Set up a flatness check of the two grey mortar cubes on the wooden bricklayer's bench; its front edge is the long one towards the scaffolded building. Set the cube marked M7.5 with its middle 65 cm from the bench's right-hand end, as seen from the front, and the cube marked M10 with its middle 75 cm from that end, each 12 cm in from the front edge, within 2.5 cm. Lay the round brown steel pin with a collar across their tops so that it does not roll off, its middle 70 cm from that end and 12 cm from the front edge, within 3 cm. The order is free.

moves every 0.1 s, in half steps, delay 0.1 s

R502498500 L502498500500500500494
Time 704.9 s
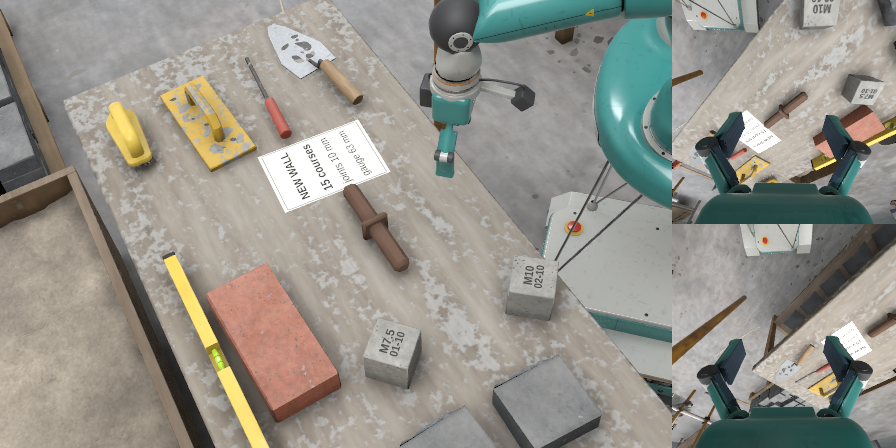C554 R544727555500600500470500405096e609675584 L521738456500600500470500405096e592675461

L510508493
L521524481
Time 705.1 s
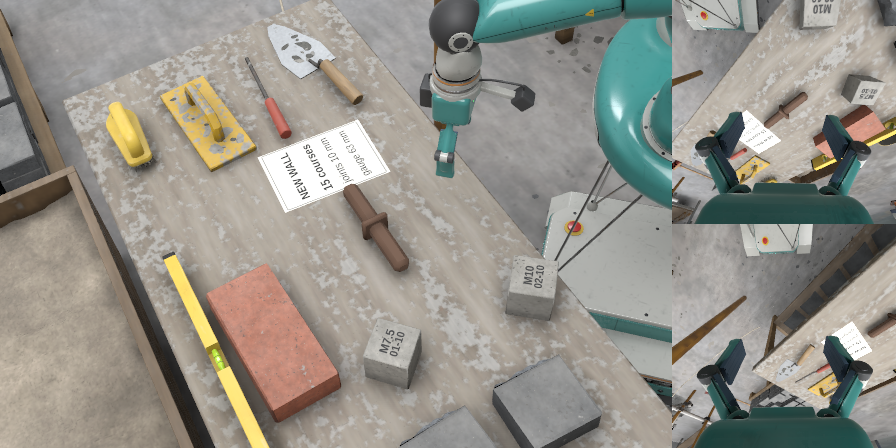C554 R544727555500600500470500405096e610675584 L521739455500600500470500405092e593674461

L534544468500498500500
L546560458500496500500
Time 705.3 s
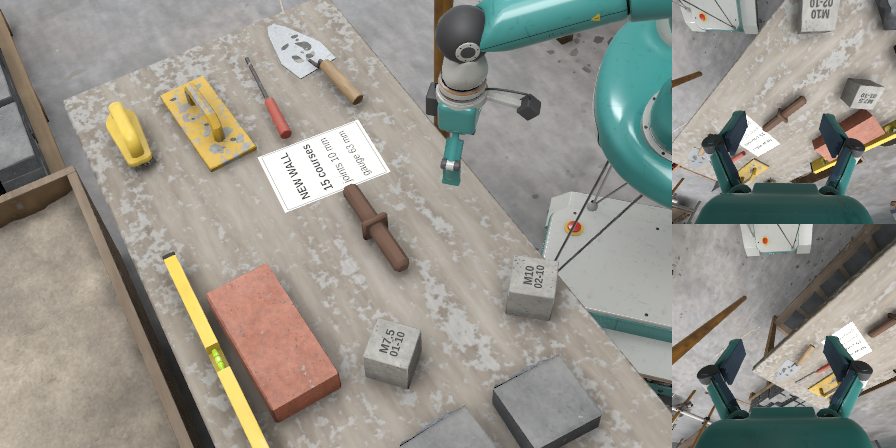C554 R544727555500600500470500405096e610675584 L526746451500600500471500404090e595674460

L550566453500496500500
L552568453
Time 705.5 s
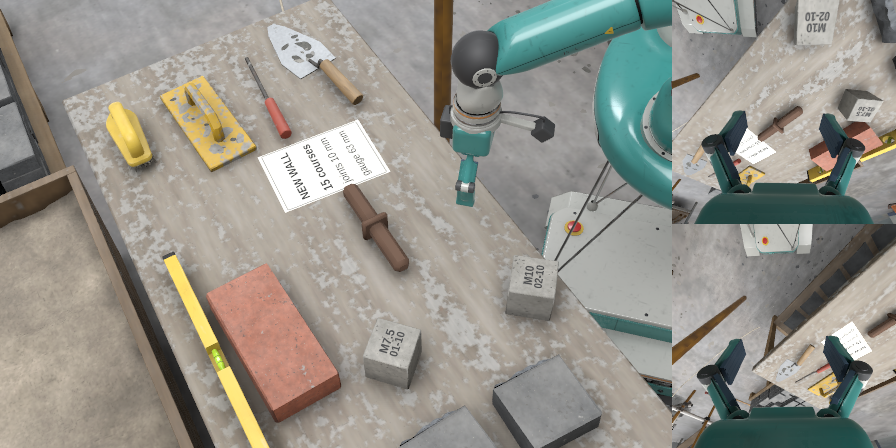C554 R544727555500600500470500405096e610675584 L530752447500600500472500404090e598673459

L552568453500496500500
L552568453
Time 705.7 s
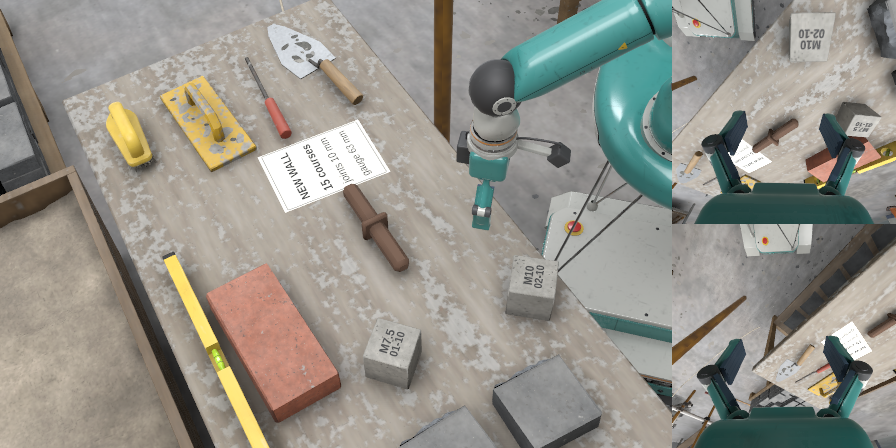C554 R544727555500600500470500405096e610675584 L535760442500600501473501404090e600673457

L552566453498496500500
L552566453
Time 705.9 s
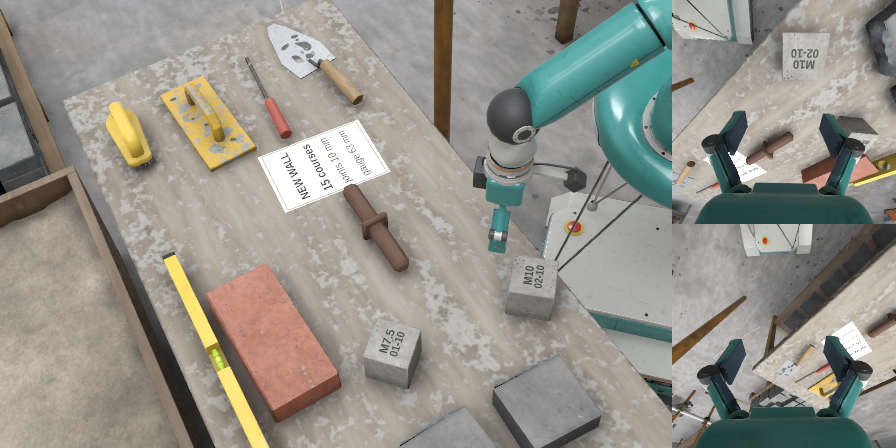C554 R544727555500600500470500405096e610675584 L542769435500600500475500403090e601674456

L546560460500498500500
L538548468500498500500
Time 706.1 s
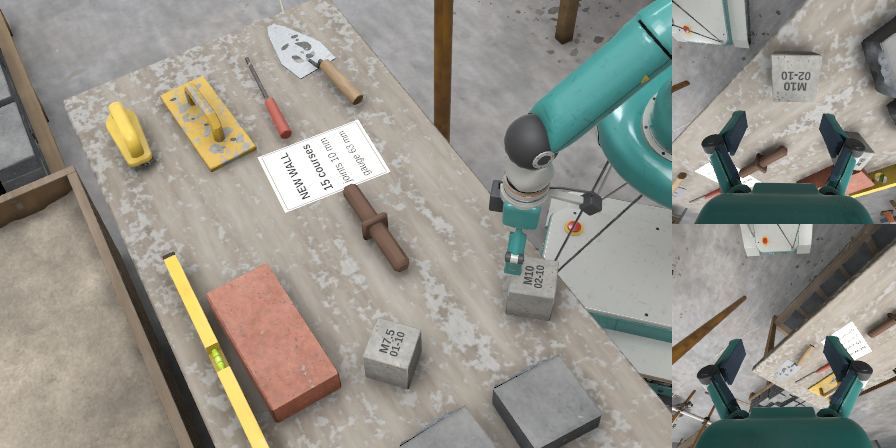C554 R544727555500600500470500405096e610675584 L546774432500600501475501403090e600675455

L525530479
hold
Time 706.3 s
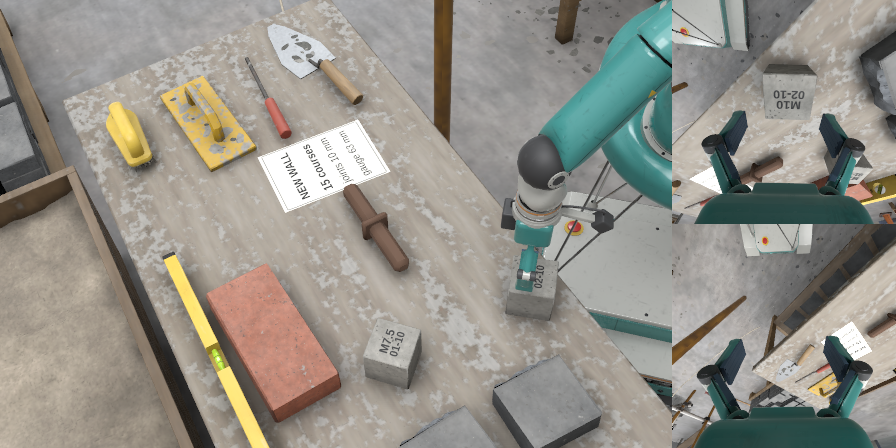C554 R544727555500600500470500405096e610675584 L549779429500600501476501403090e600675453

hold
L500496500
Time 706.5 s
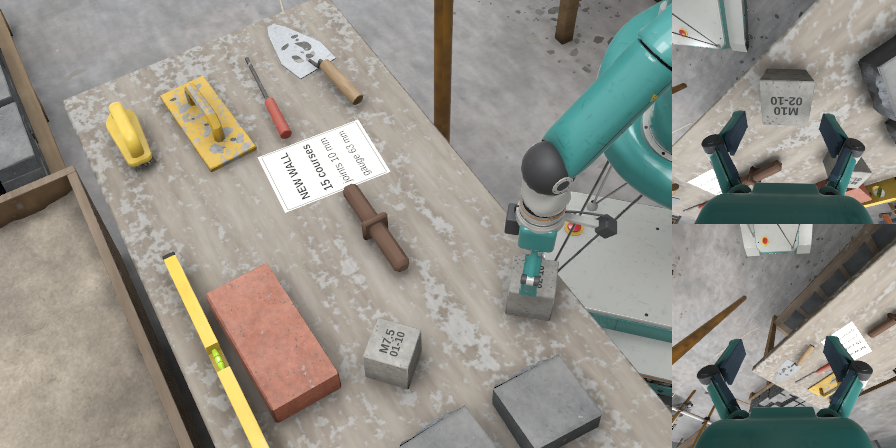C554 R544727555500600500470500405096e610675584 L549779429500600500476500403090e600675453

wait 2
L500496500
L500494500
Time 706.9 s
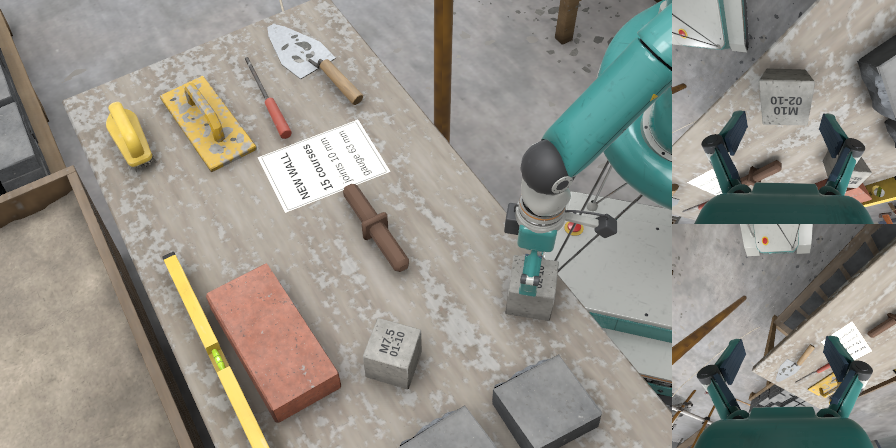C554 R544727555500600500470500405096e610675584 L549778429500600500476500403090e600675453

hold
hold
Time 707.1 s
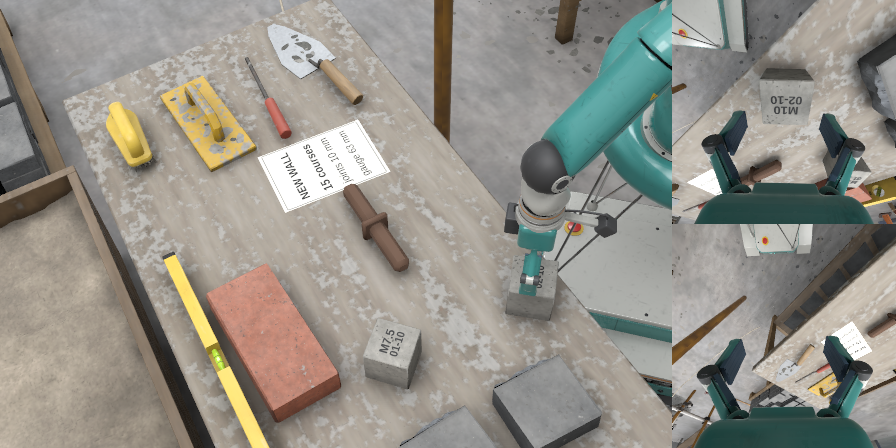C554 R544727555500600500470500405096e610675584 L549778429500600500476500403090e600675453

L502502500
L502516500
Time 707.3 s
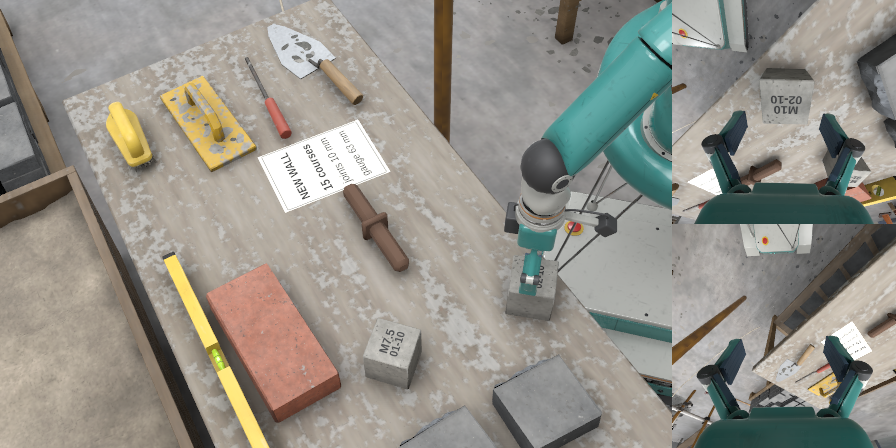C554 R544727555500600500470500405096e610675584 L549778429500600500476500403090e600675453

L504530500
L504542500
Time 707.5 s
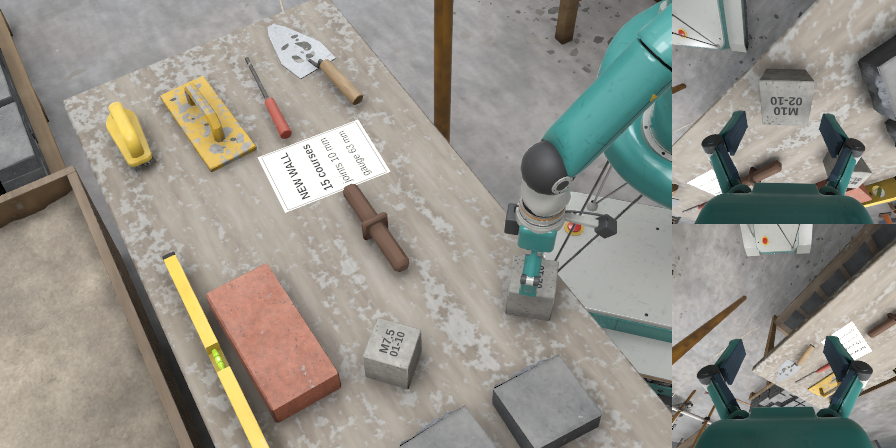C554 R544727555500600500470500405096e610675584 L549781429500600500476500403090e599676452

L502546500
L500536500
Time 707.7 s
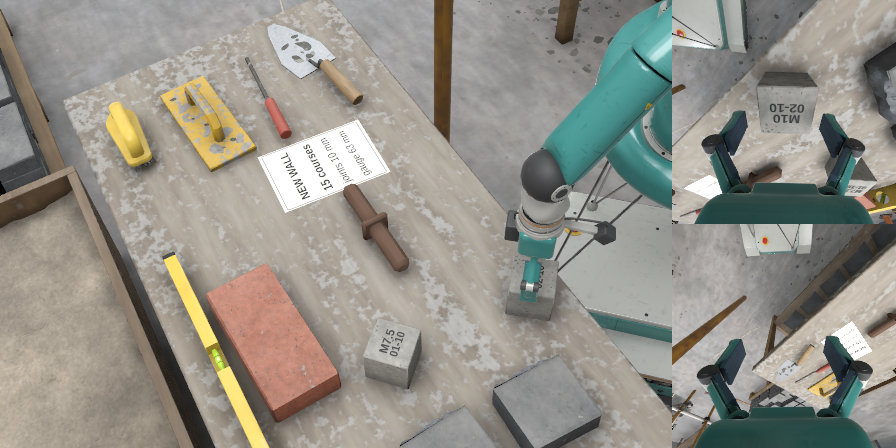C554 R544727555500600500470500405096e610675584 L550786429500600500476500403090e596678451

L500524500
L502510500
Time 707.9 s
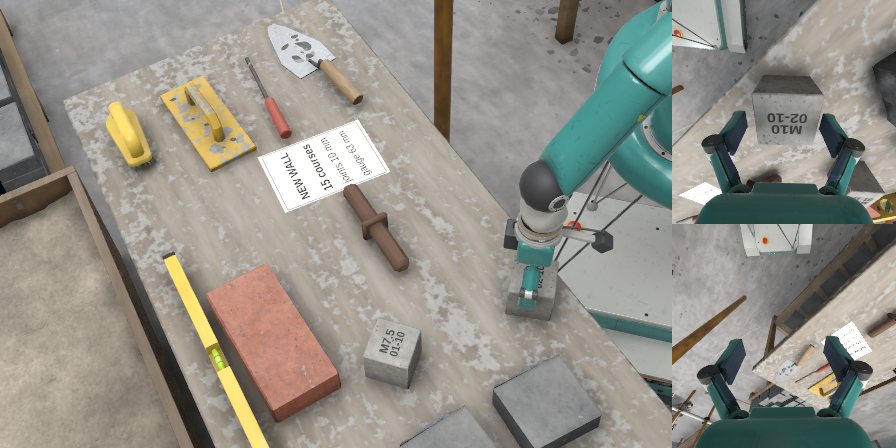C554 R544727555500600500470500405096e610675584 L550790429500600500476500403090e595679449

hold
hold
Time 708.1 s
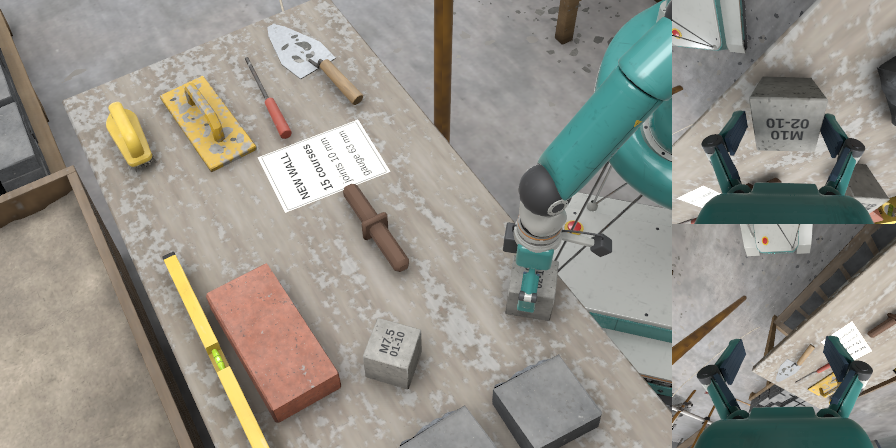C554 R544727555500600500470500405096e610675584 L550791429500600500476500403090e594679449

L500498500500500500460
L500498500500500500460
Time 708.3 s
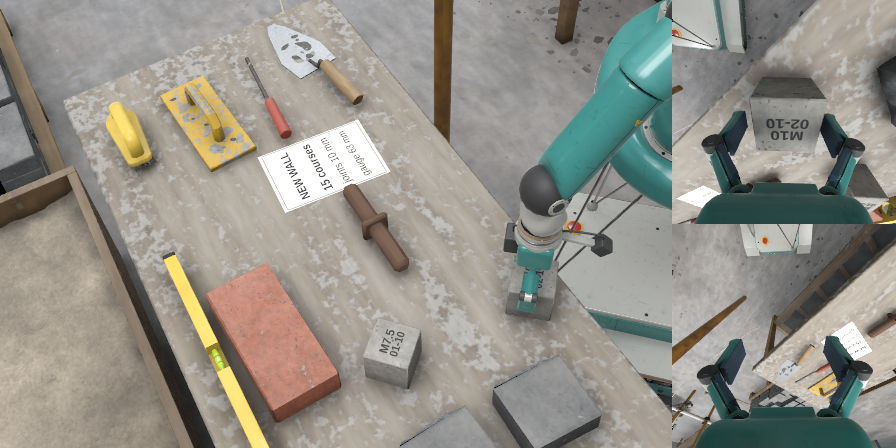C554 R544727555500600500470500405096e610675584 L550791429500600500476500403090e594679449

L500498500500500500460
L502498500500500500460
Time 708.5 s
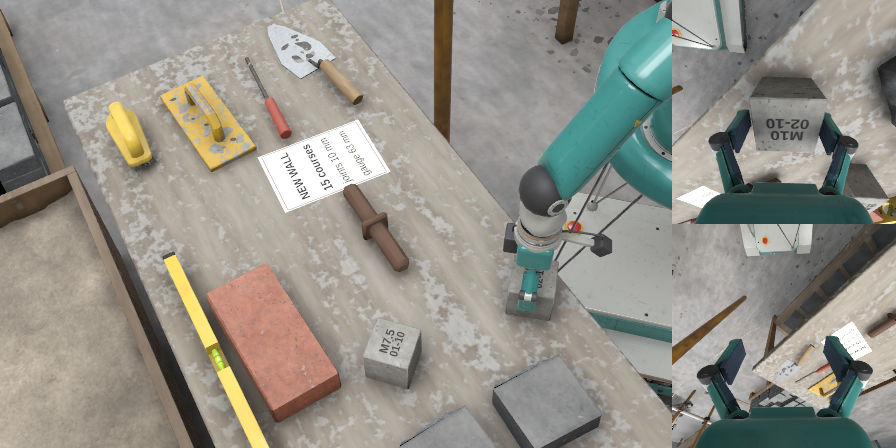C554 R544727555500600500470500405096e610675584 L550790429500600500476500403072e594679449

L502498502500500500460
L502500502500500500490
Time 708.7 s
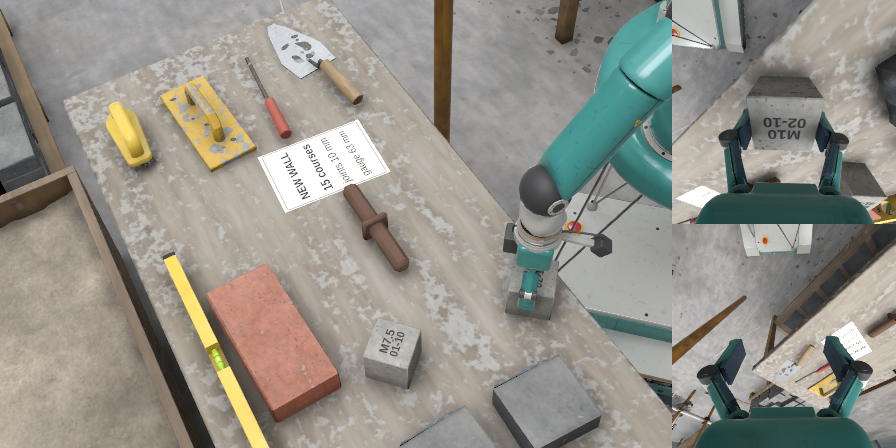C554 R544727555500600500470500405096e610675584 L549790429500600500476500403071e594679449

L502498502500500500490
L502488502500500500490
L502474502
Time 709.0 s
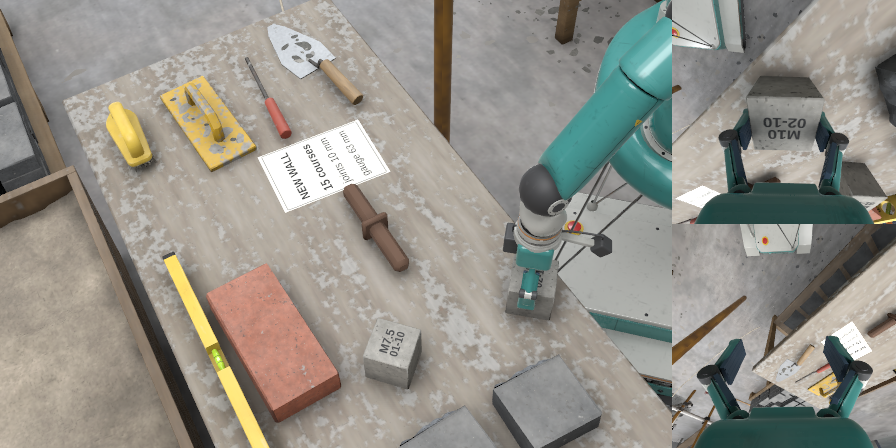C554 R544727555500600500470500405096e610675584 L550790429500600500476500403071e595679450

L500460500500500500500
L500458500
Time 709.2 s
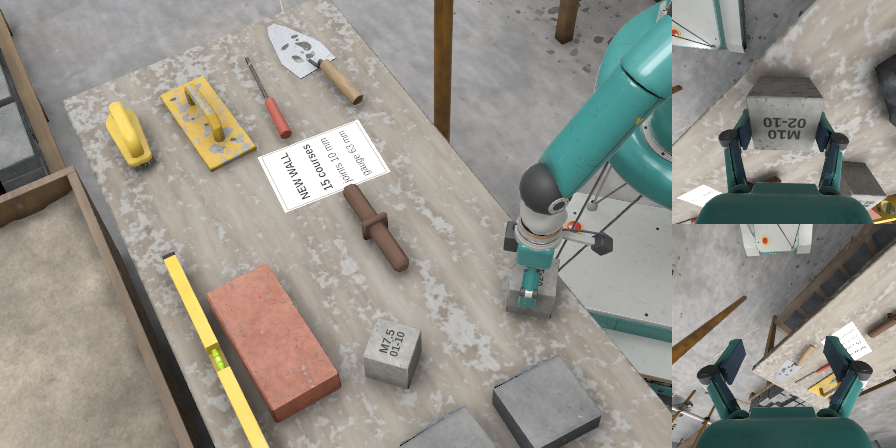C554 R544727555500600500470500405096e610675584 L550788429500600500476500403071e596678451

L502468500
R500498500
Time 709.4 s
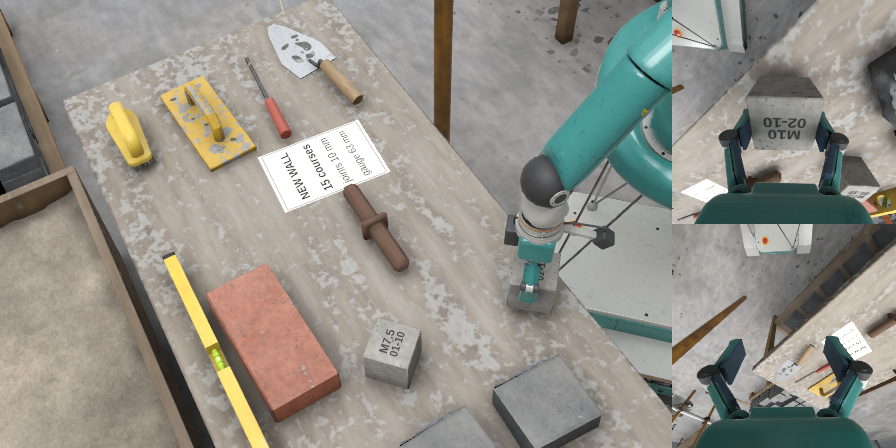C554 R544727555500600500470500405096e610675584 L550784429500600500476500403071e598677452

hold
hold
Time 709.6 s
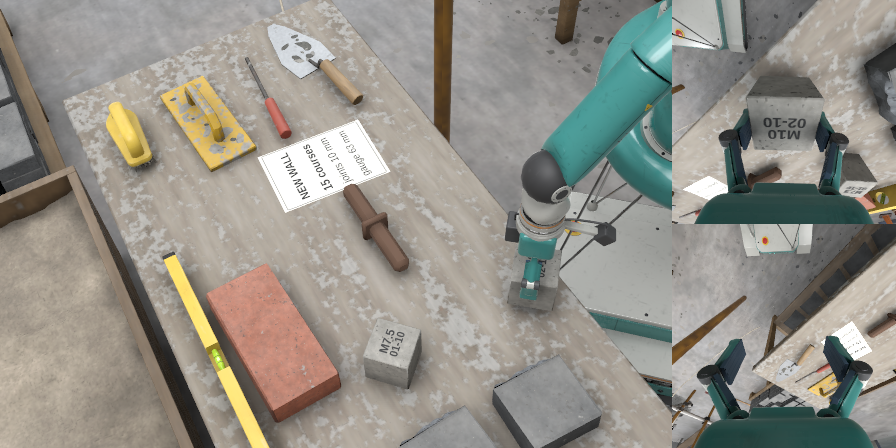C554 R544727555500600500470500405096e609675584 L550784429500600500476500403071e598677452

L489492511500490500500
L473492521500480500500
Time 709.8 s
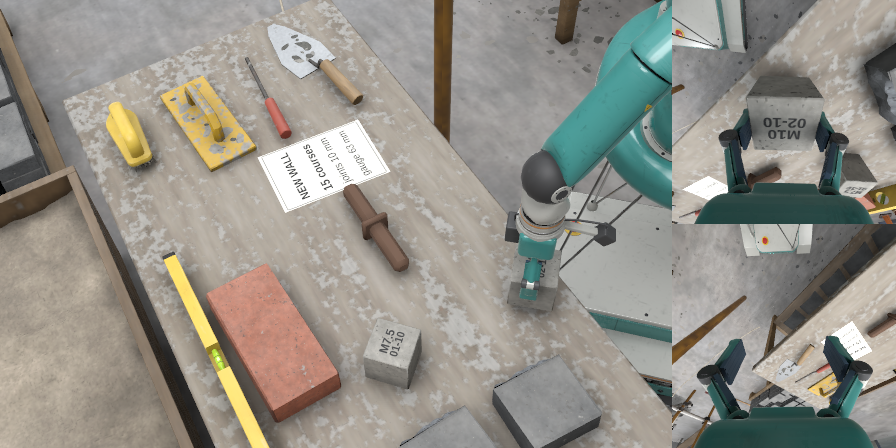C554 R544727555500600500470500405096e609675584 L550784429500600500477500403071e598677452

L462494532500472500500
L456494538500468500500
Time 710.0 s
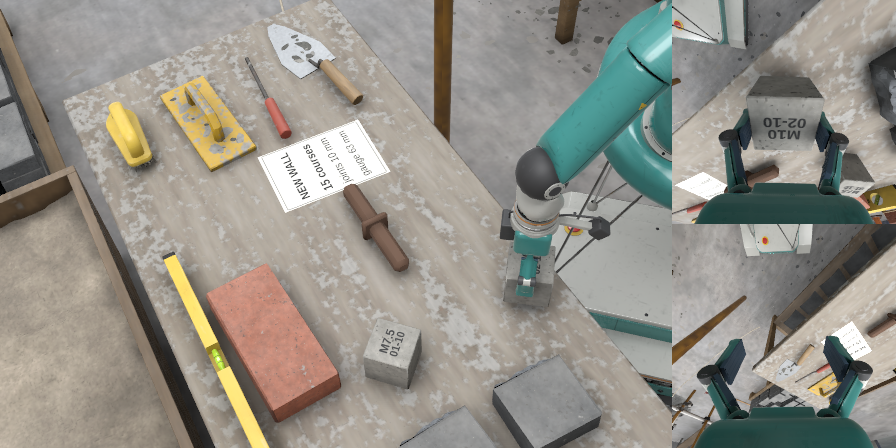C554 R544727555500600500470500405096e609675584 L546783432500600500486500401071e595677452

L452494541500466500500
L450492541500464500500
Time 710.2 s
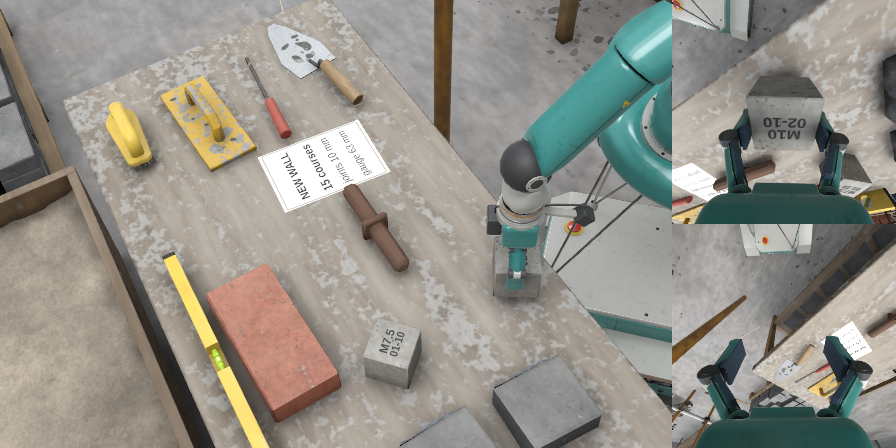C554 R544727555500600500470500405096e609675584 L541783436500600500498500400071e592678453

L452494541502464500500
L452496541500464502500
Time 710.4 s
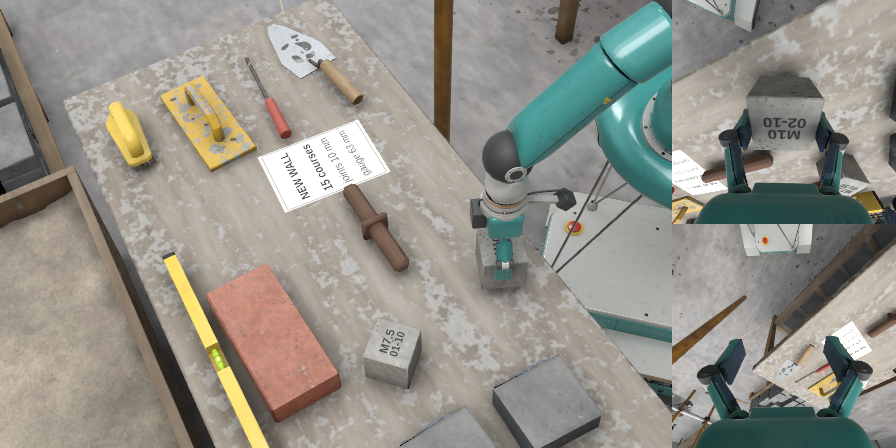C554 R544727555500600500470500405096e609675584 L535783441501600500512500401071e589680453

L454500538500464502500
L456504536500464500500
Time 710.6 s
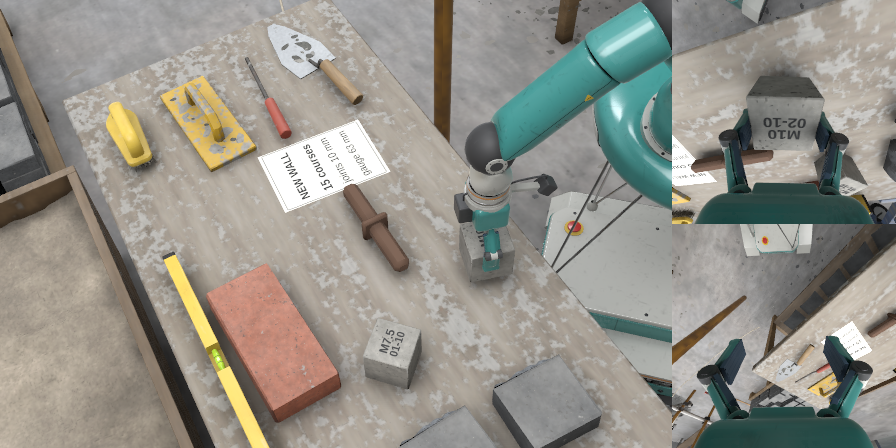C554 R544727555500600500470500405096e609675584 L529784446500600500529500404071e585681454

L468512530500470500500
L479518519500478502500
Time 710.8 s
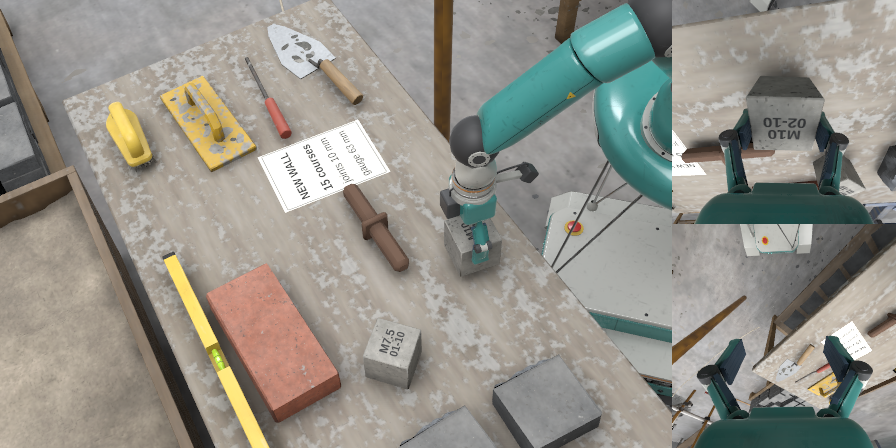C554 R544727555500600500470500405096e609675584 L525785449500600500538499407071e581683455

L490516509502488502500
L498512502
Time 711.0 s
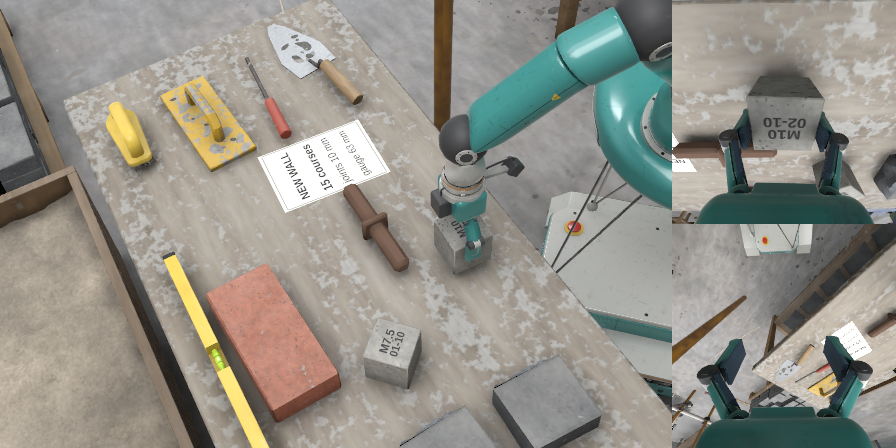C554 R544727555500600500470500405096e609675584 L523788451500600500544500410071e579685455

L502504500500498500500
hold
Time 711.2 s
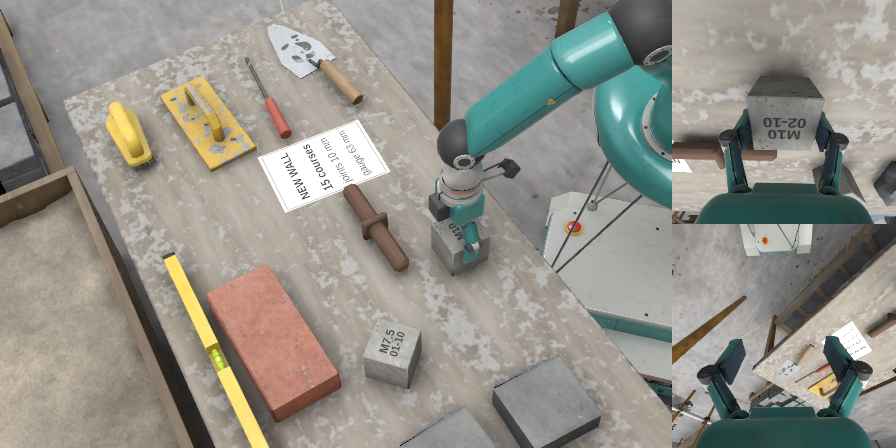C554 R544727555500600500470500405096e609675584 L523790451500600500545501411071e578685455

hold
hold
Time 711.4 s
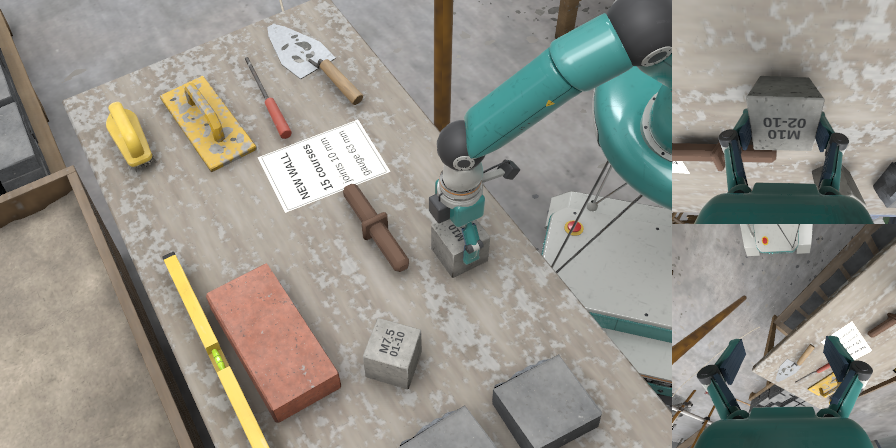C554 R544727555500600500470500405096e609675584 L523790451500600500545500411071e578685455

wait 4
L504498500500500500520
hold
hold
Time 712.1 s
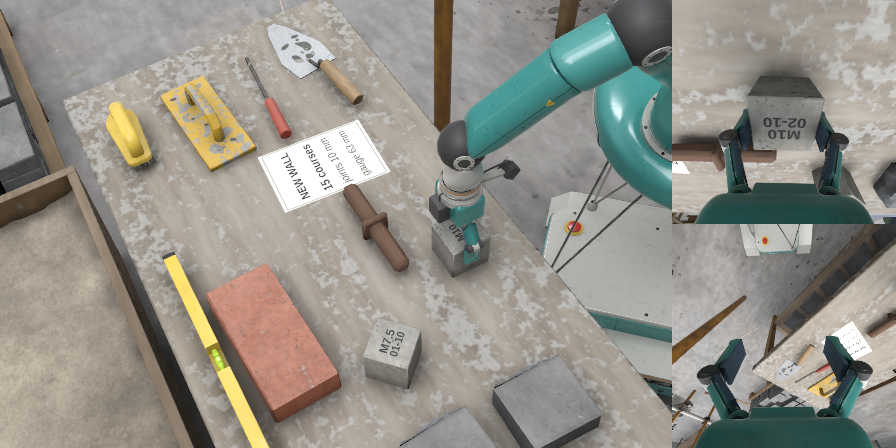C554 R544727555500600500470500405096e609675584 L523790451500600500545500411071e578685455

hold
hold
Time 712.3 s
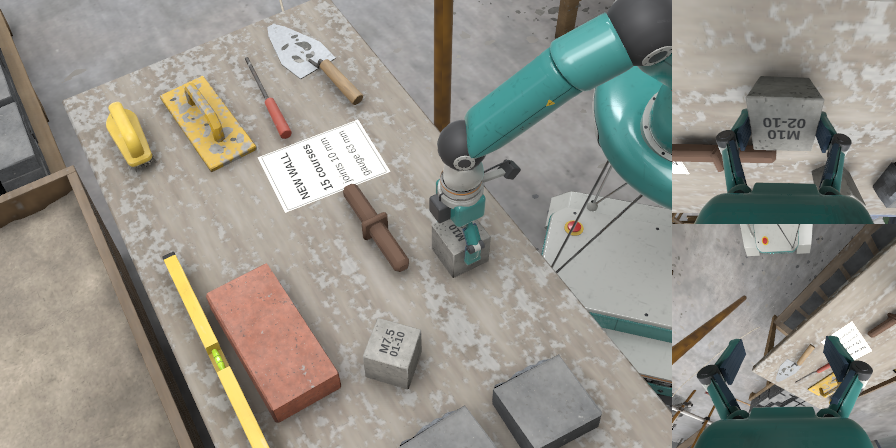C554 R544727555500600500470500405096e609675584 L523790451500600500545500411084e578685455

hold
L500484500
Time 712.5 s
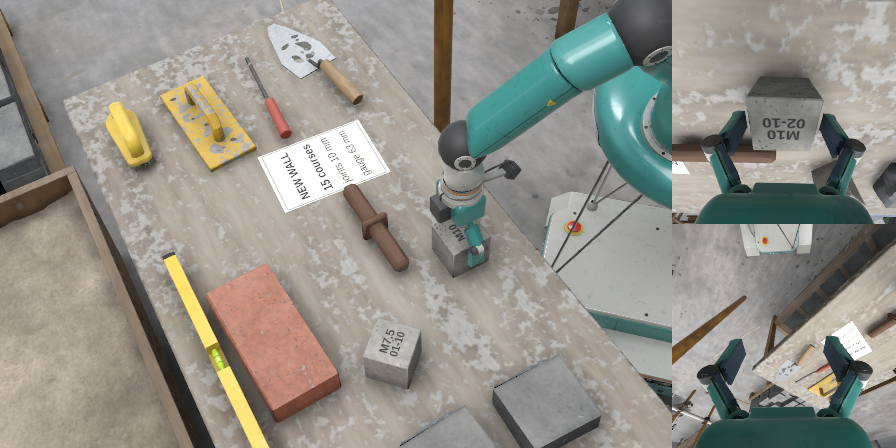C554 R544727555500600500470500405096e609675584 L523790451500600500545500411091e578685455

L500460500
L493444490500498502500
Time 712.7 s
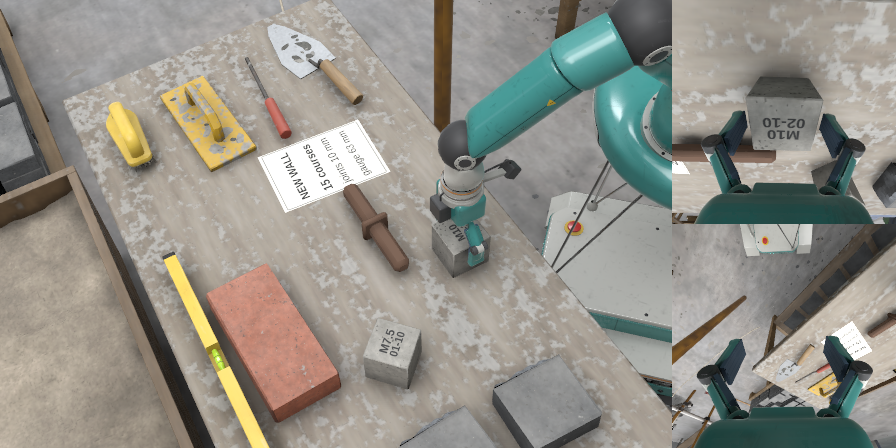C554 R544727555500600500470500405096e609675584 L523788451500600500545500411091e580684455

L482440469498492502500
L471454447498484504500
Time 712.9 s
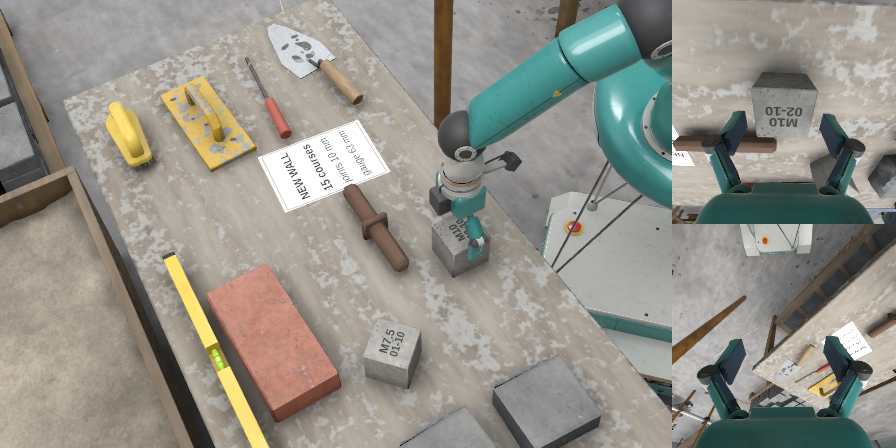C554 R544727555500600500470500405096e609675584 L522782449499600500547500412091e582682455

L462478434496474506500
L458494430494468508500
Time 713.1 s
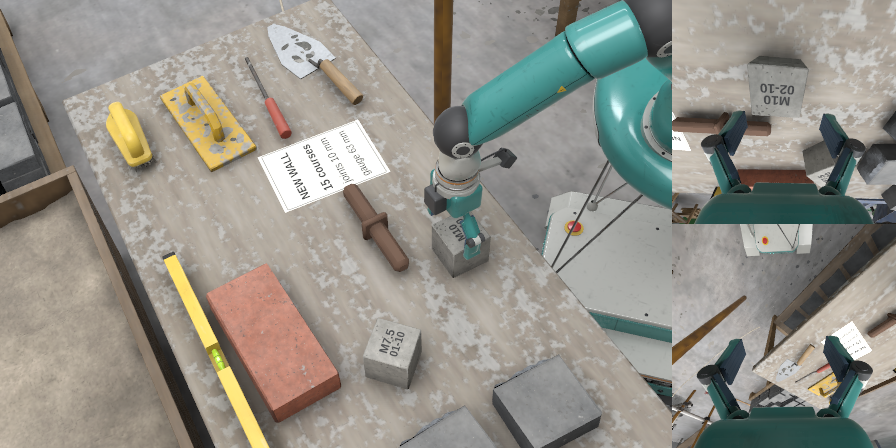C554 R544727555500600500470500405096e609675584 L519778443497600499553500415091e581684454

L456498428492468508500
L458496428492468508500
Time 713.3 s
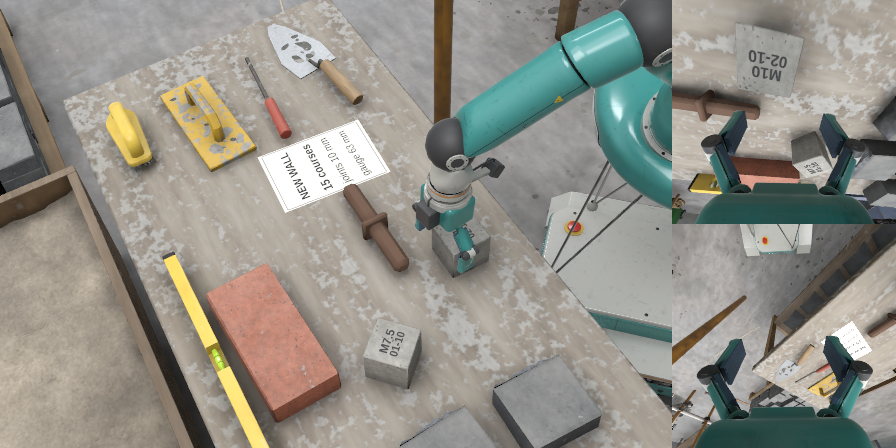C554 R544727555500600500470500405096e609675584 L514778435495600496563500423091e578687452

L458498428490466509500
L458498426490466509500
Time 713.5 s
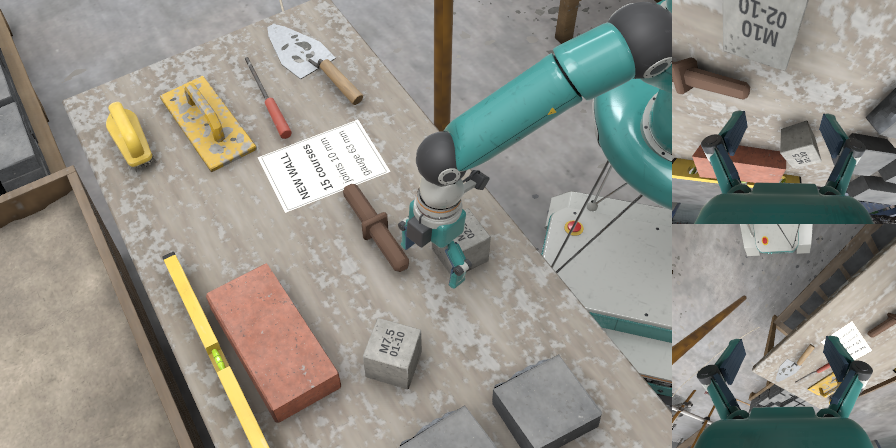C554 R544727555500600500470500405096e609675584 L509778427493599493572500431091e575690450

L458498428490468507500
L458496428490468507500
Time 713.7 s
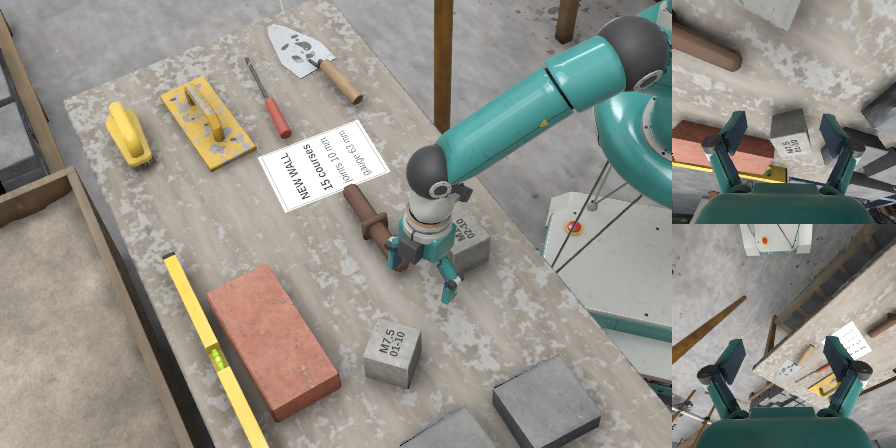C554 R544727555500600500470500405096e609675584 L504778419491599488581500441091e572695448

L458496428490468507500
L462496434490470505500
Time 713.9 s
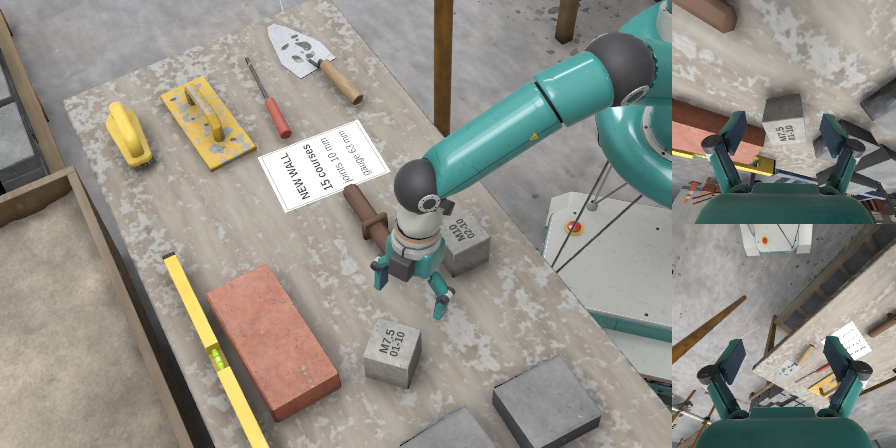C554 R544727555500600500470500405096e609675584 L500777411491598484587500451091e567700447

L469498446490476505500
L478498465494484504500
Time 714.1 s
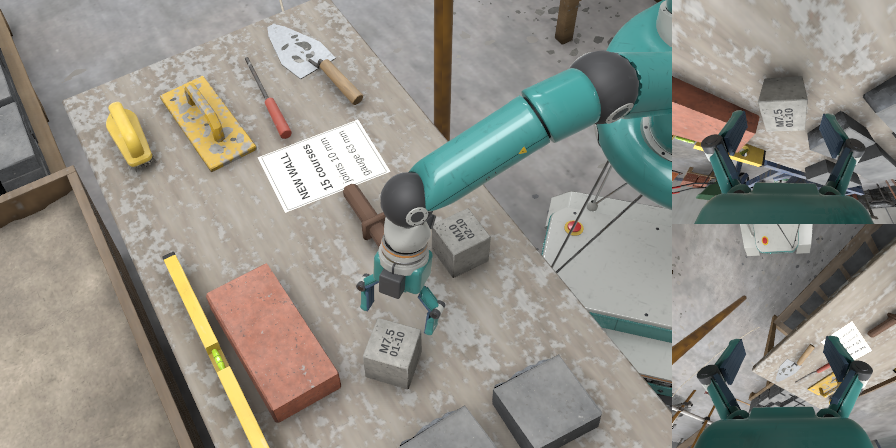C554 R544727555500600500470500405096e609675584 L495778403492597479593500462091e564706445

L491496484496492502500
hold
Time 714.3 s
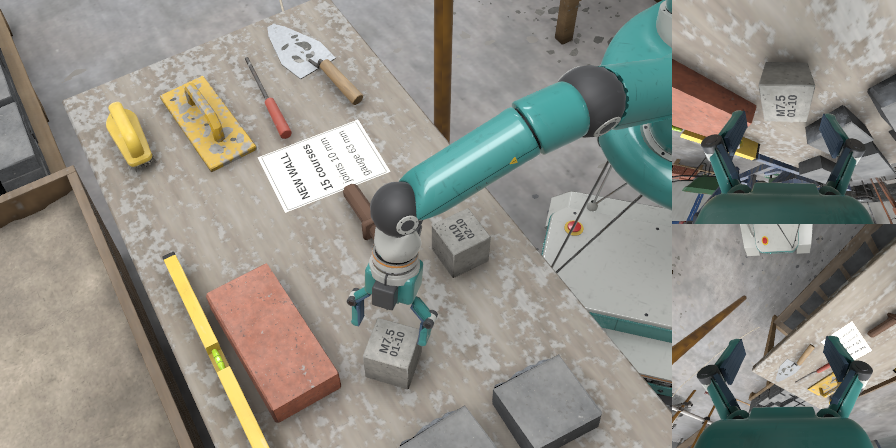C554 R544727555500600500470500405096e609675584 L494778401492597478594500466091e562708445

hold
hold
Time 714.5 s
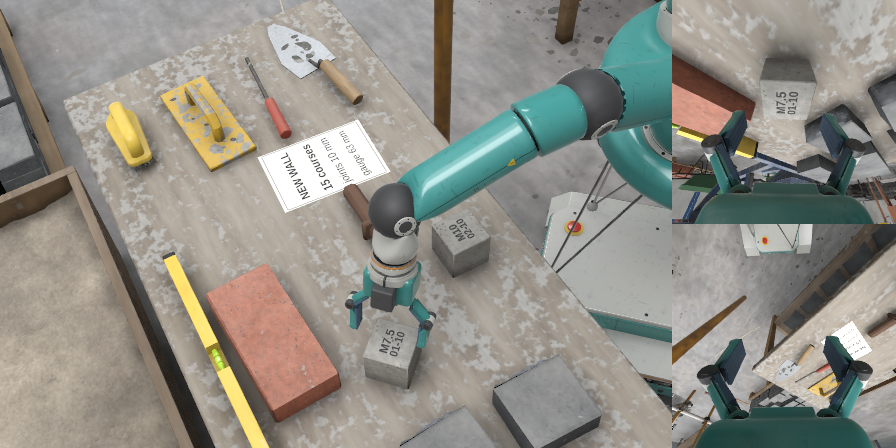C554 R544727555500600500470500405096e609675584 L494777401492597477594500466091e563708445

L500498500
L500500500
L504514500
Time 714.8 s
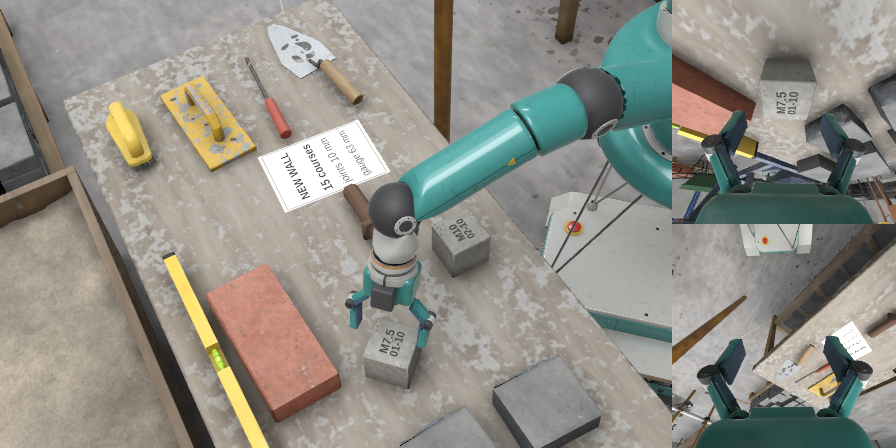C554 R544727555500600500470500405096e609675584 L494777401492597477594500466091e562708445

L506530498
L504542498
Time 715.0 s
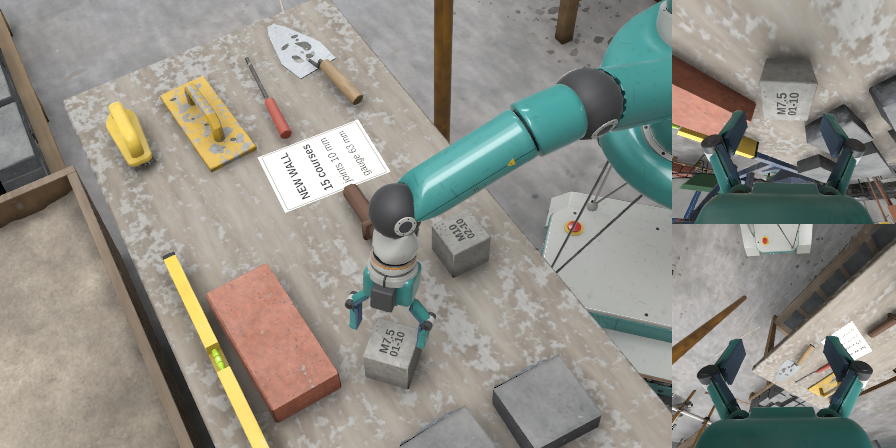C554 R544727555500600500470500405096e609675584 L494780401492597477594500466091e563709445

L502546498
L502536500
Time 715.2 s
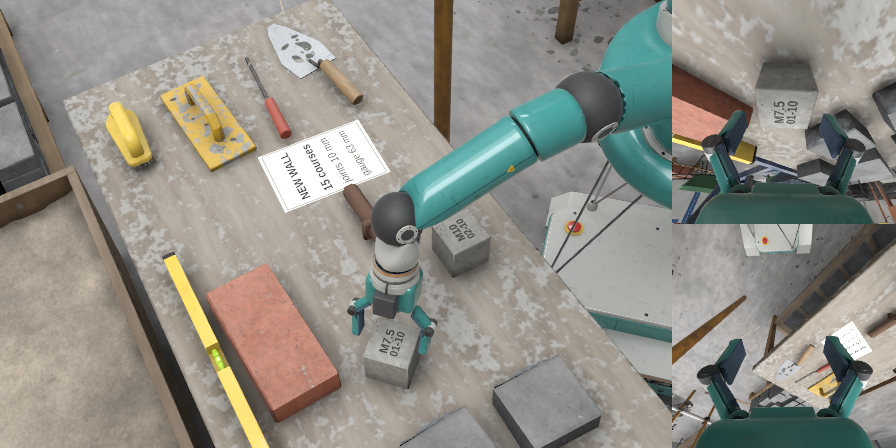C554 R544727555500600500470500405096e609675584 L494785401492597477594500466091e562711444

L502522500
L502510500
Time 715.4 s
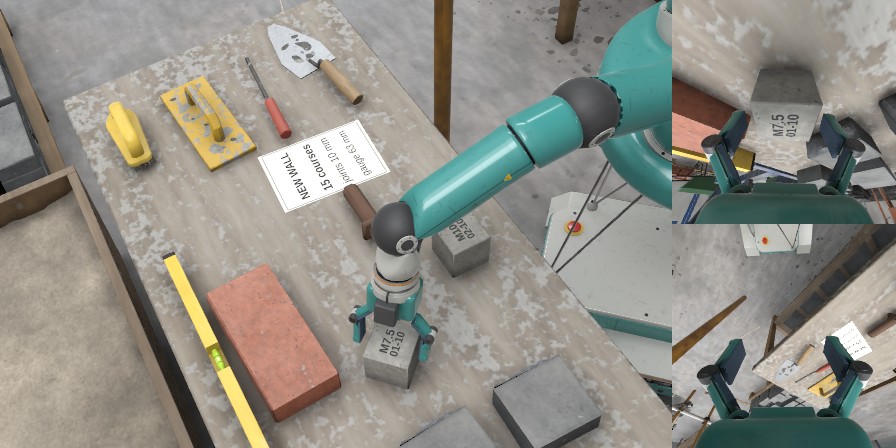C554 R544727555500600500470500405096e609675584 L494789401492597477594500466091e562711444

hold
hold
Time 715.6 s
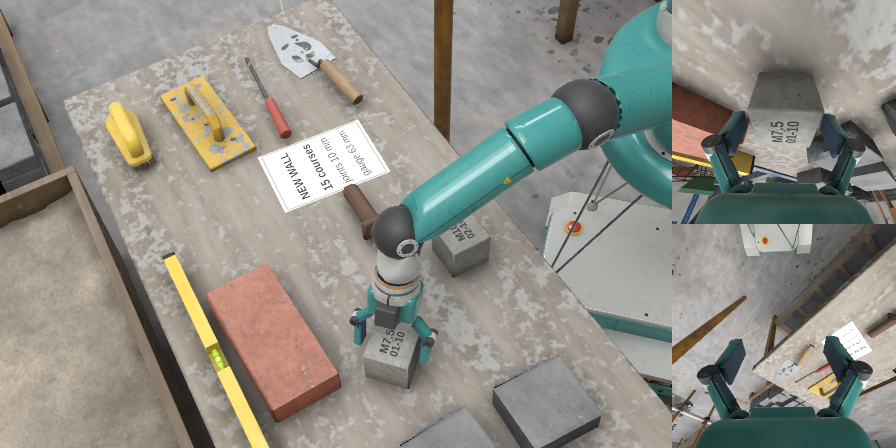C554 R544727555500600500470500405096e609675584 L494790401492597477594500466091e561712444

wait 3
L500496500
hold
hold
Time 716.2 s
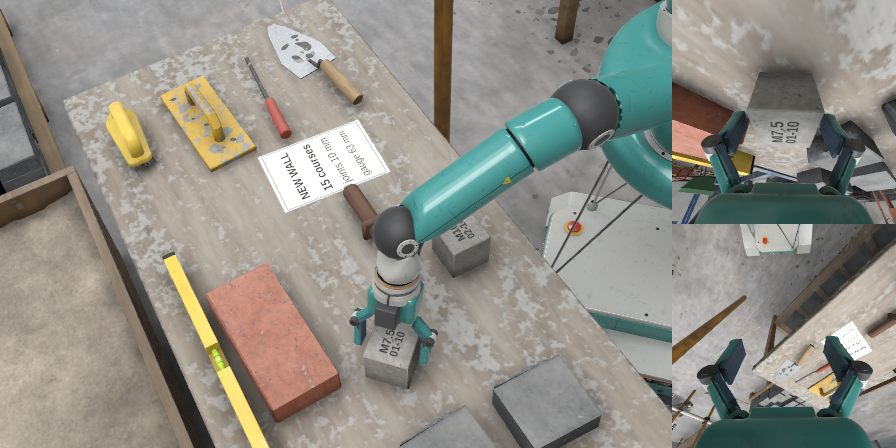C554 R544727555500600500470500405096e609675584 L494790401492597477594500466091e561712444

L500498500
hold
L500498500500500500460
L500498500500500500460
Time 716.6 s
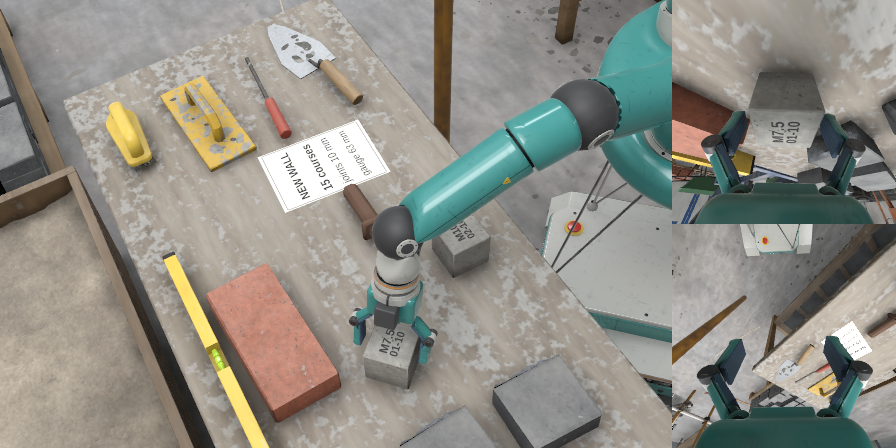C554 R544727555500600500470500405096e609675584 L494790401492597477594500466090e561712444

L500498500500500500460
L502496500500500500460
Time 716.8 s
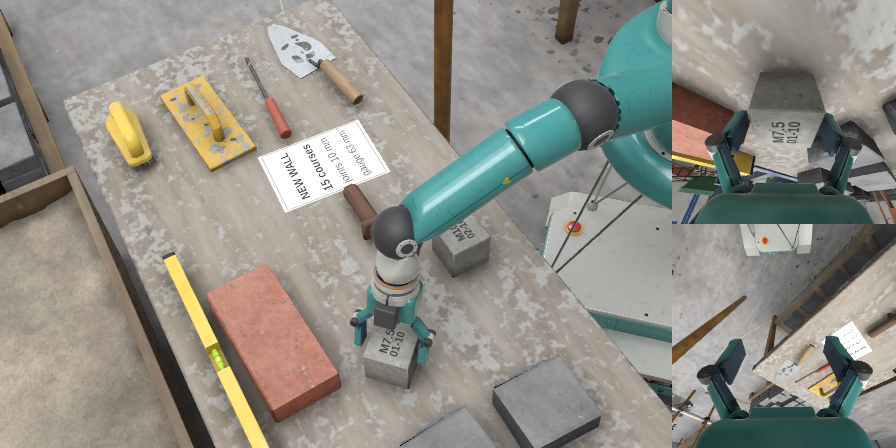C554 R544727555500600500470500405096e609675584 L494790401492597477594500466076e561712444

L502496500500500500460
L500498500500500500490
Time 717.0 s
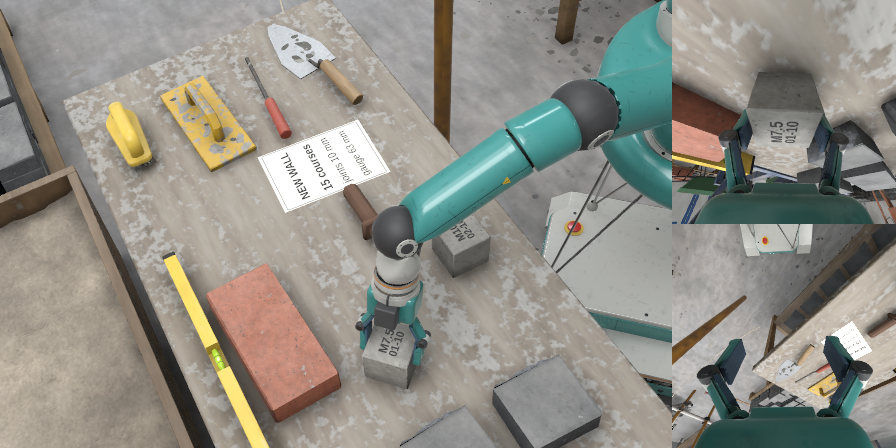C554 R544727555500600500470500405096e609675584 L494790401492597477594500466071e561712444

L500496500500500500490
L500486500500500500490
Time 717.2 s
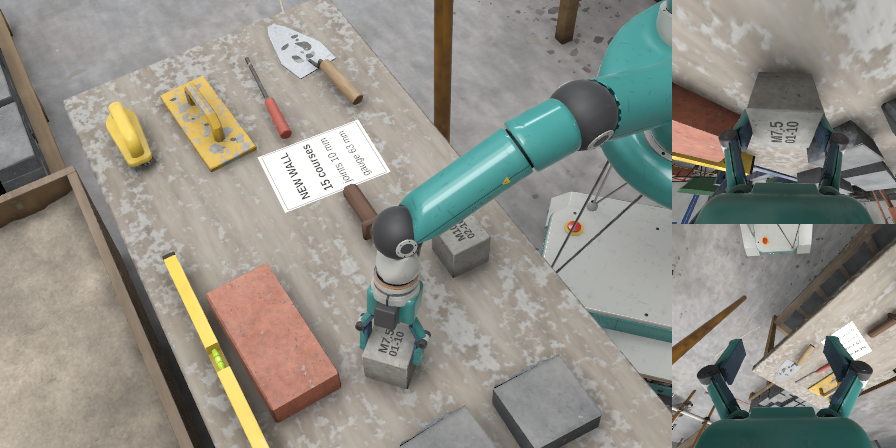C554 R544727555500600500470500405096e609675584 L494790401492597477594500466071e561712444

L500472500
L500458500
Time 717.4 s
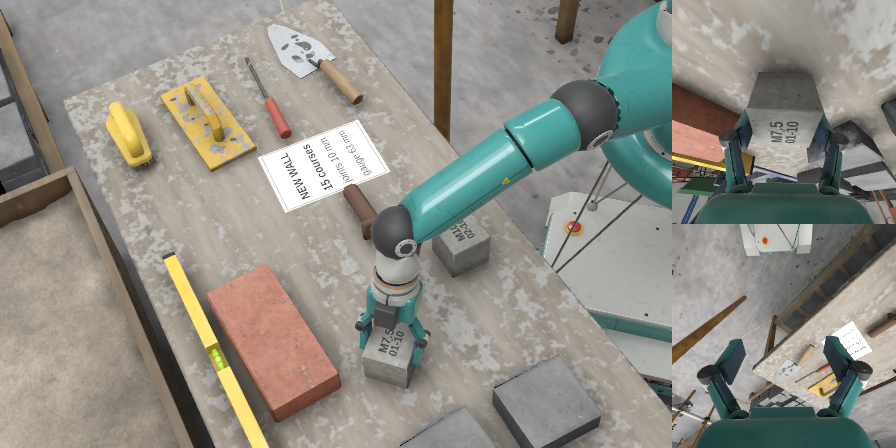C554 R544727555500600500470500405096e609675584 L494787401492597477594499466071e561711444

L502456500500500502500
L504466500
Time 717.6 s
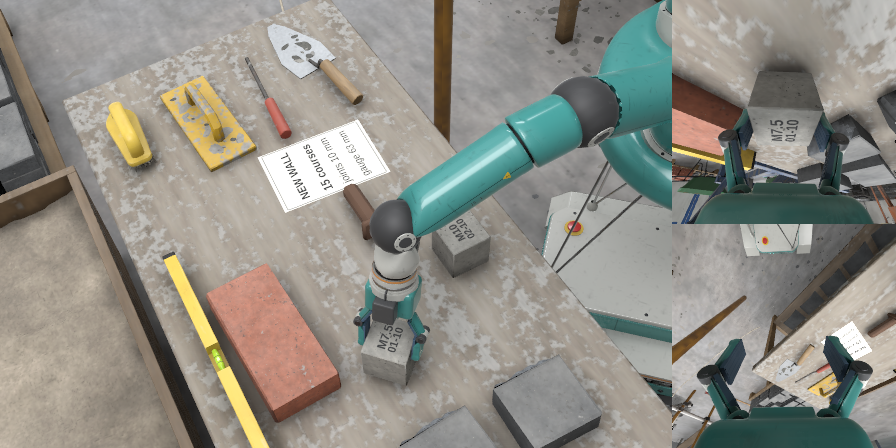C554 R544727555500600500470500405096e609675584 L494783401491597477594500466072e562709444

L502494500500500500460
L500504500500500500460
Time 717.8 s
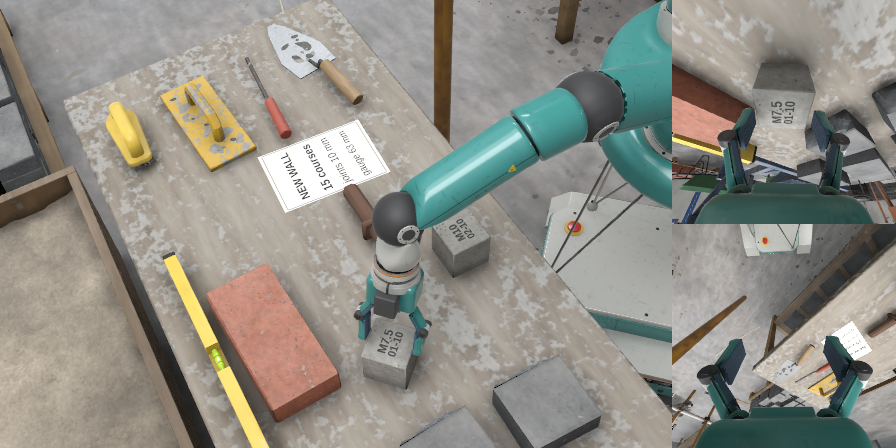C554 R544727555500600500470500405096e609675584 L494782401491597477594500466072e563709445

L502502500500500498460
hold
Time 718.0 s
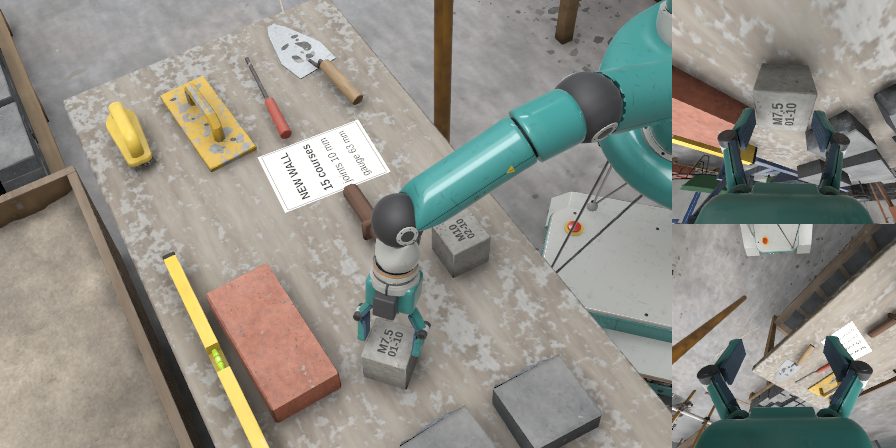C554 R544727555500600500470500405096e609675584 L494783401492597477594500466072e562709445

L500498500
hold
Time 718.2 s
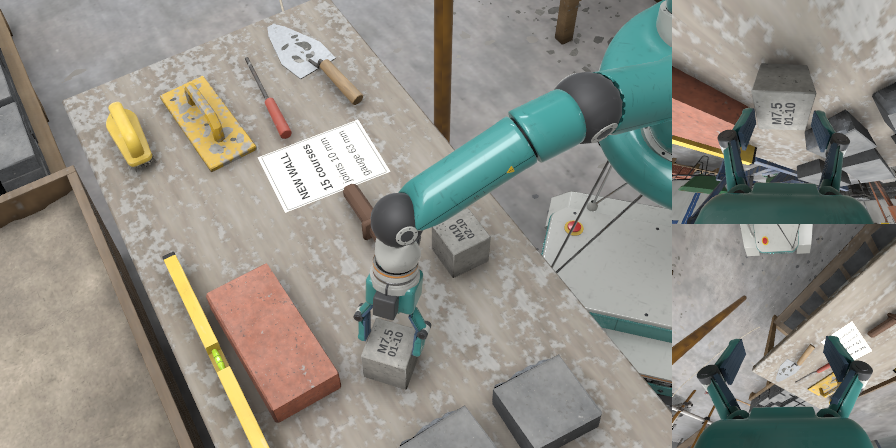C554 R544727555500600500470500405096e609675584 L494783401492597477594500466072e562709445

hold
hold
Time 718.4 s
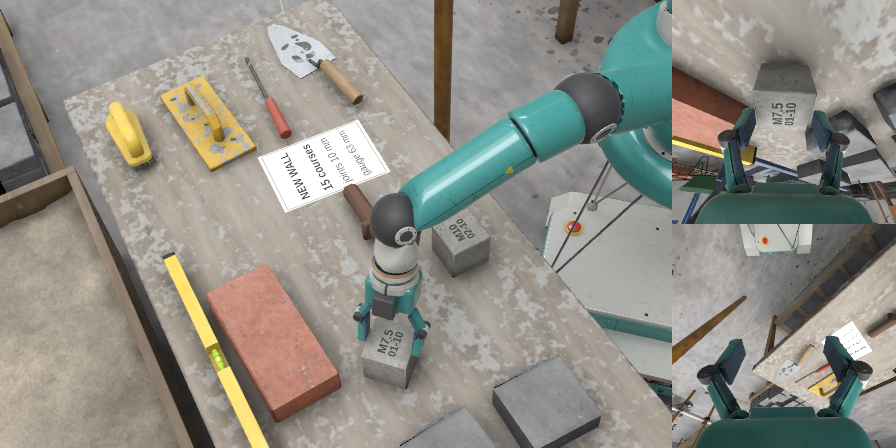C554 R544727555500600500470500405096e609675584 L494783401492597477594500465069e562710445

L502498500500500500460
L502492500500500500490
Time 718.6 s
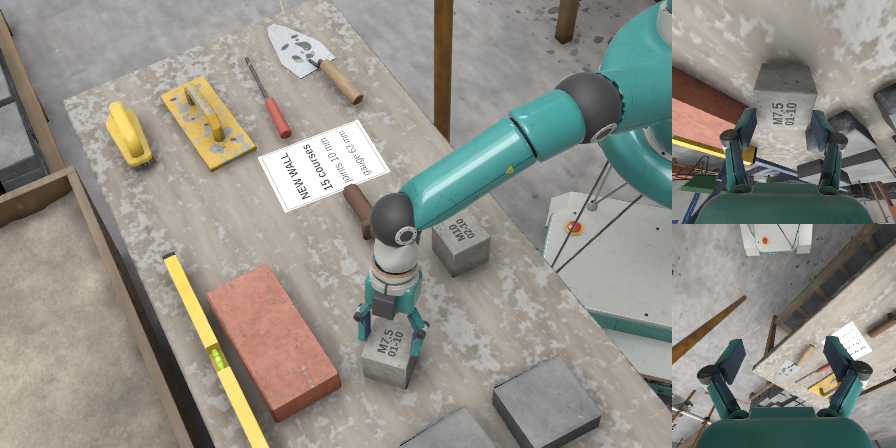C554 R544727555500600500470500405096e609675584 L494783401492597477594500465069e562709445

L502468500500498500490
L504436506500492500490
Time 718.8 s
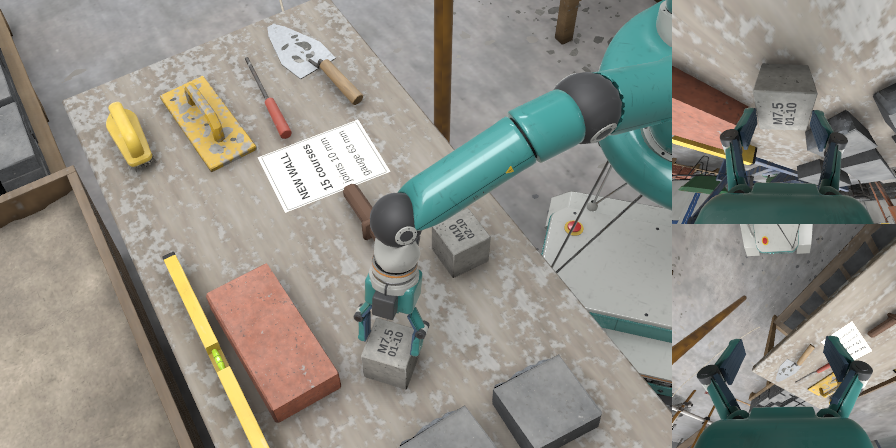C554 R544727555500600500470500405096e609675584 L494781401492597477594499466069e562709445

L507406522500482502500
R504496502 L512396541500474502500
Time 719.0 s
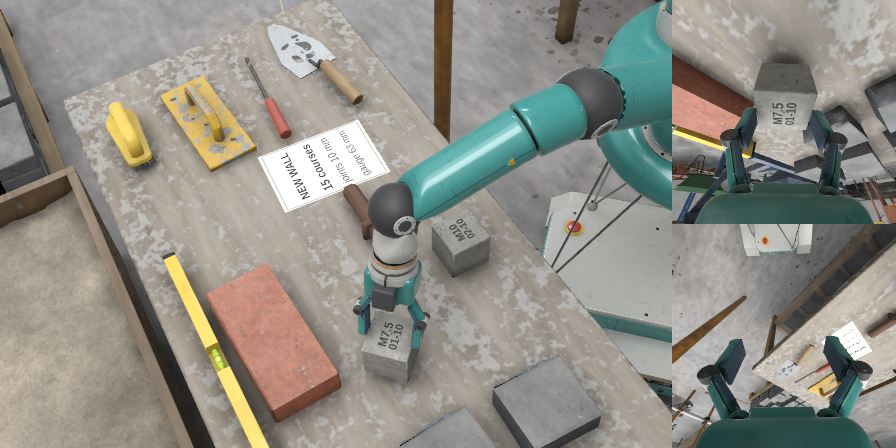C554 R544727555500600500470500405096e609675584 L495772403494597477596500472069e563706447

L517406563500468500500
L520428581500468500500
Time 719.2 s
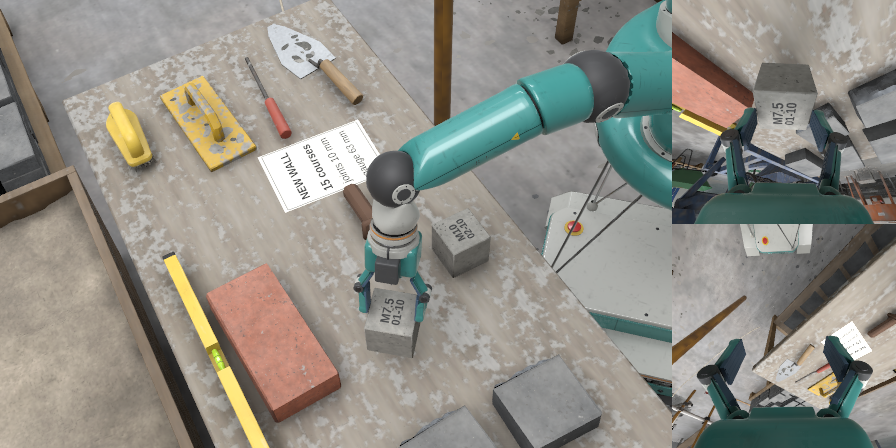C554 R544727555500600500470500405096e609675584 L496763409496597476599500483068e565700450

L525450595500468500500
L529464601500468500500
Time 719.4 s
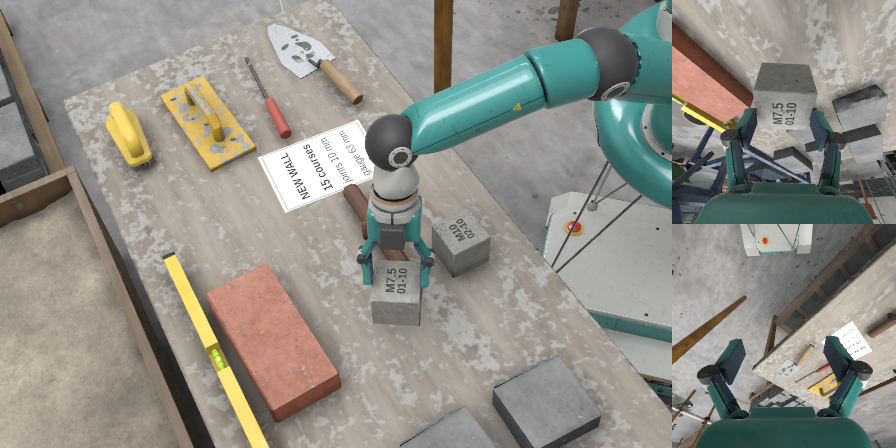C554 R544727555500600500470500405096e609675584 L499758419499597476600500495068e568694454

L529476603500470500500
L528484605500470500500
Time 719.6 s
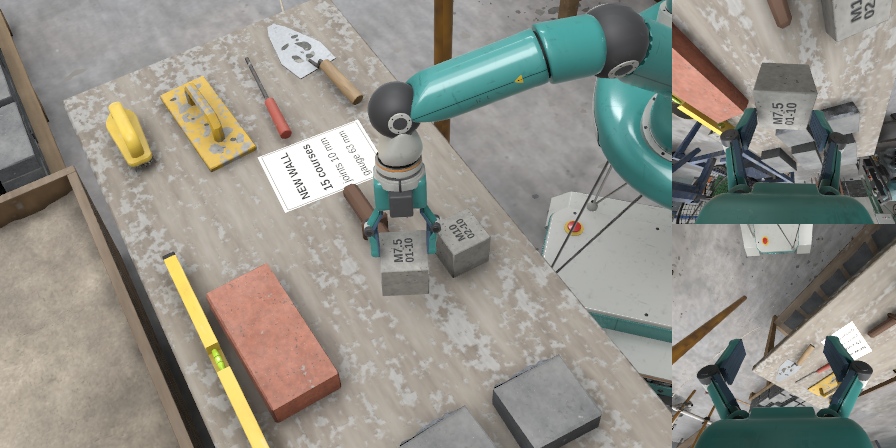C554 R544727555500600500470500405096e609675584 L502755430502597476600500507068e571689458

L528492607500468500500
L528494605500468500500
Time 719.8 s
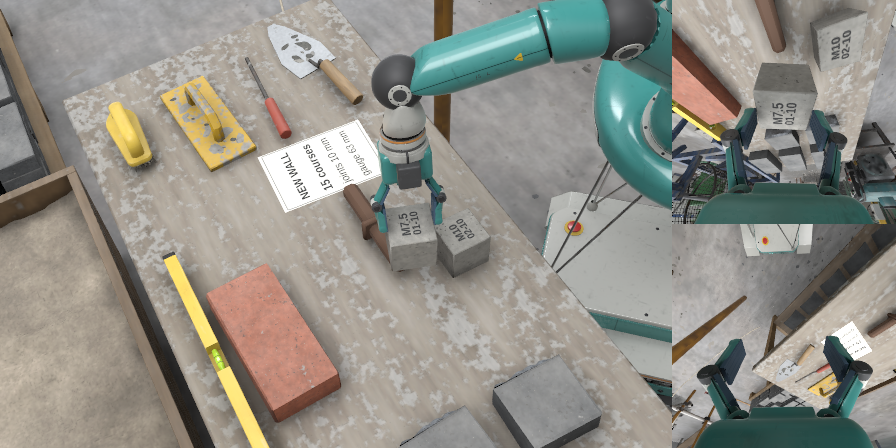C554 R544727555500600500470500405096e609675584 L505755442505597476598500519068e573686462

L530500605502468500500
L527508603502470500500
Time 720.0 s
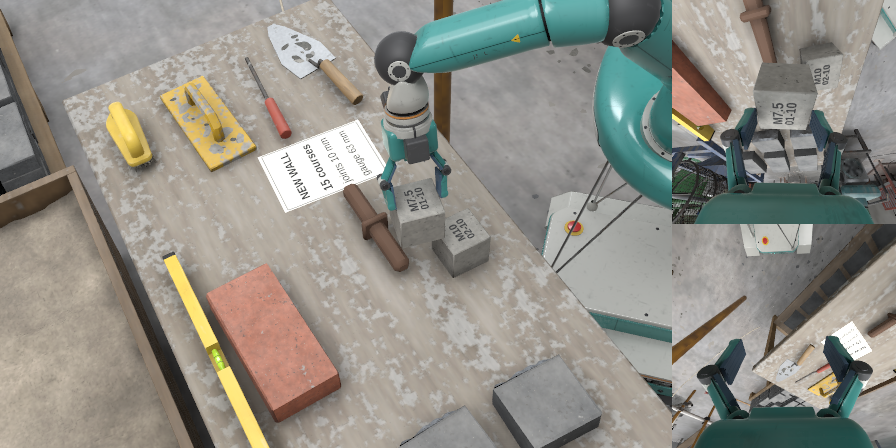C554 R544727555500600500470500405096e609675584 L508756453507597477595500530068e574684465

L527522599502470500500
L523540587500474500500
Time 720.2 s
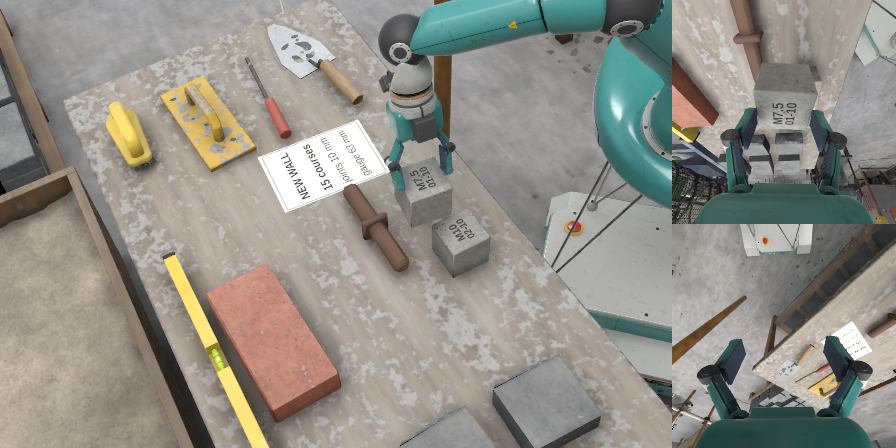C554 R544727555500600500470500405096e609675584 L510758464510597478591500541068e574683468

L515568557500484500500
L508584530
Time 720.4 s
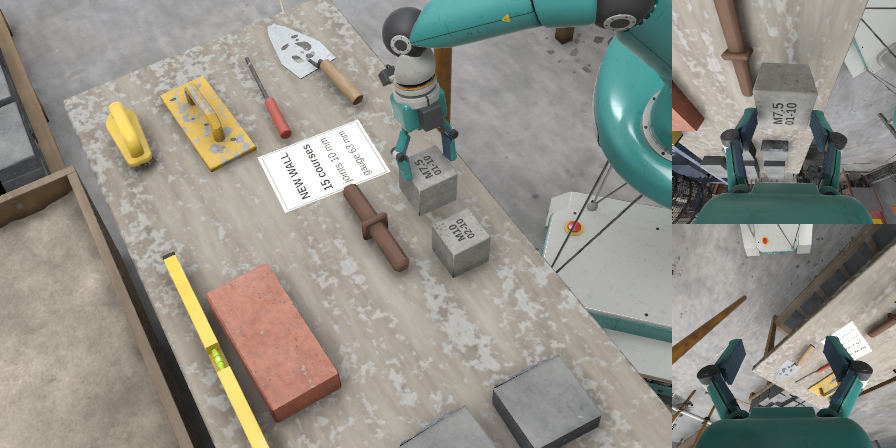C554 R544727555500600500470500405096e609675584 L512766471511597478588500547068e572684470

L505580510
L502562502
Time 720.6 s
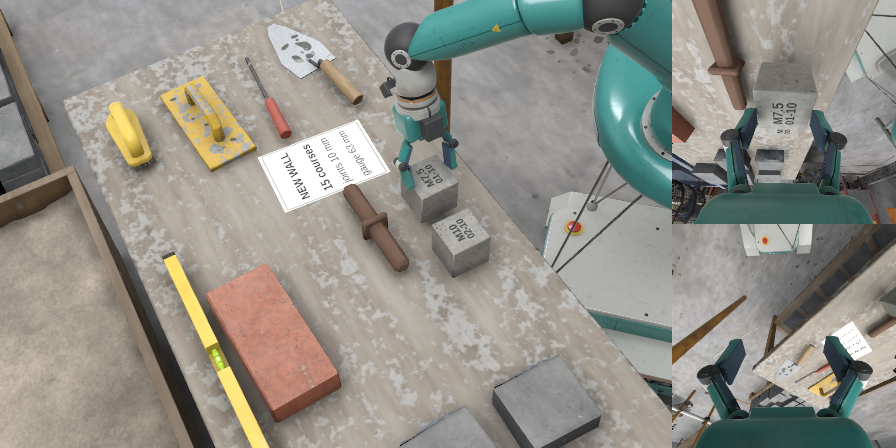C554 R544727555500600500470500405096e609675584 L512776472512597478588500547068e568686470

L502538500
L502518500
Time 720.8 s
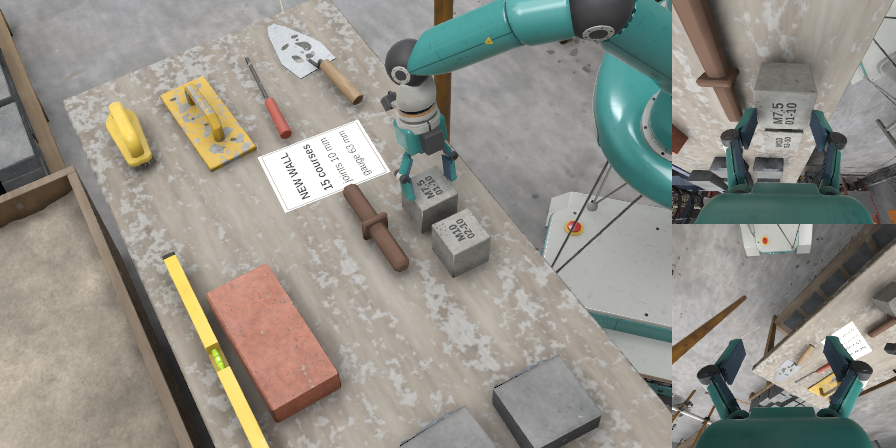C554 R544727555500600500470500405096e609675584 L512781472512597478588500547068e566688470

L502504500
hold
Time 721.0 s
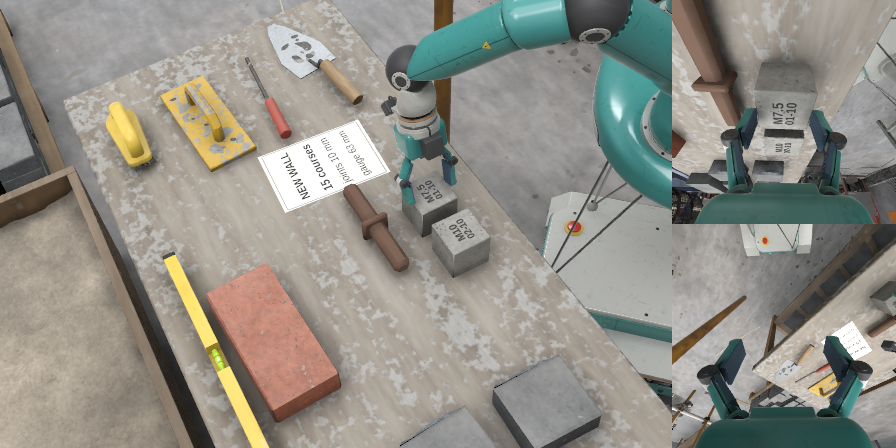C554 R544727555500600500470500405096e609675584 L512782472511597478588500547068e566689470

hold
L502498500500500500512
L504502500
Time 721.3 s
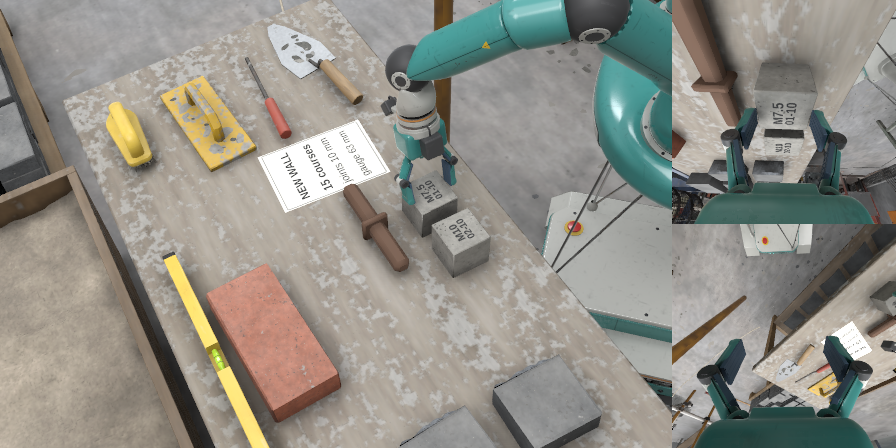C554 R544727555500600500470500405096e609675584 L512782472512597478588500547068e566689470

hold
L502498498
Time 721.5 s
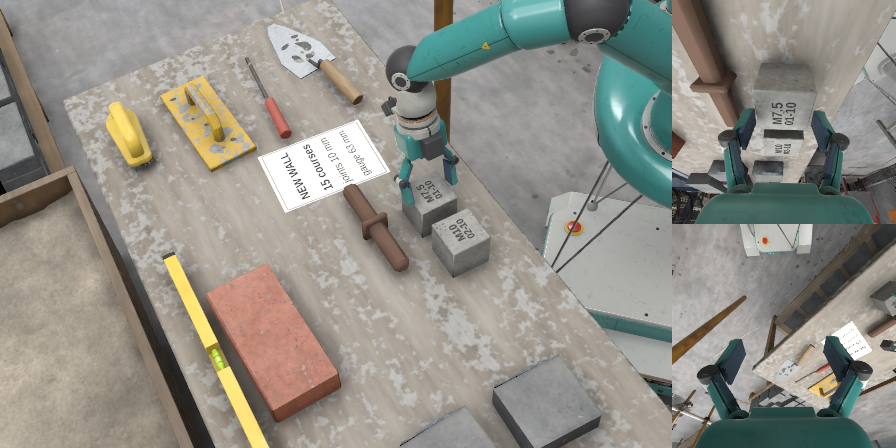C554 R544727555500600500470500405096e609675584 L513783472512597478588500547080e566689470

hold
L498484500
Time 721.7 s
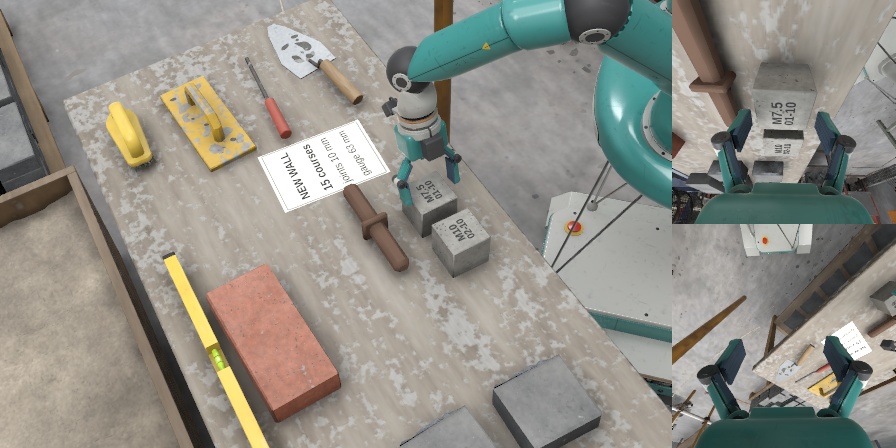C554 R544727555500600500470500405096e609675584 L513783472512597478588500547080e566689470

L496464498
L474462491506502504500
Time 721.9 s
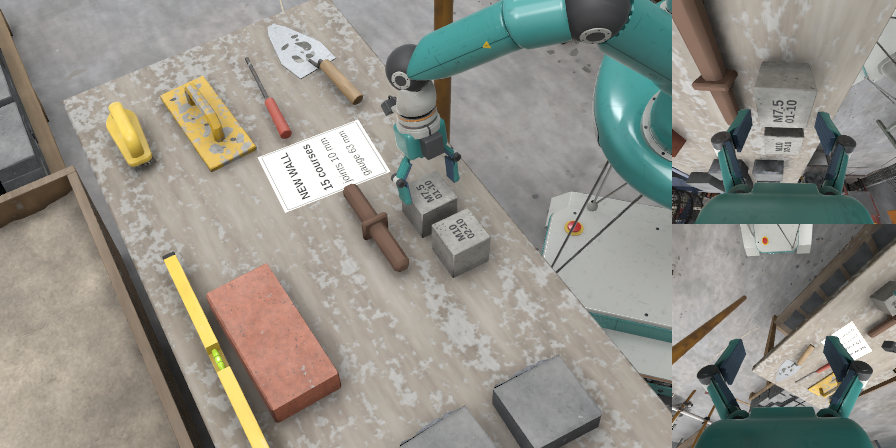C554 R544727555500600500470500405096e609675584 L512779472511597479588500547080e567688470

L443478479514502507500
L422498472521500511500
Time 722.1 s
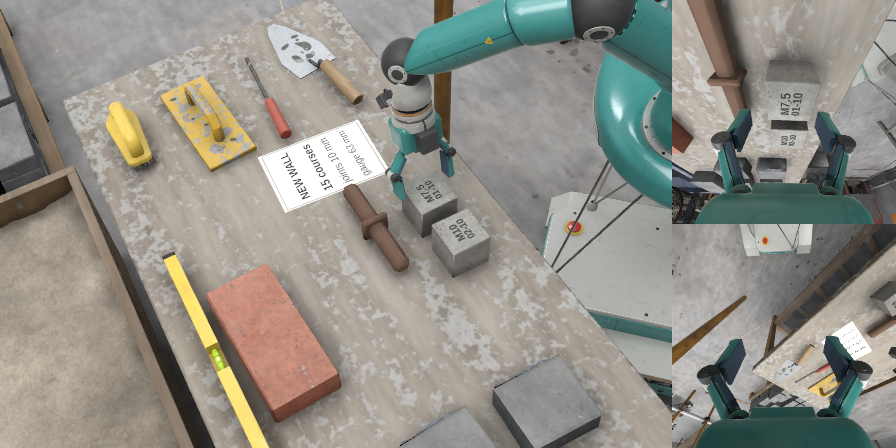C554 R544727555500600500470500405096e609675584 L506777470509598483589500546080e565689469

L416510470523500513500
L427510474521500511500
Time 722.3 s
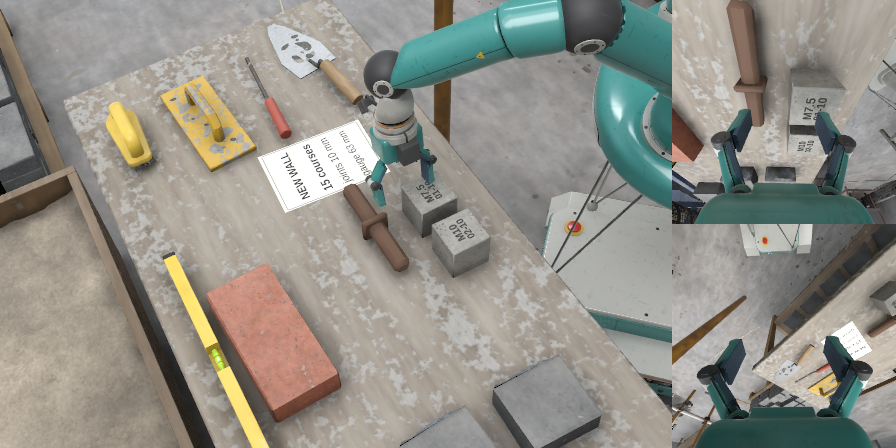C554 R544727555500600500470500405096e609675584 L497778467505600492588500547080e562694467

L441508479517500509500
L463504486510502507500
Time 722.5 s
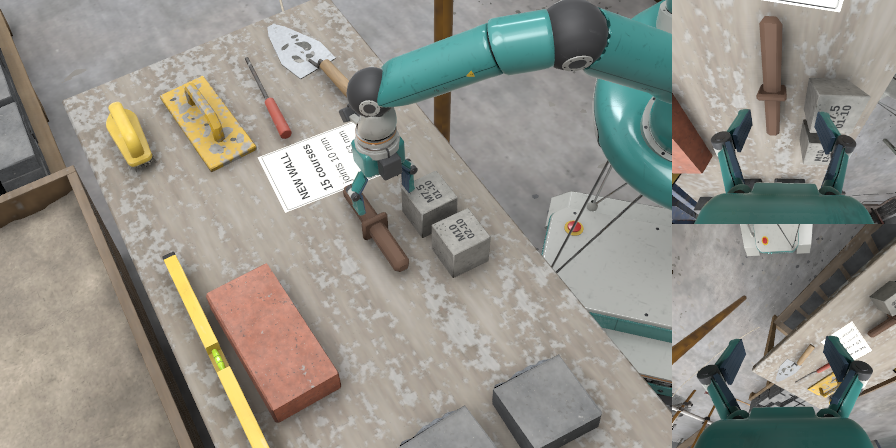C554 R544727555500600500470500405096e609675584 L490779465502600498588499547080e558699466

hold
L500496498500500502500
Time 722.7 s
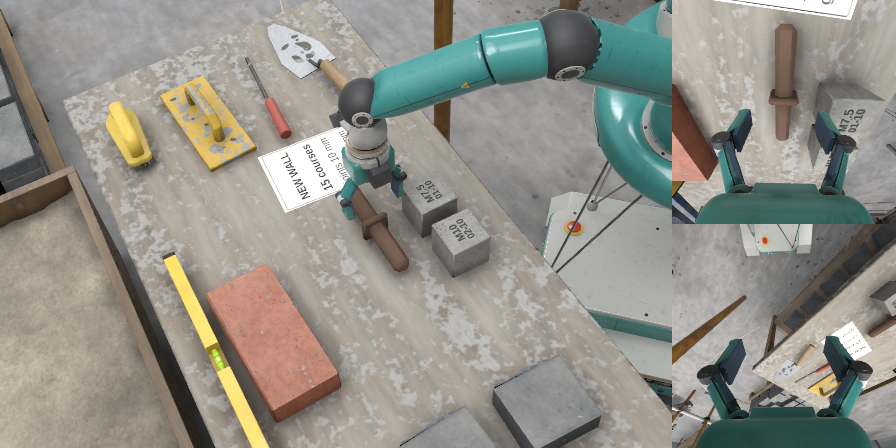C554 R544727555500600500470500405096e609675584 L488780464500600500589500546080e557700465

L502496500
L500498500500500500490
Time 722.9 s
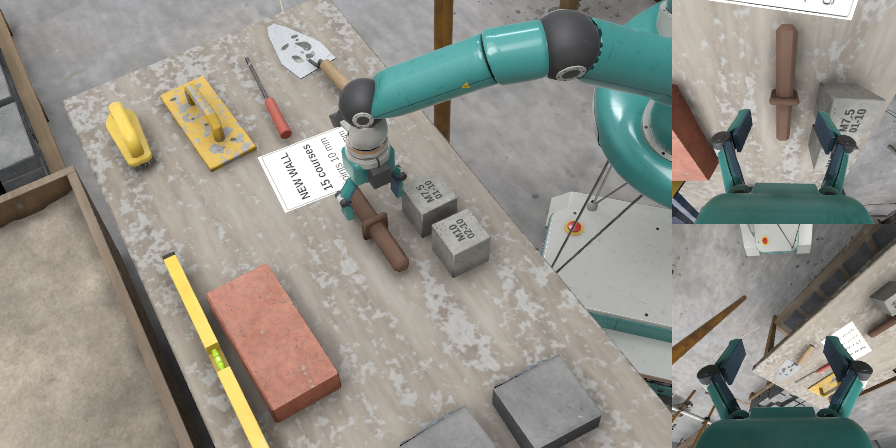C554 R544727555500600500470500405096e609675584 L488779464500600500589500546080e557700465

hold
hold
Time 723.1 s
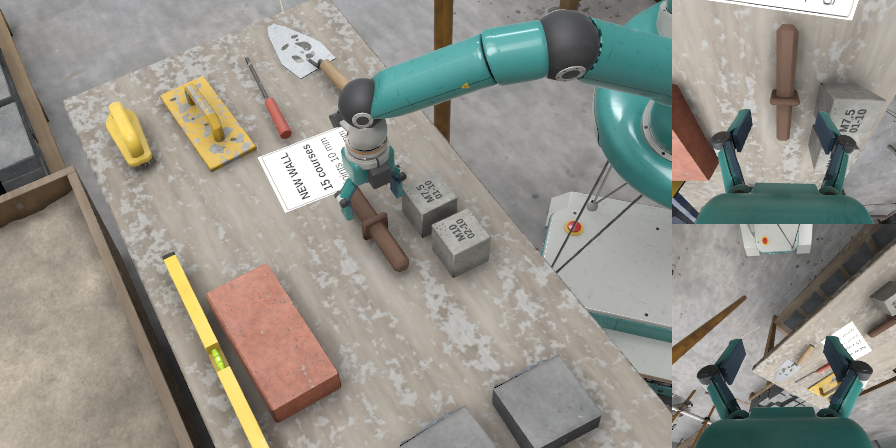C554 R544727555500600500470500405096e609675584 L488780464500600500589500546079e557700465

hold
hold
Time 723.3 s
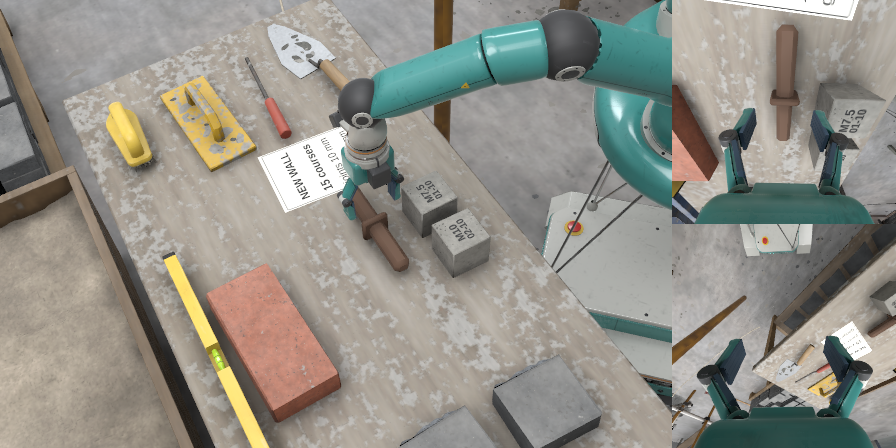C554 R544727555500600500470500405096e609675584 L488779464500600500589500546070e557700465

L502510500
L502530500
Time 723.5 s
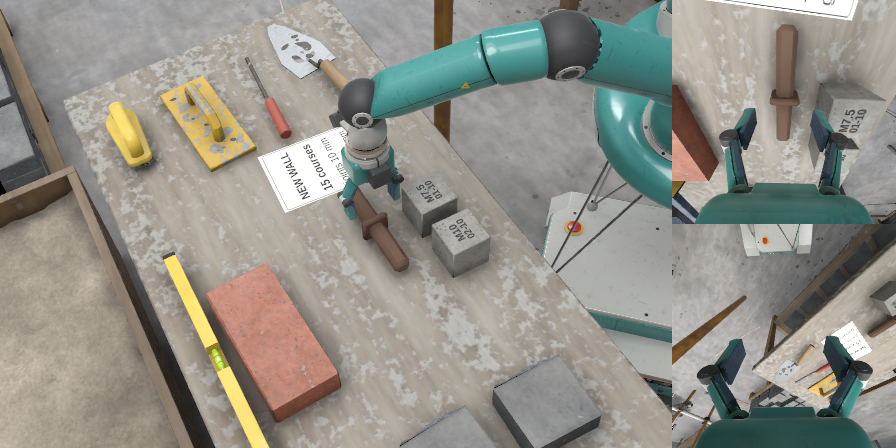C554 R544727555500600500470500405096e609675584 L488781464500600500589500546070e557701465

L502548500
L500558500
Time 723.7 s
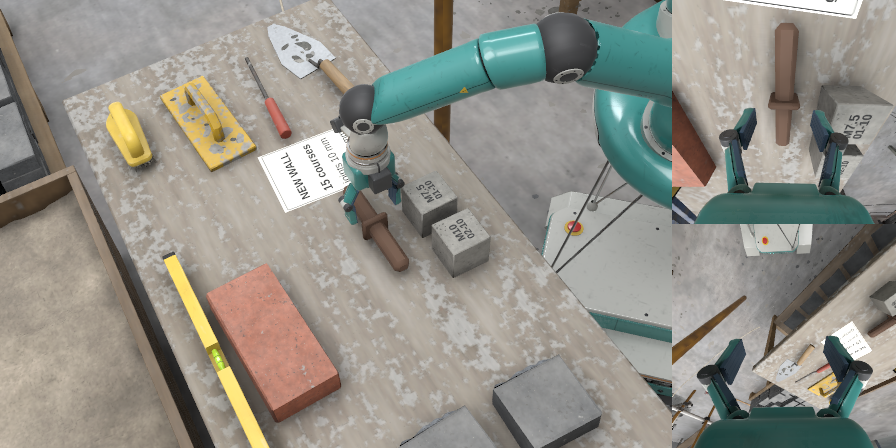C554 R544727555500600500470500405096e609675584 L488787464500600500589500546070e556702465

L500554502
L502538500
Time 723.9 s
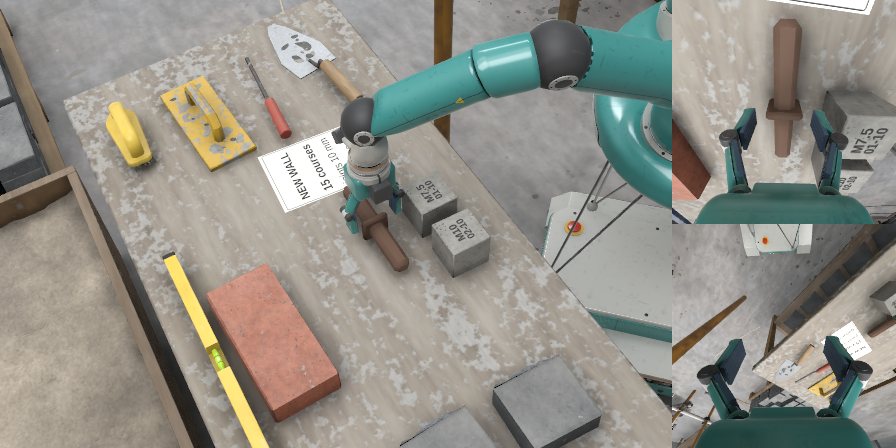C554 R544727555500600500470500405096e609675584 L488792464500600500589500546070e554705465

L502520500
hold
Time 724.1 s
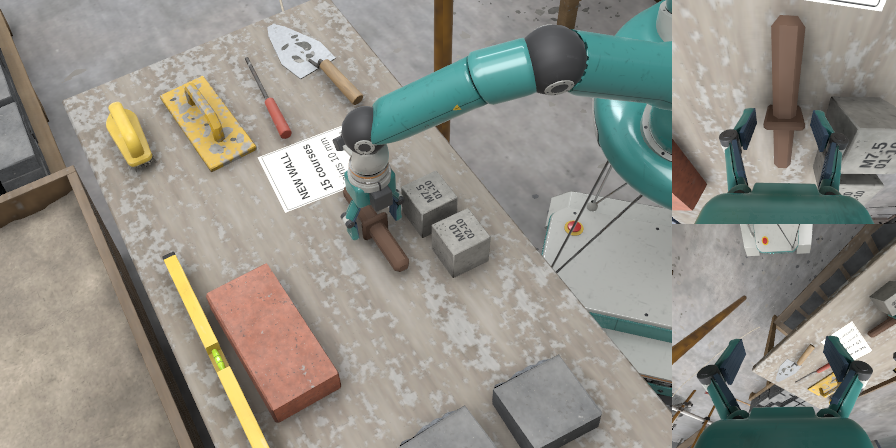C554 R544727555500600500470500405096e609675584 L489795464500600500589500546070e554706464

hold
L500496500500500500460
L502496500500500500460
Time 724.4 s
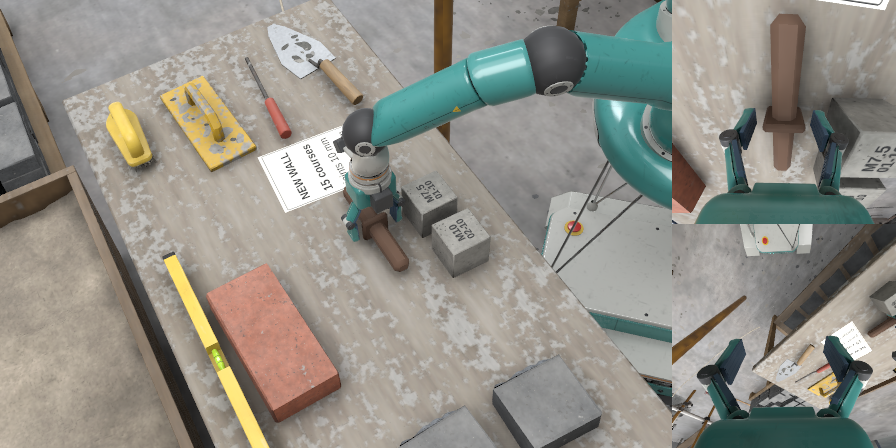C554 R544727555500600500470500405096e609675584 L488795464500600500589500546070e554706464

L502496500500500500460
L500496500500500500460
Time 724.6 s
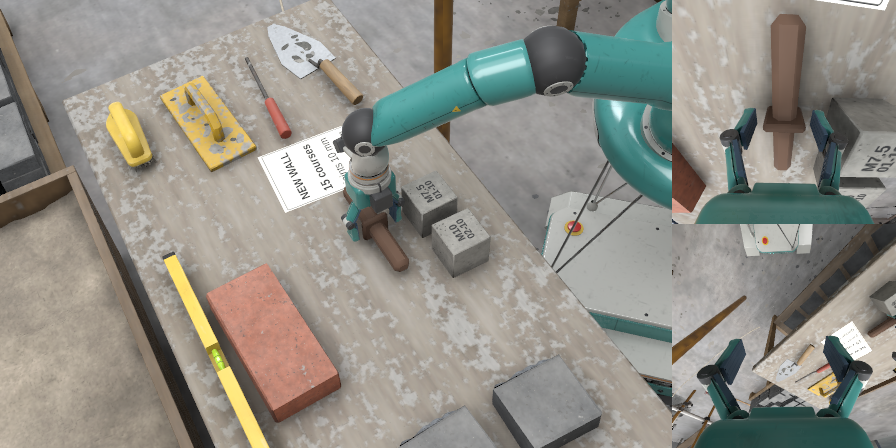C554 R544727555500600500470500405096e609675584 L489795464500600500589500546061e554706464

L500498500500500500460
L500498500500500500490
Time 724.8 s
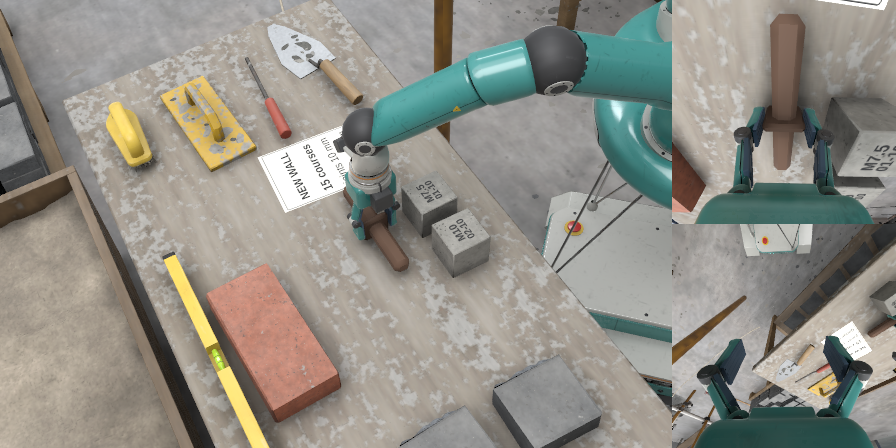C554 R544727555500600500470500405096e609675584 L489795464500600500589500546048e554706464

L500498500500500500490
L500484500500500502490
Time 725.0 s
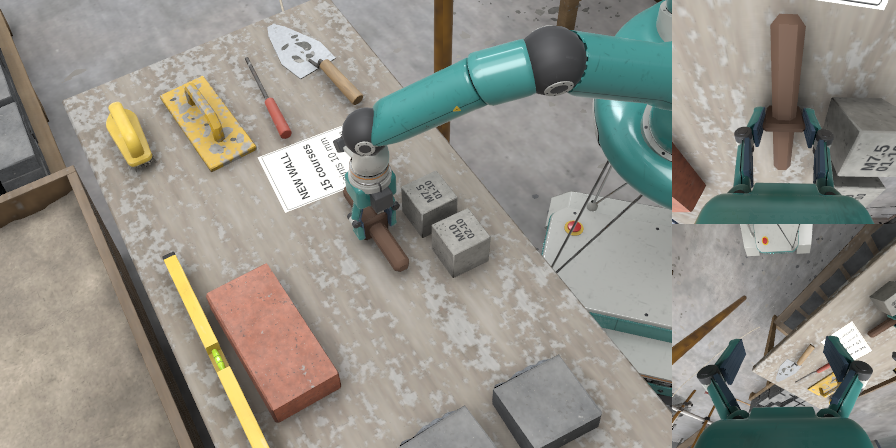C554 R544727555500600500470500405096e609675584 L488795464500600500589500546048e554706464

L500460500
L500434500
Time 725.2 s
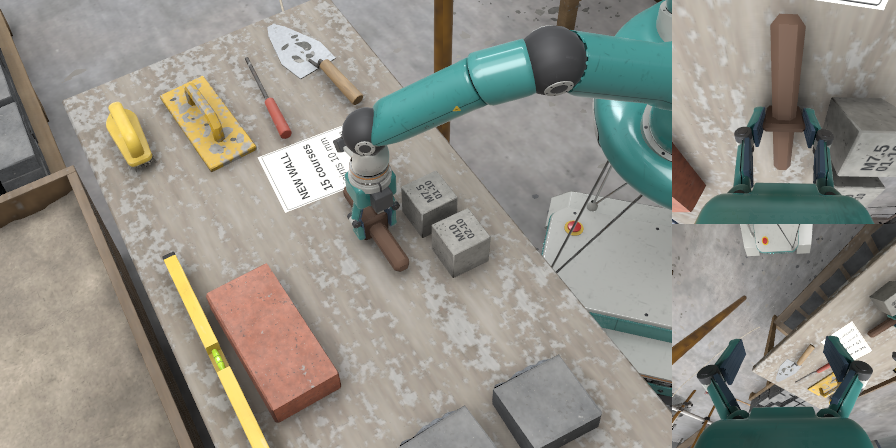C554 R544727555500600500470500405096e609675584 L488794464500600500589500546048e555705464

L502424500
L502438500
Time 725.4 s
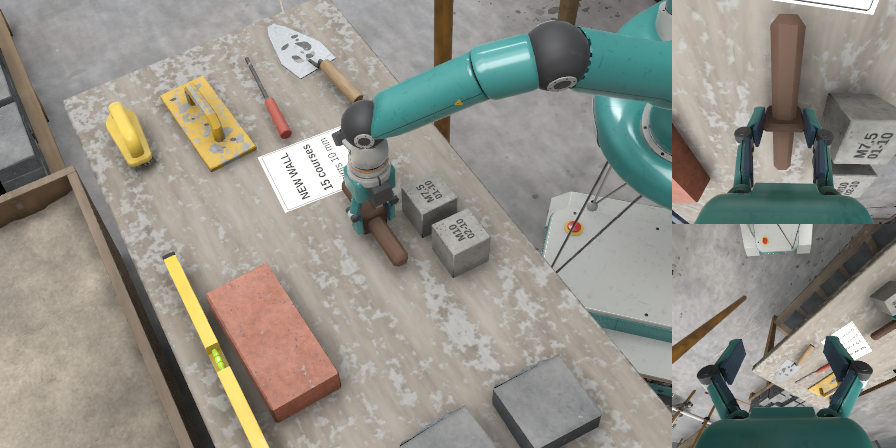C554 R544727555500600500470500405096e609675584 L488787464500600500589500546048e556702465

L502468500
L502488500
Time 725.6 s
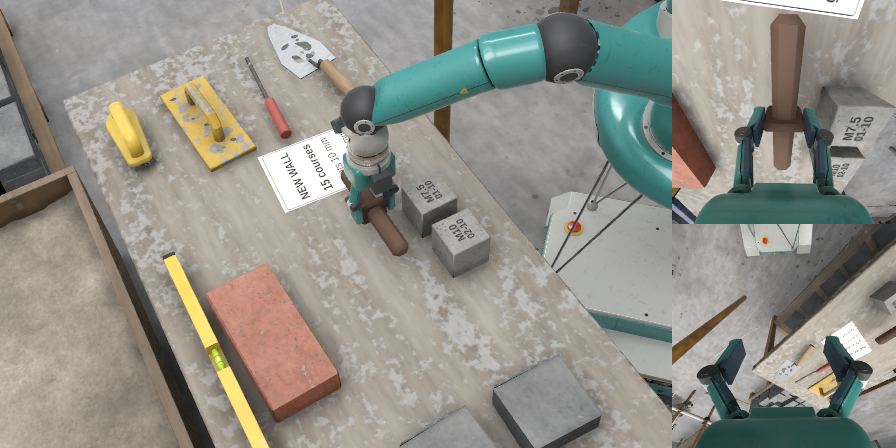C554 R544727555500600500470500405096e609675584 L488782464499600500589500546048e557701465

hold
hold
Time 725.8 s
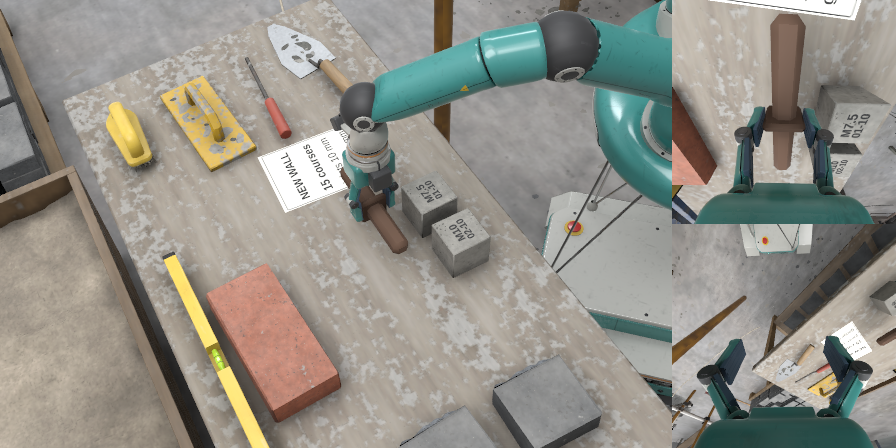C554 R544727555500600500470500405096e609675584 L488782464500600500589500546048e557701465

hold
L510466497
L526442497
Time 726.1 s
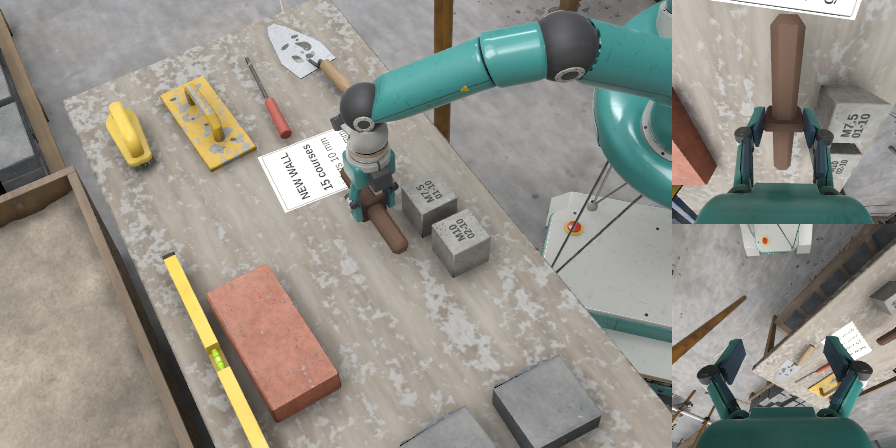C554 R544727555500600500470500405096e609675584 L489782464500600500589500546048e558699465

L558440497500500500500
L590458495
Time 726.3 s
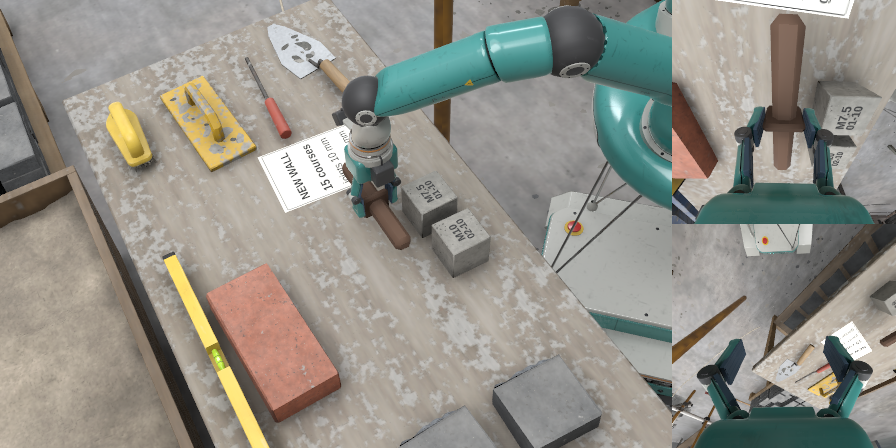C554 R544727555500600500470500405096e609675584 L494774464500600500589500546048e563693464

L606476492
L606492490
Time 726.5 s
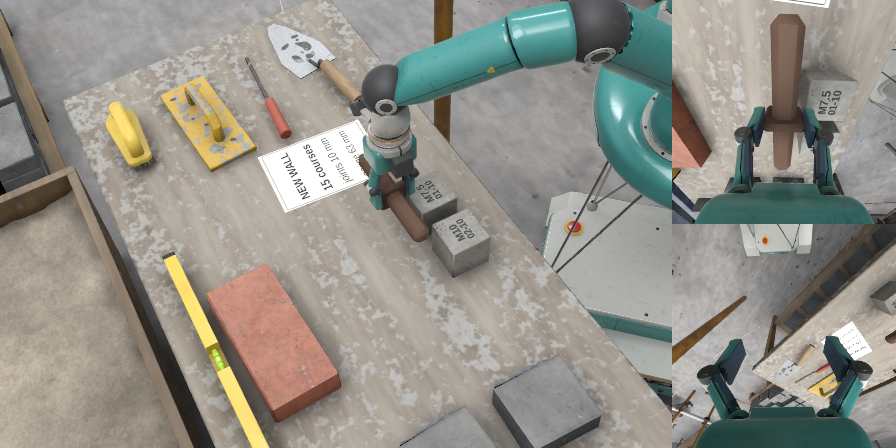C554 R544727555500600500470500405096e609675584 L503772463499600500589500546048e573686462

L582514494
L552530497
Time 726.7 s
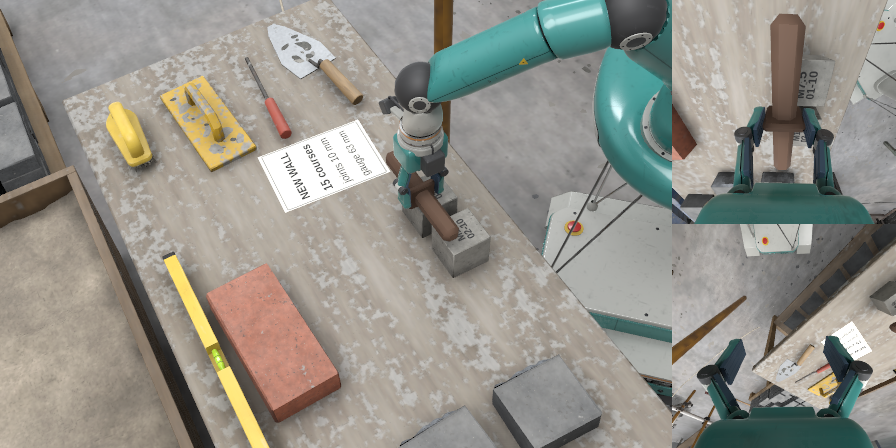C554 R544727555500600500470500405096e609675584 L514773462499600500589500546048e579682460

L524530499
L506518500
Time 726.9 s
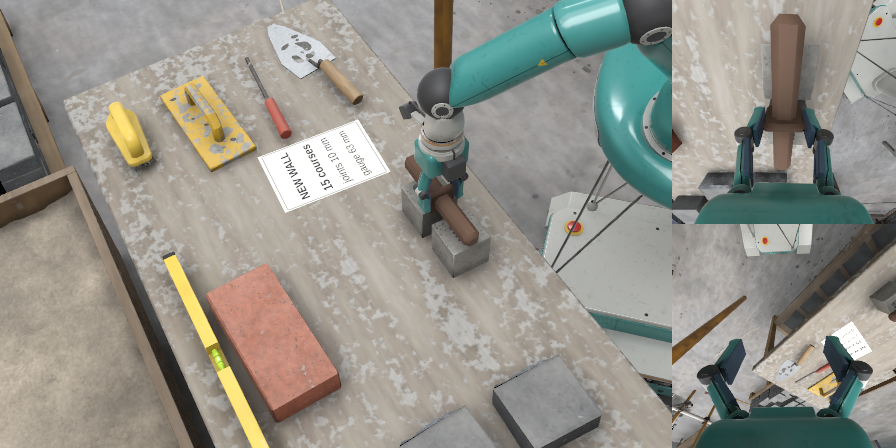C554 R544727555500600500470500405096e609675584 L518777462500600500589500546048e579682460

L500504500
L502496500
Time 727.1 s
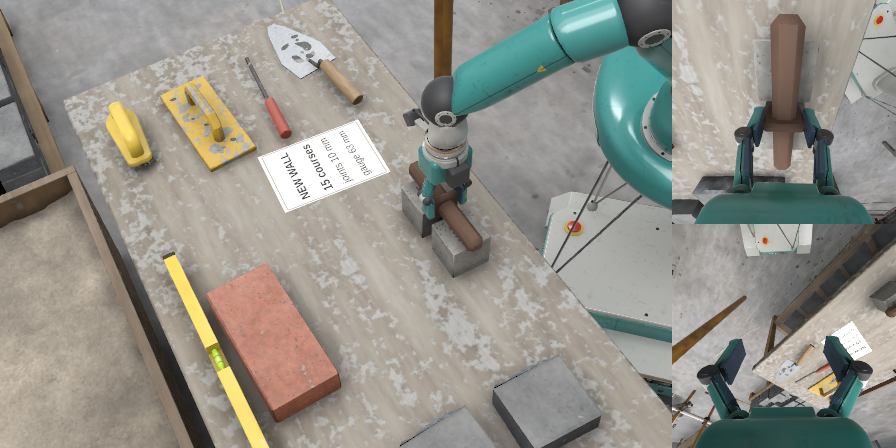C554 R544727555500600500470500405096e609675584 L518780462500600500589500546048e579682460

L502492500
hold
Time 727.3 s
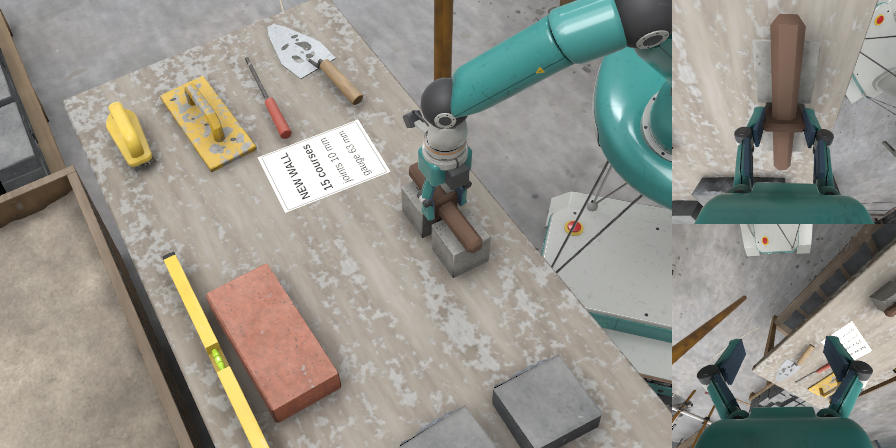C554 R544727555500600500470500405096e609675584 L518780462500600500589500546048e579682460

L502496500500500500532
hold
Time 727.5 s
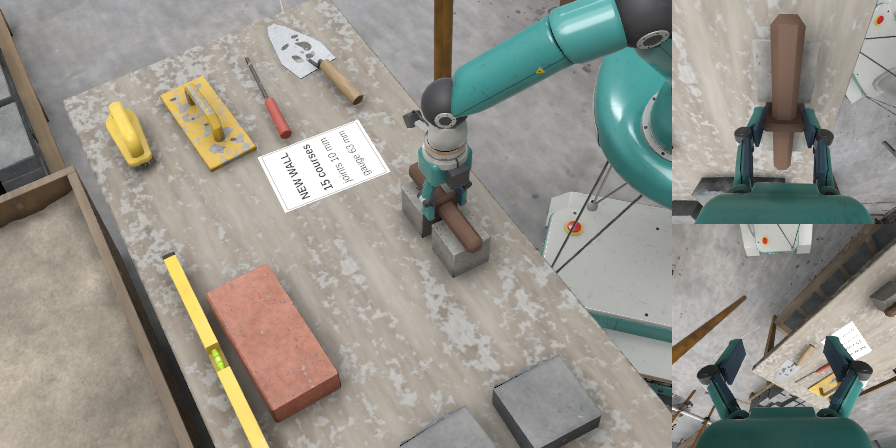C554 R544727555500600500470500405096e609675584 L518780462500600500589500546049e579682460

L502496500
hold
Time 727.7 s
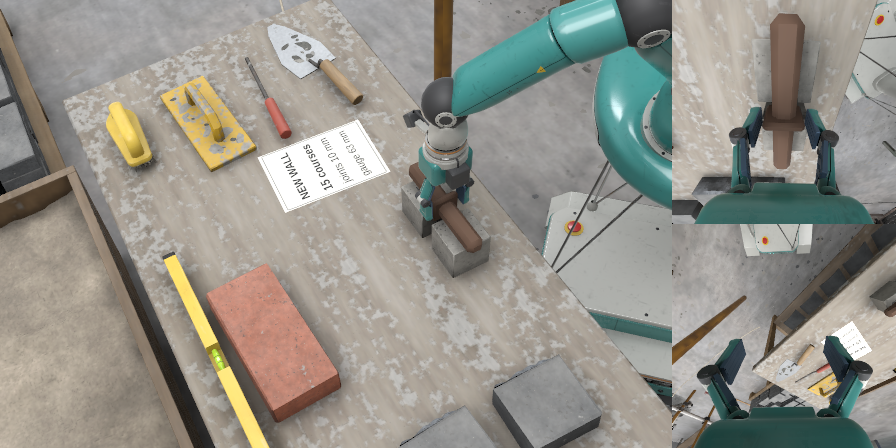C554 R544727555500600500470500405096e609675584 L518779462500600500589500546068e579682460

hold
hold
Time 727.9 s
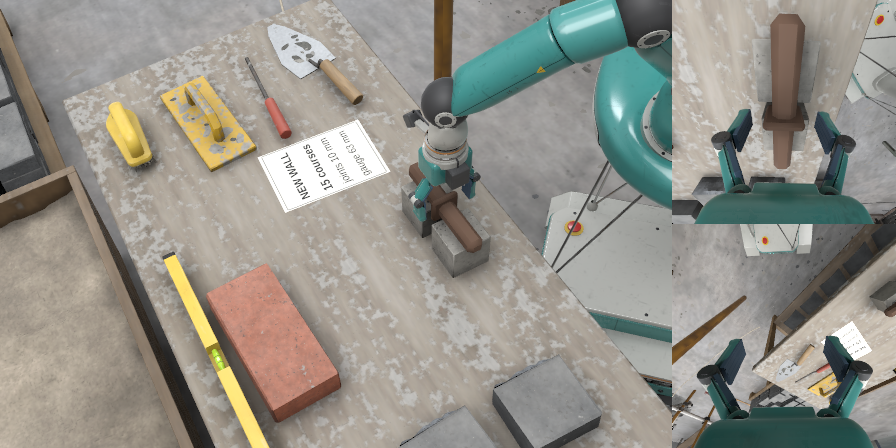C554 R544727555500600500470500405096e609675584 L518780462500600500589500546080e579682460

L502494500
L502478502
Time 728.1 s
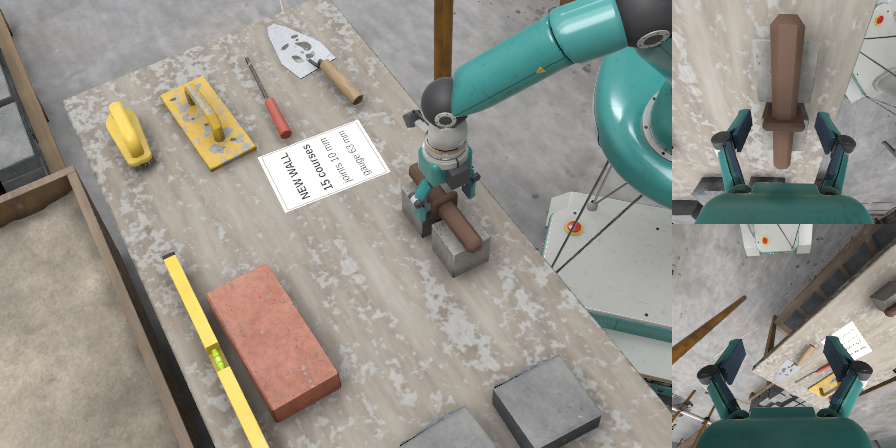C554 R544727555500600500470500405096e609675584 L518779462500600500589500546080e579682460

L504458504
L514438507
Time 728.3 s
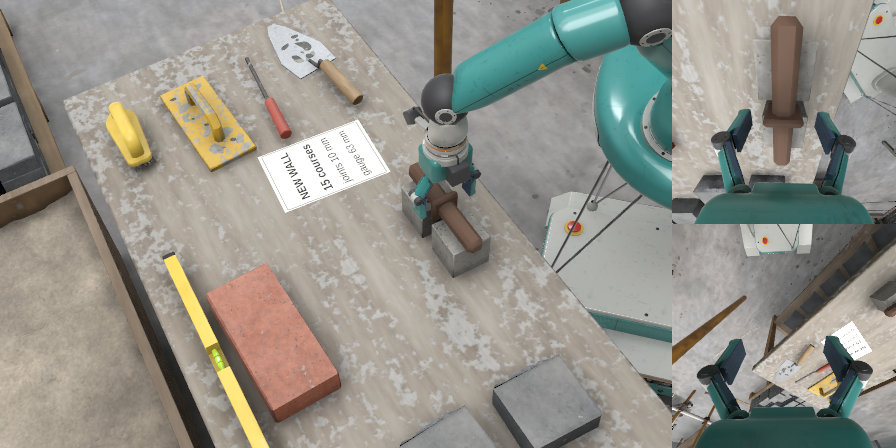C554 R544727555500600500470500405096e609675584 L519774463500600500589500546080e581681460

L525424511
L533420514
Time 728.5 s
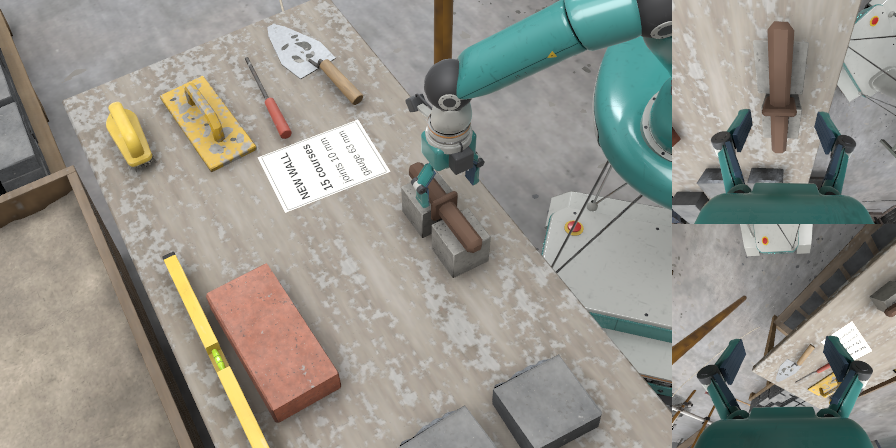C554 R544727555500600500470500405096e609675584 L521767463500600500589500546080e586678461

L537424516
L533438516
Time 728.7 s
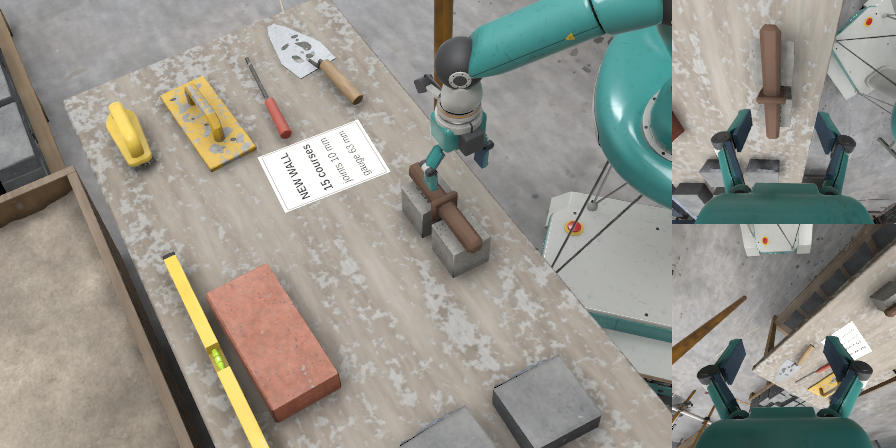C554 R544727555500600500470500405096e609675584 L525759465500600500589500546080e592675462

L527456513
L514476507
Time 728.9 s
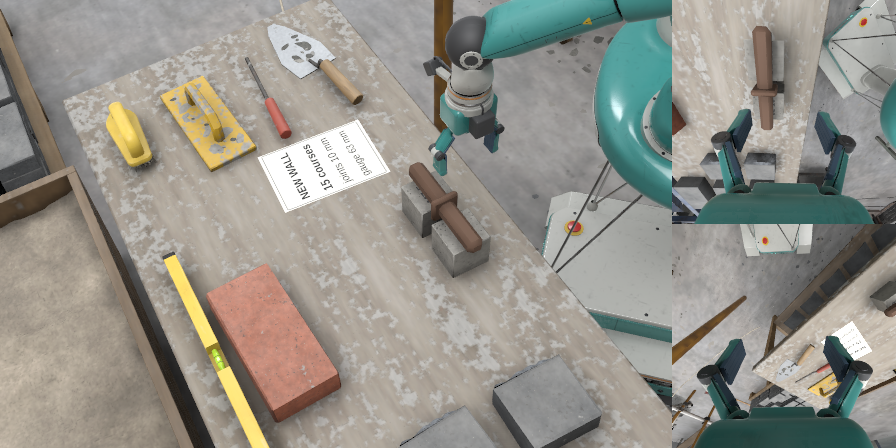C554 R544727555500600500470500405096e609675584 L528754467500600500589500546080e596673462

hold
hold
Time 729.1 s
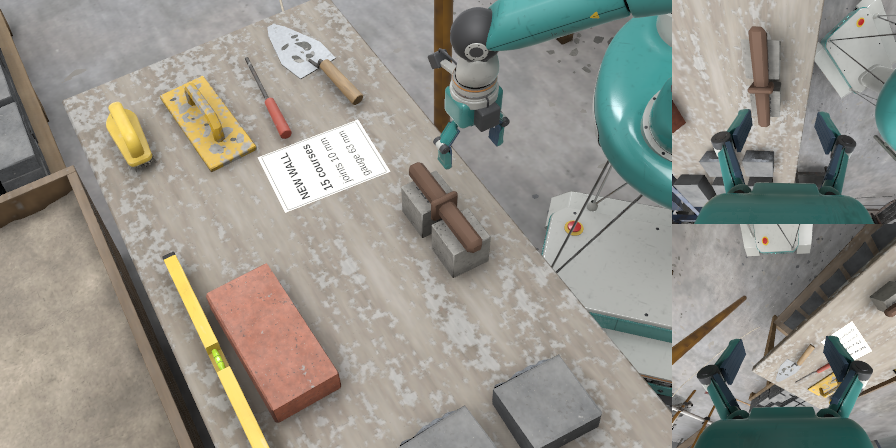C554 R544727555500600500470500405096e609675584 L528753467500600500589500546080e596673462

hold
hold
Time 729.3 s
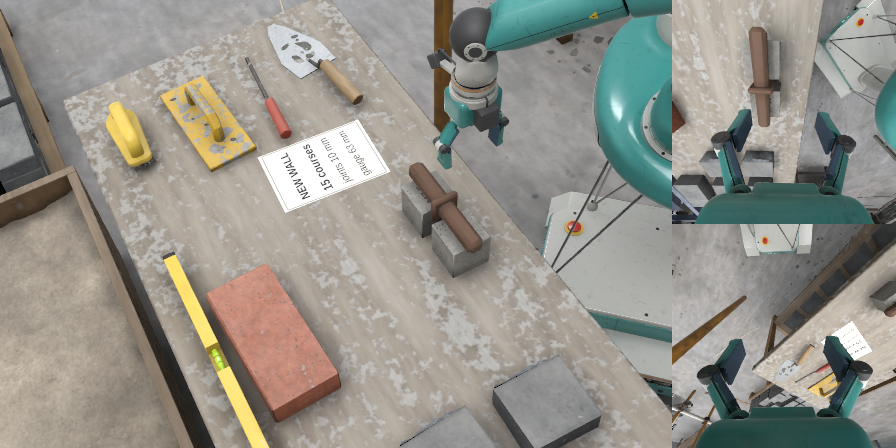C554 R544727555500600500470500405096e609675584 L528753467500600500589500546080e596673462

hold
hold
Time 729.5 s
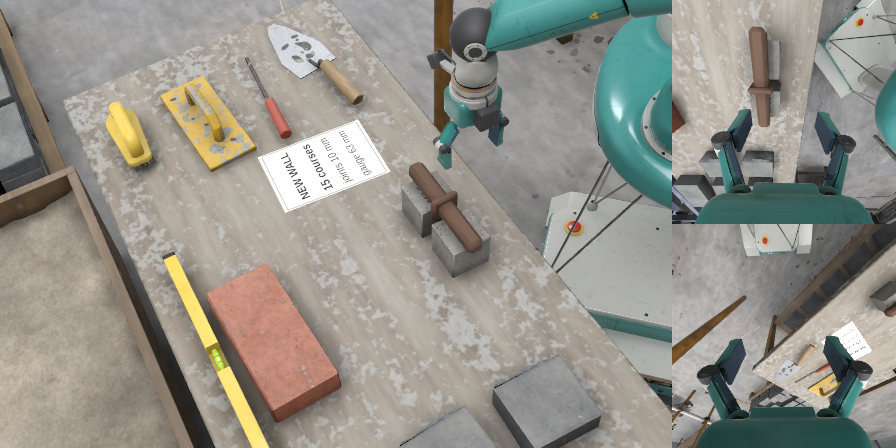C554 R544727555500600500470500405096e609675584 L528753467500600500589500546080e596673462

hold
hold
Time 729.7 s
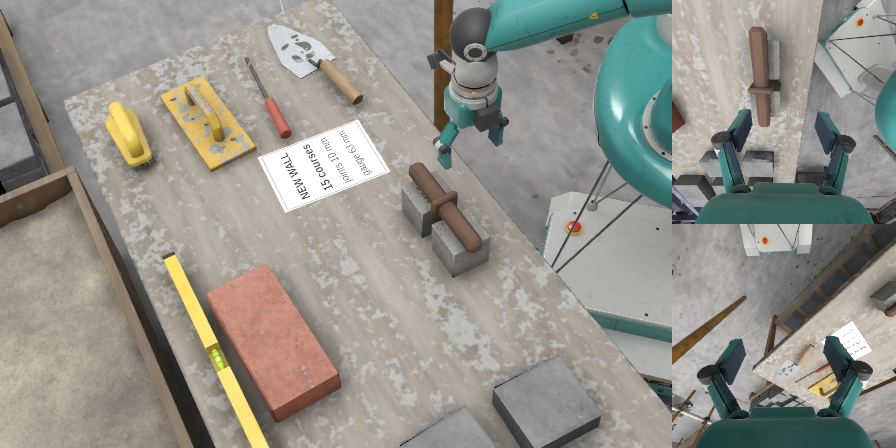C554 R544727555500600500470500405096e609675584 L528753467500600500589500546080e596673462

hold
hold
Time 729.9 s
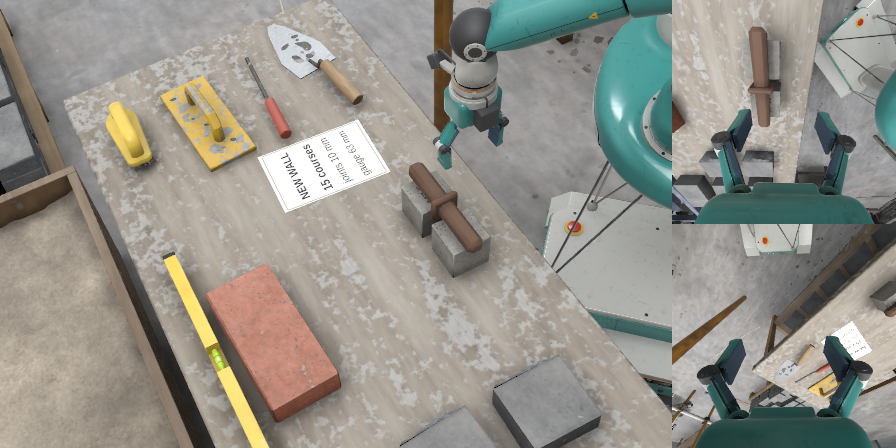C554 R544727555500600500470500405096e609675584 L528753467500600500589500546080e596673462

done
